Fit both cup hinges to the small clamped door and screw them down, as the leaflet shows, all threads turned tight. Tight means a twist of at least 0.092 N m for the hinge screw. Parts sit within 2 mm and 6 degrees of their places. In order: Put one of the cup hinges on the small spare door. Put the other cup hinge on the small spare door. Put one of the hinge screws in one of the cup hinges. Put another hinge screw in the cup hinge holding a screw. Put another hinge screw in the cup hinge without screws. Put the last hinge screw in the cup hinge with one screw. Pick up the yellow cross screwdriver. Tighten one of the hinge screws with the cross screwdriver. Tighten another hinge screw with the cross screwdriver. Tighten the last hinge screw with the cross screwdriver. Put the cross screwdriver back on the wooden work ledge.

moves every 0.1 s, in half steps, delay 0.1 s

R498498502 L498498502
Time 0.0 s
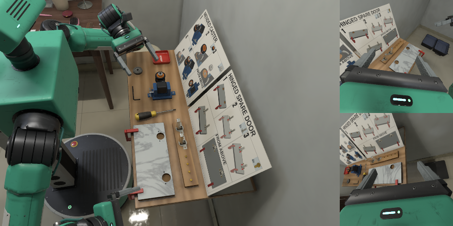C555 R486665284568559544526537411110e393705242 L479643403558545432423505437110e456687500

R498496502 L498496502
R498488502e500488500 L498488502e498492500
R496476502e500478500 L496478502e498480500
R496466502e500468500 L496468502e498470500
R496458500e502460498 L496460502e500462500
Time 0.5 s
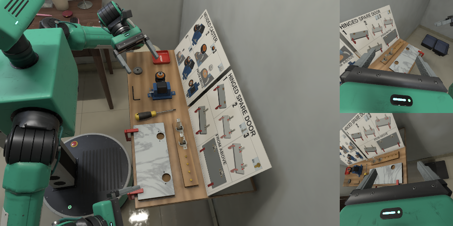C555 R486662284568559544526537411110e394703242 L479640403558545432423505437110e456685500

R498448500e506452496 L498448500e504452500
R498444502e508448494 L498444500e506446500
R498450502e504452496 L498450502e502454500
R498456502e500456498 L496456502e498460500
R498456502e500458500 L496458502e498462500
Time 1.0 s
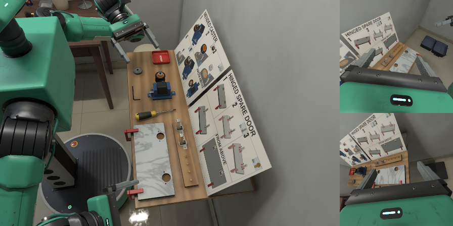C555 R486650284568559544526537411110e395691241 L479627403558545432423505437110e457673500

R496454502e500456500 L498456502e498458500
R496454500e500456500 L498454502e498458500
R498454500e500454498 L496454502e500456500
R498456502e500456498 L496456502e498460500
R498454502e502456498 L498456502e498460500
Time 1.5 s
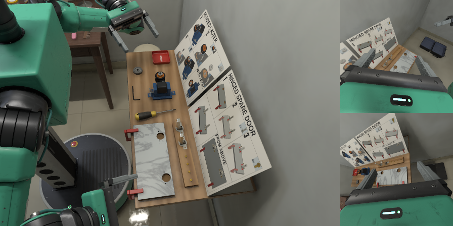C555 R486638284568559544526537411110e394680241 L479615403558545432423505437110e457661500

R496454502e502456500 L498454502e500458500
R496456502e500458500 L496458502e498460500
R496456502e500458500 L496458500e498460502
R498456502e500458500 L496458500e498460502
R498454502e502454498 L498454502e500458500
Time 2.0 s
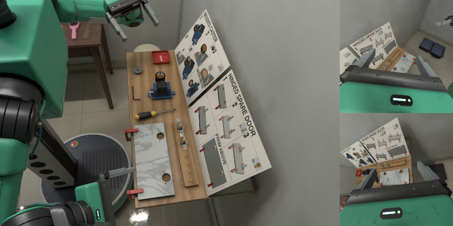C555 R486627284568559544526537411110e395668241 L479604403558545432422505437110e457650500

R498456502e500456500 L498456502e498460500
R496452500e502454498 L498454502e500456500
R496456502e500458500 L496456502e498460502
R498456502e500456500 L496456502e498460500
R498460502e496458502 L496460502e494464502
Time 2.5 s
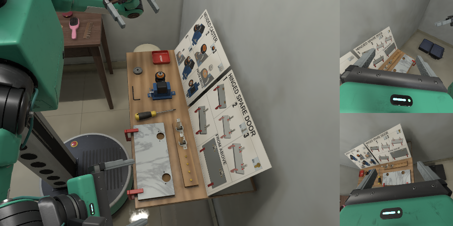C555 R486616284568559544526537411110e395657241 L479593403558545432422505437110e457638500

R496466502e492464506 L496468502e490470502
R496478502e494476504 L496478502e492480502
R496488502
L498496502
hold
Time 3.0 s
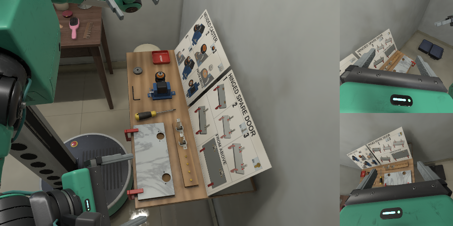C555 R486610284568559544526537411110e393650242 L479587403558545432423505437110e455632501

hold
hold
hold
B498494499
B494480497
R498498496 B490465495
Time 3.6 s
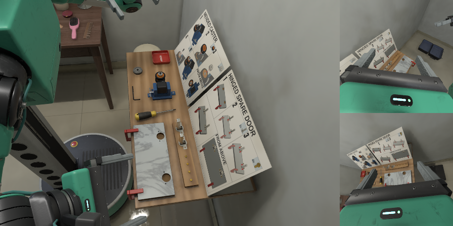C555 R485610284568559544526537411110e393650241 L479587403558545432422505437110e456632500

B487454493
B485448491
B485448491
B487455493
B490467495
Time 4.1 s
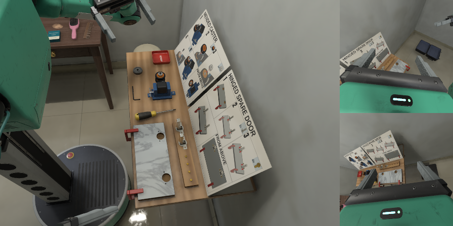C555 R480610256569558543524537410110e387650217 L477587374556545431421506439110e456631474

B495483497
hold
hold
hold
hold
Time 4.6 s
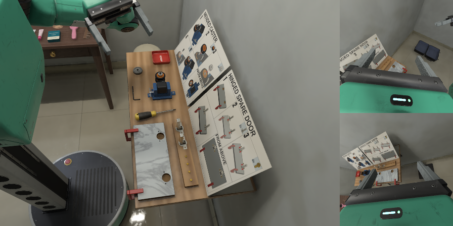C555 R479609248569559542523537410110e385649207 L476587367556545430420505440110e455632465

hold
hold
hold
hold
E504500
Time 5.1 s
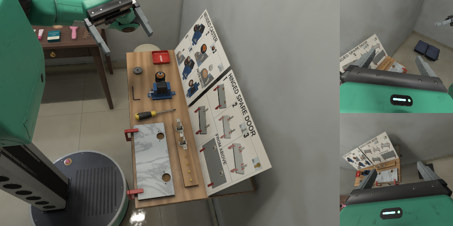C555 R478610246570559542523537410110e385649207 L476587365556545430420505440110e456631464

E523500
L496498498 E550501
E572501
E576501
E556501
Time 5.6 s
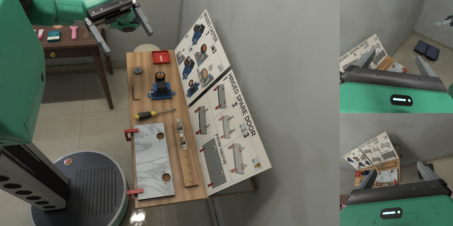C555 R478610247569559542523537410110e385649207 L476587365556545430420505440110e456631464

hold
hold
hold
hold
hold
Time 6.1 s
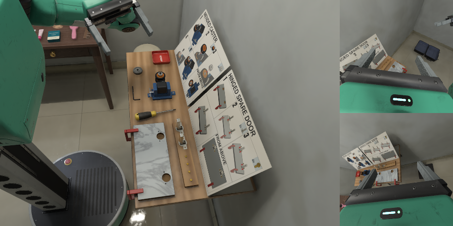C555 R478610247569559542523537410110e385649207 L476587366556545430420505440110e456631464

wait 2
R497498503
R500496508502496499500
R504494518505492495500
R509492529510490492500
R512490541513486491500e507508504
R513486549518482488500e509508505
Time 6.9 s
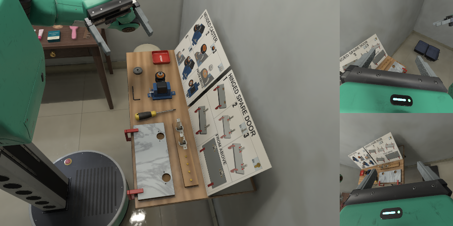C555 R480609251569554549529541414110e386651208 L476587365556545430420505440110e456631464

R516482556521480485500e512512508
R516476562526478482500e518518511
R516470569530478481500e520518512
R518464571536476481500e523520513
R517456573541476480500e527522516
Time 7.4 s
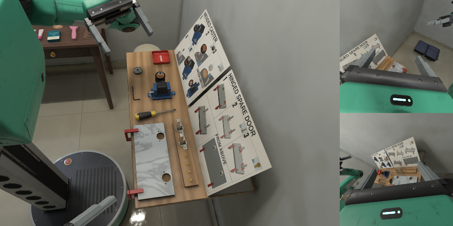C555 R486603267564531571551552432110e390654210 L476587365556545430420505440110e456631464

R518450571545478479500e528524518
R517446567551482479500e529526522
R519442559555484482500e532526521
R523442552558488485500e537526523
R532446544561492490500e541526526
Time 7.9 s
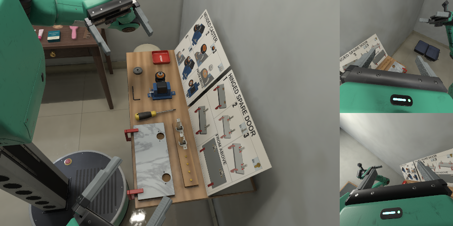C555 R492590284551485585571563469110e397660215 L476587366556545430420505440110e456631464

R540454536563496498500e542526528
R550464530561502504500e544524529
R559480527559506512500e545522531
R569502529556508524500e547522532
R577526536549510532500e550518530
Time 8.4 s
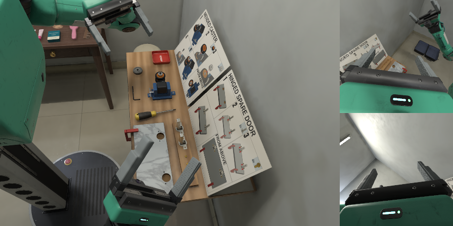C555 R505582292552444564569572506110e408666221 L476587366556545430420505440110e456631464

R580550547543512541500
R581576561532512550500
R574598578520512557500e554508529
R563620594508510562500e558506530
R552640612495506565500e565504534
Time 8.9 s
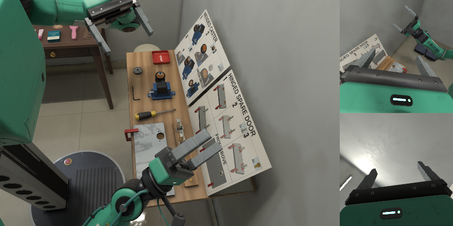C555 R526600308580456541537590525110e421670230 L476587366556545430420505440110e457631464

R540652625478502565500e579498538
R527654636462496562500e592490544
R512644638449486557500e598484550
R498628630442478546500e600476552
R486610619440472538500e598468552
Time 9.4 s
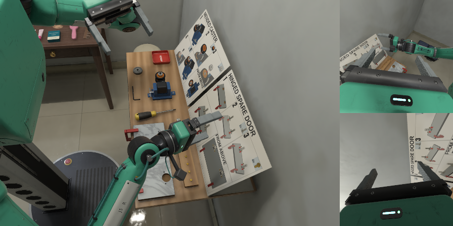C555 R535638341587515547485599497110e441670242 L476587366556545430420505440110e457631464

R476594603437468533500e595460553
R468582589436464528500e590456551
R461574574437460524500e582454549
R459568557438458520500
R458558540441458517500
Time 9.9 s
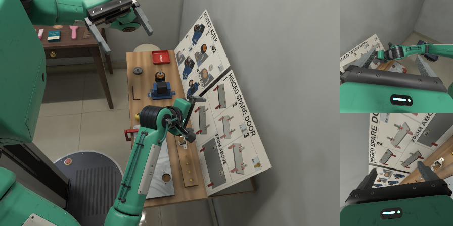C555 R528662366563562547472575439110e464661256 L476587366556545430420505440110e457631464

R457548528444460516500
R461540514446462514500
R465532505451464513500e550448537
R470524496455468513500e545448531
R475516491459470512500e538454529
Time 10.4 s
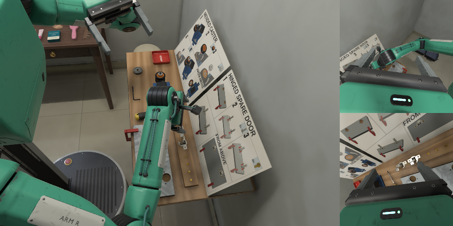C555 R518673371539588528493533406110e479649266 L476587366556545430420505440110e457631464

R478512488464474511500e530462527
R483508487470478511500e525466521
R485506486475482508500e520472518
R489502487480486505500e515478514
R492498492486490505500e511484511
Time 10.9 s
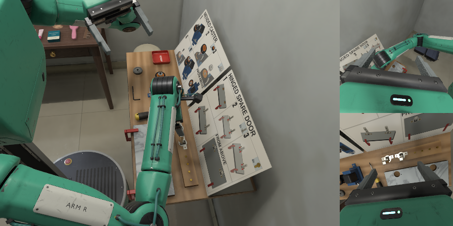C555 R514677368528596508512505401110e487639272 L476587366556545430420505440110e457631464

R493500494491494504500
hold
R499498498
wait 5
R497496497
hold
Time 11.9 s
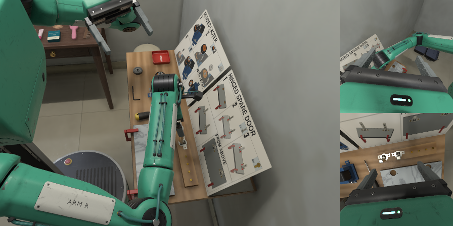C555 R513677367526597504516500401110e488636274 L476587366556545430420505440110e457631464

hold
hold
R501524498500500500478
R504550495500498500460
R506562493502498501460
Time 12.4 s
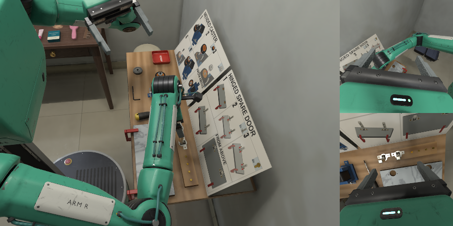C555 R514680367525597504516500401097e488637273 L476587366556545430420505440110e457631464

R508560494502498501460
R506562493500498500476
R506556493
R503534497
R501510498
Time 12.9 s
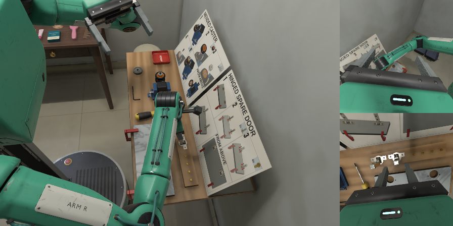C555 R516696366525597504518500402044e484643272 L476587366556545430420505440110e457631464

hold
hold
R504516499
R513534499
R512540501502500501500
R510536503
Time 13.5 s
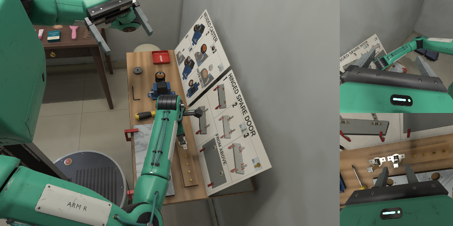C555 R517700366525597504518500402044e483644272 L476587366556545430420505440110e457631464

R508534502
R506530500
R504518499
hold
hold
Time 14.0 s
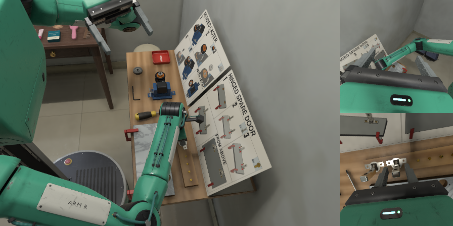C555 R520708366525597505518501402044e482647273 L476587366556545430420505440110e457631464

R498498499500500500460
R498498499500500500460
R498498499500500500470
hold
hold
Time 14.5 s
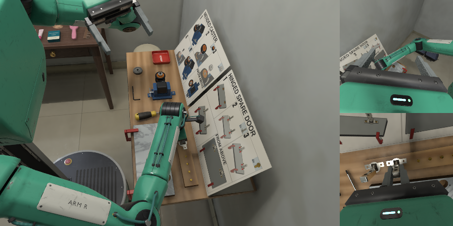C555 R520709366525597505518501402017e482647273 L476587366556545430420505440110e457631464

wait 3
R498480499
R498462499
R499448498
R497446497500504500500
R496456491500518500500
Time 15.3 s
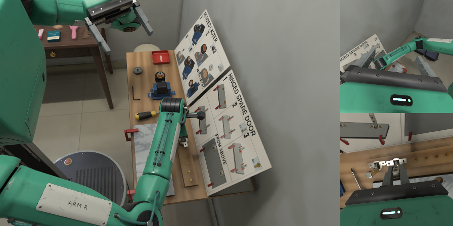C555 R520701366525597505517501402017e483645273 L476587366556545430420505440110e457631464

R494472486500532500500
R495486482500538500500
R493492481500538500500
R493494481500540500500
R495494482500540500500
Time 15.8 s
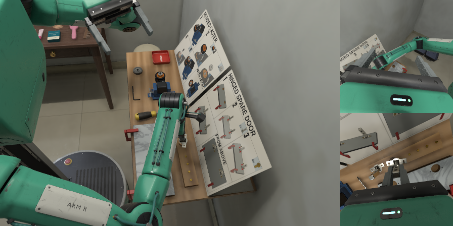C555 R519696362525597498488501401017e483645272 L476587366556545430420505440110e457631464

R495498482498540499500
R493498481498540499500
R493498481500538500500
R493498481500538500500
R493498479500540500500
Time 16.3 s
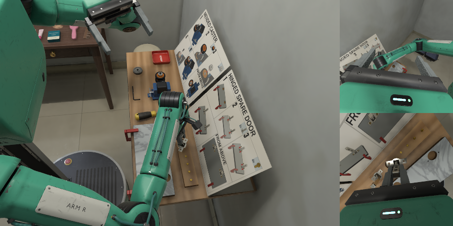C555 R517695358522597489453501412017e481648274 L476587366556545430420505440110e457631464

R493498481498540499500
R493498481498538499500
R492498483500538500500
R492498483500538500500
R492496483500540500500e497502503
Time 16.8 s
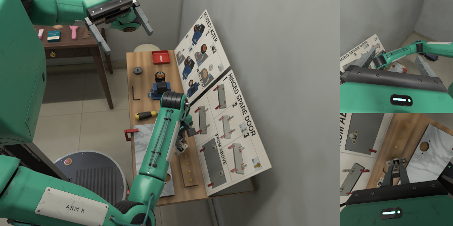C555 R516696353517597481425500434017e479652275 L476587366556545430420505440110e457631464

R493496481500540500500e510484494
R493498481500538500500e520472489
R493498481500538500500e524468488
R491498481500540500500e522466489
R490498483500540500500e522464489
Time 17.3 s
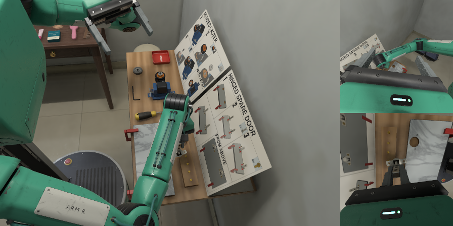C555 R514695349509597477407500464017e481648273 L476587366556545430420505440110e457631464

R490498485500538500500e522464489
R492498483500538500500e520464489
R492496483499540502500e518464488
R492496483499540502500e515470490
R492498483500540500500e505490489
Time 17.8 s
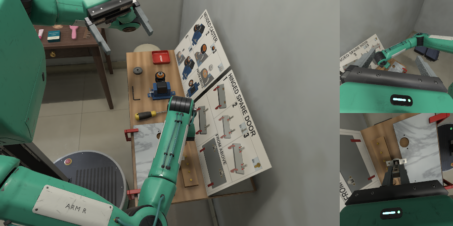C555 R512695345500597475400500500017e486639269 L476587366556545430420505440110e457631464

R492498483500538500500e499498487
R490498485500538500500e503488488
R490496485500538500500e502488486
R492496485500540500500e495500486
R492498485500540500500
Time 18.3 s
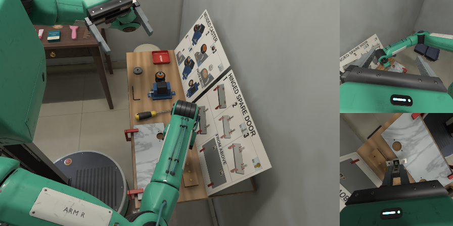C555 R511695341491597476406500535017e487636265 L476587366556545430420505440110e457631464

R492498485500540500500
R492498485500538500500
R492498485500538500500e496496482
R492498485500538500500e503484480
R494498486500540500500e499490479
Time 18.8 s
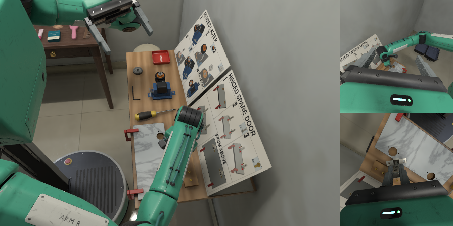C555 R509695337483597481425500566017e485638261 L476587366556545430420505440110e457631464

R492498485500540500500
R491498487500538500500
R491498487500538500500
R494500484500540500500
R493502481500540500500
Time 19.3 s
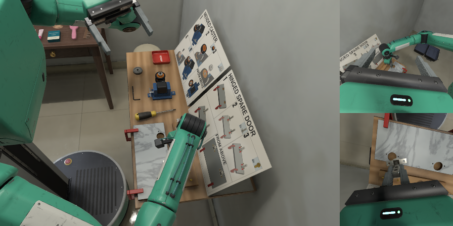C555 R507695333477597488453500588017e483638255 L476587366556545430420505440110e457631464

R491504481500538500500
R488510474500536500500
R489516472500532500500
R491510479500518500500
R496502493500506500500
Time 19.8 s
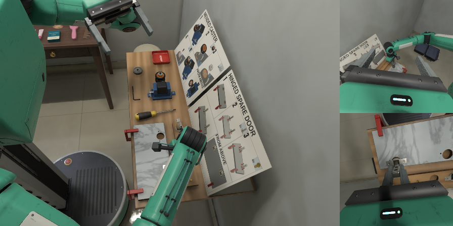C555 R505698327474597496483500599017e477641247 L476587366556545430420505440110e457631464

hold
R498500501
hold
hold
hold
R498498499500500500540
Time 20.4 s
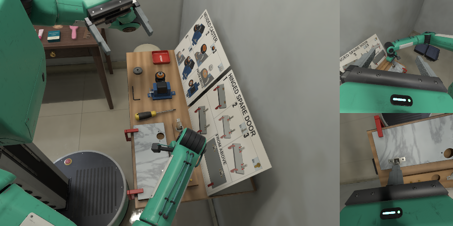C555 R505698327474597496484500599000e476641246 L476587366556545430420505440110e457631464

R498498499500500500540
R498498499500500500537
hold
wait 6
R498498501
hold
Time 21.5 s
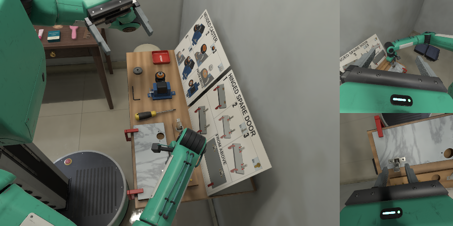C555 R505698327474597496484500599045e476641246 L476587366556545430420505440110e457631464

R498498501
hold
hold
R506510502
R510522503
R504530501
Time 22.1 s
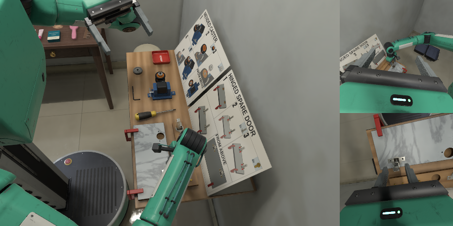C555 R506700327474597496484500599045e476641247 L476587366556545430420505440110e457631464

R494530498
R490530499
R490528499
R492518500
R496506499
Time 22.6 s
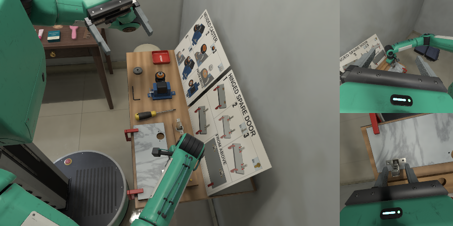C555 R505708327474596496484500599045e475645248 L476587366556545430420505440110e457631464

hold
R498498499501500498460
R498498499501500498460
R498498499500500500463
hold
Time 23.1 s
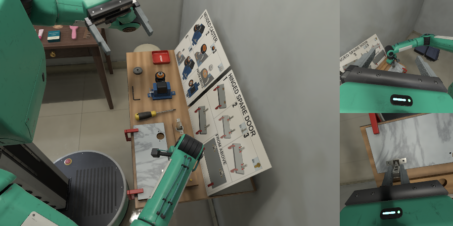C555 R505708327475597496484500599017e474645247 L476587366556545430420505440110e457631464

hold
hold
R498502499
R498504499
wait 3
R498504501500500500528
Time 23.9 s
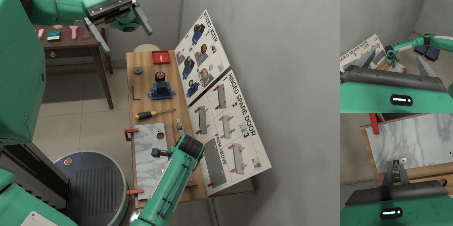C555 R505708327474597496484500599017e475645248 L476587366556545430420505440110e457631464

hold
R498502499
hold
hold
hold
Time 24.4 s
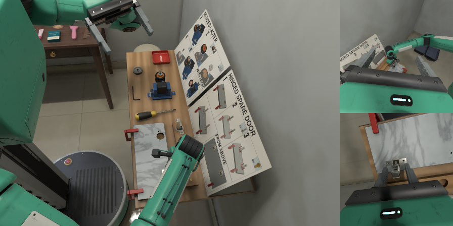C555 R505709327474597496484500599045e474645248 L476587366556545430420505440110e457631464

hold
R506464502
R514432504
R514422508500492500500
R511436513500482500500
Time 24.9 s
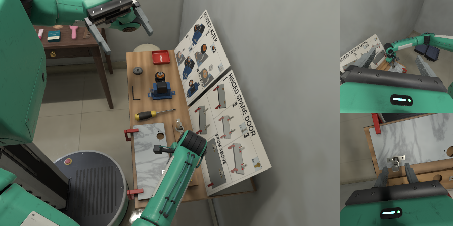C555 R507700328474597496484499599045e476643248 L476587366556545430420505440110e457631464

R507458519500470500500
R502482521500464500500
R501494521500462500500
R501498521500460500500e520486532
R499498520500460500500e521484531
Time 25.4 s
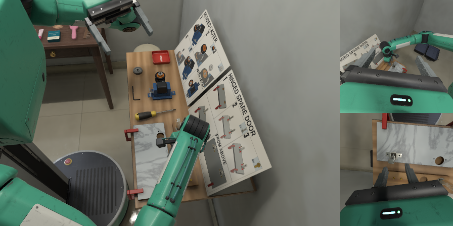C555 R509693333477597489456499590045e481639253 L476587366556545430420505440110e457631464

R500498523500460500500
R500498523500460500500
R500498523501460498500
R501498521501460498500
R501498521500460500500
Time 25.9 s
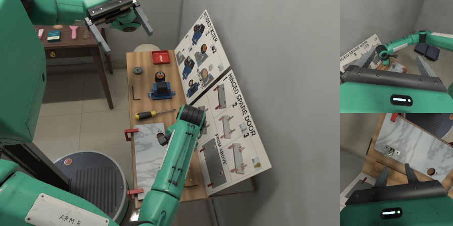C555 R509693339483597482426499568045e486636261 L476587366556545430420505440110e457631464

R501496521500460500500
R500498523500460500500
R500498523500460500500
R500498523500460500500
R502498523501460498500
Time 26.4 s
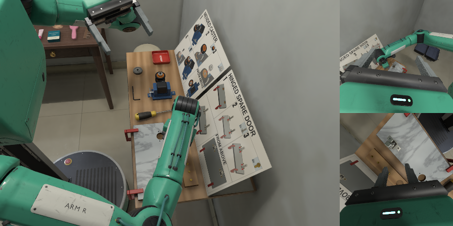C555 R510693345490597476407499536045e489633267 L476587366556545430420505440110e457631464

R500498523501460498500
R500498523500462500500
R502498523500462500500
R502498523500460500500e510484524
R500498523500460500500e511482522
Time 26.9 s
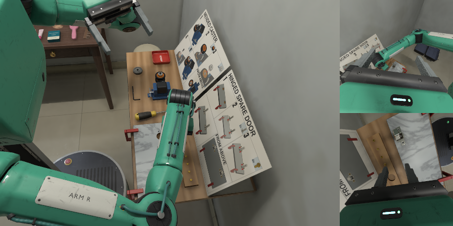C555 R511693351499597475400500501045e491631274 L476587366556545430420505440110e457631464

R500498523500460500500
R500498523500460500500
R501498525501460498500
R501498525501460498500
R501498525500460500500
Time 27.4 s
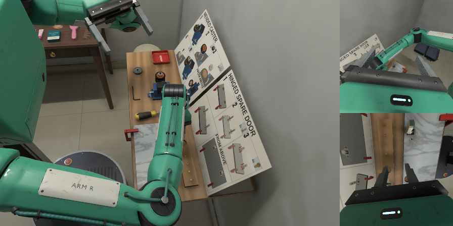C555 R511693358509597476406500465045e493627279 L476587366556545430420505440110e457631464

R500498523500460500500
R499500525502460501500
R501500525502460501500
R502500523500462500500
R499502525500462500500
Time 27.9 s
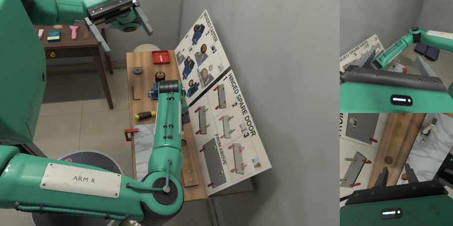C555 R512693365517597481426500433045e494625283 L476587366556545430420505440110e457631464

R499502525500460500500
R499502525501460498500
R499502525501460498500
R499502525502460501500e505486514
R501502525502460501500
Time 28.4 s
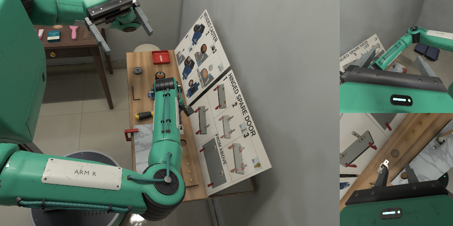C555 R512694372523597488454500411045e495623286 L476587366556545430420505440110e457631464

R499502527500460500500
R497504526500460500500
R499502525500460500500
R499502525500460500500
R499502527502460501500
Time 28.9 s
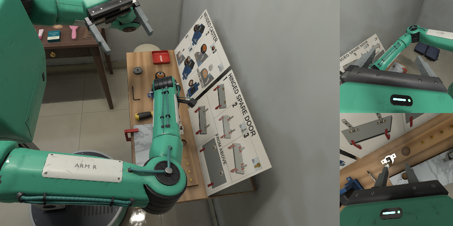C555 R513695379526597497489500401045e496620289 L476587366556545430420505440110e457631464

R499504527502462501500
R498502522501464498500
R496500514501476498500
hold
hold
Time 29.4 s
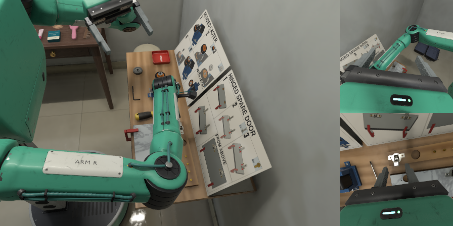C555 R513696384526596505518500402045e496619291 L476587366556545430420505440110e457631464

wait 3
R499498498
hold
hold
R499498498
hold
R501502498
R504516499
R510532501
R512538501
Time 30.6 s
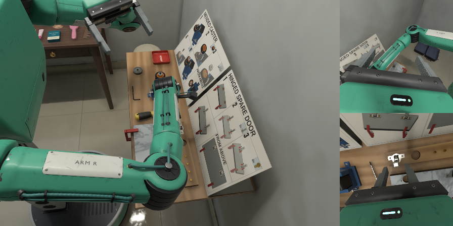C555 R513698384526597505518500402045e496620291 L476587366556545430420505440110e457631464

R510534501
R506534500
R506532500500500500500
R504518499
R501506498
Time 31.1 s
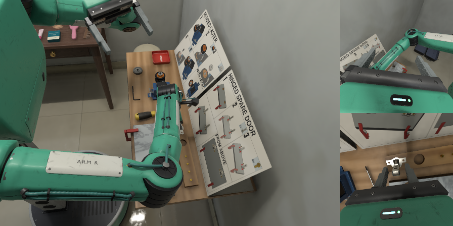C555 R516708385525597505518500402045e494625294 L476587366556545430420505440110e457631464

hold
R497498497500500500460
R498496499500500500460
R498498499500500500467
hold
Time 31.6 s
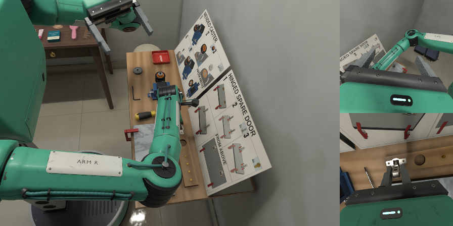C555 R516708385525597505518500402018e494625294 L476587366556545430420505440110e457631464

R499498498
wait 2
R499480498
R499462498
R498448499500502500500e511470499
R499446498500506500500
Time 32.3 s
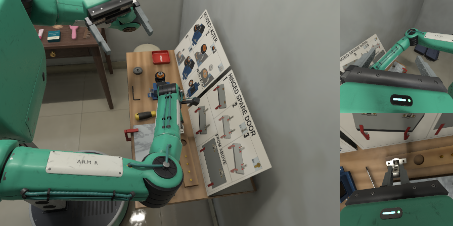C555 R517705385525597505518500402017e494624293 L476587366556545430420505440110e457631464

R497456497500518500500
R495472495500530500500
R491486494500538500500
R492492492500540500500
R492494492500540500500
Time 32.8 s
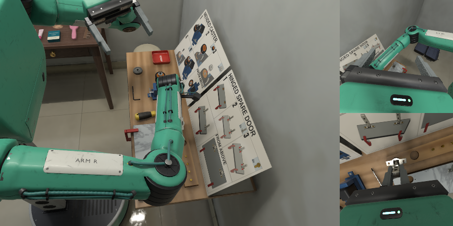C555 R516696384525597500498500400017e496620294 L476587366556545430420505440110e457631464

R494494492500538500500
R492496492500538500500
R492498492500540500500
R491498494500540500500
R491498494498538499500
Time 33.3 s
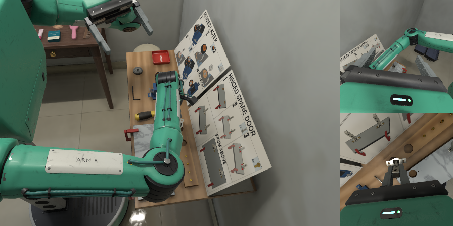C555 R514695382523597491463500407017e495622296 L476587366556545430420505440110e457631464

R491498494499538498500
R492498492501540498500e497506512
R492498492500540500500
R492496492500538500500
R489498493500538500500
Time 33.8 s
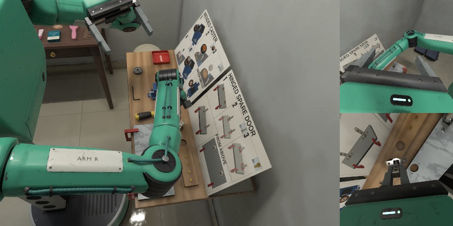C555 R513695381519597483432500426017e494625299 L476587366556545430420505440110e457631464

R491498494500540500500
R491498494500540500500
R489498493500538500500
R489496493500538500500
R491496494500540500500
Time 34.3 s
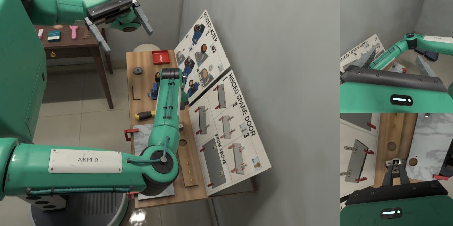C555 R511695379511597477411500455017e492628300 L476587366556545430420505440110e457631464

R491498494500540500500
R489498495500538500500
R489498495500538500500e497506503
R491498494501538498500
R491498494500540500500
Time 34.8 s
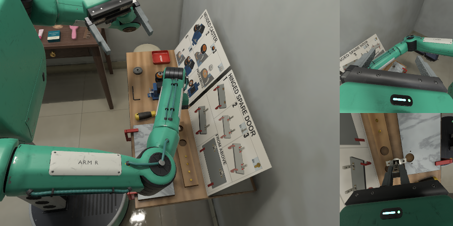C555 R508695378502597475401499489017e491631301 L476587366556545430420505440110e457631464

R491498494500540500500
R491496495500538500500
R489498495500538500500
R491496495500538500500
R491498495500540500500
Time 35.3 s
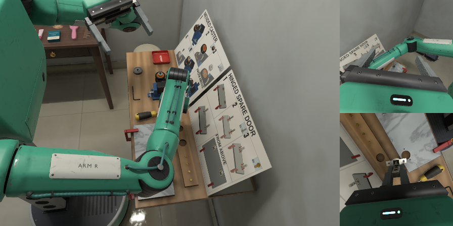C555 R506695378493597475403499525017e489635300 L476587366556545430420505440110e457631464

R491498495500540500500
R489498495500538500500
R491498495500538500500
R490498497500538500500
R490498497500540500500
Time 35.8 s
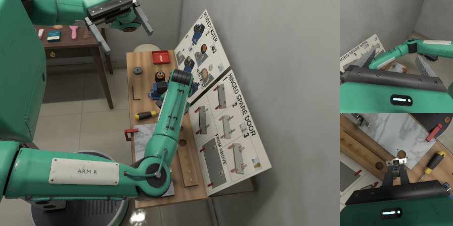C555 R504695377485597479418499557017e487639298 L476587366556545430420505440110e457631464

R490496497500540500500e494510490
R491498495500538500500e495510488
R491498495500538500500e495512488
R491500495500538500500
R491500495500540500500
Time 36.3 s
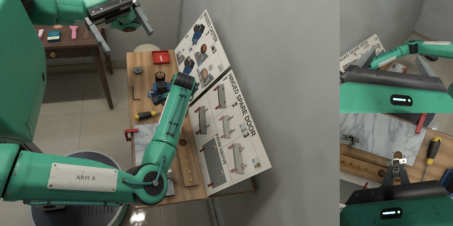C555 R502695376478597486443499582017e486642295 L476587366556545430420505440110e457631464

R489500495500540500500
R485502494500538500500
R480510490500536500500
R477516487500532500500
R484512489500520500500
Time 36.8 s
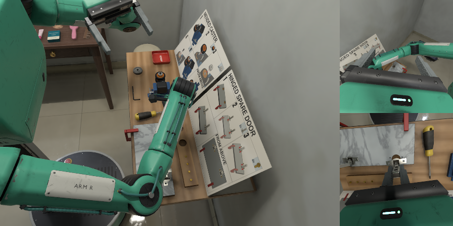C555 R499697375474596494475500597017e482648290 L476587366556545430420505440110e457631464

hold
hold
hold
R496520499501500498500
R497538497
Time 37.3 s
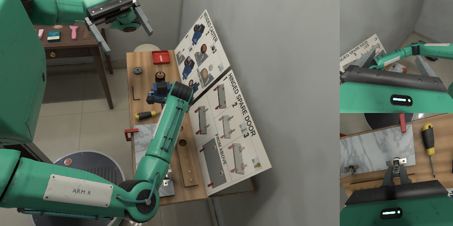C555 R498698374474596496484500599017e481650288 L476587366556545430420505440110e457631464

R497540497
R499526498
R498522499
R498520499
hold
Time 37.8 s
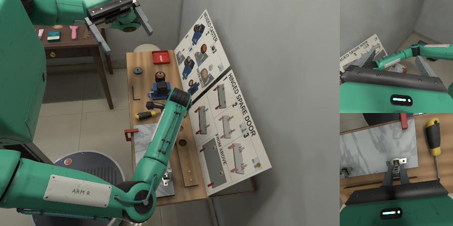C555 R497707374474597496484500599017e478653288 L476587366556545430420505440110e457631464

R499502498
hold
hold
R499502498500502500528
hold
R499502498500500500500
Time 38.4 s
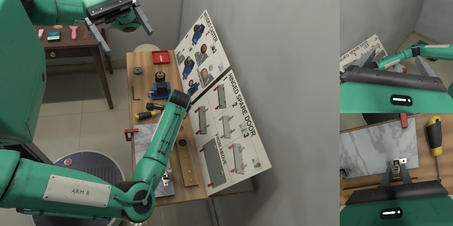C555 R497709374474597497485499599036e478654288 L476587366556545430420505440110e457631464

hold
hold
R498496499
hold
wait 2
R506466500
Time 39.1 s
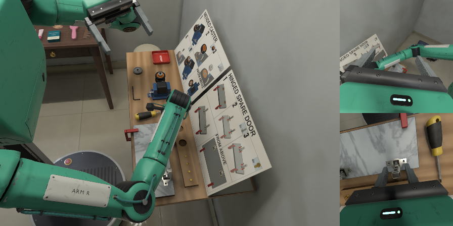C555 R497709374474597497485499599045e478654288 L476587366556545430420505440110e457631464

R515436500500498500500e522470502
R521424493501492498500e528462497
R519438484501484498497e523466492
R518460474502474499500
R516482465503466497500
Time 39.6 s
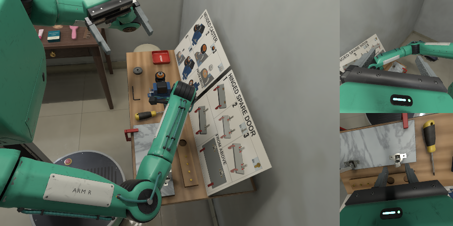C555 R501696373475597496479499598045e483647287 L476587366556545430420505440110e457631464

R517496459503464497500
R517498461503462497495
R517498461503462497500
R515498461504462495500
R517496461504464495500
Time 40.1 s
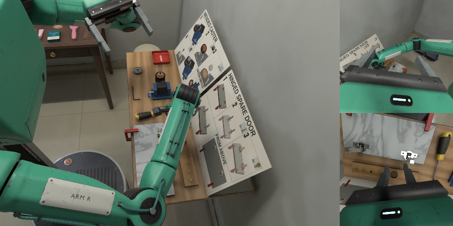C555 R506694363481598491448498586037e485643280 L476587366556545430420505440110e457631464

R517496461504464495496
R517498461503462497500
R514500462503462497500
R516502465503464497500
R516504465503462497497
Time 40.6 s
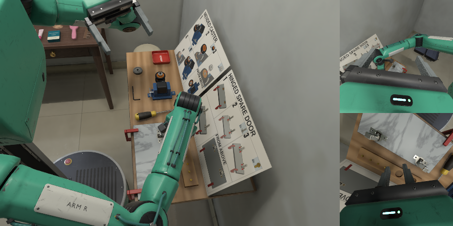C555 R511693353488599489423498563033e486639271 L476587366556545430420505440110e457631464

R516506465503462497500
R518506465505464497500
R517510467505464497500e500484469
R515512467505462497497
R515514469504462499500
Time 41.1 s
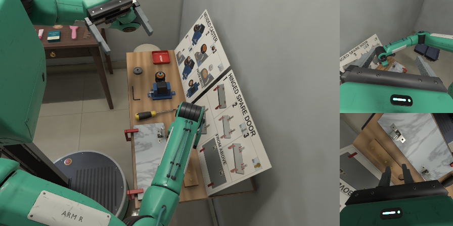C555 R516696345495599490406498534030e486636263 L476587366556545430420505440110e457631464

R517516469504462499500
R517520469504462499500
R516520471506464500497
R516522471506464502500
R516522471504464499500
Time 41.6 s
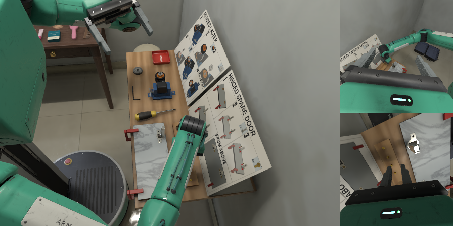C555 R520701337499600493400499499024e485634255 L476587366556545430420505440110e457631464

R514522471504462499500
R514520471506462500497
R516520473506462500500
R516522471504464499500
R514522471504464501500
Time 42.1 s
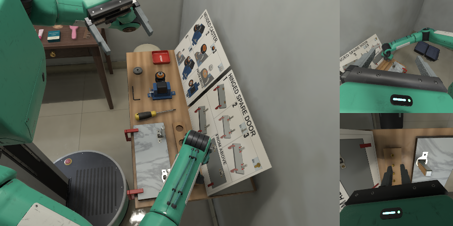C555 R525707329500600498406499465021e482633249 L476587366556545430420505440110e457631464

R513520475504466501500
R509512484504478499500
hold
R498496501500498500500
R498496501
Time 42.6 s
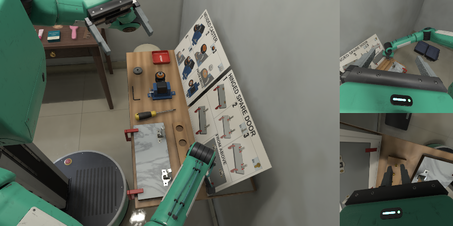C555 R528711324500600501417501445021e481633246 L476587366556545430420505440110e457631464

hold
hold
hold
R498498501
hold
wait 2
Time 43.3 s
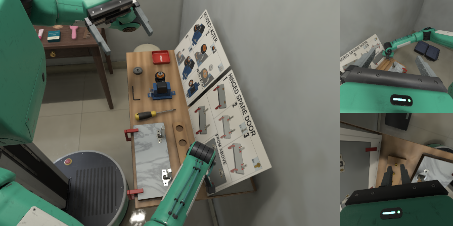C555 R528711324500600500417500444021e481633246 L476587366556545430420505440110e457631464

R498512501
R499524504
R498528501
R498522499e502504509
R498512499
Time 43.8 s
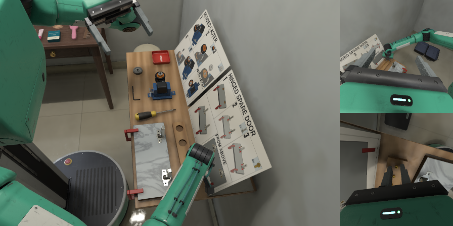C555 R528716325500600500417500444021e481635248 L476587366556545430420505440110e457631464

hold
hold
R498498499500500500479
hold
hold
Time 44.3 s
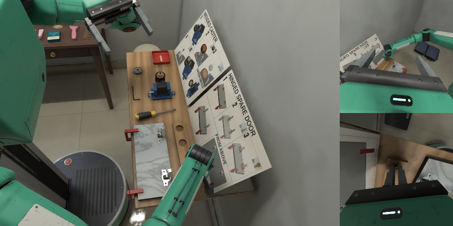C555 R528717325500600500417500444008e481635248 L476587366556545430420505440110e457631464

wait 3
R498484501
R495468503500498500500
R486462513500492500500
R470470525500482500500
R456482540500472500500
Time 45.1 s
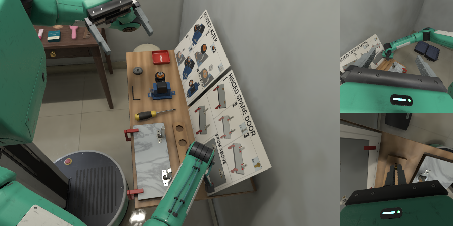C555 R527712326500600501418500442008e482633247 L476587366556545430420505440110e457631464

R448492548500466500500
R443498551500464500500
R438498545500464500500
R434498530500464500500
R430500512500462500500
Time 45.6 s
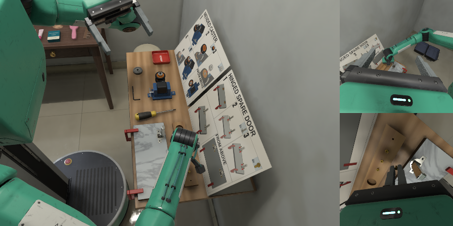C555 R514710337500600500438500421008e483634251 L476587366556545430420505440110e457631464

R436504493500462500500
R448508478500464500500
R474510468500464500500
R496508468500466500500e498482477
R504504478500480500500
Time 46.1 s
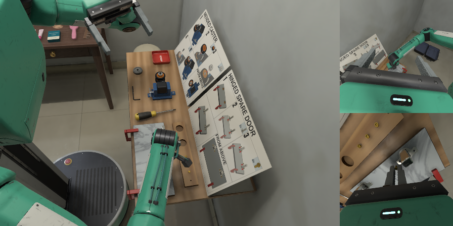C555 R500712335501600500468501405008e481634247 L476587366556545430420505440110e457631464

R502500492500492500500
hold
hold
R498504501
R498510501
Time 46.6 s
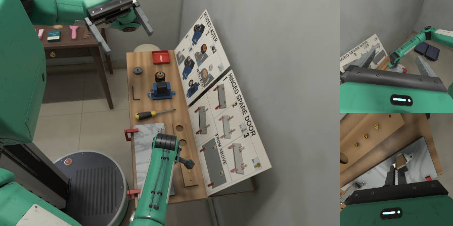C555 R501712333501600500478501403008e481632245 L476587366556545430420505440110e457631464

R498514499
R498512499
R498508499500500500500
R498502499500508500500
R499502502500544500500
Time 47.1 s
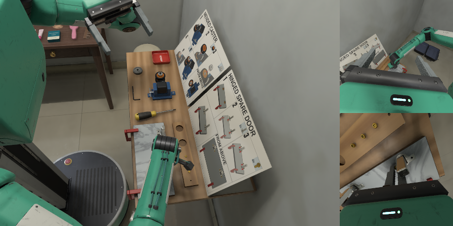C555 R501715333500600500478500403008e481633245 L476587366556545430420505440110e457631464

R499502502500586500500
R499502502500608500500
R499502502502612501500
R499502502500612500500
R498500499500606500500e483528502
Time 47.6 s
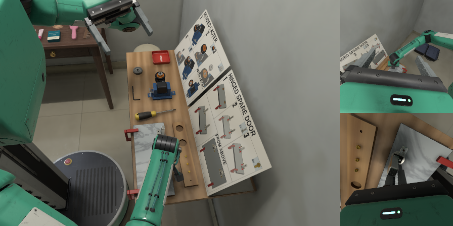C555 R501715333500600500419500441008e477639245 L476587366556545430420505440110e457631464

R498496499500568500500
R498492499500528500500
hold
hold
R498492501500500500510
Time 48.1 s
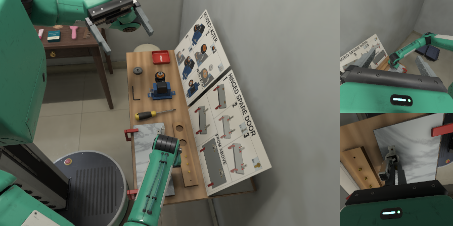C555 R501715333500600500401500488008e474643245 L476587366556545430420505440110e457631464

R498492501500500500508
R498492499
hold
hold
hold
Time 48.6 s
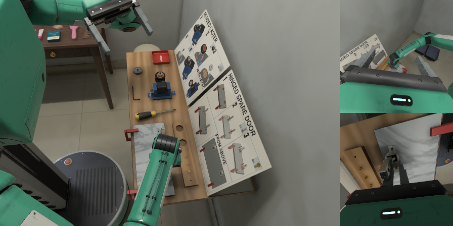C555 R501714333500600500401500488016e474643245 L476587366556545430420505440110e457631464

hold
hold
R496484505
R499472512500502500500
R512474524500510500500
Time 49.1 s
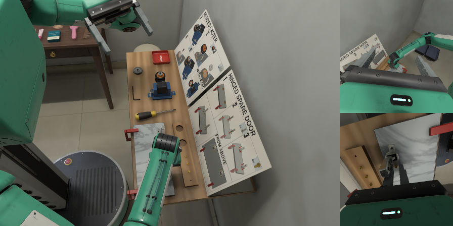C555 R501712333500600500401500488016e475643245 L476587366556545430420505440110e457631464

R527488530500518500503
R547496517500526500500
R561498498501534498500
R567500483501538498500
R567500481500538500500
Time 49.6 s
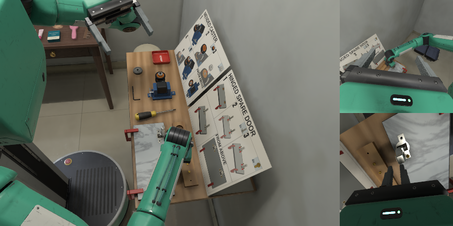C555 R512710337500600501401500510019e478643250 L476587366556545430420505440110e457631464

R567500483500538500500
R562500486501536498500
R540498490501522498500
hold
hold
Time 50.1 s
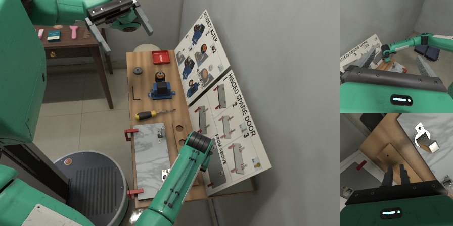C555 R527711333500600501407499537019e479643253 L476587366556545430420505440110e457631464

hold
R498514499
R499528498
R499530498
R498522499
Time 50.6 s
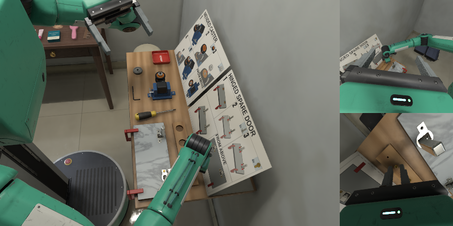C555 R527715333500600501407500536019e478644254 L476587366556545430420505440110e457631464

R498512499
hold
hold
R498498501498502499481
hold
R498498499500500500500
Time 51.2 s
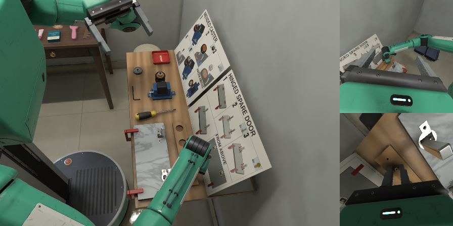C555 R527717333500600500407500537019e478645255 L476587366556545430420505440110e457631464

hold
hold
hold
R498482501e508488500
R497468497500498500500
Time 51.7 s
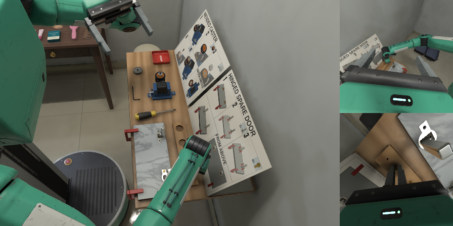C555 R527717333500600500407500537008e478645254 L476587366556545430420505440110e457631464

R485462479500490500500
R470470459500480500500
R456482440500470500500
R446494433500464500500
R438498439500462500500
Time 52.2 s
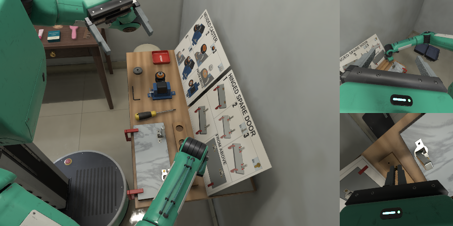C555 R522710325501600500403501524008e476640244 L476587366556545430420505440110e457631464

R432500454499462502500
R429504479499462502500
R435508503499462502500
R461508522500460500500
R485508531500464500500
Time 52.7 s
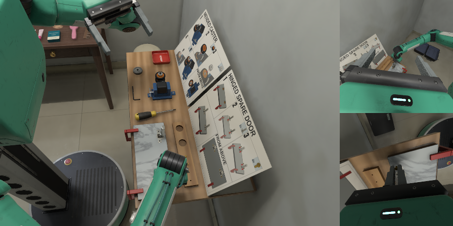C555 R505711316500600500401500489008e469638232 L476587366556545430420505440110e457631464

R498504522500478500500
hold
R498498501
hold
hold
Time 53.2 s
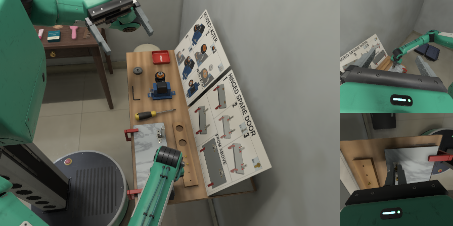C555 R503712321500600501404500472008e471639235 L476587366556545430420505440110e457631464

R498504499
R500512500
R498516499
R498514499
hold
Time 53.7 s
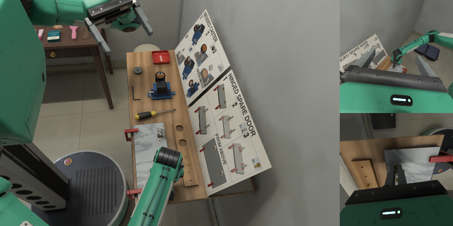C555 R503715321500600501404500473008e470640235 L476587366556545430420505440110e457631464

R498502499500506500500
R498502499500544500500e497508503
R498502499500586500500
R498502499500608500500
R498502499500612500500
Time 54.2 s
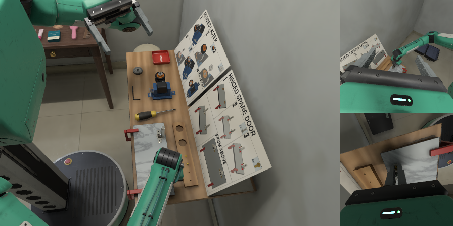C555 R503715321500600501400500503008e469642235 L476587366556545430420505440110e457631464

R498502501500614500500
R498500501500606500500
R498496501500568500500
R498492501
hold
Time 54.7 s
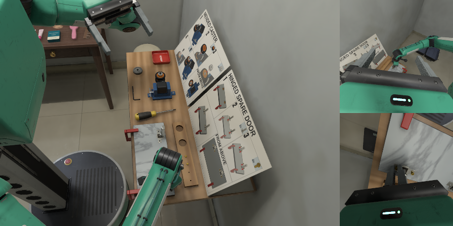C555 R503715321500600500439500579008e464650236 L476587366556545430420505440110e457631464

hold
R498492501500502500500
hold
hold
R498492501500500500510
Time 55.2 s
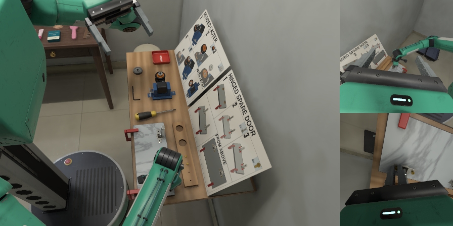C555 R503715321500600500441500581008e464650237 L476587366556545430420505440110e457631464

R498492501500500500508
hold
hold
R499500498
hold
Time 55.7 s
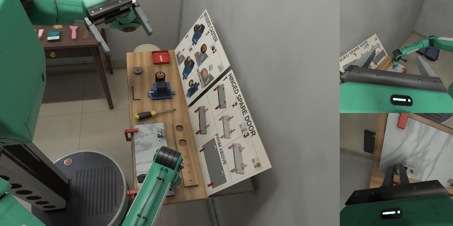C555 R503714321500600500441500581016e464649237 L476587366556545430420505440110e457631464

hold
hold
R499484498500496500500
R500472492500492500500
R503476480500482500500e509474484
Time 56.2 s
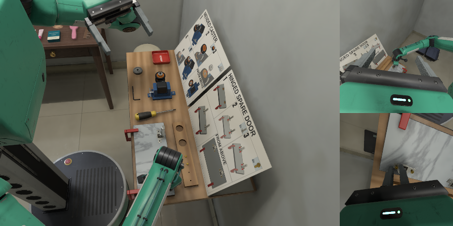C555 R503713320500600500440500580016e464649236 L476587366556545430420505440110e457631464

R507488473500472500500
R523494475500468500500
R541494486500470500504
R562496515500480500500
R573498543
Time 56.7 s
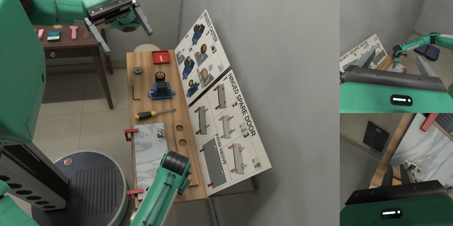C555 R510710315500600500423500563020e466643233 L476587366556545430420505440110e457631464

R565500572501496498500
R547500587501496498500
R531500598
R522500593501498498500
R510500561
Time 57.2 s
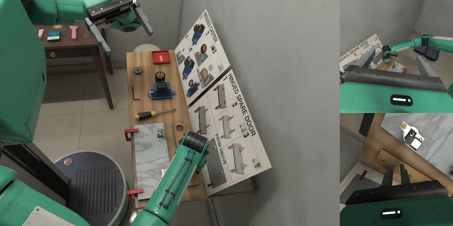C555 R524711336500600500420500560020e477646253 L476587366556545430420505440110e457631464

R502498521500498500500
hold
R499498498
R498500499501500498500
R498512501
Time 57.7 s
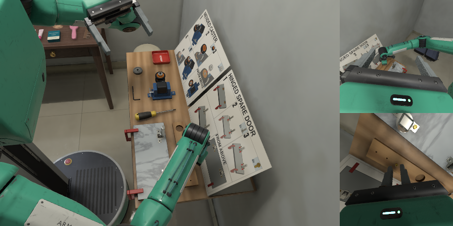C555 R525711341500600500420500559020e479646260 L476587366556545430420505440110e457631464

R498524501
R498528499
R498522499
R499512498
hold
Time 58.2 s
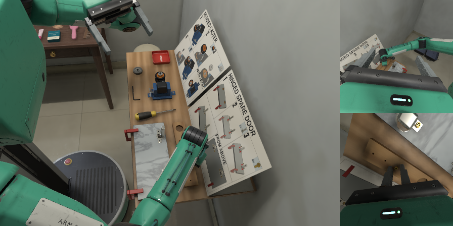C555 R525717341500600500419500559020e478648261 L476587366556545430420505440110e457631464

hold
R498498499500500500480
hold
hold
hold
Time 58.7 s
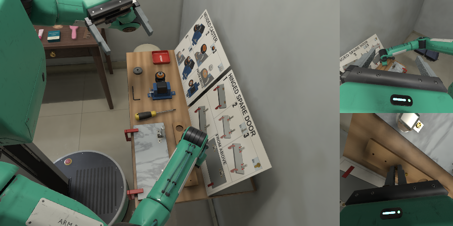C555 R525717341500600500419500559008e478649261 L476587366556545430420505440110e457631464

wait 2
R498482499e508488500
R496468501500498500500
R485464508500490500500
R471470521500480500500
R460480533500472500500
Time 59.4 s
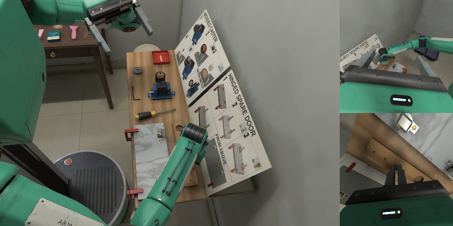C555 R523711342500600500417500555008e479646260 L476587366556545430420505440110e457631464

R453492537500466500500
R448498538500462500500
R448500538500462500500
R448500540500462500500
R450498540500462500500
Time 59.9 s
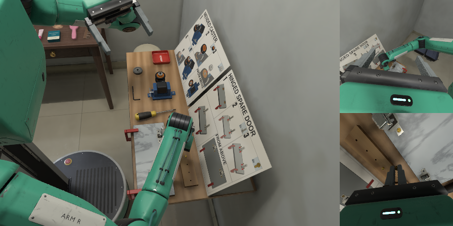C555 R511710352501600500404500526008e480646264 L476587366556545430420505440110e457631464

R450498538499462502500
R448500538499462502500
R447504535500462500500
R450506532500462500500
R466506532500464500500
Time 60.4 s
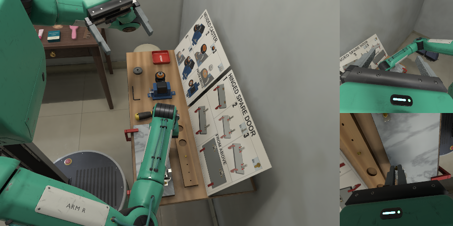C555 R498711362500600500400500491008e481647270 L476587366556545430420505440110e457631464

R487506532502466501500
R499504520502478501500
hold
hold
hold
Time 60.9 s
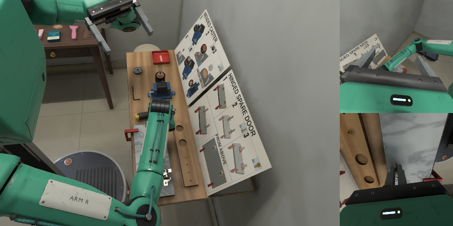C555 R495712368500600501404500472008e482647275 L476587366556545430420505440110e457631464

hold
R498506499e503496503
R498512499
R498514499
R498514499
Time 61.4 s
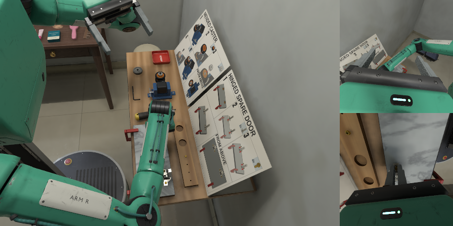C555 R495714368500600501404500472008e482647275 L476587366556545430420505440110e457631464

hold
R496502499500506500500
R496502499500544500500
R496502499500586500500
R496502499500608500500
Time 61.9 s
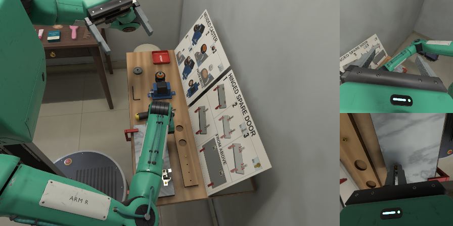C555 R496715368500600500400500493008e481649276 L476587366556545430420505440110e457631464

R496502499502612501500
R498502499502614501500
R498502499502606501500e469536508
R496498499500568500500
R496494499500528500500
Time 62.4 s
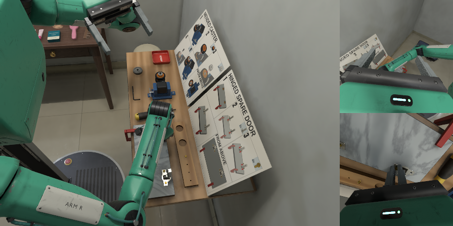C555 R496715367501600500437500577008e472659277 L476587366556545430420505440110e457631464

R496492499
hold
hold
R496492499500500500510
R496492499500500500508
hold
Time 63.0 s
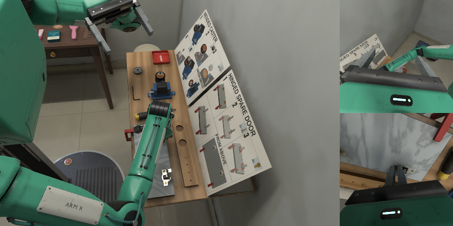C555 R496715367501600500441500581008e471660277 L476587366556545430420505440110e457631464

hold
hold
hold
hold
R498498499
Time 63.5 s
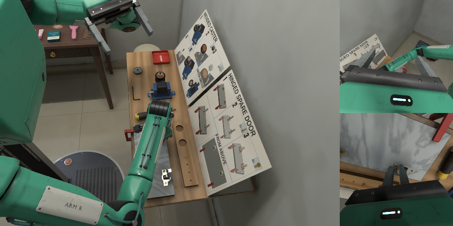C555 R495715367501600500441500581016e471660277 L476587366556545430420505440110e457631464

hold
R499496498
R500484494500494500500
R501474490500488500500
R504478478500478500500
R508488469500468500500
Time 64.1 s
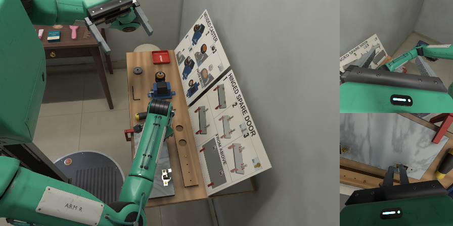C555 R496711366501600500436500577016e472659276 L476587366556545430420505440110e457631464

R513494468500462500500
R518496474500460500500
R525498478499460502500
R530498481499460502500
R531498484500462500500
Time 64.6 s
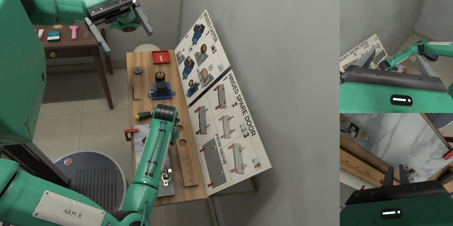C555 R501710359500600500414500550016e476654269 L476587366556545430420505440110e457631464

R531500486501462498500
R531500486500460500500
R531498484500460500503
R531498484500462500500
R533498484500462500500
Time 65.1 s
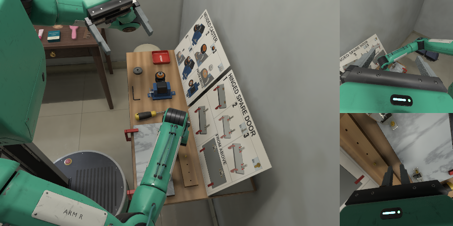C555 R509710356500600500401500517019e480648267 L476587366556545430420505440110e457631464

R533500486500462500500
R533498486501460498500e517476498
R531498484501460498500e515476498
R531498484500462500500
R531500486500462500500
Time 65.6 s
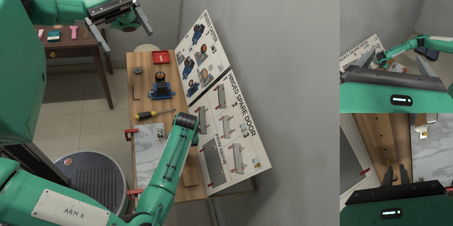C555 R519711352500600500402500481019e483642266 L476587366556545430420505440110e457631464

R528500487500464500500
R519498491500476500500
hold
hold
hold
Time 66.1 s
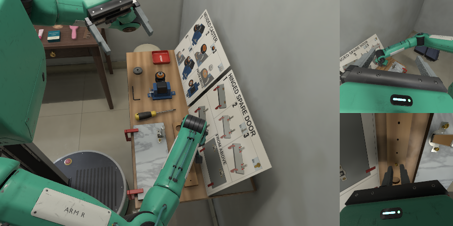C555 R524711350500600500408500461019e485640266 L476587366556545430420505440110e457631464

R498512499
R500526500
R498530499501500498500
R498522499
R498512499
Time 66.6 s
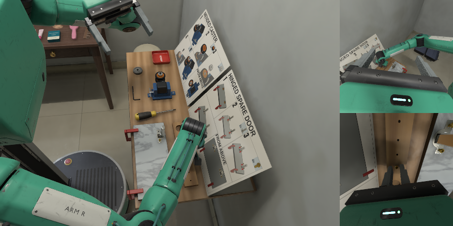C555 R524716350500600501408501461019e484641267 L476587366556545430420505440110e457631464

hold
hold
R498498499500500500481
hold
hold
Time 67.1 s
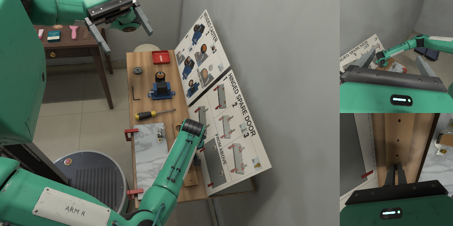C555 R524717350501600500408501461008e484642267 L476587366556545430420505440110e457631464

hold
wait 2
R498482499
R495466503500498500500
R488462522500490500500
R477470546500480500500
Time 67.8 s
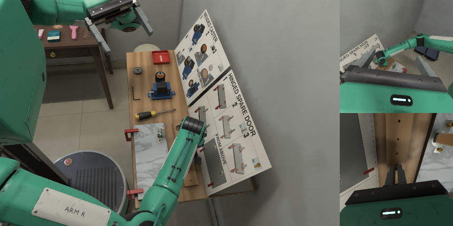C555 R523713350501600501409501460008e484641266 L476587366556545430420505440110e457631464

R468484570500470500500
R463494583498464499500
R461498589498462499500e510496575
R460498586500462500500e509494575
R455498581502460501500
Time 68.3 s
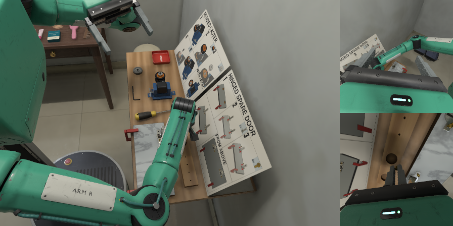C555 R515710370501600500424500435008e487640280 L476587366556545430420505440110e457631464

R445498572502460501500
R433498554500462500500
R422500535500462500500
R423504508500462500500
R438506485500462500500
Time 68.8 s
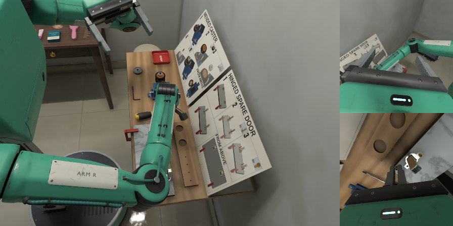C555 R499710385500600500452500412008e487640293 L476587366556545430420505440110e457631464

R467508468500462500500
R492508467502464501500
R504504476500478500500
R503500490500492500500
hold
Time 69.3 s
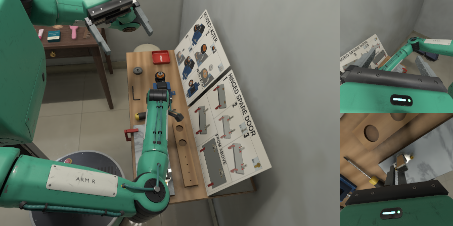C555 R493712379501600501478501403008e487640287 L476587366556545430420505440110e457631464

hold
R498506499
R500512500
R501516498
R499512498
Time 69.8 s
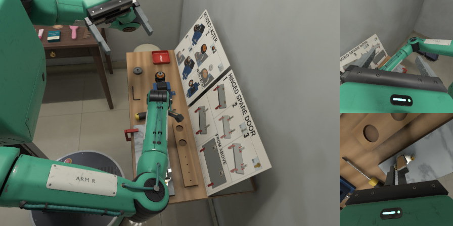C555 R494714380501600501478501403008e487641288 L476587366556545430420505440110e457631464

R496508499
R498502499500508500500
R498502499500544500500
R498502499500586500500e485524500
R498502499502608501500
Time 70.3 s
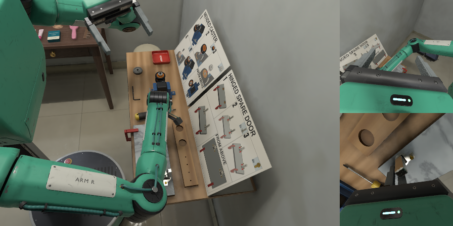C555 R494715379501600500458501409008e486643288 L476587366556545430420505440110e457631464

R498502499502612501500
R498502499502612501500
R498502499500606500500
R498498499500570500500
R498494499
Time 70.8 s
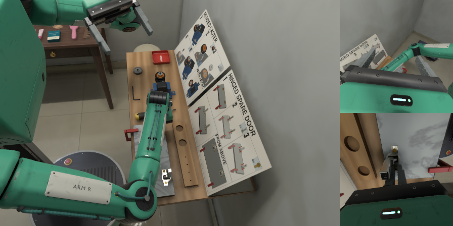C555 R494715379501600500402501482008e479652287 L476587366556545430420505440110e457631464

R498492499
hold
hold
R498492499502500501510
R498492499502500501508
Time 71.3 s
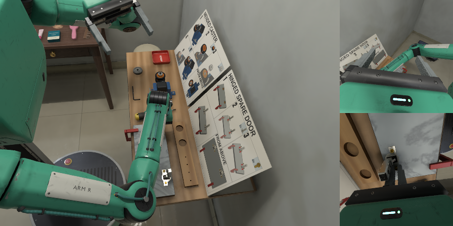C555 R494715379500600500401500487009e478653287 L476587366556545430420505440110e457631464

hold
hold
hold
hold
hold
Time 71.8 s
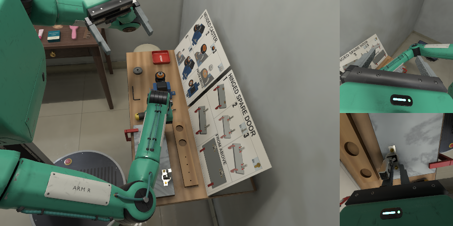C555 R494715380500600501401500487017e479653287 L476587366556545430420505440110e457631464

hold
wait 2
R495484505500496500500
R489470509500490500500
R478466519499478498500
R469474523497468497500
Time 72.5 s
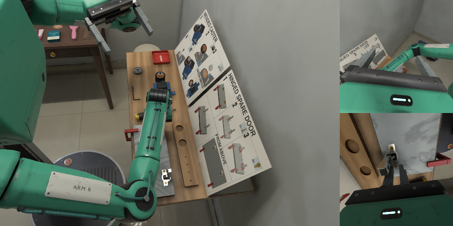C555 R493712381500600501401500484016e479652288 L476587366556545430420505440110e457631464

R469474508493462496500e518474517
R477470487491462494500
R483466472490464491500
R482468466490464491500
R483468464488464491500
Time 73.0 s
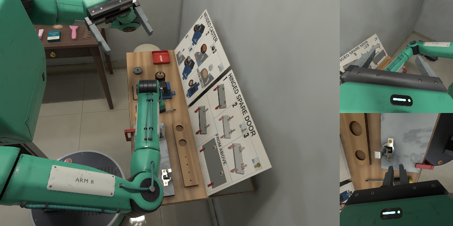C555 R486704381506600496411503454016e484646290 L476587366556545430420505440110e457631464

R485466465489464489500
R484466467489462489500
R484466467488462491500
R484468467488464491500
R488468470491464489503
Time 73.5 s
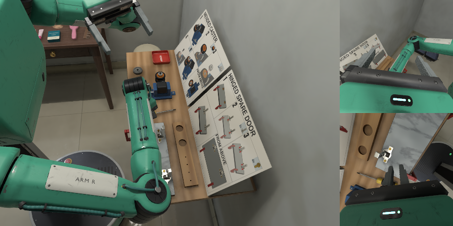C555 R483696372518598490433505426016e488638286 L476587366556545430420505440110e457631464

R491470471494464486500
R493470473495464486500
R495472474497464487500
R496474476498464485503
R498476477500464484500
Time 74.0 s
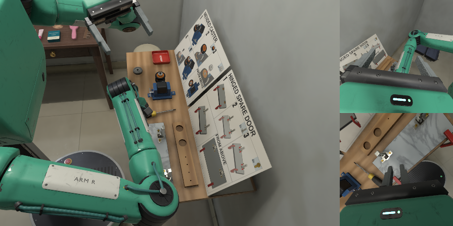C555 R480688365533594493461506408019e492629281 L476587366556545430420505440110e457631464

R499476479502464484503
R499476479502464484500
R501476482502464484503
R502478484504464485500
R502478484507464483503
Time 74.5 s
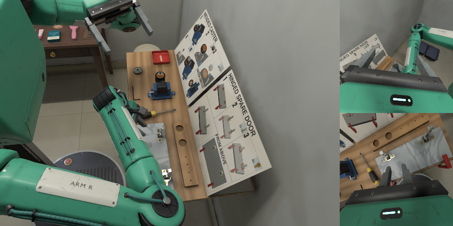C555 R481682360547588507495511401028e495621273 L476587366556545430420505440110e457631464

R503478482507466483500
R502480484507466483504
R502480486507466483500
R502480486507464483503
R502478484507464483500
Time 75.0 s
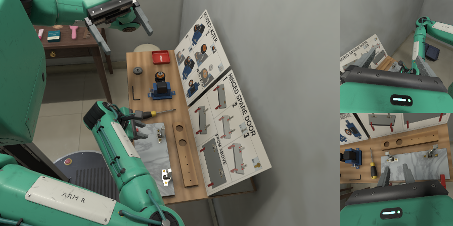C555 R482677356554579528528515405035e494613260 L476587366556545430420505440110e457631464

R502478484509464484503
R500478485509466484500
R500480485507464483503e478464436
R500480485507464483500
R500480485508464486504
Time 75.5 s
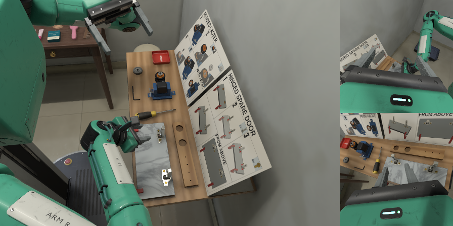C555 R483672352553568551559513421044e489605244 L476587366556545430420505440110e457631464

R497480487508466486500
R498478485507466483503
R498478485507464483500
R498480485509464484503
R498480485509464484500
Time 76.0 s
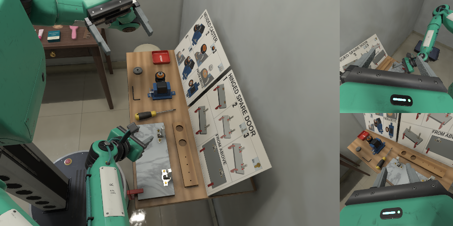C555 R483667348542557570583507445051e480597227 L476587366556545430420505440110e456631464

R497480487507468483500
R498486491505480491500
hold
R498498501500498500500
hold
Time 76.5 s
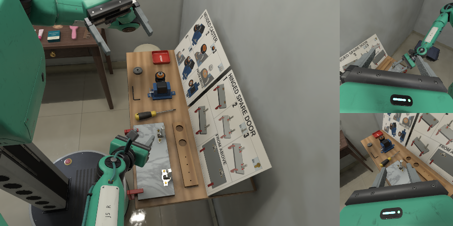C555 R483663345531550581593500465054e472594218 L476587366556545430420505440110e456631464

hold
L494498498500502500500
L490500491500506500500
L484502483500512500500e499502504
L476502475498518499500e496498507
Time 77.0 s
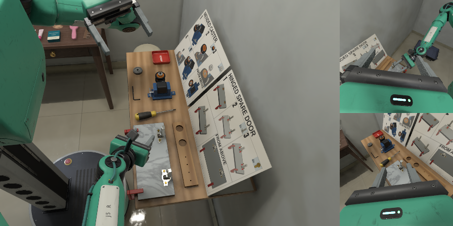C555 R483663345531550581594500465054e473594218 L475587365554545429419505441110e457631463

L467502468496524499500e494498507
L457502461496530501500e496500505
L448502457493534502500e496498507
L440500453491538504500e495498509
L432498452488542505500e495498509
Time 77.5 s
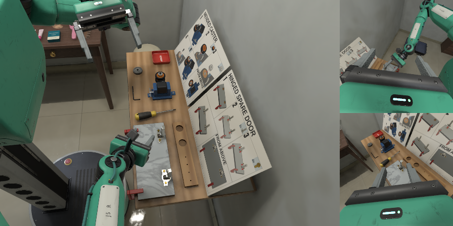C555 R483663345531550581594500465054e473594218 L467588356536543417408503461110e456630465

L426494453483546508500e493498511
L420486458478546511500e492498512
L421478462474544513500e492496512
L424468467469540516500e492496512
L433458473463536521500e492496514
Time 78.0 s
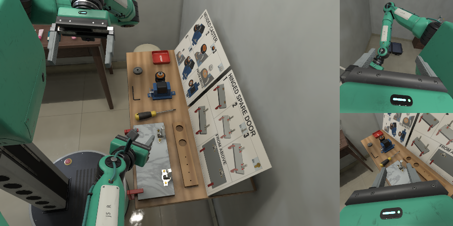C555 R483663345531550581594500465054e473594218 L448586344498530404400493500110e456628467

L443450480460530526500e491496516
L464446486456522532500e490498514
L486442490455512535500e491498512
L514444494458502540500e491498512
L542452497461490545500e489498509
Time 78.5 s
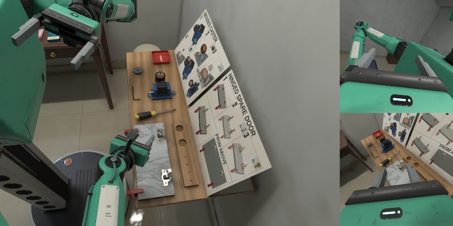C555 R483663345531550581594500465054e473594218 L437573339473490404408475528110e454625471

L569468498466478547500e489500511
L591490500472468548500e491500512
L611514503480460551500e490496514
L625546507492452552500e489494516
L629574514503446551500e489492516
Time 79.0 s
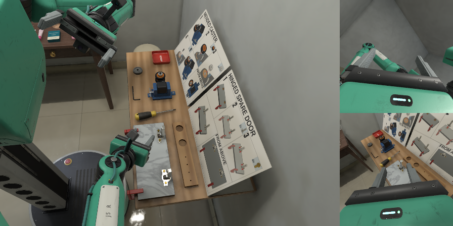C555 R483663345531550581594500465054e473594218 L457568338505458409420444521110e452623475

L626606524515442550500e489492516
L615632535526442551500e490492514
L599654548536444549500e490490514
L579668561545446548500e492488512
L555674573552452545500e491488512
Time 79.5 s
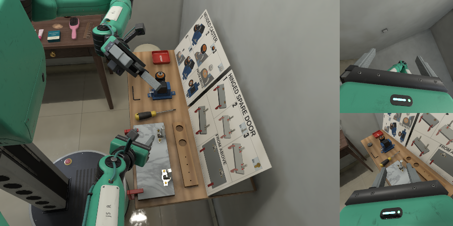C555 R483663345531550581594500465054e473594218 L488597345562487423453415476110e449622478

L529672583556458544500e493488511
L508664591558462545500e495488509
L488652596559468543500e496490507
L471636598559476541500
L459620597555482540500
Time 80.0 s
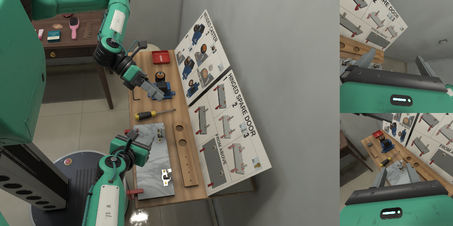C555 R483663345531550581594500465054e473594218 L496642367578547459503432427110e446620482

L452600593552484537500
L450582586549488534500
L450564576543492531500e499498504
L453548566536494527500e496500505
L458536555529496522500e497498503
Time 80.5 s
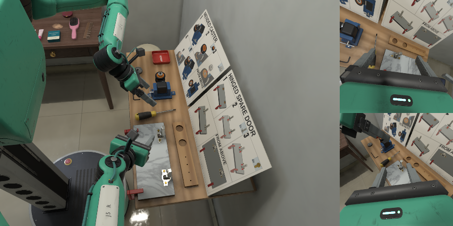C555 R483663345531550581594500465054e473594218 L484667390560580498528477407110e445617484

L468524543522498518500e498496501
L475516531517498515500
L483508518510498509500
L492502508
hold
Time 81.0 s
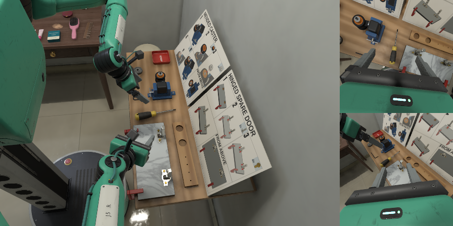C555 R483663345531550581594500465054e473594218 L476674401548587515531500405110e444617484

hold
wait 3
L498498499
L496496499
hold
hold
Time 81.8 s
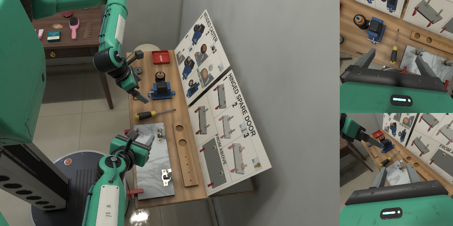C555 R483663345531550581594500465054e473594218 L476674401547587516532500405110e444617485

hold
L498530499500500500486
L496562499500502500473
L494576498
L494574498500502500485
L494574498
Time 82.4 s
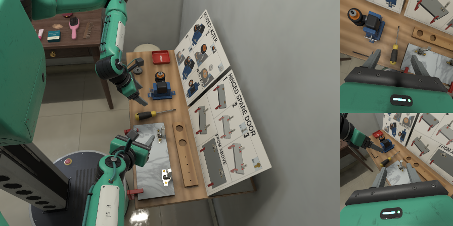C555 R483663345531550581594500465054e473594218 L476684401547587515531500405083e443622484

L496574499500502500486
L494574498
L494568498
L496544499
hold
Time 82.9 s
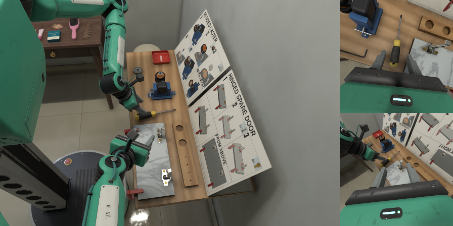C555 R483663345531550581594500465054e473594218 L475704400547587515530500405056e440631481

hold
hold
hold
L509520505500502500500
L520540510
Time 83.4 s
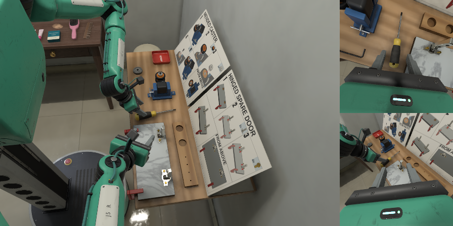C555 R483663345531550581594500465054e473594218 L475706400547587515530500405056e440632481

L522546510
L521540508
L519538507
L519534507
L511520505
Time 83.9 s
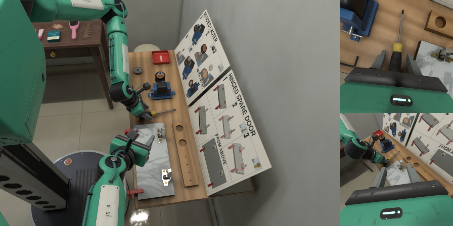C555 R483663345531550581594500465054e473594218 L481718402547587515529500404056e439635479

Le505496497
hold
L498498499499500498460
L498500499500500500460
L498498499500500500460
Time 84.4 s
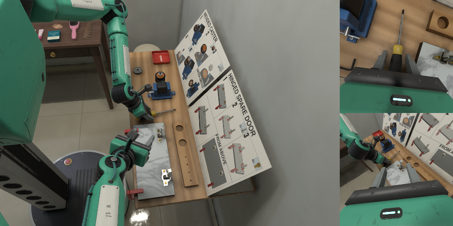C555 R483663345531550581594500465054e473594218 L482720403548587514529500404039e440635479

L500498500500500500468
hold
hold
L498454501
L496408501500498500500
L490388499500492500500
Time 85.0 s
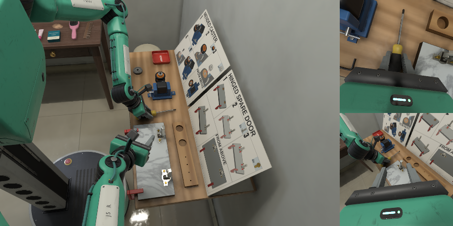C555 R483663345531550581594500465054e473594218 L482717403547587514529500404031e440634480

L484392498500486500500
L484396491499478502500
L484406481497472503500e534480482
L493426465494468507500
L502450453491466510500
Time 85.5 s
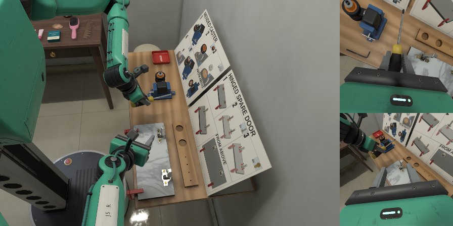C555 R483663345531550581594500465054e473594218 L479690401544588520543499410031e444626481

L509468444489466511500
L511478443486468513500
L512484441484468512500
L514488440484468512500
L514488440486470513500e539496448
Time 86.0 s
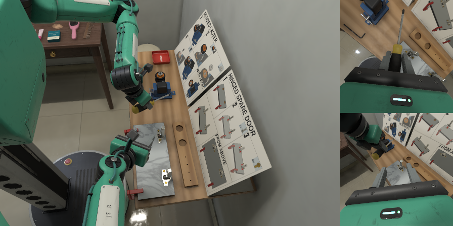C555 R483663345531550581594500465054e473594218 L482681387527594521568496427031e454630468

L516488440486470513500e540486451
L517486438485468510500e536488452
L515488438484468512500e533486455
L516486440484468512500e529490454
L515488444486470513500
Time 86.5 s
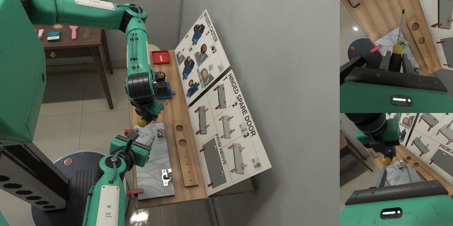C555 R483663345531550581594500465054e473594218 L486679371511598514587498450031e464628455

L508492465492482508500
L501496488
hold
hold
hold
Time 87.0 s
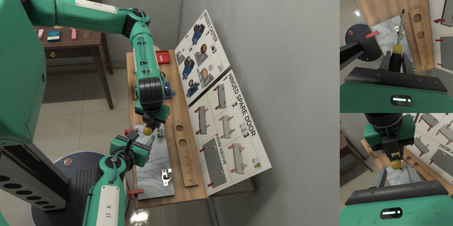C555 R483663345531550581594500465054e473594218 L489677363503600508593501463031e466629449

hold
hold
L497498503
hold
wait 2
R501508519
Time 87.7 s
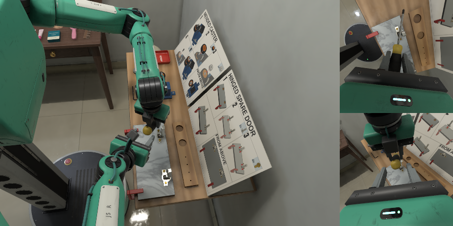C555 R483663345531550581594500465054e473594218 L489677363503600508593501463031e466629449

R507520535
R511524544
R513524543
R513522543
R510520538
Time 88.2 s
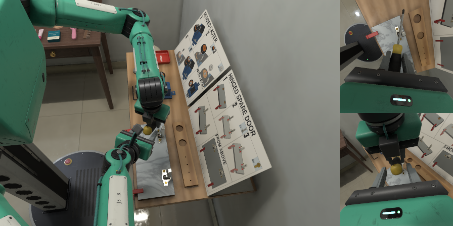C555 R485668353531550581594500465054e479599226 L489677363503600508593501463031e466629449

R506512524
hold
R498498501
R496498499502500501460
R498498501502500501460
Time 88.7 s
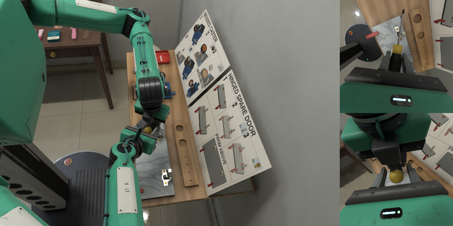C555 R487671358531550581594500465054e483602232 L489677363503600508593501463031e466629449

R498500501500500500460
R498498501498500499490
R498498501500500500490
R498498501501500498490
hold
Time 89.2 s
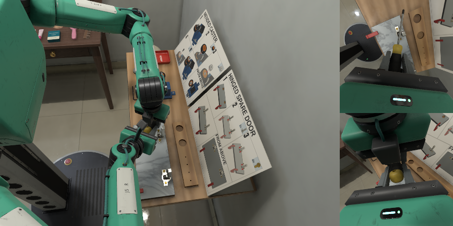C555 R487671358530549582594501465032e483602231 L489677363503600508593500463031e466629449

hold
hold
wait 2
L498498501500500500525
hold
hold
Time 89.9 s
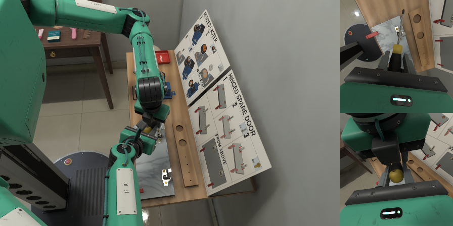C555 R487671358531549582594500465032e483603231 L489677363503600508593500463047e466629449

hold
hold
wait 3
L495476503500502500500
L493436504502508499500e521440506
L486424513506516493500e528408512
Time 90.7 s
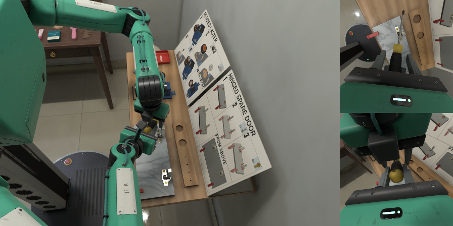C555 R487671358531549581594500465032e483603231 L488674364503600509592500462056e466628449

L481450526509526490500e518408524
L477480539511534491500e502440532
L477494546511536489500e491468533
L478498544511536489500e487482532
L478500542511536489500e487478534
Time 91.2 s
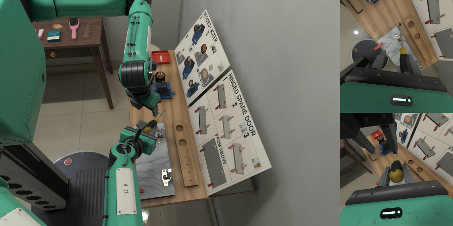C555 R487671358531549582594500465032e483603231 L484665372516598515579496438056e469610455

R496488501493502504500 L479500540511536489500e485480531
R492472498478504511500 L479502538512536487500
R492460498469504514500 L481504538510536486500
R492460500465506515500 L484508537508536486500
R491462502465506515500 L485510533506536485500
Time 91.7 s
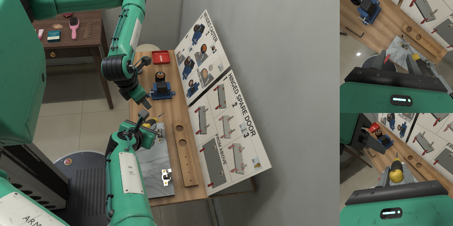C555 R486665358528563572593502462032e488586239 L479666382532593516554496416056e465606464

R493464504465506515500 L486512529507534483500
R496466505464506517500e484326633 L487514525505534483500
R498468506464506517500e460322653 L487518523503536482500e460510547
R498472506467506514500e441342654 L490518522502532484500e456514546
R500480508472504511500e434378642 L491514516501526488500
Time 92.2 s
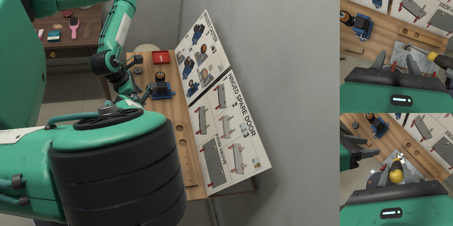C555 R485657359520586547590503457032e487544269 L476670389550586506523494403056e458605475

R501486504476504510500e435410625 L493512511499522489500
R503488503481504509500e441434604 L496512507499520489500
R503488503483504508500e457460573 L496512505501518490500
R503492505486504506500e485490533 L495510505501516490500
R501496504486502506500e514516495 L495510505498516491500
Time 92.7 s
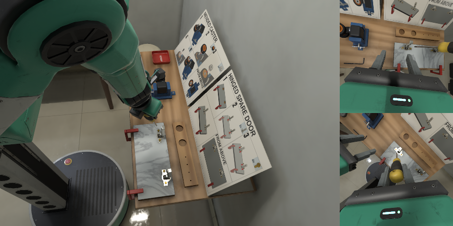C555 R486654361513595529589502454032e472521298 L475674392559581496504492400056e449607483

R499498504483502508500 L497512503498516491500
R503502505478504511500e556558463 L498516506499522487500
R508512508474504513500e568582471 L495520509498530483500
R515530512473504515500e570598488 L492524512497534482500
R521550514476504512500e565606503 L492526514497534482500
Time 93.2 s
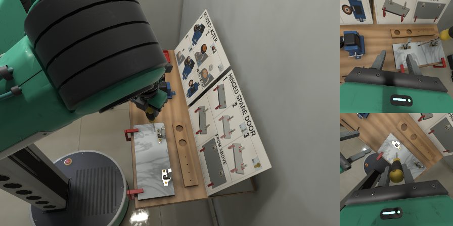C555 R488656363505599510587501451032e481531293 L474678394565574482482491402056e440607490

R524562511486502506500e558608501 L490526514497534481500
R524564504e548602490 L491524512497534481500e430508537
R515546498500500500500e530574488 L489524509497536481500e418516536
R505520495e514536495 L489522509497536481500
Re504510501 L489522511497534481500
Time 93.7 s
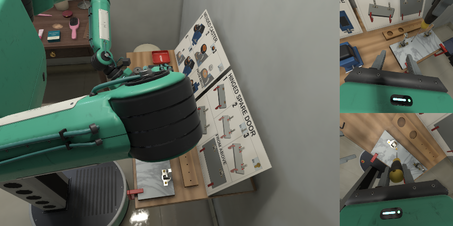C555 R494670365500600500586500450032e494556292 L473685397567561458451495413056e421609501

L488524513497534481500
L491518510497526487500
L495508503
hold
hold
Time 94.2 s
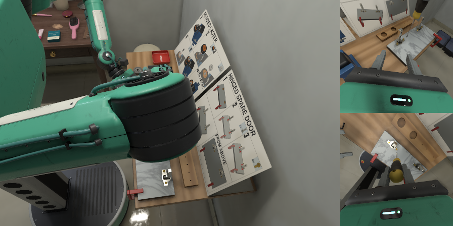C555 R494670366500600501586500450032e494557292 L470690400563553444434499425056e409611505

hold
hold
hold
L499496496
hold
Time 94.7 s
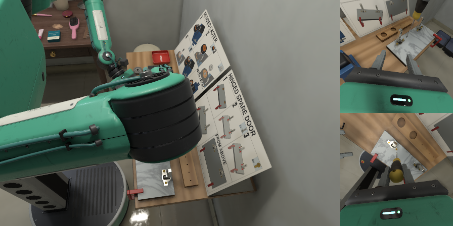C555 R494670366500600501586500450032e494557292 L471690400564553444434499425056e409611505

hold
hold
R501502504500486500500e508526494
R503506511500472500500e515546490
R505510512500466500500e514546494
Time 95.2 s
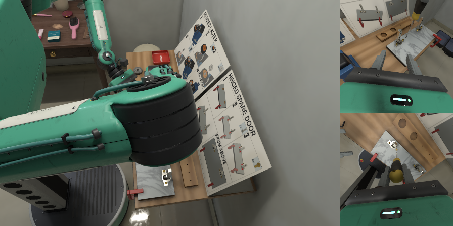C555 R494671367500600500590500455032e495558291 L471689399564553444434499425056e410611505

R506510510501470498500e512542495
R503512505501480498500e510540492
R500512500e508534492
hold
hold
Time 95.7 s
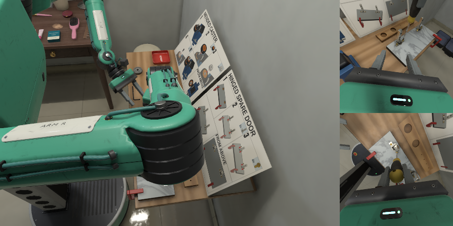C555 R495674369500600500596500472032e498568289 L471689399564553444434499425056e409611505

hold
R501502498500546500500
R501502498500594500500e499496510
R501502498500614500500e497486510
R501502498500616500500
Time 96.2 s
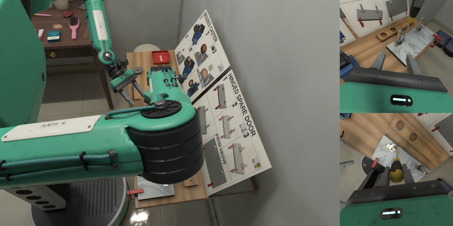C555 R496674369500600500576500435032e498568289 L471689399564553444434499425056e409611505

R501502496500616500500e496488514
R501502496500616500500 L499498498
R499502496501614498500e494482513
R499502496501616498500
R499502496500616500500e501502498
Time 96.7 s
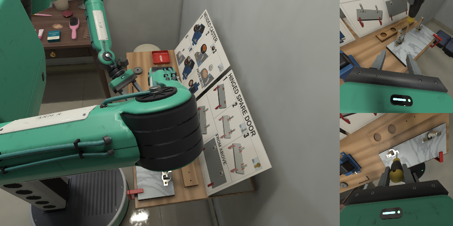C555 R496674368500600500482500402032e497564292 L471690399564553444434499425056e410611505

R499502496500616500500
R497502495500614500500
R497502495501616498500e502506499
R495502495501616498500
R497502495502616501500
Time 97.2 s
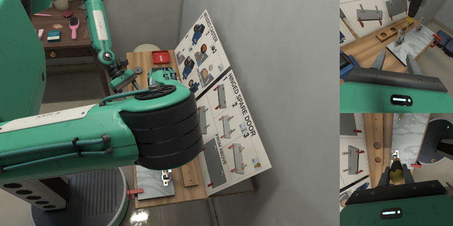C555 R496674368501600500406501466032e496563292 L471689399564553444434499425056e410611505

R497502497502614501500
R497502497500614500500e504512495
R494502498500616500500
R497502497502616501500
R496502499502616501500
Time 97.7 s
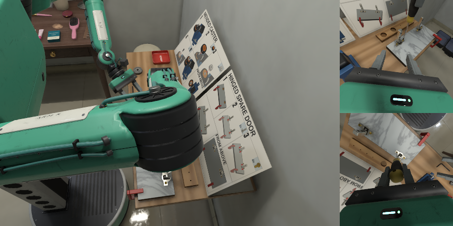C555 R496674367500600500424500564032e497564292 L471690399564553444434499425056e410611505

R494502498500616500500e502508501
R496502501501616498500
R496502499502614501500
R498502499502614501500
R496502501501604498500e505514497
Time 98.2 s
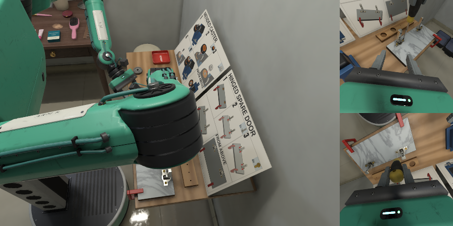C555 R495674368500600500517500599032e496563292 L471689399564553444434499425056e410611505

R496494499501554498500
R499488498502492501500
R499488496502436501500
R499494496500402500500e505518491
R499498496500388500500
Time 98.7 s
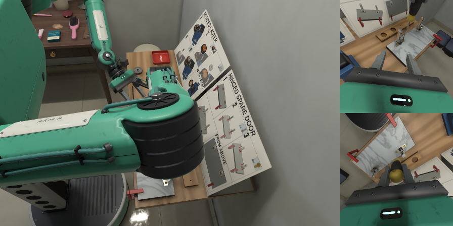C555 R495673368500600501521499598032e497565290 L471690399564553444434499425056e410611505

R499498498500388500500e505518491
R499498496500386500500
R501498496500384500500e504516495
R501500496500384500500
R501498498500386500500e503514497
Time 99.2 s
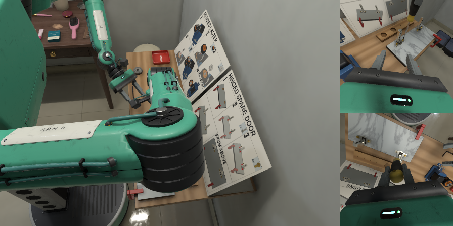C555 R496673367500600501427499568032e498569287 L471689399564553444434499425056e409611505

R500498500501386498500
R500498500501386498500e502514499
R500498500500386500500
R500498500500386500500e502514501
R500498500500386500500
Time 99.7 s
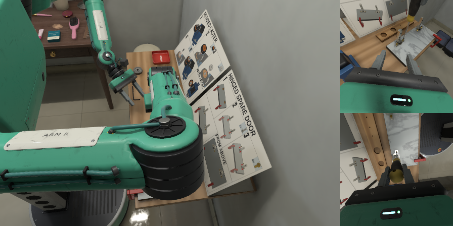C555 R496673368500600500404500471032e499572285 L471690399564553444434499425056e410611505

R500498500501386498500e502512501
R498498499500384500500
R498498499500384500500e501510502
R498498499500386500500
R498496501501386498500e501504498
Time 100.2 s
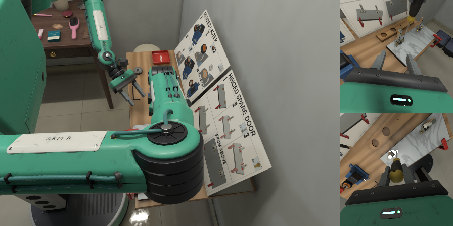C555 R496673368500600500477500403032e499575285 L471690399564553444434499425056e409611505

R496498499500386500500
R496498499500384500500e501508502
R496498499502384501500
R494500498502392501500e501508496
R495506496500426500500
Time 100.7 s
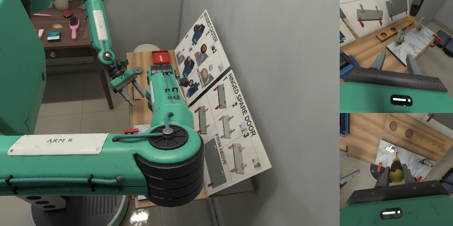C555 R496673369500600501572500431032e499577284 L471690399564553444434499425056e410611505

R496510499500460500500
R498508499
R499502498500496500500
R499502498
hold
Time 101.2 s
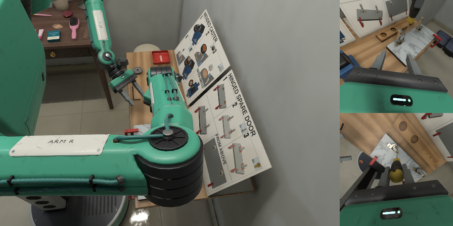C555 R495674369500600500588500453032e500578284 L471690399564553444434499425056e409611505

R499502498502508501500
R499502498502548501500e500500500
R501502498500590500500
R501502496500612500500e499496502
R501502496500616500500
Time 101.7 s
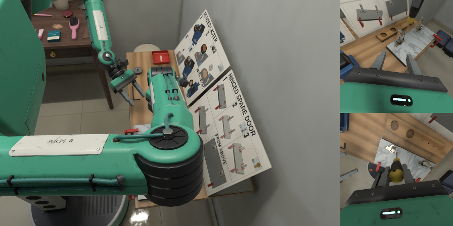C555 R496674369500600500562500421032e500578285 L471690399564553444434499425056e410611505

R500502494501618498500
R499502496501618498500e500496500
R500502494500618500500
R499502496500616500500e499492502
R500502494500616500500
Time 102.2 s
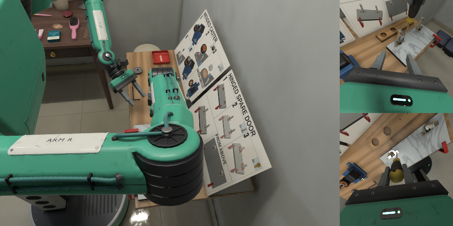C555 R496674368500600500462500407032e499577285 L471690399564553444434499425056e410611505

R497502495500618500500e499494504
R497502495500618500500
R495502495501616498500e499494504
R495502495500616500500
R497502495502618501500e499494504
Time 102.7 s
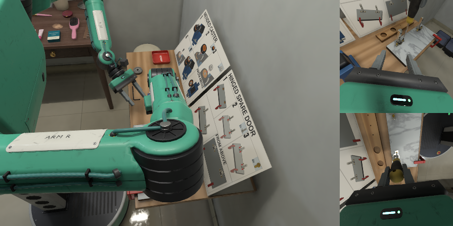C555 R496674367501600500401501486032e499574285 L471689399564553444434499425056e409611505

R497502495502618501500
R495502496500618500500e499494510
R494502498500616500500
R496502499500616500500e499494512
R496502499502618501500
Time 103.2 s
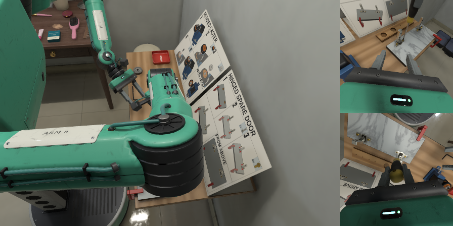C555 R495674367500600500438500578032e499572286 L471690399564553444434499425056e410611505

R496502499502618501500e497490510
R496502499500616500500
R496502501500616500500
R496502499501616498500e497488512
R498502499502606499500
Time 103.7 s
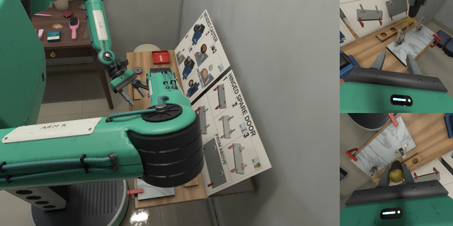C555 R495674368500600500537500593032e498569289 L471690399564553444434499425056e409611505

R499494498502554501500
R499488498500492500500
R499488498500438500500e502502494
R497494495500404500500e502506492
R497498495500390500500
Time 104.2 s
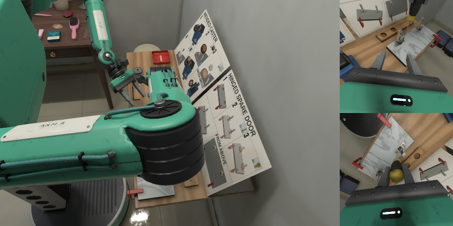C555 R495673368500600500541500591032e498567289 L471689399564553444434499425056e409611505

R499498496500386500500e504520493
R501498496500386500500
R501498496500386500500e503512490
R501498496500384500500
R501498496500384500500e503514497
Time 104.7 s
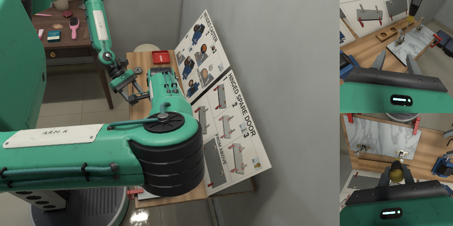C555 R495673367500600501443500582032e498571286 L471690399564553444434499425056e409611505

R501498498500386500500
R501498498500386500500e502512501
R501498498500386500500
R502498501501384498500e501508496
R500498500501386498500
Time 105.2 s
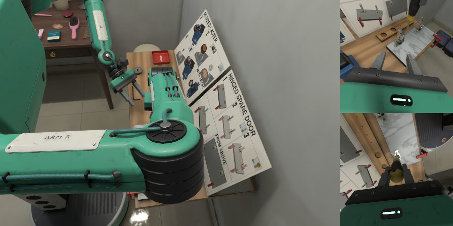C555 R496673367500600500400500492032e499574285 L471690399564553444434499425056e409611505

R498498499500384500500e501508502
R498498499500386500500
R499498502500386500500e502510501
R498498501500386500500
R498498501500384500500e501510502
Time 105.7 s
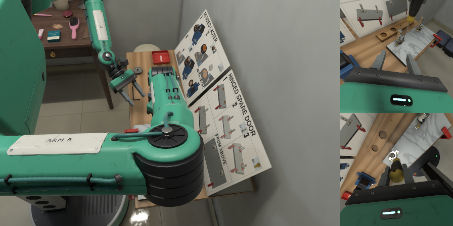C555 R496673368500600500457500410032e499576284 L471690399564553444434499425056e409611505

R496500499500384500500
R496498499500386500500e501504498
R496498499500386500500
R496498499500392500500e501502498
R496506499502424501500
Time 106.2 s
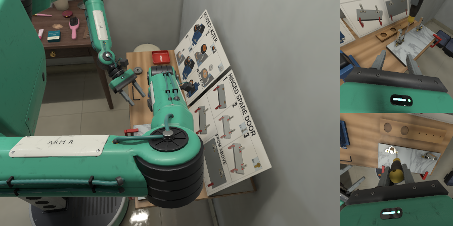C555 R496673369500600500556500417032e499578284 L471689399564553444434499425056e409611505

R498510499502460501500
R499508498500486500500
hold
hold
R499502498500546500500
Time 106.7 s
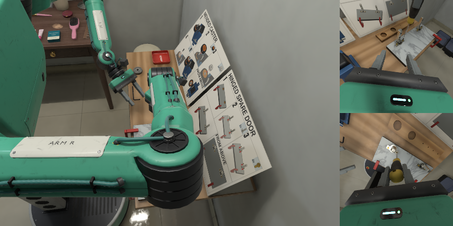C555 R496674369500600500576500435032e500579284 L471690399564553444434499425056e409611505

R501502496500592500500e500498500
R501502496501614498500
R499502496501618498500e499496502
R500502494501618498500
R500502494500618500500e500498500
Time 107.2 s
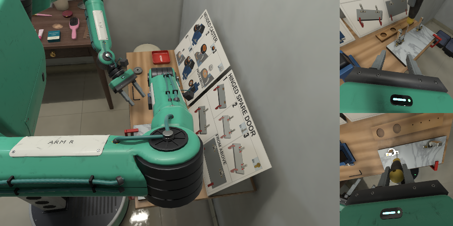C555 R496675368500600500504500400032e499578284 L471690399564553444434499425056e409611505

R500502494500616500500
R500502494500616500500e499494502
R498502493500618500500
R497502495500616500500e499494502
R495502495500616500500
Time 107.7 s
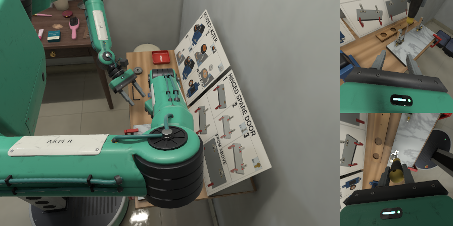C555 R496675367500600501415500447032e499577284 L471690399564553444434499425056e409611505

R495502496500618500500e500498508
R495502496500618500500
R495502496500616500500e500498508
R495502496500616500500
R497502497502616501500e498494506
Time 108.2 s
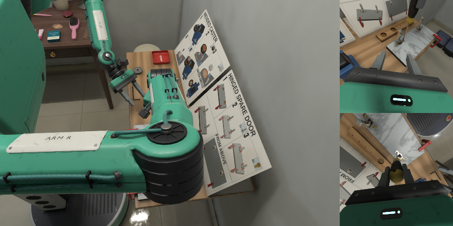C555 R496675367500600500411500546032e499575285 L471690399564553444434499425056e410611505

R497502497502618501500
R496502499500618500500e499496510
R496502499500616500500
R496502499500616500500e499494510
R496502499501616498500
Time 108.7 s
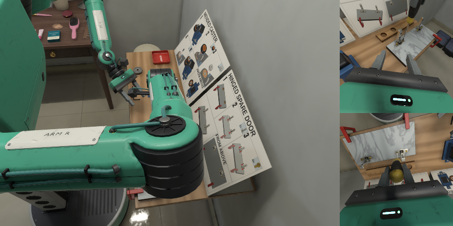C555 R495675367500600500496500600032e499573286 L471690400564553444434499425056e410611505

R496502499501606498500e498494514
R498494499500554500500
R499488498500492500500
R499488496500438500500
R498494493500404500500e502510494
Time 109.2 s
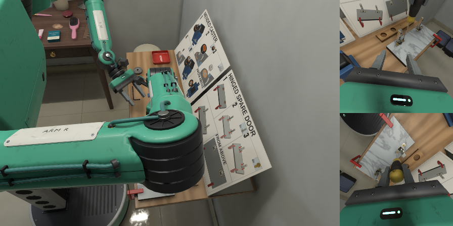C555 R495674368500600500539500592032e498571287 L471690399564553444434499425056e410611505

R497498495500388500500
R501498496500384500500e502508494
R501498496500384500500
R501498496500386500500e501508496
R501498496500386500500
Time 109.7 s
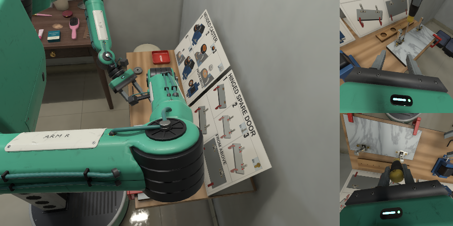C555 R495673367500600500442500582032e499573285 L471690399564553444434499425056e409611505

R502498499500386500500e502508494
R501498498500386500500
R500498500500386500500e501508502
R500498500501386498500
R502498501501384498500e501510502
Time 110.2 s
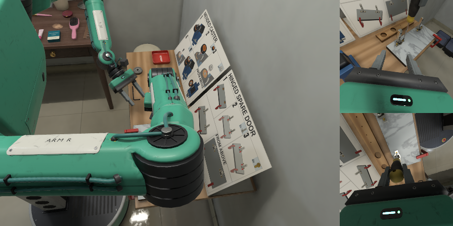C555 R496673367500600500400500492032e499575284 L471689399564553444434499425056e409611505

R500498500500384500500
R500498500500386500500e501508504
R498498499500386500500
R498498501500386500500e501506504
R498498501500386500500
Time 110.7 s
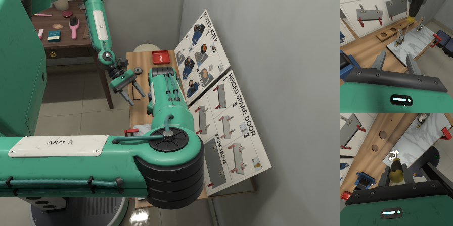C555 R496673368500600500457500410032e499577283 L471690399564553444434499425056e409611505

R498498501500384500500e501508502
R496498499500384500500
R494496498502386501500e500504500
R494498498502386501500
R496500499500392500500e500502500
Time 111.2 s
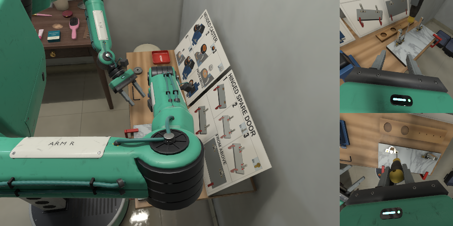C555 R496673368500600500557500418032e500579283 L471690399564553444434499425056e410611505

R496506499500424500500
R496510499500460500500
R499508498500484500500
hold
hold
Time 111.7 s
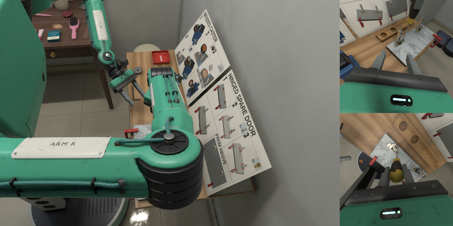C555 R496675369500600500589500453032e500580284 L471689399564553444434499425056e409611505

hold
R499502498501548498500
R501502496501594498500e500498500
R501502496501614498500
R501502496500616500500e500498500
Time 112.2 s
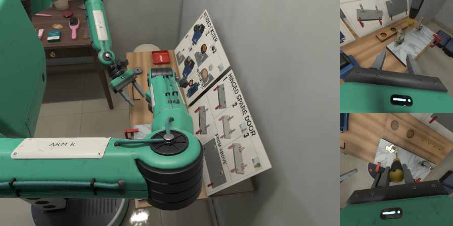C555 R496675369500600501562501422032e500580284 L471690399564553444434499425056e409611505

R499502496500618500500
R500502494500618500500
R500502494501618498500e500496500
R500502494500618500500
R497502495500616500500e500500506
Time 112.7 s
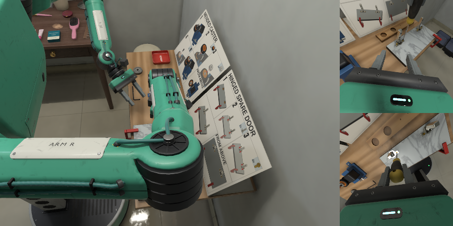C555 R496675368500600501463501407032e500579283 L471689399564553444434499425056e409611505

R497502495500616500500
R497502495500616500500e499494502
R497502495500616500500
R495502495500616500500
R495502495500616500500e500498500
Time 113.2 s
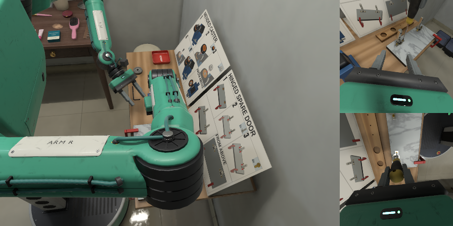C555 R496675367500600500401500485032e499578284 L471690399564553444434499425056e410611505

R495502496500616500500
R495502496500616500500e500498508
R494502498500616500500
R495502496500618500500e500500508
R496502499500618500500
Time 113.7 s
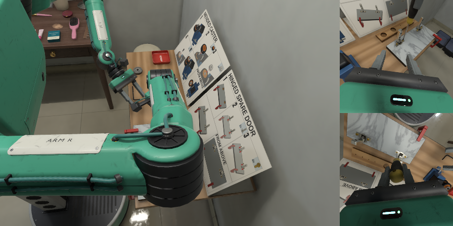C555 R495675367500600500438500578032e499577284 L471690399564553444434499425056e410611505

R496502499500616500500e500498508
R496502499500616500500
R496502499502616501500e499498510
R498502499502616501500
R498500499500606500500
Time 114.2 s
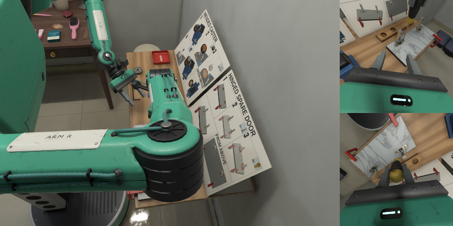C555 R495675368500600500537500593032e499575285 L471689399564553444434499425056e410611505

R498494499500554500500e499496504
R497488497500492500500
R497488495500436500500
R497494495500402500500e501504498
R500498494500388500500
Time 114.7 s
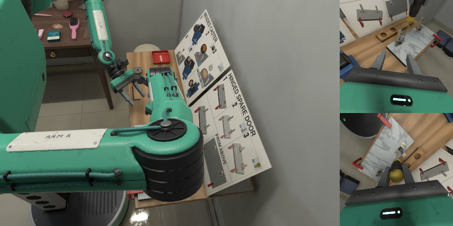C555 R495674368500600500541500591032e499574285 L471689399564553444434499425056e410611505

R501498496500386500500
R499498496500386500500e502508494
R499498496500386500500
R501496496500384500500e501504498
R501498496500386500500
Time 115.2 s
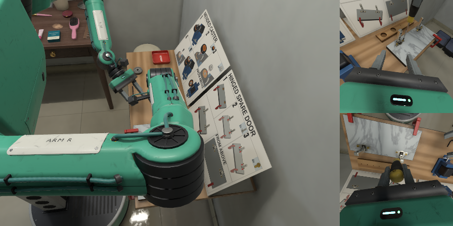C555 R495674367500600500443500582032e499576284 L471690399564553444434499425056e410611505

R502498499500384500500e501506498
R501500498500386500500
R501498498500386500500e501504498
R500498500500384500500
R502498501501384498500e501506504
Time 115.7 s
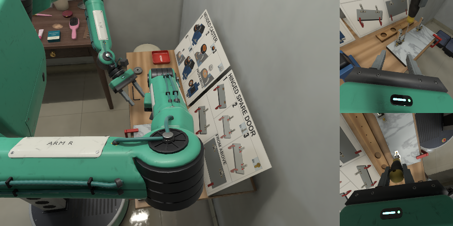C555 R496674367500600500400500491032e499577283 L471689399564553444434499425056e409611505

R500498500501386498500
R500496500500386500500e501508502
R498498499500386500500
R498498501500386500500e501506504
R496500501500384500500
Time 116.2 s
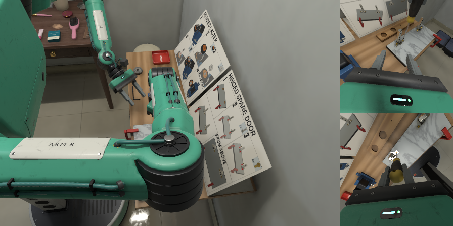C555 R496674368500600500457500410032e500579283 L471690399564553444434499425056e410611504

R498498501500384500500e500502506
R496498499500386500500
R496498499500386500500
R494500498502392501500e500506500
R496504499502424501500
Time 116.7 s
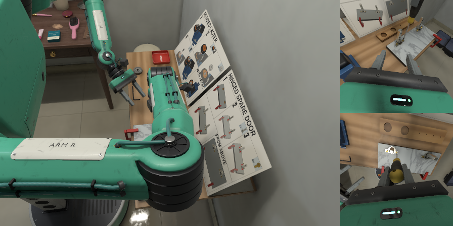C555 R496674368500600500556500417032e500580283 L471690399564553444434499425056e410611504

R498510499500460500500
R499508498500486500500
R499502498500496500500
hold
hold
R499502496500546500500
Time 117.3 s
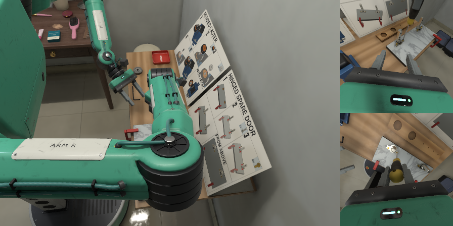C555 R496675369500600501577500436032e500581283 L471689399564553444434499425056e410611505

R501502496500592500500e500500500
R501502496500614500500
R499502496500616500500
R499502496500616500500e500498500
R500502494500614500500
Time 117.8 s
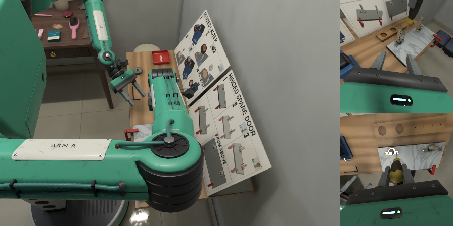C555 R496675368500600501515501401032e500581283 L471690399564553444434499425056e409611505

R499502496500616500500
R497502495500616500500e501504498
R498502493500616500500
R495502495500616500500e500496500
R495502495500616500500
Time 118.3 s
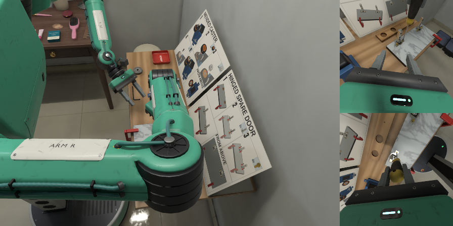C555 R496675368500600501423500436032e500580283 L471690399564553444434499425056e409611505

R495502495500616500500e499496502
R495502495500616500500
R495502496500616500500
R495502496500616500500e500500506
R497502497502616501500
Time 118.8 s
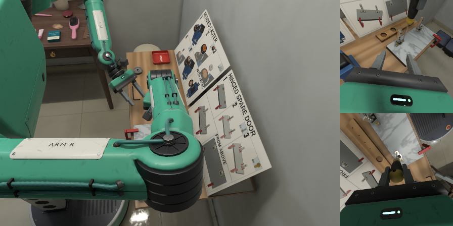C555 R496675367501600500406500533032e500579283 L471689399564553444434499425056e409611505

R497502497502616501500e500502506
R496502499500614500500
R496502499500614500500e500498508
R496502499500616500500
R496502499500616500500e500502508
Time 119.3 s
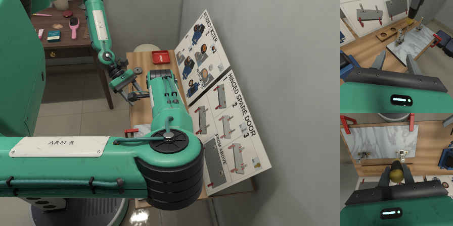C555 R495676367500600500480500598032e500578284 L471690399564553444434499425056e410611504

R498502499500614500500
R498502499500614500500e500498508
R498502499500608500500
R498502499500570500500
R499502498500528500500
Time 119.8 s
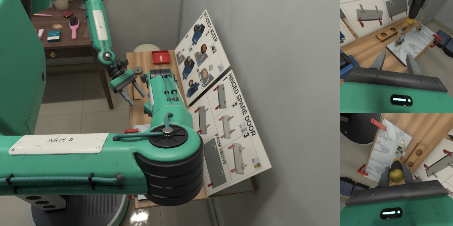C555 R495676368500600501573500569032e499577285 L471689399564553444434499425056e410611505

R499502498
hold
R499502498500504500500
R499502498500510500500
R499498498500512500500
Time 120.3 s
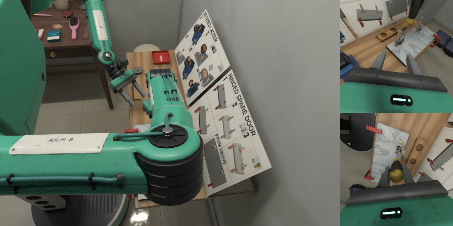C555 R495676368500600501580500560032e499577285 L471689399564553444434499425056e410611505

R499482498500500500500
R496466501500482500500
R486462519500470500500e497480518
R479480538500464500500e499494543
R488494553500462500500e500508554
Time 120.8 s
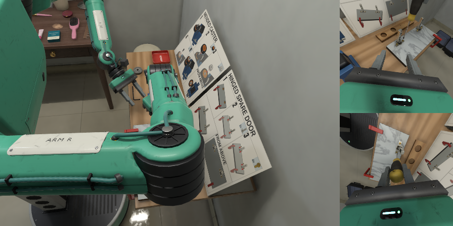C555 R494671370500600501575500566032e499575285 L471689399564553444434499425056e409611505

R498500551500456500500e500514546
R502502532500432500500e501516527
R500500506502408499500e501512504
R498498493502396499500
R498498493500394500500
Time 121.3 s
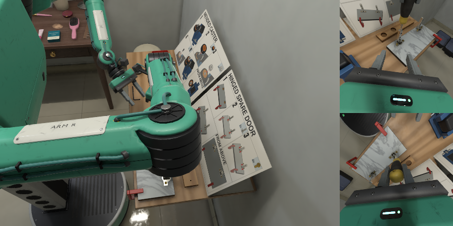C555 R493671380500600500530500595032e499577294 L471690400564553444434499425056e410611505

R499498498500394500500e502512501
R501500498500394500500
R501500496500394500500e501506498
R501500496498394499500
R501498496500392500500
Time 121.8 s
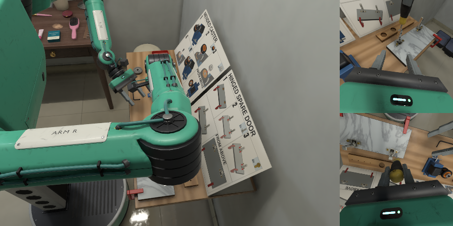C555 R493671379500600501438499579032e500579292 L471690400564553444434499425056e409611505

R501498498500394500500e501510502
R501498498500394500500
R500498500501392498500e500502500
R500500500501392498500
R500498500500394500500e500504500
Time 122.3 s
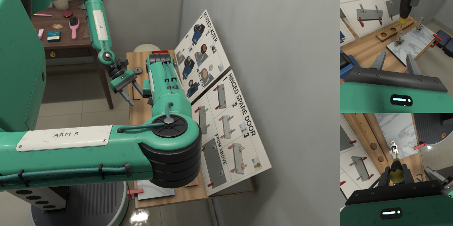C555 R494671379500600501400500493032e500581292 L471690399564553444434499425056e410611505

R500498500500394500500
R500498500500394500500e501508504
R498498499500392500500
R498498499500392500500e500504500
R496500499500392500500
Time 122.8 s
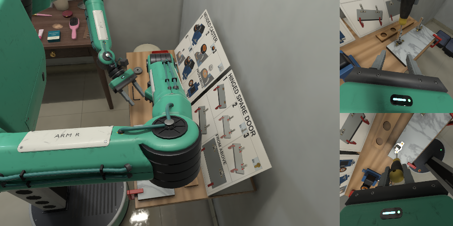C555 R494671380500600500449500414032e500583292 L471689399564553444434499425056e410611505

R498498501500394500500e501506504
R496498501502394501500
R496500499502394501500e500500500
R497500497501394498500
R496496499501392498500
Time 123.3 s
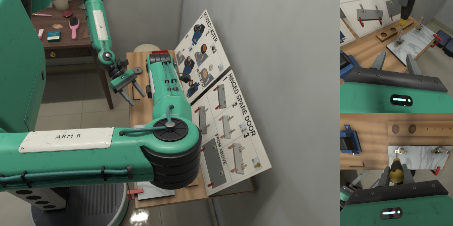C555 R494672380500600501543501409032e500584292 L471690399564553444434499425056e410611504

R494498498500392500500e500504500
R495500496500400500500
R497498497500436500500
hold
hold
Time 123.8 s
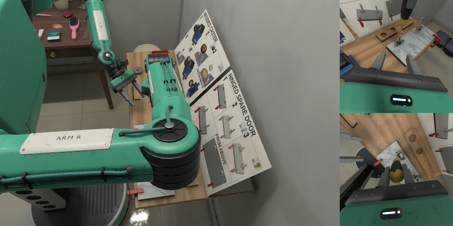C555 R493672380500600501596500473032e500584292 L471689399564553444434499425056e409611505

R499498498500500500500
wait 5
R497498495
hold
hold
hold
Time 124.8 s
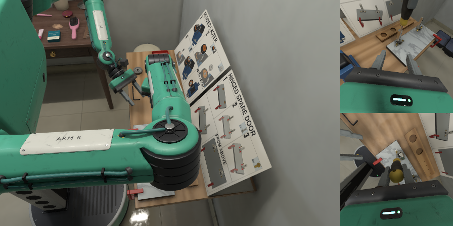C555 R493672380500600501597500474032e500585292 L471690399564553444434499425056e409611505

R499500498
R501504498
R499508498
R499510498
R498508499
hold
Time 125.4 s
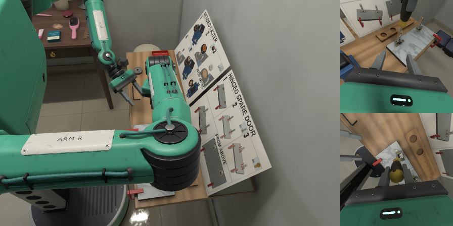C555 R493674380500600501597500474032e500586292 L471690399564553444434499425056e409611505

hold
hold
R499502496500546500500e500502506
R501502496500592500500
R501502496500614500500e499498502
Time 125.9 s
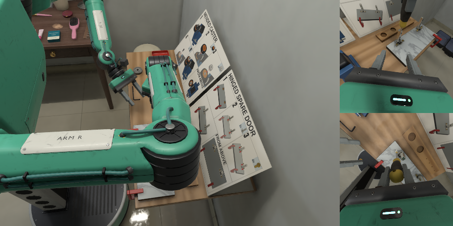C555 R493674380500600501589500454032e500586292 L471689400564553444434499425056e410611505

R501502496500614500500
R501502496498614499500
R501502496498616499500e500500506
R500502494500616500500
R500502494500614500500e500498500
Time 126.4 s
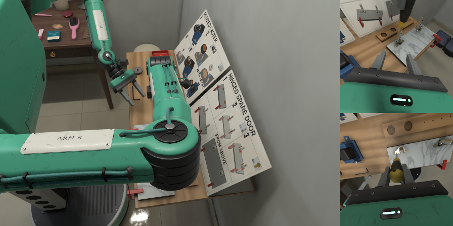C555 R494674380500600501505501400032e500586292 L471689400564553444434499425056e409611505

R500502494500614500500
R499502496498616499500e499498502
R497502495498616499500
R497502495498614499500e500502506
R497502495500614500500e500496500
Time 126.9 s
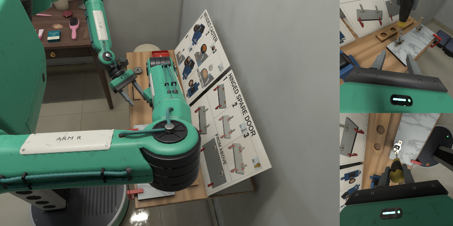C555 R494674379500600501416501446032e500585292 L471690399564553444434499425056e409611505

R497502495500614500500
R495502495500616500500
R495502496500616500500e500498500
R497502497500614500500
R495502496500614500500
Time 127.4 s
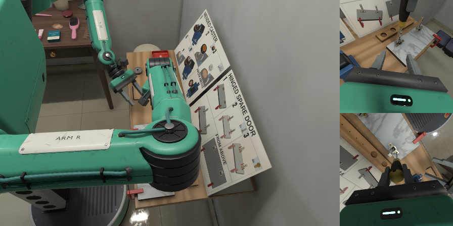C555 R494674379500600501411500545032e500584291 L471689399564553444434499425056e409611505

R497502497500616500500e500502506
R496502499500616500500
R496502499500614500500e499500510
R496502499500614500500
R498502499500614500500e499496504
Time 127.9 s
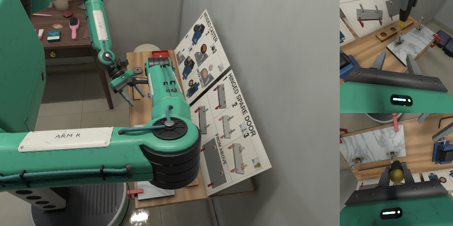C555 R493674379500600501494499600032e500584292 L471690399564553444434499425056e410611504

R498500499500604500500
R498494499500552500500
R497488497499490498500
R497488495501436498500
R497492495500402500500e501500498
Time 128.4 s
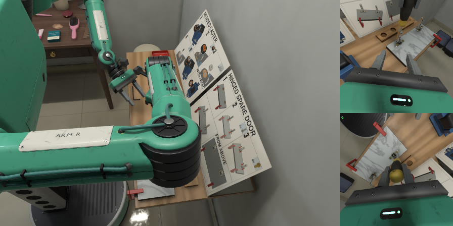C555 R493673379500600500537499593032e500583293 L471689399564553444434499425056e409611505

R499496496500388500500e501500498
R501498496500386500500
R501500496500386500500e501506498
R501498496498386499500
R501496496498386499500
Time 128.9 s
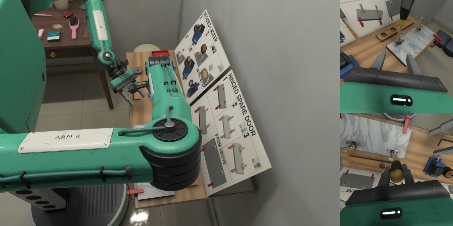C555 R494673379500600501441499580032e500583291 L471690399564553444434499425056e410611505

R499498498500386500500e501504498
R501498498502386501500
R500498500500386500500e500500500
R500498500500384500500
R500496500501384498500e499502502
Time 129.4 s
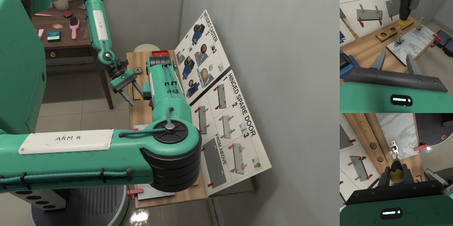C555 R494673379500600500401500489032e500584291 L471690399564553444434499425056e409611505

R500498500500386500500
R500498500500386500500e500506506
R498498499500386500500
R498498499501386498500e500500500
R498498499500384500500
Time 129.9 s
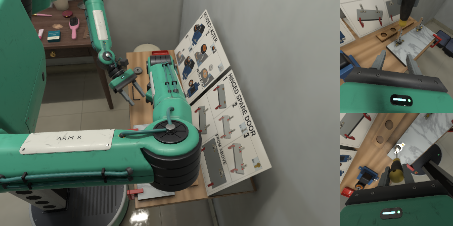C555 R494673379500600500459500409032e500585292 L471690399564553444434499425056e410611505

R498496501500384500500e499500502
R498496501500386500500
R496498499500386500500e501506504
R496498499500384500500
R496500499502392501500e500500500
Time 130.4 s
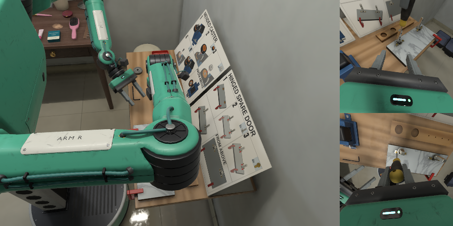C555 R494672380500600500558500419032e500585292 L471689400564553444434499425056e409611505

R495508496502424501500
R497508497500460500500
R499508498
R499504498500496500500
hold
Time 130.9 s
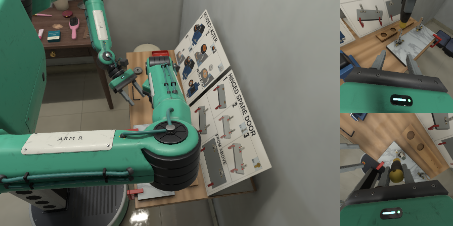C555 R494674380500600501589501455032e500586292 L471689399564553444434499425056e409611505

hold
hold
R499502498500548500500
R501502496500594500500e499500502
R501502496500616500500
R501502496500616500500
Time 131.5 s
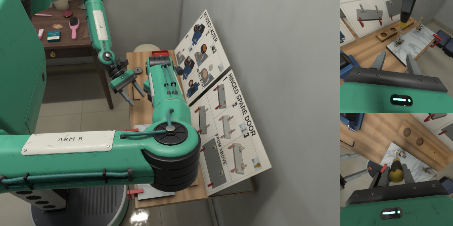C555 R494674380500600501571501430032e500586292 L471690399564553444434499425056e409611505

R499502496498616499500e501506504
R500502494500618500500
R500502494500618500500e499498502
R500502494500616500500
R499502496498614499500
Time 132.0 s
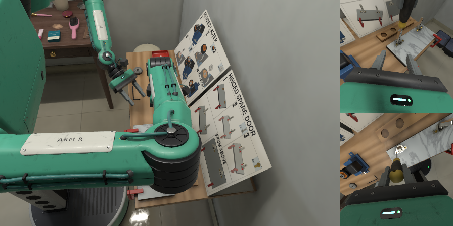C555 R494674380500600501474501403032e500586291 L471690399564553444434499425056e410611504

R497502495498616499500e500504506
R497502495500616500500e499496502
R498502493500616500500
R497502495500616500500
R495502496500616500500e500504506
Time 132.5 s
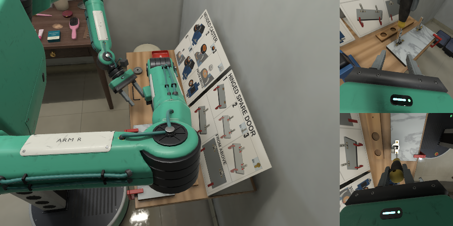C555 R494674379500600501403500474032e500586291 L470690399564553444434499425056e409612505

R495502496500614500500
R495502496500614500500e500502508
R497502497500616500500
R496502499500614500500e500502508
R496502499500614500500
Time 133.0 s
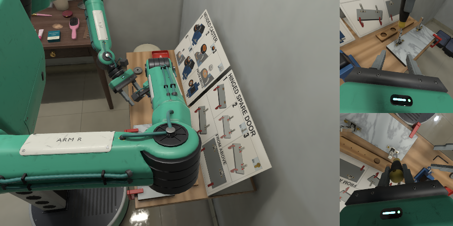C555 R493674379500600501429499571032e500586291 L471690399564553444434499425056e410611504

R496502499500616500500e498500506
R498502499500616500500
R498502499500616500500e500504508
R498502499500614500500
R498502499500604500500e500502508
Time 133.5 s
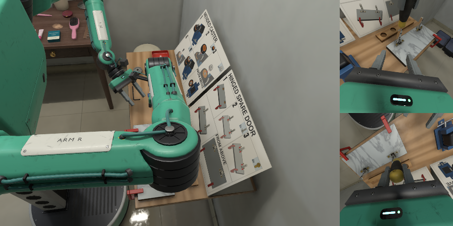C555 R493674379500600501526499597032e500586292 L471689399564553444434499425056e409611505

R499494498500552500500
R499488498500492500500
R497488495500436500500
R497492495500402500500e499496502
R497496495500388500500e499496502
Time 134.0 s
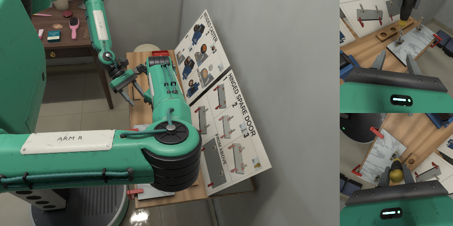C555 R493673379500600501548500588032e500586291 L471690399564553444434499425056e410611504

R499496496500386500500
R501498496500386500500
R501498496500384500500e501504498
R501498496500384500500
R501498498501386498500e500498500
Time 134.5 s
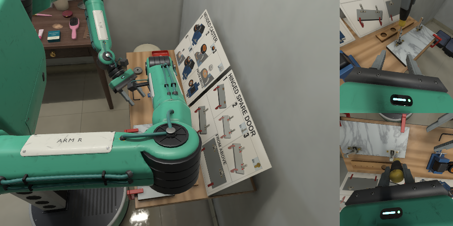C555 R493673379500600500449499586032e500586291 L471689399564553444434499425056e409611505

R499500498500386500500
R501498498500386500500e500498500
R501498498500386500500
R500498500501384498500
R500498500500384500500e499500502
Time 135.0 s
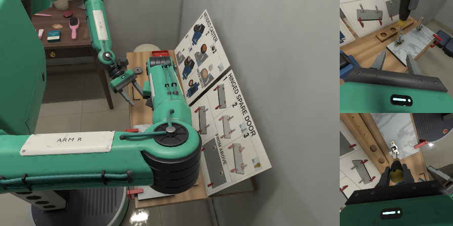C555 R494673379500600500400500500032e500586291 L471689399564553444434499425056e409611505

R500498500500386500500
R500496500500386500500
R498496499500386500500e501504504
R498498499500384500500
R498498501502384499500e500500508
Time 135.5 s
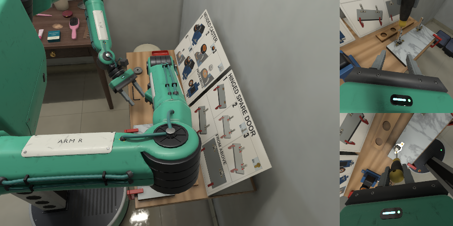C555 R494673379500600500450500414032e500586291 L471689399564553444434499425056e409611505

R496500501502386501500
R498496499500386500500
R496498499500386500500e499500502
R496500499500392500500
R496504499500424500500
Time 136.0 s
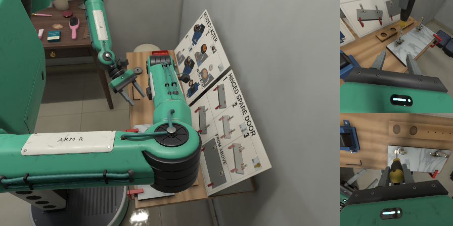C555 R494673380500600500550500413032e500587292 L471690399564553444434499425056e410611504

R497510497500460500500
hold
R499504496500496500500
R499502498
hold
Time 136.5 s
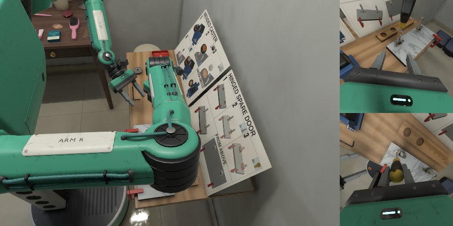C555 R494674380500600501578500438032e500588292 L471689399564553444434499425056e410611505

R499502498500508500500
R499502496500548500500e500498500
R501502496500590500500
R501502496500612500500
R499502496500616500500e500502500
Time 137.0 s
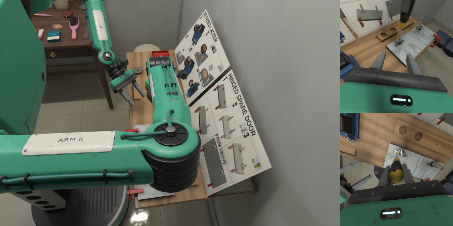C555 R494674380500600501555501416032e500587292 L471690399564553444434499425056e410611505

R500502494501618498500
R500502494500618500500
R500502494500616500500e500504500
R499502496500616500500
R497502495498618499500e499498502
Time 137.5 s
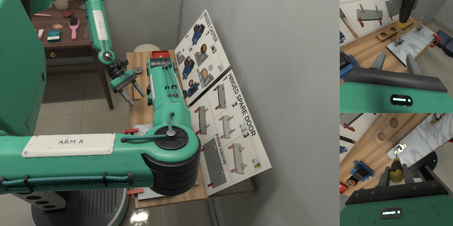C555 R494675380500600501456501410032e500588291 L471690399564553444434499425056e410611505

R497502495500618500500
R497502495500618500500
R497502495500618500500e501502502
R495502495500618500500
R495502496500616500500
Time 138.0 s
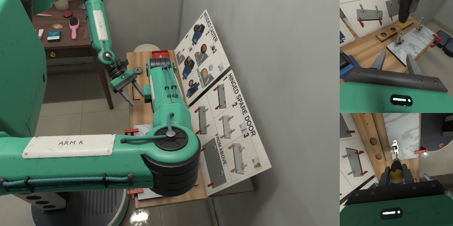C555 R494675379500600501400500494032e500588291 L471689399564553444434499425056e409611505

R495502496500616500500e499504502
R497502497500616500500
R496502499500616500500
R496502499500616500500e499504502
R496502499500616500500
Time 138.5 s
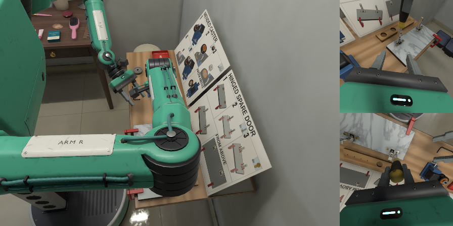C555 R493675379500600501445499583032e500588290 L471690399564553444434499425056e410611505

R496502499500616500500e500502508
R496502499500616500500
R498502499500604500500
R497494497500552500500
R499488498500490500500
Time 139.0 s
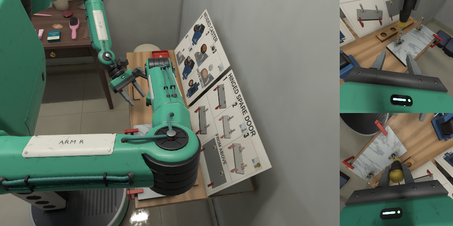C555 R493675379500600501542499591032e500589291 L471690399564553444434499425056e410611505

R499488496500436500500e499486502
R497492495500402500500
R497496495500388500500
R499498496500386500500e500504500
R501498496500386500500
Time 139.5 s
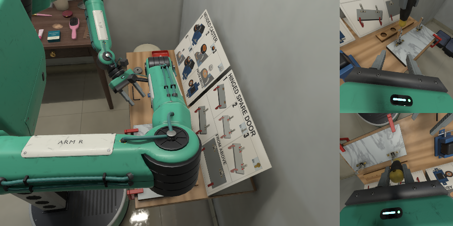C555 R493673379500600501488499599032e500588290 L471690399564553444434499425056e410611505

R501498498501386498500e499496502
R501498498501386498500
R501496498500386500500
R501496498500386500500e500500500
R501498498500384500500
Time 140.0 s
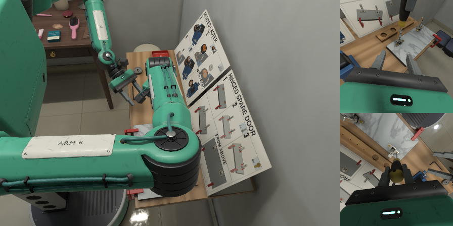C555 R494673379500600501408500540032e500588290 L471689399564553444434499425056e409611505

R500498500500384500500e500496508
R500498500500386500500
R500498500501386498500
R498500499501386498500e499502502
R500498500500384500500
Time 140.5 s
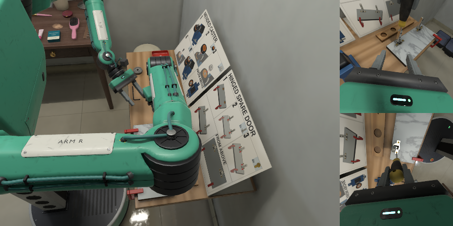C555 R494674379500600500419500441032e500588291 L471690400564553444434499425056e409611505

R498496499500384500500e501500504
R498496501500386500500
R498498499501386498500
R496502499500386500500e499502502
R496498499500384500500
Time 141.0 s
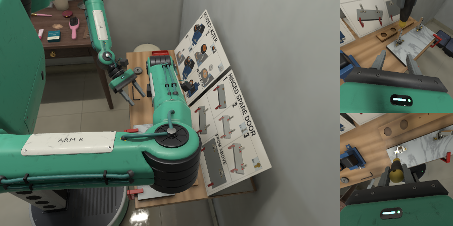C555 R494674380500600500510500401032e500588291 L471690399564553444434499425056e410611504

R496496499500384500500
R496496499500392500500e500498500
R497506497500424500500
R497512497500460500500
R497508497502486501500
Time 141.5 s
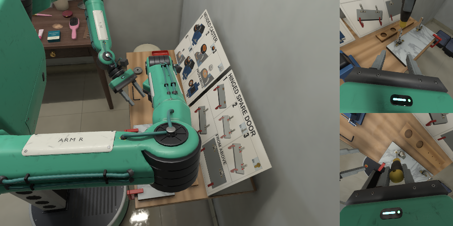C555 R494674380500600500586500450032e500587292 L471689399564553444434499425056e409611505

R499502498500496500500
R499502498
hold
R499502498500508500500
R499502498500548500500
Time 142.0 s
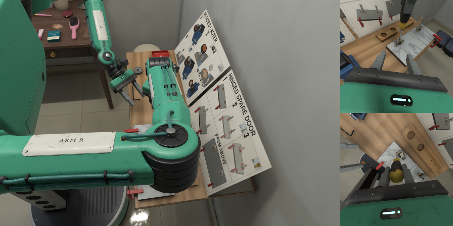C555 R494675380500600501590500456032e500588292 L471690399564553444434499425056e410611505

R501502496500590500500e500506500
R501502496500612500500
R501502496500616500500e500500500
R499502496500616500500
R499502496500618500500
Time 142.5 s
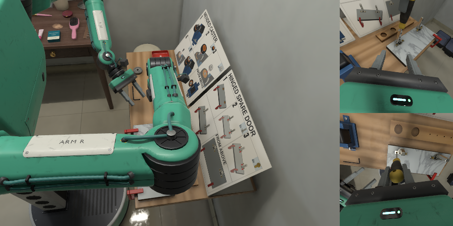C555 R494675380500600501537501407032e500589292 L471690399564553444434499425056e409611505

R499502496500618500500e500504500
R499502496500616500500
R497502495500616500500
R497502495500618500500e500504500
R497502495500618500500
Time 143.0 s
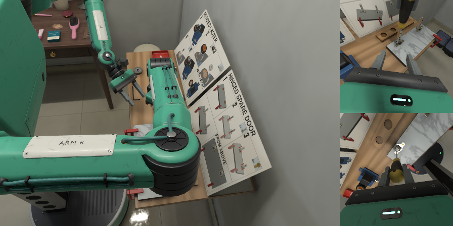C555 R494675379500600501438501421032e500589291 L471690399564553444434499425056e410611505

R497502495500616500500
R497502495500616500500e500504500
R497502497500616500500
R497502497498618499500
R495502496498616499500e499504504
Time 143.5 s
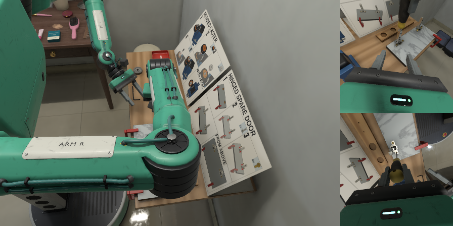C555 R494675379500600501401500514032e500589290 L471690399564553444434499425056e410611505

R495502496500616500500
R495502496500616500500e499504504
R496502499500616500500
R496502499500616500500
R496502499500618500500e500504506
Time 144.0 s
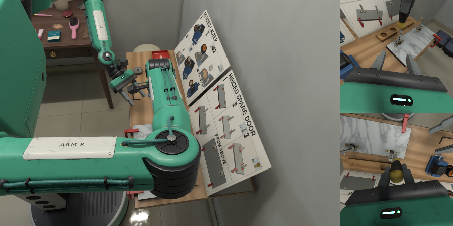C555 R493675379500600501463499593032e500590290 L471689399564553444434499425056e410611505

R496502499500618500500
R498502499500616500500
R498502499500604500500e500508506
R499494498500554500500
R497488497500492500500
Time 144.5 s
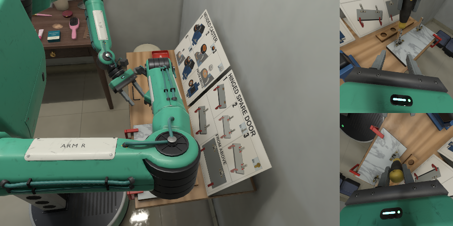C555 R493675380500600501560500580032e500591290 L471689399564553444434499425056e409611505

R497488495500436500500
R497494495500404500500e501498502
R499496496501388498500
R499498498501386498500e499496502
R499500496500386500500
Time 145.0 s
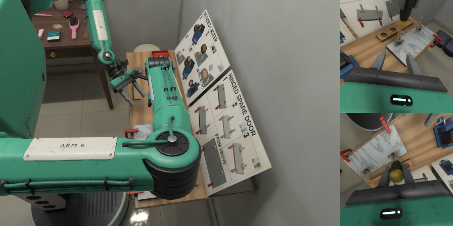C555 R493674379500600501509499600032e500590290 L471689399564553444434499425056e409611505

R501498496498386499500e501498504
R501496496500384500500
R501498498500384500500e499492502
R501498498500386500500
R501496498500386500500
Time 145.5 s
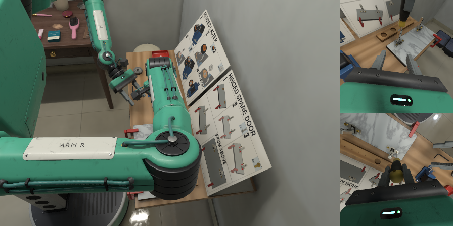C555 R494674379500600501418499558032e500589290 L471690399564553444434499425056e410611504

R501498498500386500500e500500500
R501500498501384498500
R500498500501384498500
R498498499500386500500e500500508
R498498499500386500500
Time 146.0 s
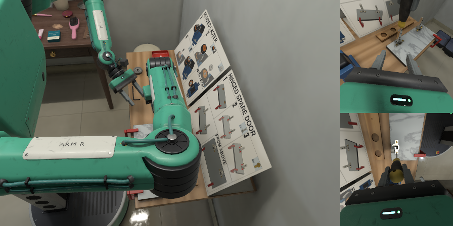C555 R494674379500600501409501458032e500589290 L471690399564553444434499425056e409611505

R500496500501384498500
R498498499501384498500e499500504
R498498499500386500500
R496498501500386500500e500500508
R498496501500386500500
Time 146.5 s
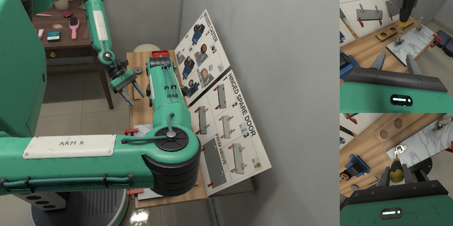C555 R494674380500600501490501400032e500589291 L471690399564553444434499425056e409612505

R496498499500386500500e499498502
R497500497500392500500
R496504499500424500500
R498508499500462500500
R499508498500486500500
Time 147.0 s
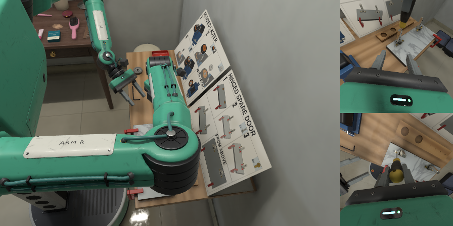C555 R494674380500600500574500433032e500589291 L471689399564553444434499425056e409611505

hold
hold
R499502496500546500500
R499502496500592500500
R499502496500612500500e500504500
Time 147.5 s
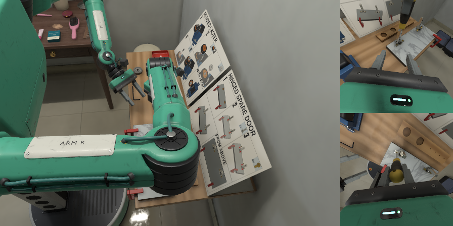C555 R494675380500600501571501429032e500590291 L471689399564553444434499425056e409612505

R499502496500614500500
R499502496500616500500
R499502496500616500500e499504502
R500502494500614500500
R499502496500614500500
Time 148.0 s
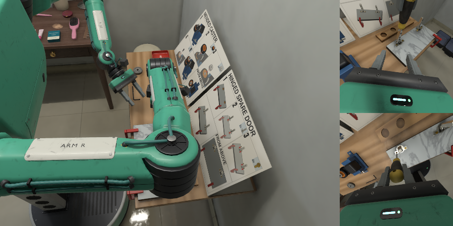C555 R494675380500600501477501403032e500591290 L471690399564553444434499425056e409611505

R497502495500616500500e499504502
R497502495500616500500
R497502495500616500500
R497502495500614500500e501506502
R497502495500616500500
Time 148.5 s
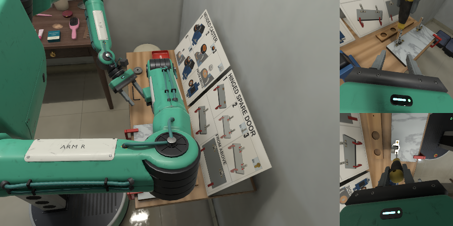C555 R494675379500600501405500470032e500592290 L471689399564553444434499425056e409612505

R497502497500616500500e500506500
R497502497500616500500
R497502497500616500500e501502504
R497502497500616500500
R497502497500616500500
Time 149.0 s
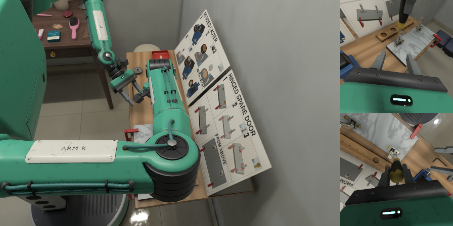C555 R494675379500600501425499567032e500592289 L471690399564553444434499425056e409612505

R496502499500614500500e499510502
R496502499500614500500
R496502499500614500500e500504508
R498502499500614500500
R498502499500616500500
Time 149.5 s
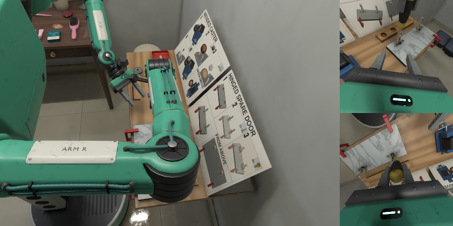C555 R493676379500600501519499598032e500593289 L471690399564553444434499425056e409611505

R498502499500608500500e499510502
R499502498500568500500
R499502498500528500500
hold
hold
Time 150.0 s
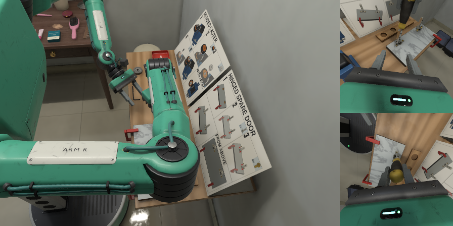C555 R493676380500600501579500562032e500595290 L471689399564553444434499425056e409611505

R499502498500516500500
R499502498500530500500
R499502498500524500500
hold
hold
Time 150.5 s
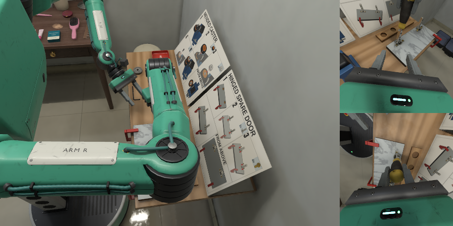C555 R493676380500600501586500551032e500595290 L471690399564553444434499425056e409612505

R497482497500492500500
R497466489500480500500
R498466460500468500500e502474463
R502484426500464500500e498478431
R505494406500462500500
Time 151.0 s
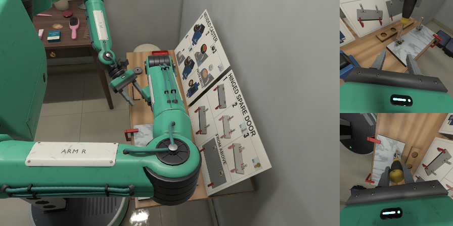C555 R493671377500600501579500562032e500592286 L471690400564553444434499425056e409611505

R509494405500460500500
R511496408500460500500
R512498410498462499500e483490417
R514498411498462499500e480488422
R517496409500460500500e475486418
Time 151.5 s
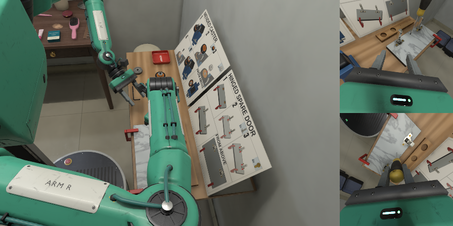C555 R496670353500600501552499585032e497589263 L471689399564553444434499425056e409612505

R519500408500460500500
R519500414500456500500
R513500445498432499500
R504500478498406499500
R501500498498392499500e501490502
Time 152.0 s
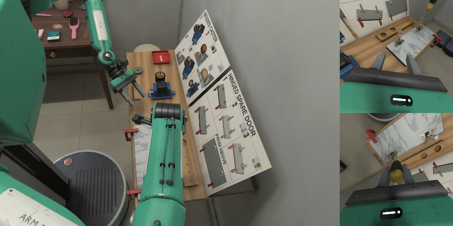C555 R501671332500600501510499599032e490587243 L471689399564553444434499425056e409611505

R500500500500388500500
R500498500500388500500
R499498498500388500500e502492507
R501498498500386500500
R501498498500386500500
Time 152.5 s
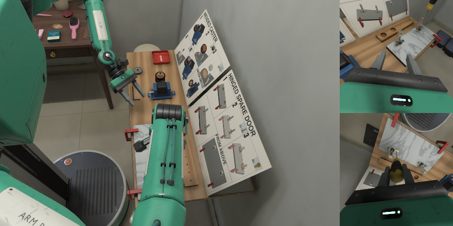C555 R501671332500600501422500562032e490585244 L471689399564553444434499425056e409611505

R500500500500388500500e502498507
R500500500501388498500
R500498500501388498500
R500498500500388500500e503494505
R499498502500388500500
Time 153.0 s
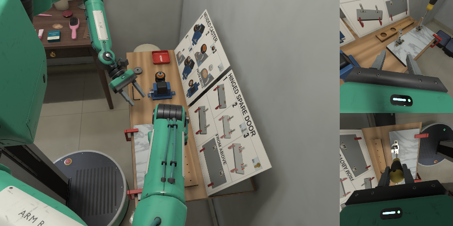C555 R502671332500600501406501465032e490585244 L471690399564553444434499425056e409612505

R499498502501388498500
R498500499501388498500e502496509
R498500499500388500500
R496498501500386500500
R496498501500388500500e502498507
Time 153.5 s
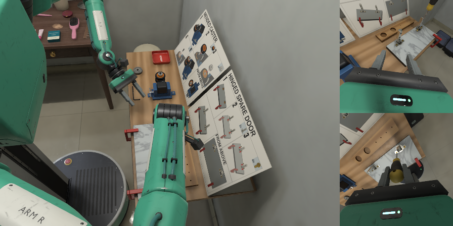C555 R502671332500600500480501402032e491583245 L471690399564553444434499425056e409612505

R496500499500388500500
R496500499500388500500e502496507
R496500499500388500500
R496498499500394500500
R496498499500432500500e501500502
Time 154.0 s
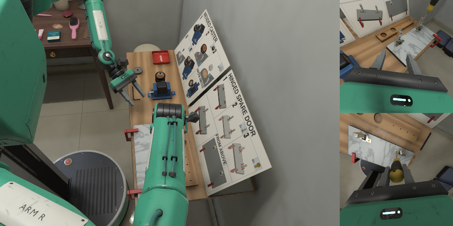C555 R502672333500600500573500432032e491582246 L471689399564553444434499425056e409611505

R498498499502474501500
hold
hold
R499500498
R496504499
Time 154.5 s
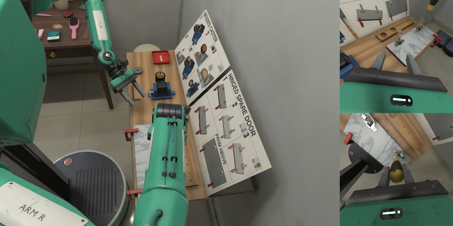C555 R502672333500600501590500457032e491582246 L471690399564553444434499425056e409611505

R496510499
R496512499
R499508498
hold
hold
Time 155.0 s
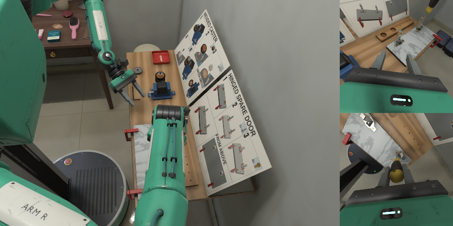C555 R501674333500600501590500457032e492583247 L471689399564553444434499425056e409611505

R499502498500546500500e501500502
R501502498500592500500
R501502498500614500500
R499502496500614500500e500506500
R499502496500616500500
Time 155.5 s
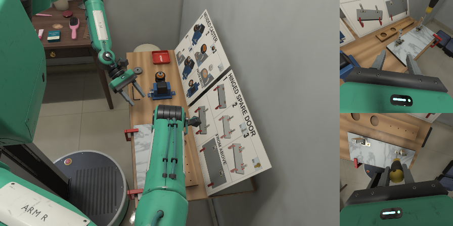C555 R502674333500600501548501412032e492584246 L471690399564553444434499425056e409611505

R499502496500616500500
R499502496500616500500e500508500
R499502496500616500500
R499502496500616500500
R497502497500616500500e500508500
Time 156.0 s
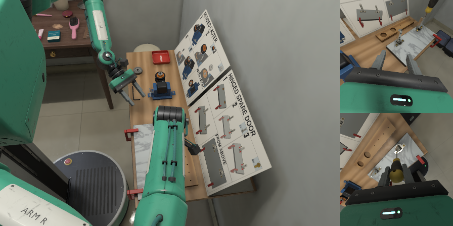C555 R502674332500600501448501415032e491585245 L471689399564553444434499425056e409611505

R497502497500614500500
R497502497500614500500
R497502497500616500500e499510496
R497502497500616500500
R497502497500616500500e500510500
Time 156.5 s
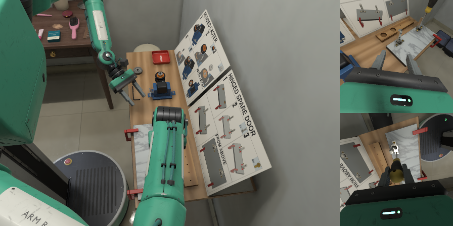C555 R502674332500600501400500502032e491587244 L471689399564553444434499425056e409611505

R497502497500616500500
R496502499500616500500e500512500
R496502499500616500500
R496502499500616500500e501506498
R496502499500616500500
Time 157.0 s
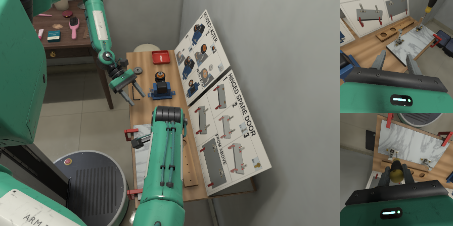C555 R501674332500600500451500587032e491590244 L471690399564553444434499425056e409612505

R498502499500616500500
R498502499500616500500e501512498
R498502499500616500500
R498502499500604500500
R499494498500552500500
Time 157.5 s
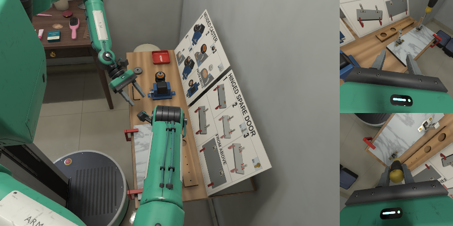C555 R501674333500600500551500586032e490592243 L471690399564553444434499425056e409612505

R499488498500490500500e502490501
R497488497500436500500e501484502
R497494497501404498500e500490500
R499496496501390498500
R501498496500386500500e501490502
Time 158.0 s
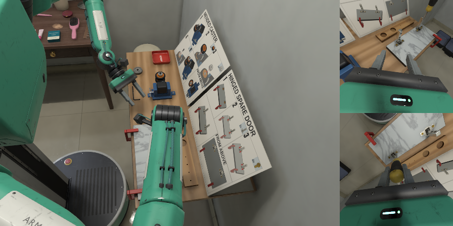C555 R501673332501600501517499598032e490591243 L471690399564553444434499425056e409612505

R501498498500384500500
R499498498500384500500
R499498498500386500500e501490502
R501498498500386500500
R501498498500386500500
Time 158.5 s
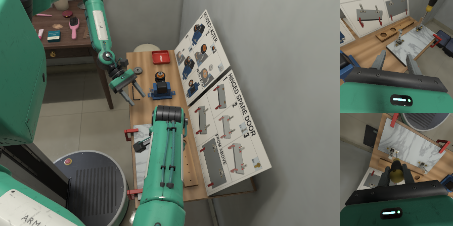C555 R501673332500600501424499564032e490589243 L471689399564553444434499425056e409611505

R501498498500386500500e501492502
R500498500501386498500
R500498500501384498500
R500498500500384500500e503490505
R500498500500386500500
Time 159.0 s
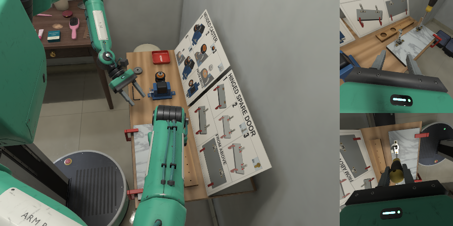C555 R502673332500600501406500466032e491587244 L471689399564553444434499425056e409612505

R499498502501386498500
R498498501501386498500e502494507
R498496501500384500500
R498496501500384500500
R496498499500386500500e501494502
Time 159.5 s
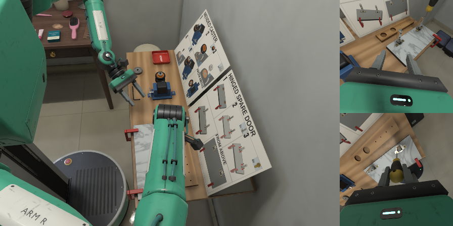C555 R502673333500600500482500402032e491585245 L471690399564553444434499425056e409611505

R496500499502386501500
R496498499500384500500
R496500499500392500500e501496502
R496506499501424498500
R498510499500462500500
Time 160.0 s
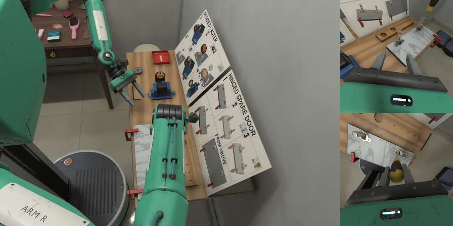C555 R502673333500600500573500431032e491584246 L471690399564553444434499425056e409611505

R498508499500486500500
hold
hold
hold
R499502496500546500500
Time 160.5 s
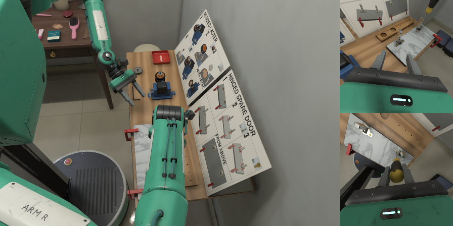C555 R502674333500600500580500440032e492584247 L471689399564553444434499425056e409611505

R501502496500594500500e500504500
R501502496500616500500
R499502496500616500500
R499502496501616498500e499510496
R499502496500618500500
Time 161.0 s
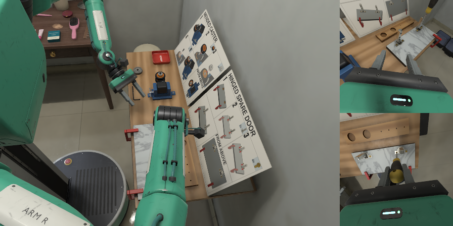C555 R502674333500600501509501400032e491586246 L471690399564553444434499425056e409612505

R499502496500616500500
R499502496498616499500e500510500
R497502495498616499500
R497502495498616499500e500508500
R497502495500616500500
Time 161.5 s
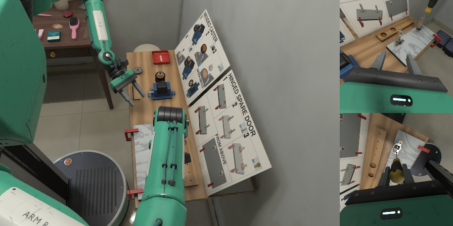C555 R502674332500600501418500443032e491588244 L471690399564553444434499425056e409612505

R497502495500618500500e500506500
R497502497498618499500
R497502497498616499500
R497502497500616500500e499512502
R497502497500616500500
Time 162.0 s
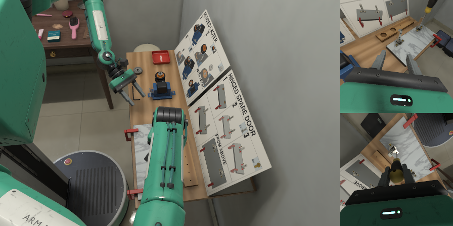C555 R502674332500600501409500542032e490590243 L471690399564553444434499425056e409611505

R496502499500616500500
R496502499500614500500e500512500
R496502499500616500500
R496502499500616500500
R498502499500616500500e500512500
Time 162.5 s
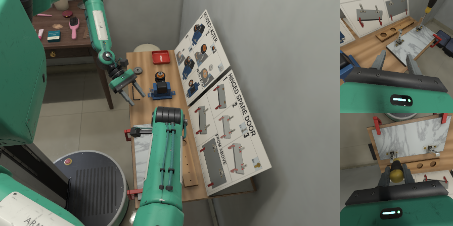C555 R501674332500600501492499600032e490593243 L471690399564553444434499425056e409612505

R498502499500616500500
R498502499500616500500
R498502499500606500500e501510504
R498496499500552500500
R499490498498490499500
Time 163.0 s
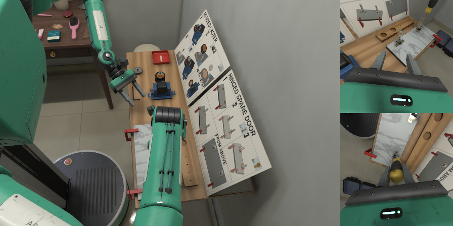C555 R501675333500600501578499563032e490595242 L471689399564553444434499425056e409612505

R499488498498436499500
R497492497500402500500
R497496497500388500500e501490498
R499498496500386500500
R501498496500386500500e502486501
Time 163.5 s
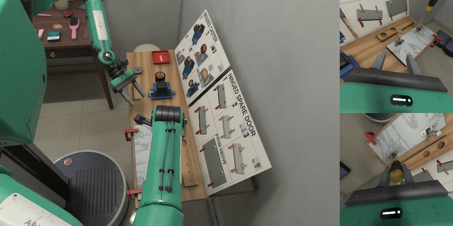C555 R501673332500600500517500599032e490594242 L471689399564553444434499425056e409612505

R499500496500386500500
R499498498500386500500
R499498498500386500500e502490507
R501496498500384500500
R502496499500386500500
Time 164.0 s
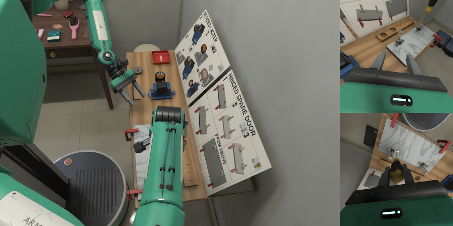C555 R501673332500600500424500565032e490591243 L471689399564553444434499425056e409612505

R500498500500386500500e503490505
R500498500501384498500
R500498500501384498500
R500500500500386500500e503490505
R500498500500386500500
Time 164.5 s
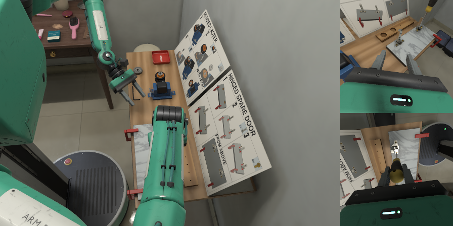C555 R502673332500600500406500466032e490589243 L471690399564553444434499425056e409611505

R500496500500386500500
R496498501500386500500
R498498501500384500500e502494507
R498498501500384500500
R498498499500384500500e501494502
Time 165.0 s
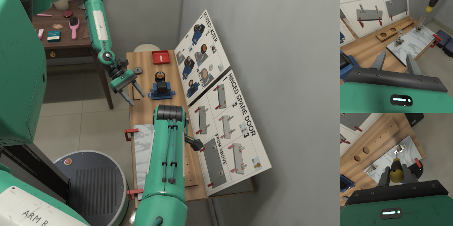C555 R502673332500600500482500402032e491587245 L471690399564553444434499425056e409612505

R496496499502386499500e501490504
R496500499502392501500
R496506499500424500500
R498512499500460500500
R498510499
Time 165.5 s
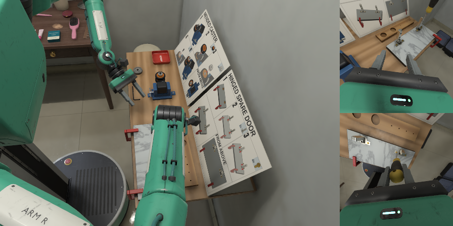C555 R502674333500600501563500422032e491586246 L471689399564553444434499425056e409611505

hold
hold
R499502496500546500500
R499502496500592500500e500504500
R499502496500614500500
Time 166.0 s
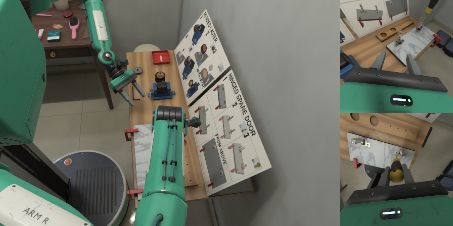C555 R502675333500600501548501412032e491587246 L471690399564553444434499425056e409611505

R499502496498618499500
R499502496498618499500e500512500
R499502496500616500500
R497502495500616500500e500504500
R497502495498618499500
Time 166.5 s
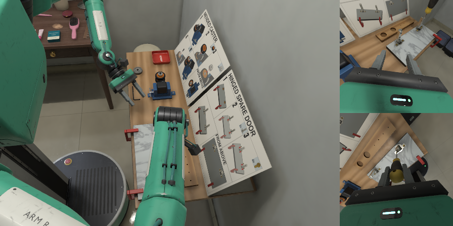C555 R502675332500600501449501414032e491589244 L471690399564553444434499425056e409612505

R497502495498618499500
R497502495500616500500
R497502495500616500500e498510499
R497502497500616500500
R497502497498616499500
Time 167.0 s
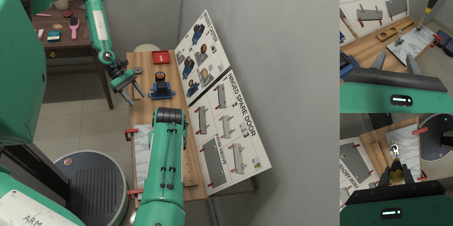C555 R502675332500600501400500502032e490591243 L471690399564553444434499425056e409611505

R497502497498616499500e500512500
R497502497500616500500
R497502497500616500500e500508500
R497502497500616500500
R496502499500616500500
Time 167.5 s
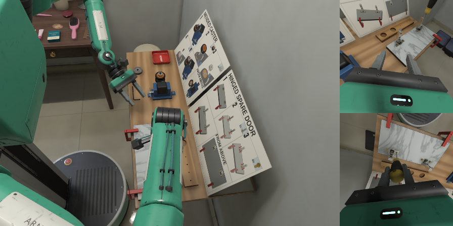C555 R501675332500600501451499587032e490593243 L471690399564553444434499425056e409612505

R496502499498616499500
R498502499500616500500e501512504
R498502499500616500500
R498502499500606500500
R499496498500554500500
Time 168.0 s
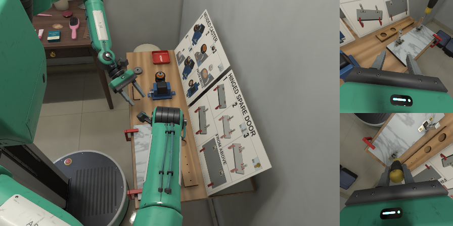C555 R501675333500600501550499586032e490596242 L471690399564553444434499425056e409612505

R499490498500492500500
R499488496498436499500e503484505
R497492497498402499500e503482503
R499496498500388500500e503486505
R499498498500386500500
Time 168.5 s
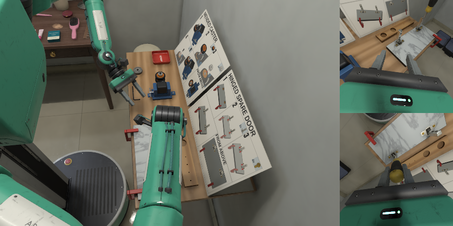C555 R501674332500600500517500599032e490595242 L471690399564553444434499425056e409611505

R501496496500386500500e501488502
R499498496500386500500
R501498498500386500500e503490505
R501498498500386500500
R501498498500386500500e502488507
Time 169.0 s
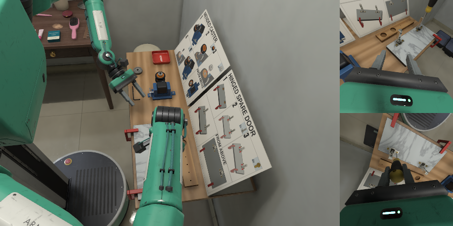C555 R501674332500600500424500565032e490592242 L471690399564553444434499425056e409611505

R501498498500384500500
R500498500500384500500
R500498500500386500500e503490505
R500498500500386500500
R500498500501384498500
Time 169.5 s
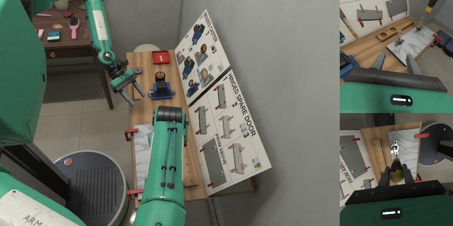C555 R502673332500600500406500467032e490590243 L471689399564553444434499425056e409611505

R498500499500384500500e502494507
R498498499500386500500
R499496502500386500500e503490505
R498496501500386500500
R496498501500386500500e503490505
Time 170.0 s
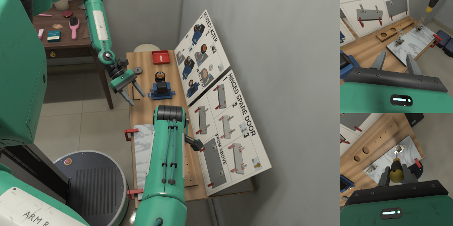C555 R502673332500600500482500402032e491588244 L471689399564553444434499425056e409612505

R496500501500384500500
R496498501502384501500
R496500499502392501500e501494504
R497504497500424500500
R498510499500460500500
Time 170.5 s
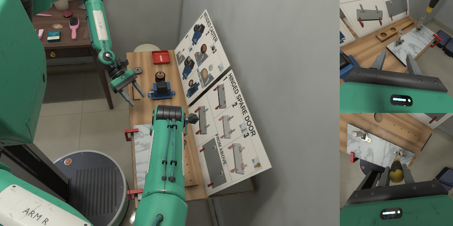C555 R502674333500600501573500432032e491586245 L471690399564553444434499425056e409611505

R498510499500486500500
hold
hold
R499502496500548500500
R501502496500594500500
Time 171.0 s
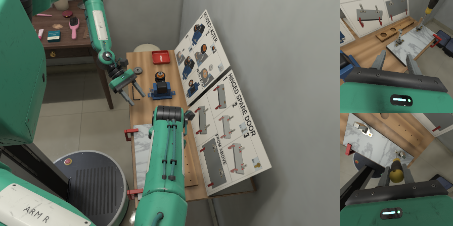C555 R502675333500600500578500438032e492586246 L471689399564553444434499425056e409611505

R501502496500614500500e500508500
R499504496498616499500
R499504496498616499500
R500504494498618499500e499510496
R500504494500618500500
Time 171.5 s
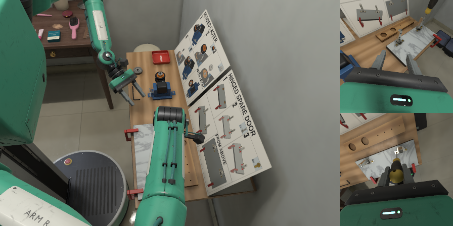C555 R502675333500600501489501401032e491589245 L471690399564553444434499425056e409612505

R498504493498618499500
R497504495498618499500e500510500
R497504495498618499500
R495504495498616499500
R495504495498616499500e500512500
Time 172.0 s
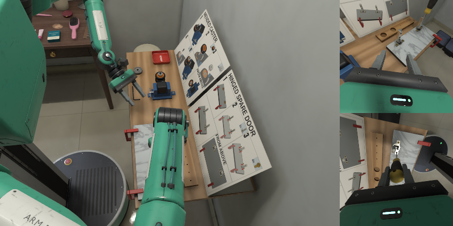C555 R502675332500600501408500461032e490591244 L471689399564553444434499425056e409611505

R495504495498618499500
R495504495498618499500
R495504496498616499500e500514500
R497504497500618500500
R497504497500618500500e500510500
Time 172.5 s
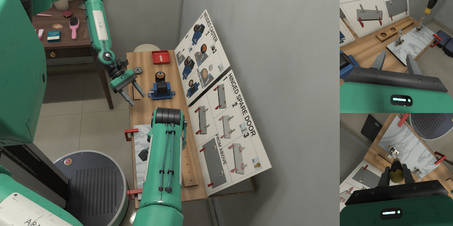C555 R501675332500600501419500559032e490594242 L471689399564553444434499425056e409612505

R497502497500618500500
R496504499498618499500
R498504499498618501500e502514507
R498504499500616500500
R498504499500616500500
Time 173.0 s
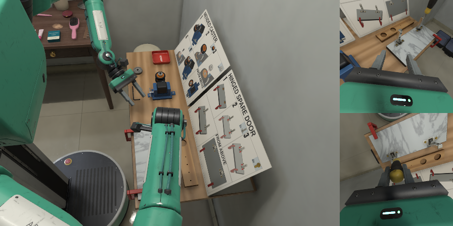C555 R501675332500600501511499599032e490597242 L471689399564553444434499425056e409612505

R498504499498618499500e501518504
R498502499500608500500
R499496498500556500500
R499490498500492500500
R497488497498436499500e505480505
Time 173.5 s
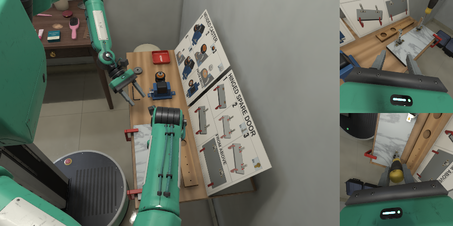C555 R501675333500600501576499565032e489600241 L471690399564553444434499425056e409612505

R497492497498404499500e505480505
R497496497500390500500e502484501
R499498496500386500500
R499498496500386500500
R499498496500386500500e501490502
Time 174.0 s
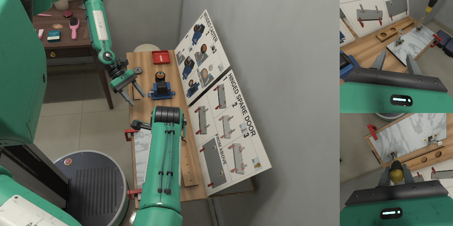C555 R501674332501600500496500600032e490596242 L471689399564553444434499425056e409612505

R499498496500386500500
R501498498500384500500e503486505
R501498498500384500500
R502498499500386500500
R501498498500386500500e504490507
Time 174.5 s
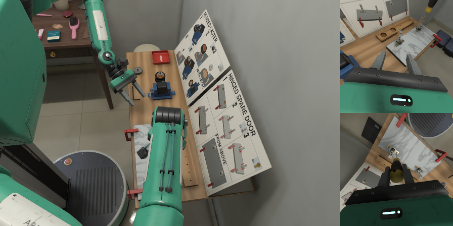C555 R501674332500600501412500547032e490593242 L471689399564553444434499425056e409611505

R501498498500384500500
R500498500500384500500
R500498500500386500500e504490509
R500498500501386498500
R500498500501384498500
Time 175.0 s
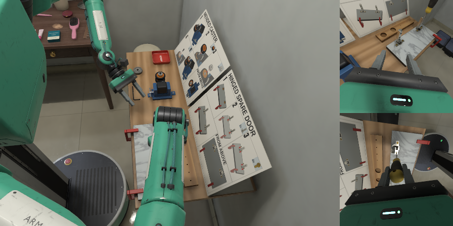C555 R502674332500600500415500447032e490591243 L471689399564553444434499425056e409612505

R498498501500386500500e504492509
R499498502500386500500
R499498502500386500500
R498498501500384500500e503490505
R496498501500384500500
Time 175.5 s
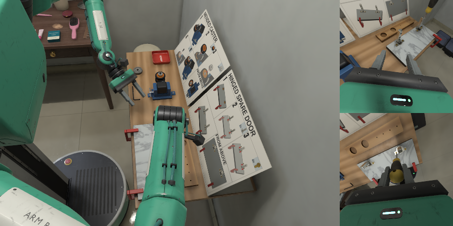C555 R502674332500600500503500400032e491589244 L471690399564553444434499425056e409611505

R496498501500392500500
R494506498500424500500
R496510499502460501500
R499510498
R499504498500496500500
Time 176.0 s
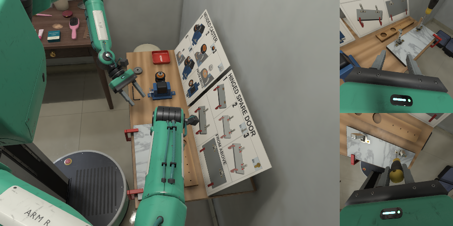C555 R502675333500600501565500424032e491588245 L471690399564553444434499425056e409611505

hold
hold
R501502498500548500500e502498507
R501502496500594500500
R501502496500614500500
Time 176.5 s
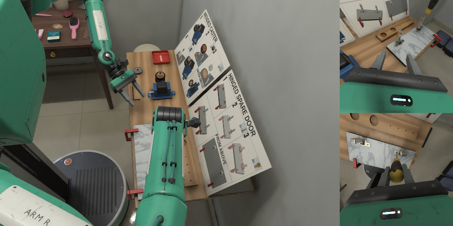C555 R502675333500600501548501413032e491588245 L471689399564553444434499425056e409611505

R499502496500614500500
R499502496498614499500e500508500
R499502496498616499500
R499502496498616499500
R497502495499616498500e501510498
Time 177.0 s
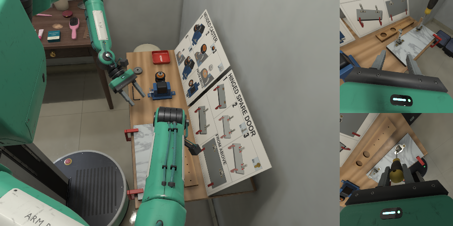C555 R502675332500600500451500413032e491591244 L471690399564553444434499425056e409611505

R497502495501616498500
R497502495500616500500
R497502495500616500500e499510498
R497502495498616499500
R497502497498616499500
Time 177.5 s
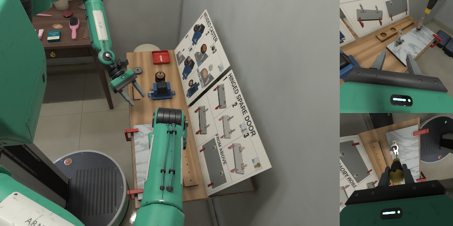C555 R502675332500600501400500498032e490593243 L471689399564553444434499425056e409611505

R497502497498616499500e500512500
R497502497500616500500
R497502497500616500500
R497502497498616499500e500512500
R496502499498616499500
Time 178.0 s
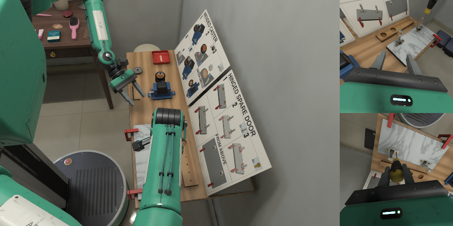C555 R501676332500600501447499585032e489597242 L471689399564553444434499425056e409611505

R496502499498616499500
R498502499498616499500e500514500
R498502499500614500500
R498502499500614500500e499514502
R500502500500616500500
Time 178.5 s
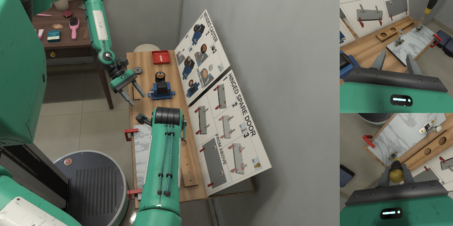C555 R501676333500600501545499589032e489600242 L471689399564553444434499425056e409611505

R500502500500610500500
R499502498500570500500e500510506
R499502498500528500500
hold
hold
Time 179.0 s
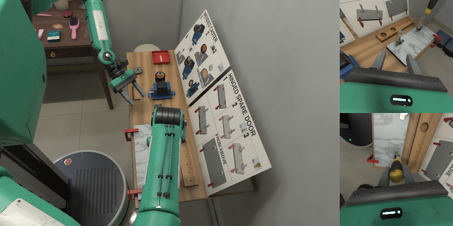C555 R501676333500600501588500547032e489602241 L471689399564553444434499425056e409612505

R499502498498510499500
R499500498500514500500
R499484498500502500500
R498466493500484500500
R494462476498470499500
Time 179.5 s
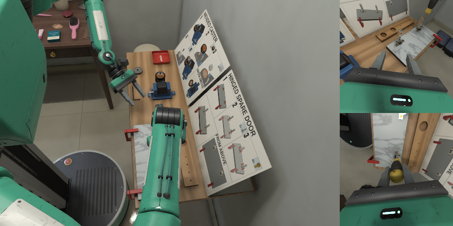C555 R501674333500600501589500546032e489602241 L471690399564553444434499425056e409612505

R494480453500464500500
R504494441500462500500
R515500444500456500500e476484458
R512502464500432500500
R504500486500404500500
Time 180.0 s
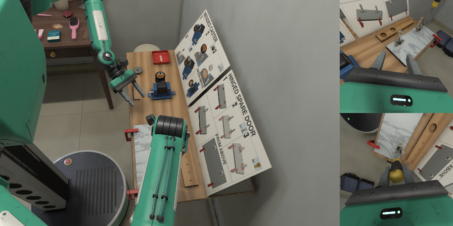C555 R503671321500600501566499575032e484598232 L471689399564553444434499425056e409612505

R499500498498390499500
R498498499498386499500e505488505
R499498498500386500500
R499498498500388500500
R499500496500388500500e503490505
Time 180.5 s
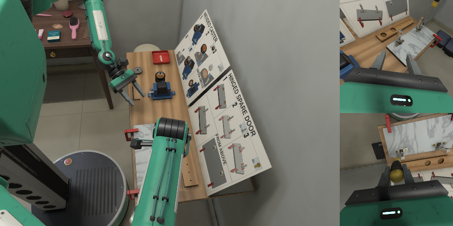C555 R503671320500600500473500596032e483595231 L471689399564553444434499425056e409611505

R501498498500386500500
R501498498500386500500
R501500498500388500500e502492501
R501498498500388500500
R500498500500388500500
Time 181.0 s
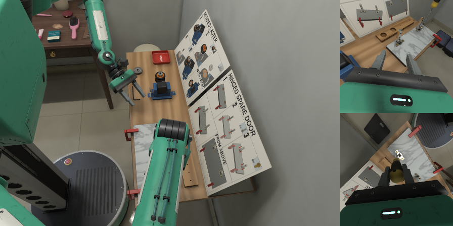C555 R504671320500600500404500527032e483593231 L471690399564553444434499425056e409611505

R500498500500388500500e505492505
R500500500500386500500
R500498500500386500500
R499500502500386500500e503490503
R499498502500388500500
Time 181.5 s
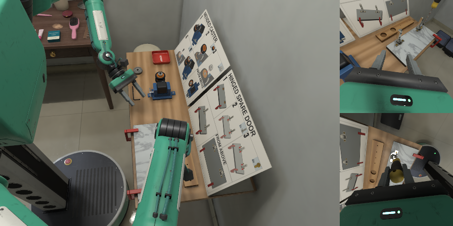C555 R504671320500600500428500431032e484592232 L471689399564553444434499425056e409612505

R498498501500388500500
R498500501502386501500e503492505
R498500501502386501500
R498498501501388498500
R496498501501388498500
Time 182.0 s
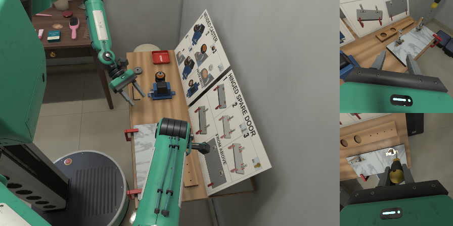C555 R504672321500600500522500402032e485589233 L471689399564553444434499425056e409611505

R496498499500388500500e501492502
R496498499500394500500
R496498499500432500500
R498498499500474500500
hold
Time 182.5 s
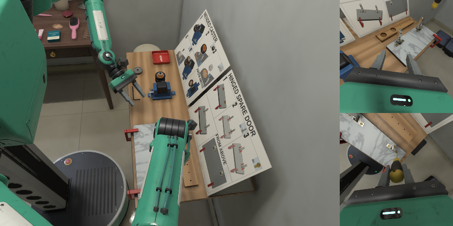C555 R504672321501600500586500448032e485588234 L471689399564553444434499425056e409612505

hold
R496500499500500500500
R496504499
R498510499
R498512499
R498508499
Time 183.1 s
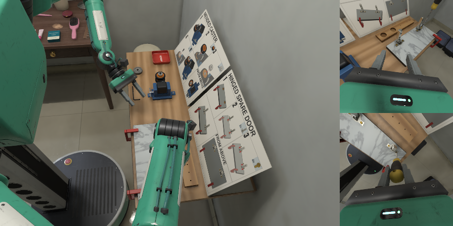C555 R504673321500600500586500449032e485589234 L471689399564553444434499425056e409612505

R499502498500500500500
hold
hold
R499502498500546500500e501504502
R501502498500592500500
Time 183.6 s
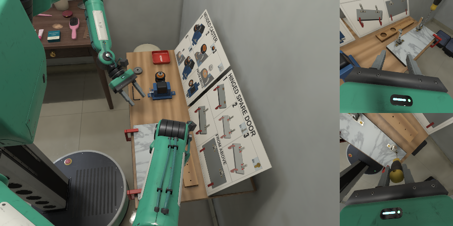C555 R504674321500600500584500447032e485589234 L471690399564553444434499425056e409612505

R501502498500614500500e500510500
R499502496500616500500
R499502496501616498500e499508498
R499502496501616498500
R499502498500616500500
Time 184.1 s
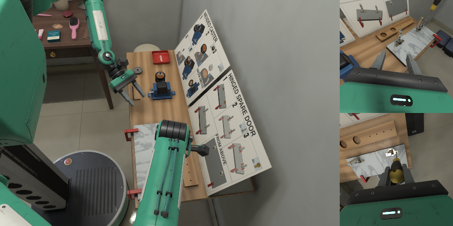C555 R504674321500600501499501400032e485591233 L471689399564553444434499425056e409612505

R499502498500616500500e500508500
R497502497500616500500
R497502497500616500500
R497502497501616498500
R497502497500616500500e499508498
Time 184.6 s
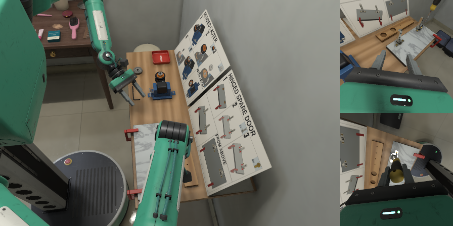C555 R504674320500600500413500450032e484594232 L471690399564553444434499425056e409612505

R497502497500616500500
R497502497500618500500
R496502499501618498500
R496502499501616498500e499512502
R496502499500616500500
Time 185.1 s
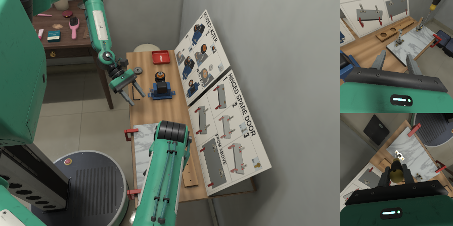C555 R503674320500600500414500551032e483597231 L471689399564553444434499425056e409612505

R496502499500616500500e499512502
R496502499500616500500
R498502499500616500500e501510504
R498502499500616500500
R498502501500618500500
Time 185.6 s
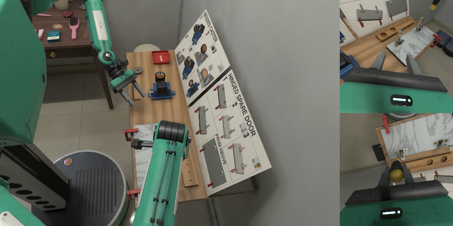C555 R503674320500600501500499600032e483599231 L471689399564553444434499425056e409612505

R498502501498616499500e500514500
R498502499500606500500
R498496499500554500500
R497490497500492500500
R497488497500436500500e502488501
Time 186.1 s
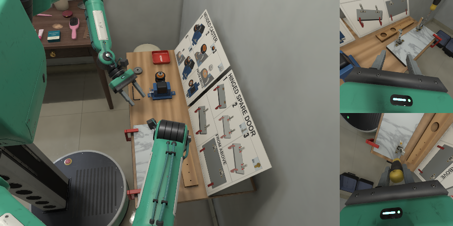C555 R503674321500600500568500573032e483602231 L471690399564553444434499425056e409612505

R497492497501404498500e502484501
R499496498501390498500e502486501
R499498498500386500500
R499498496500386500500
R499498496500386500500e502488501
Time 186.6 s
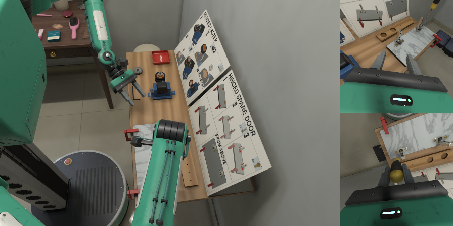C555 R503673320500600501485499599032e483599231 L471689399564553444434499425056e409611505

R501498496500386500500
R501498498500386500500e505486505
R500498500500384500500
R500498500500384500500
R500498500500386500500e505488505
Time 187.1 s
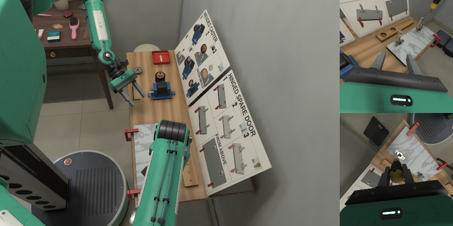C555 R503673320500600501407499537032e483596231 L471690399564553444434499425056e409612505

R501498498501386498500
R500498500501386498500
R500498500500384500500e503492503
R500498500500384500500
R499498502500386500500
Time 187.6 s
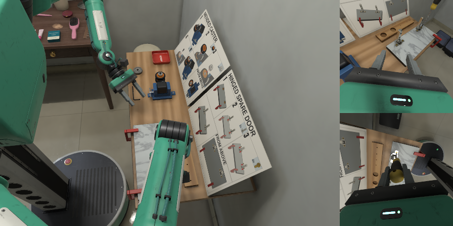C555 R504673320500600500422500438032e484594232 L471689399564553444434499425056e409612505

R498498501500386500500e505490505
R498498501500386500500
R496498501502386501500
R496498501502386501500e501492502
R498498499502384499500
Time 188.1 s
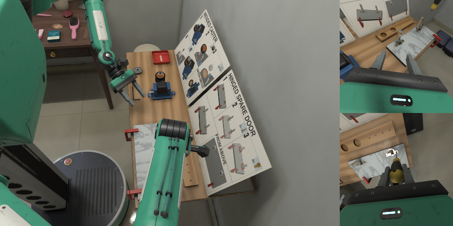C555 R504673321500600500514500401032e485592233 L471690399564553444434499425056e409611505

R498498499501390498500
R496506499500424500500e504494507
R496510501500462500500
R498508499500486500500
hold
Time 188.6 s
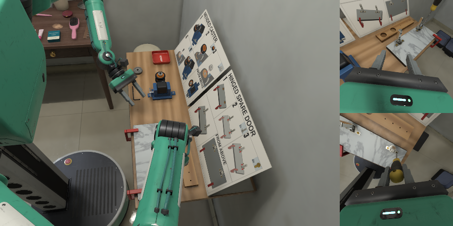C555 R504674321500600500573500432032e485590234 L471689399564553444434499425056e409611505

hold
hold
R499502498500548500500
R499502498500594500500
R499502498500614500500
R499502496500616500500e499512498
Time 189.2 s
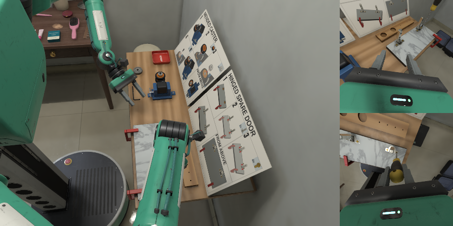C555 R504674321500600500549500413032e485591234 L471690399564553444434499425056e409611505

R499502496500618500500
R499502496500618500500
R497502497500618500500e499508498
R497502497500618500500
R497502497500616500500
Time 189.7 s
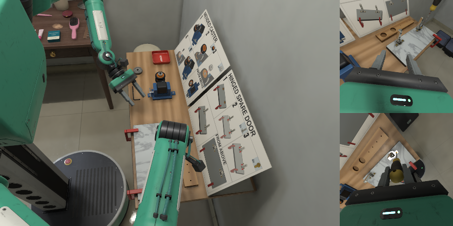C555 R504674320500600500449500414032e484594232 L471689399564553444434499425056e409612505

R497502497500616500500e497512495
R497502497500618500500
R497502497500618500500
R497502497500618500500e498514499
R496502499500618500500
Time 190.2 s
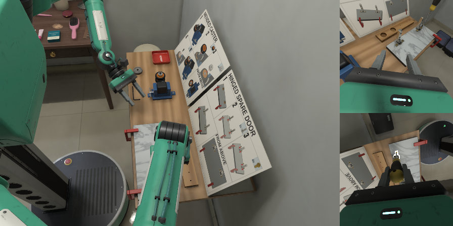C555 R504674320500600500400500500032e484597231 L471689399564553444434499425056e409612505

R496502499500618500500e499512502
R496502499500616500500
R496502499500616500500
R496502499500618500500e499512502
R498502499500618500500
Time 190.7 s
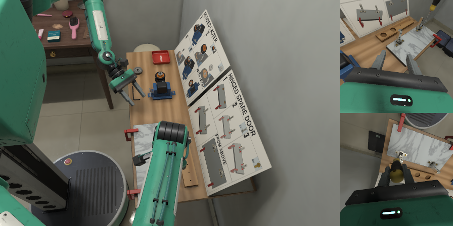C555 R503674320500600501450499586032e483600231 L471690399564553444434499425056e409612505

R498502501500618500500
R498502501500618500500e499514502
R498502499500618500500
R500502500500616500500
R500502500500606500500e499514502
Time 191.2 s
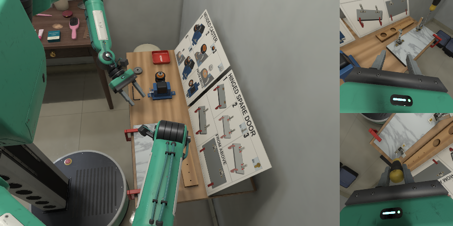C555 R503675321500600501550500587032e483602231 L471689399564553444434499425056e409611505

R498496499500556500500
R497488497500494500500
R497488497500438500500
R497492497500404500500e503486503
R499498498500388500500e504484501
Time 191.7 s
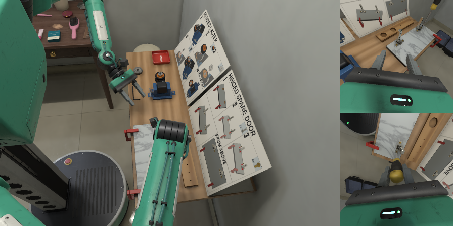C555 R503673321500600501570500571032e482603231 L471689399564553444434499425056e409611505

R499498498500386500500
R499498498500384500500
R499498498500386500500e503488503
R499498496500386500500
R501498498500386500500
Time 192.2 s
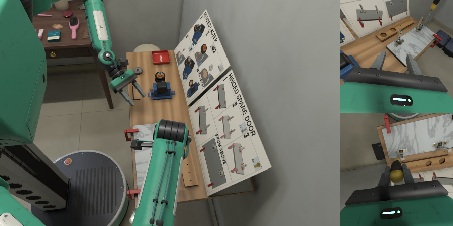C555 R503673320500600500475500597032e483600231 L471689399564553444434499425056e409611505

R501498498500386500500e503490503
R501498498500386500500
R501498498500384500500e503488503
R499498498500384500500
R498498499500386500500e505486505
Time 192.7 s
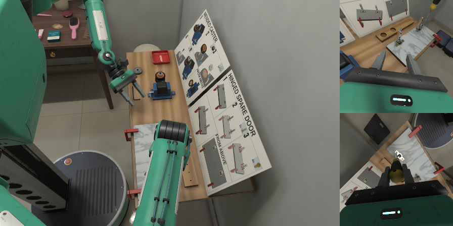C555 R504673320500600500404500527032e483597231 L471689399564553444434499425056e409611505

R500498500502386501500
R502496501502386501500
R500498500501386498500e504490507
R498498501501386498500
R498498501500384500500
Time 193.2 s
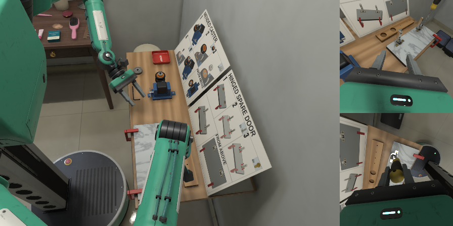C555 R504673320500600500428500431032e484594232 L471689399564553444434499425056e409612505

R498498499500384500500e503494505
R498498499500386500500
R498498501500386500500e505488504
R498500501502392501500
R498504501502424501500
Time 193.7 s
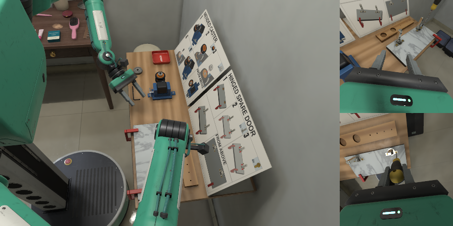C555 R504673321500600500524500403032e485592233 L471690399564553444434499425056e409611505

R496510499500460500500
R496508499500484500500
hold
R499502498
hold
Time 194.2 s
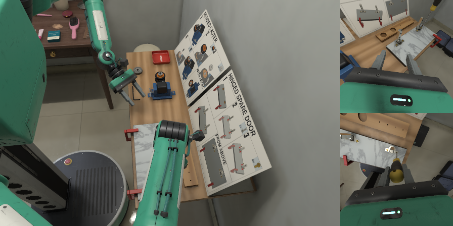C555 R504675321500600501558500419032e485592233 L471689399564553444434499425056e409611505

R499502498500510500500
R499502498500548500500e501502502
R499502498500590500500
R499502498500610500500
R499502498500616500500e499510498
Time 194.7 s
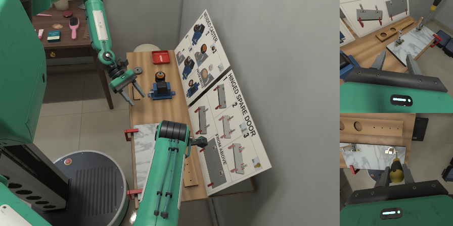C555 R504675321500600501529501404032e485593233 L471690399564553444434499425056e409612505

R499502498500618500500
R497502497500618500500
R497502497500616500500e497512495
R497502495500616500500
R497502497500616500500
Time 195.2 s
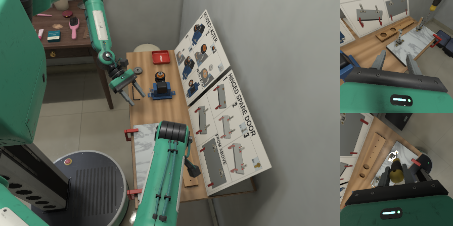C555 R504675320500600500433500426032e484595232 L471690399564553444434499425056e409612505

R497502497500618500500e498514499
R497502497500618500500
R496502499500618500500e499512502
R496502499500616500500
R496502499500616500500
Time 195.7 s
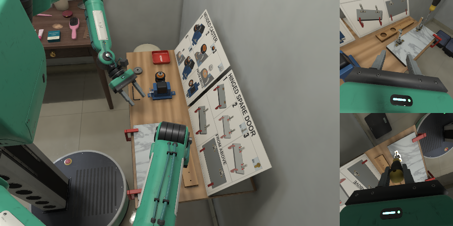C555 R503675320500600501402500521032e483598231 L471689399564553444434499425056e409612505

R496502499500618500500e499512502
R496502501500618500500
R498502501500616500500
R498502499500616500500e498514499
R498502499500618500500
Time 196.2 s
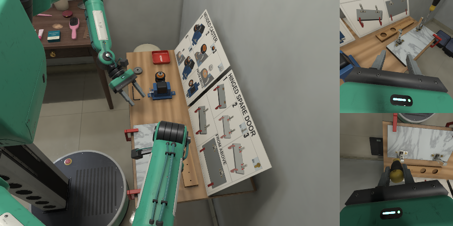C555 R503675320500600500469500595032e483601231 L471690399564553444434499425056e409612505

R498502501500618500500
R498502501500618500500e499514502
R500502500500606500500
R498496499500554500500
R499490498500492500500
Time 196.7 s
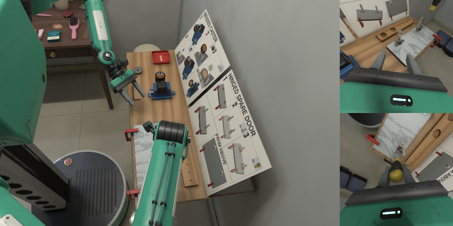C555 R503675321500600501565500576032e482604231 L471689399564553444434499425056e409611505

R499488498500438500500
R497492497500404500500e505484505
R497496497500388500500e504482501
R499498498500386500500
R499498496500386500500
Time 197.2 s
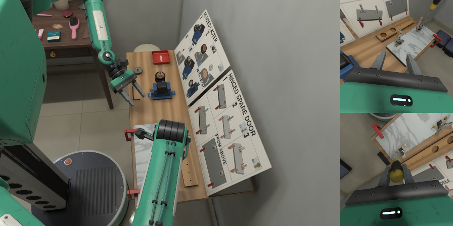C555 R503674321500600500516500599032e482602231 L471689399564553444434499425056e409611505

R499498498500386500500e503488503
R499498498500386500500
R501498498500386500500
R501498498500384500500e503490503
R501498498500386500500
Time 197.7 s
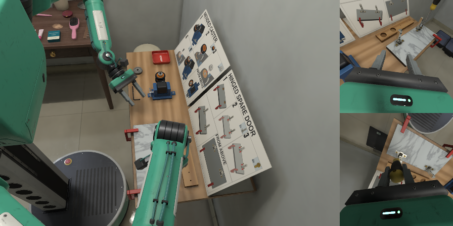C555 R503674320500600500423500564032e483600231 L471689399564553444434499425056e409611505

R501498498500386500500e505486505
R500498500500386500500
R500498500502386501500
R500498500502386501500e504488507
R500498500501386498500
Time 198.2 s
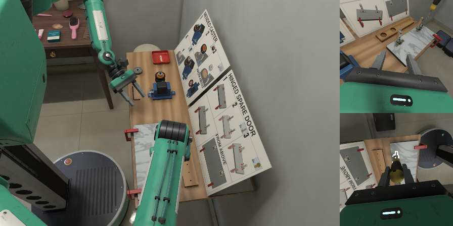C555 R504674320500600500406500465032e483597231 L471690399564553444434499425056e409612505

R499496502501384498500
R498498501500384500500
R498498501500386500500e505486505
R498498501500386500500
R498498501502384501500
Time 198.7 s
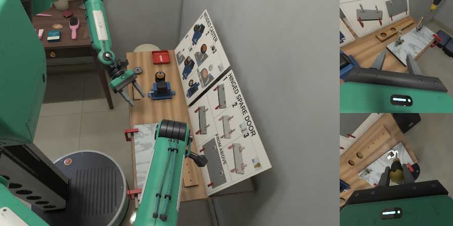C555 R504674321500600500483500402032e484594233 L471689399564553444434499425056e409611505

R496498499502386501500
R496500499500392500500e503492503
R498506499500424500500
R498510501500462500500
R498508499500486500500
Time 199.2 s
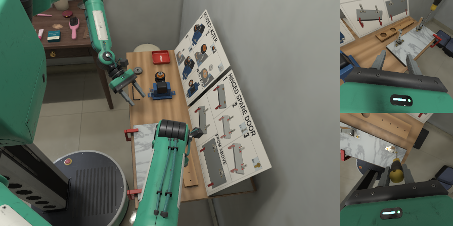C555 R504674321500600500569500428032e485592233 L471689399564553444434499425056e409612505

hold
hold
hold
R499502498500546500500
R499502498500594500500e499510498
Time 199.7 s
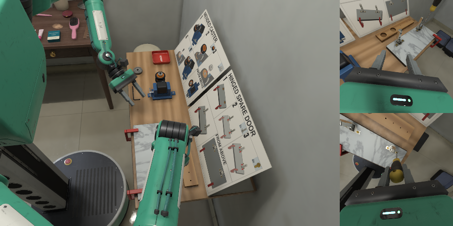C555 R504675321500600500572500430032e485592234 L471690399564553444434499425056e409611505

R499502496500614500500
R499502496500616500500e497510495
R497502495500618500500
R497502497500618500500
R497502497500616500500e499510502
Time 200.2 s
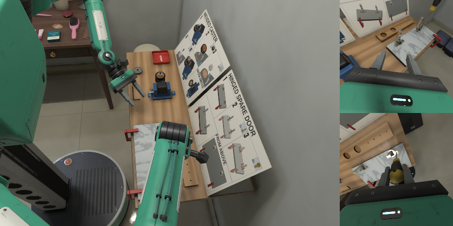C555 R504675320500600501478501402032e484595232 L471689399564553444434499425056e409611505

R497502497500616500500
R497502497500618500500
R497502497500618500500e498516499
R497502497500618500500
R497502497500618500500e498512499
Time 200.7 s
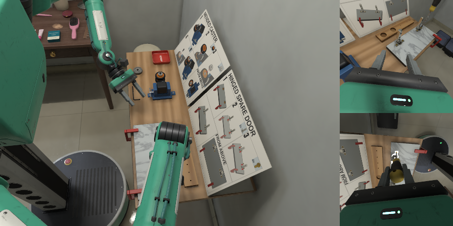C555 R504675320500600500405500469032e483598231 L471690399564553444434499425056e409612505

R497502497500618500500
R496502499500618500500
R496502499500616500500e499512502
R496502499500616500500
R496502499500618500500
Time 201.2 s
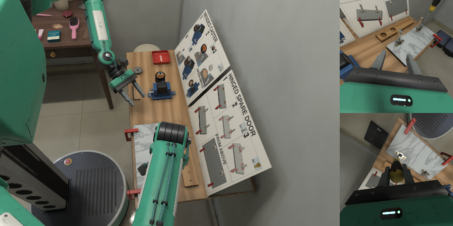C555 R503675320500600501426499567032e483601231 L471689399564553444434499425056e409611505

R496502501500618500500e498516499
R498502501500618500500
R498502501500616500500
R498502499500616500500e498514499
R498502499500618500500
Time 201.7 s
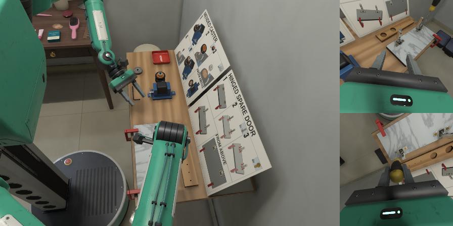C555 R503675321500600500520500598032e482604231 L471689399564553444434499425056e409612505

R500502500500618500500
R500502500500608500500e499512502
R498496499500554500500
R498488499500492500500
R497488497500438500500
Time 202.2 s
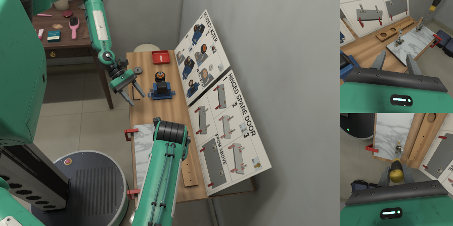C555 R503675321500600501582500558032e482607231 L471690399564553444434499425056e409612505

R497492497500404500500
R497498497500388500500e504484501
R499498498500386500500
R499498496500386500500
R499498496500386500500e502488501
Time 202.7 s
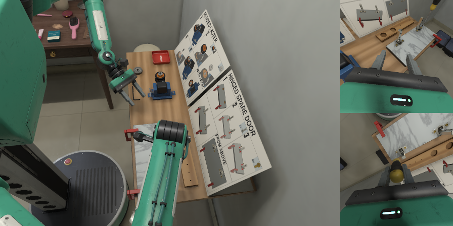C555 R503674321500600500506500600032e482603230 L471689399564553444434499425056e409612505

R499498496500386500500
R499498498500386500500
R499498498500386500500e504484501
R501498498500386500500
R501498498500384500500
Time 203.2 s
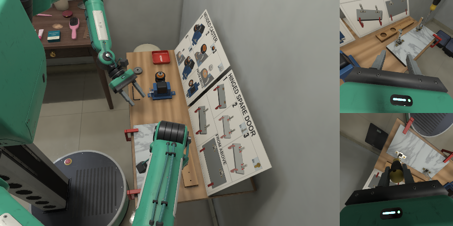C555 R503674320500600500417500556032e483600230 L471690399564553444434499425056e409612505

R501498498500384500500
R501498498500386500500e503490503
R500498500500386500500
R499498502501386498500e505486505
R499498502502384499500
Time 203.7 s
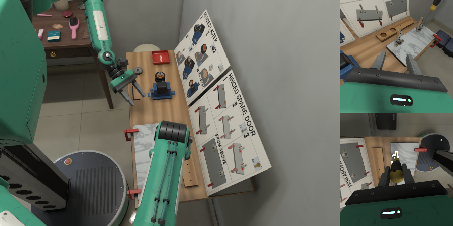C555 R504674320500600500410500456032e483598231 L471689399564553444434499425056e409611505

R499498502502384501500
R500498500500386500500e505488505
R499498502500386500500
R498496501500384500500
R498496501500384500500e503490503
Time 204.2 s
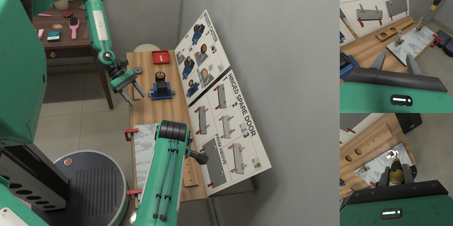C555 R504674321500600500493500400032e484595232 L471690399564553444434499425056e409612505

R496498501501392498500
R496506499500424500500
R496512499500462500500
R498510499502486501500
hold
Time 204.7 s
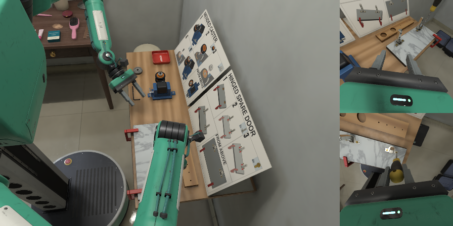C555 R504675321500600500557500418032e485594233 L471689399564553444434499425056e409612505

hold
R499502498500546500500e501500502
R501502498500592500500
R499502496500614500500
R499502496500616500500
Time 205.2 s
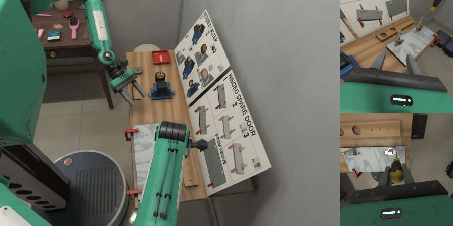C555 R504675321500600500521500402032e485594233 L471690399564553444434499425056e409612505

R497502495500616500500e498512499
R497502497500616500500
R497502497500616500500
R497502497500616500500e499510502
R497502497500616500500
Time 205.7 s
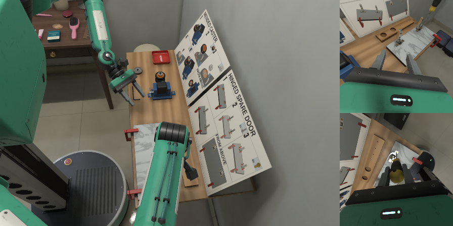C555 R504675320500600501426500432032e483598232 L471690399564553444434499425056e409611505

R497502497500616500500
R497502497500616500500
R497502497500614500500e498512499
R496502499500616500500
R496502499498616499500
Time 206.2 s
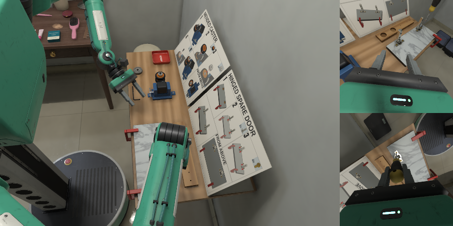C555 R503676320500600501404500528032e483600231 L471689399564553444434499425056e409611505

R496502499498616499500e500510500
R496502499500616500500
R496502499500616500500
R496502501500616500500
R498502501500616500500e501512504
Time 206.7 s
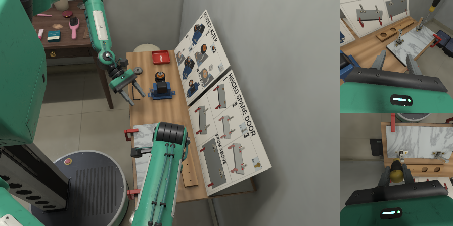C555 R503676320500600501475499597032e482604230 L471690399564553444434499425056e409612505

R498502501500616500500
R500502500500616500500
R500502500500616500500
R500502500500616500500e498514499
R500502500500608500500
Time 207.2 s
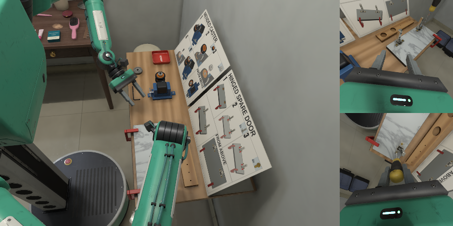C555 R503676321500600500570500571032e482608231 L471690399564553444434499425056e409612505

R498502499500570500500
R498502499500530500500
hold
hold
R498502499500508500500
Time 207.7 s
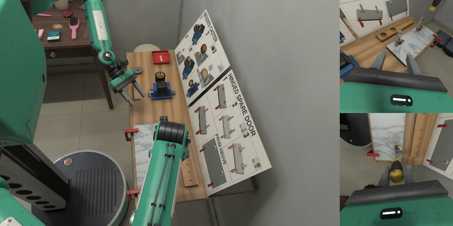C555 R503676321500600500593500538032e481609231 L471689399564553444434499425056e409612505

R499502498500514500500
R499502498500512500500
hold
hold
R497488497500492500500
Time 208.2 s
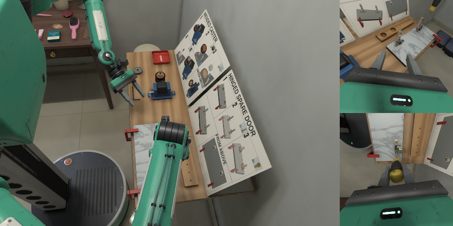C555 R503676321500600500594500533032e481610231 L471689399564553444434499425056e409612505

R497474497500476500500
R499472498500442500500e506474502
R498486499500410500500
R497494497500396500500
R497496497500392500500
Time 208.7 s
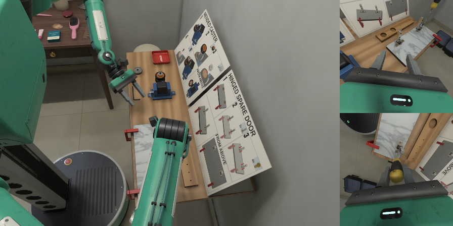C555 R503672321500600500568500574032e482606230 L471689399564553444434499425056e409611505

R499496498500392500500e502486499
R499496498500392500500
R499494498500394500500
R497496497500392500500e502490501
R497496497500392500500
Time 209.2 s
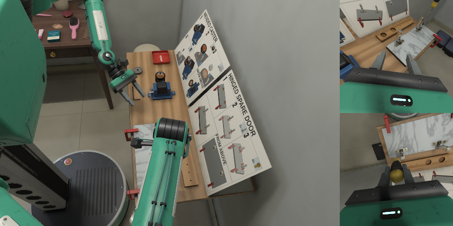C555 R503671320500600500477500597032e482603230 L471689399564553444434499425056e409611505

R499496498500392500500e503488503
R501494498500392500500
R501494498500392500500e503488503
R499496498500392500500
R501496498500392500500e505486505
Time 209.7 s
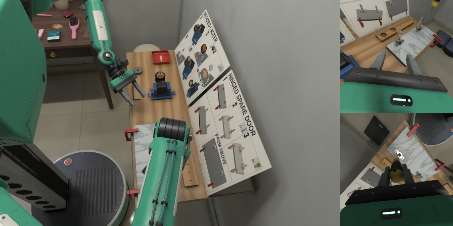C555 R503671320500600500406500534032e482600230 L471689399564553444434499425056e409611505

R500496500500392500500
R500494500500392500500
R498494499500392500500e502492501
R498496499502392501500 L499496498500498500500
R500496500502392501500e502488501 L502486494500486506500
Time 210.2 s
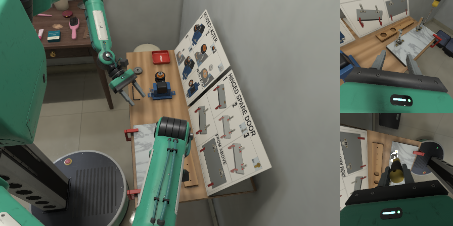C555 R504670320500600500420500441032e483597231 L471689399564553444434499425056e409612505

R500496500500392500500 L506476491503474513500
R500496500501392498500 L508472488504468518500
R498496499502392501500e503492505 L506472487504468518500
R498494499502392501500 L505472489504468518500
R498494501501392498500 L505470489503466519500
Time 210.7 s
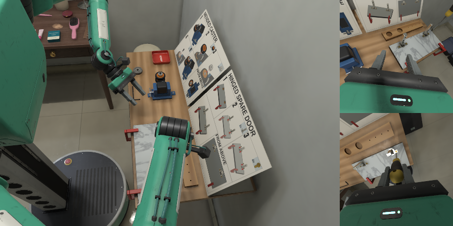C555 R504669320499600500505501400032e483595231 L473684397568562461454494411056e418610502

R496496501501392498500e504492507 L503472488503466519500
R494492498502398501500 L503470488504466518500
R480474488507422496500 L503470488504466518500
R465452478513448491500 L504470486503466518500
R454442471515464490500 L502470486504468518500e568488456
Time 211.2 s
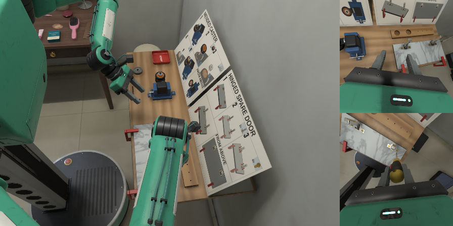C555 R502666319502600504578501437032e482592229 L474676395564575483485491402056e434610494

R454444471517468490500 L502470486504468518500
R460450481519470491500 L503470488502466517500
R465458492522472489500e446490446 L504472486501466519500
R473474515526480487500 L504474485501466519500
R479492538531488486500 L505478483500466516500
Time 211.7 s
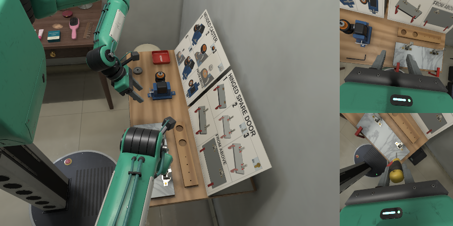C555 R492653315509597523592501461032e468589213 L475669391553585503516493402056e450607483

R483510553535494487500 L505482481500466516500
R487518563535498487500 L508482479498466516500
R490524568535500487500 L509482475496466515500
R491526572537502487500 L508486471494466515500
R492530575537502487500 L509490467494466515500
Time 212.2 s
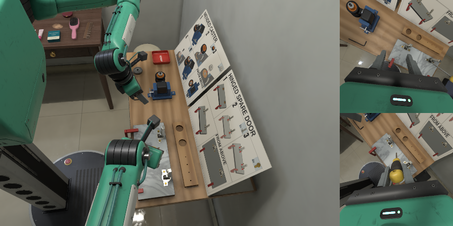C555 R489657329519584551594500465032e464596210 L478665385537592515547496412056e460607471

R492532575537500487500 L511494466492466514500
R493536577537500487500 L514496462491466512500
R492538581537500487500 L517500461489466511500e522502465
R494542583537500485500 L517502459489466509500e526484466
R495540579535502487500 L517500459489466509500e522492467
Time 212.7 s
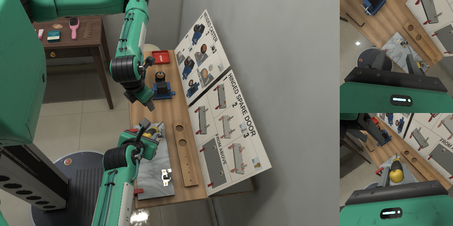C555 R487666349527561575594500465032e467615216 L482664376520597516572497431056e467610460

R495526550523502492500 L516500457489466509500e516512465
R495510519 L516502457487464511500e511520468
L518502457487464511500
L517500461489468509500
L509500475492480506500
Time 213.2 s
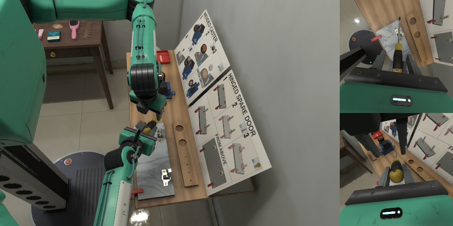C555 R487671358531549582593500465032e464632221 L487665364506599510591499457056e471612451

hold
hold
L497498503
hold
hold
R499498504 L499500504
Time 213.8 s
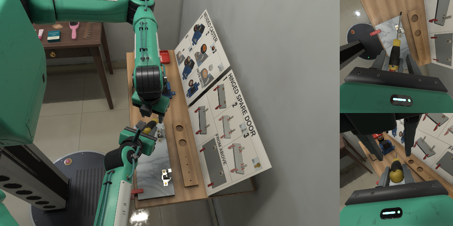C555 R487671358531549582593500464032e464632221 L488665362503600508593500463056e472614449

R500498506
hold
hold
hold
L499522504
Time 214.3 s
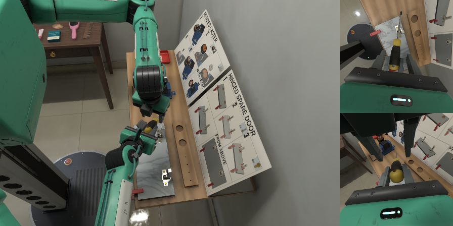C555 R487671358531549582593500464032e465632222 L488665362503600508593500463056e472614449

L500546506
L500558508
L500554508
L499534504
L498510501501500498500
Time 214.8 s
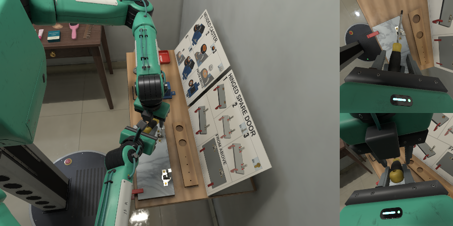C555 R487671358531549582593500464032e465632222 L489676363503600508593500463056e470619450

hold
L498498501500500500460
L498498501500500500460
L498498501500500500460
R495498503500498500500 L498498501500500500469
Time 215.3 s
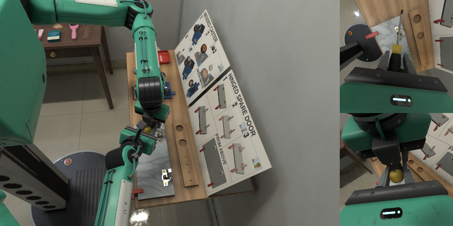C555 R487671358531549582593500464032e465632221 L489677363503600509593500463031e470620450

hold
hold
R498498501500500500522
hold
hold
hold
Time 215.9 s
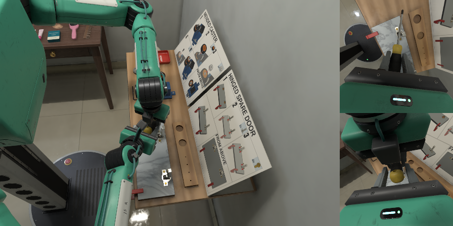C555 R487671358531549582593501464054e465632222 L489677363503600509593500463030e470620450

hold
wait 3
R495494496
R484476467
R477460434498500499500
R487464409496508501500
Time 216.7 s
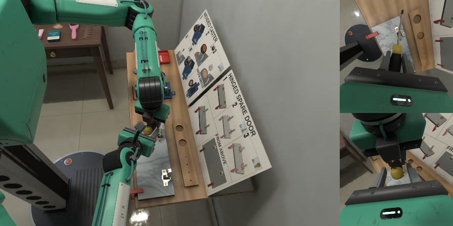C555 R486668354531549582594500465054e463629219 L489678364503600509593500463030e470620450

R507478405495518503500 L495498503501502498500
R529498408493528504500 L491502526506514493500
R544510415493534504500 L486506552511524489500
R549516418493536504500 L482508566514530487500
R546514423493534504500 L480510567514532487500
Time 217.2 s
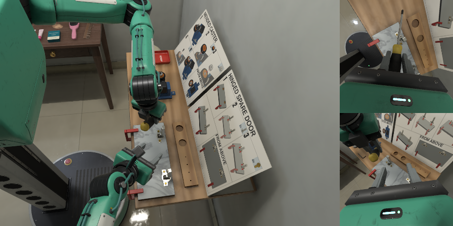C555 R492666329545554571584501445054e448617203 L487679370510599513588497452030e468618454

R526508451493520502500 L478510565516532488500
R509502482 L479508563516532488500
R500500500500502500500 L481508563516532486500
L480508565514532485500
L481510563514532487500
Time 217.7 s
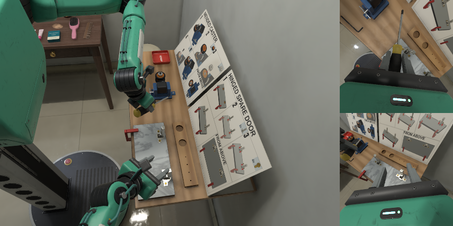C555 R497668321553557563576501435054e443614199 L482681386527594521569496428030e463614466

L482514559514532487500e471480544
L487524556514532487500
L491536549511532489500
L502560538508532492500
L510582525505530495500
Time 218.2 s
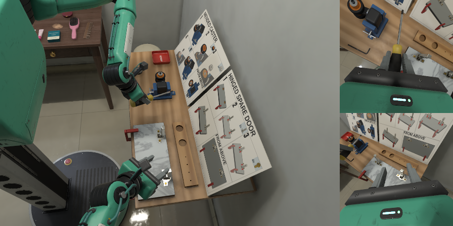C555 R497668321553557563576501435054e443615199 L479688401544588520544498410030e454611477

L515590514504524499500
L513588506502516499500
L508578500500510500500e502532486
L502568499e502532484
L498552499e501526488
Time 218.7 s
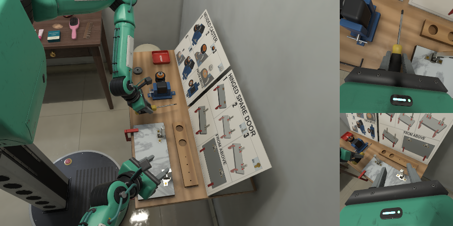C555 R497668321553557563576501435054e443615199 L483711403547587515529501404030e451619478

L496540499
L498526501
L498520501
hold
L498502501
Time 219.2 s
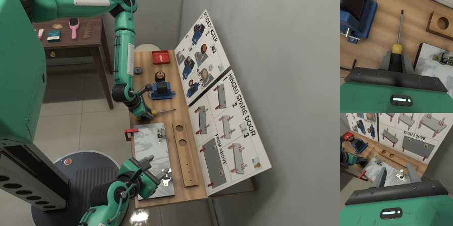C555 R497668321553557563576501435054e443615199 L482720403547587515529500404030e451624475

hold
hold
L499500502500500500526
hold
hold
hold
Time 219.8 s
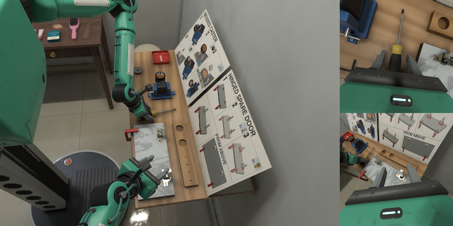C555 R497668321553557563576501435054e443615199 L482720403547587514529500404056e451624475

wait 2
L483470495
L469438492
L467414491
L475406493
L483398495e506444516
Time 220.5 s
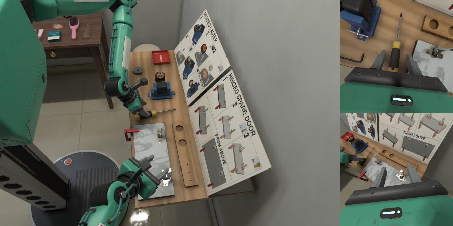C555 R497668321553557563576501435054e443615199 L477707402547587514529500404056e451620477

L490394497
L492394498
L492400498
L494434498
hold
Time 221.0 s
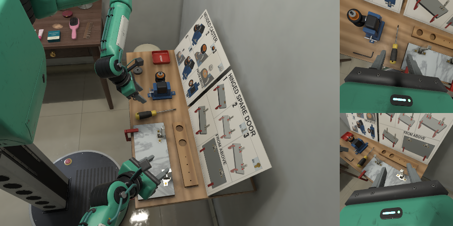C555 R497668321553557563576501435054e443615199 L475680401547587514529500404056e451606481

hold
L499500502
hold
hold
hold
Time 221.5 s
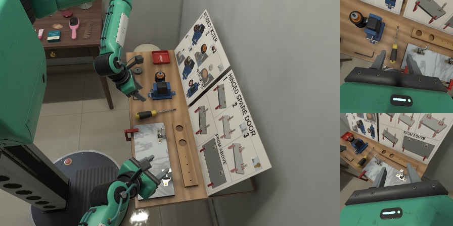C555 R497668321553557563576501435054e443615199 L475679401547587514529500404056e451604482

hold
hold
hold
hold
hold
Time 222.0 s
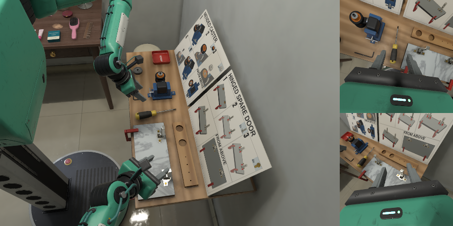C555 R497668321553557563576501435054e443615199 L475679401547587515529500404056e451604482

done
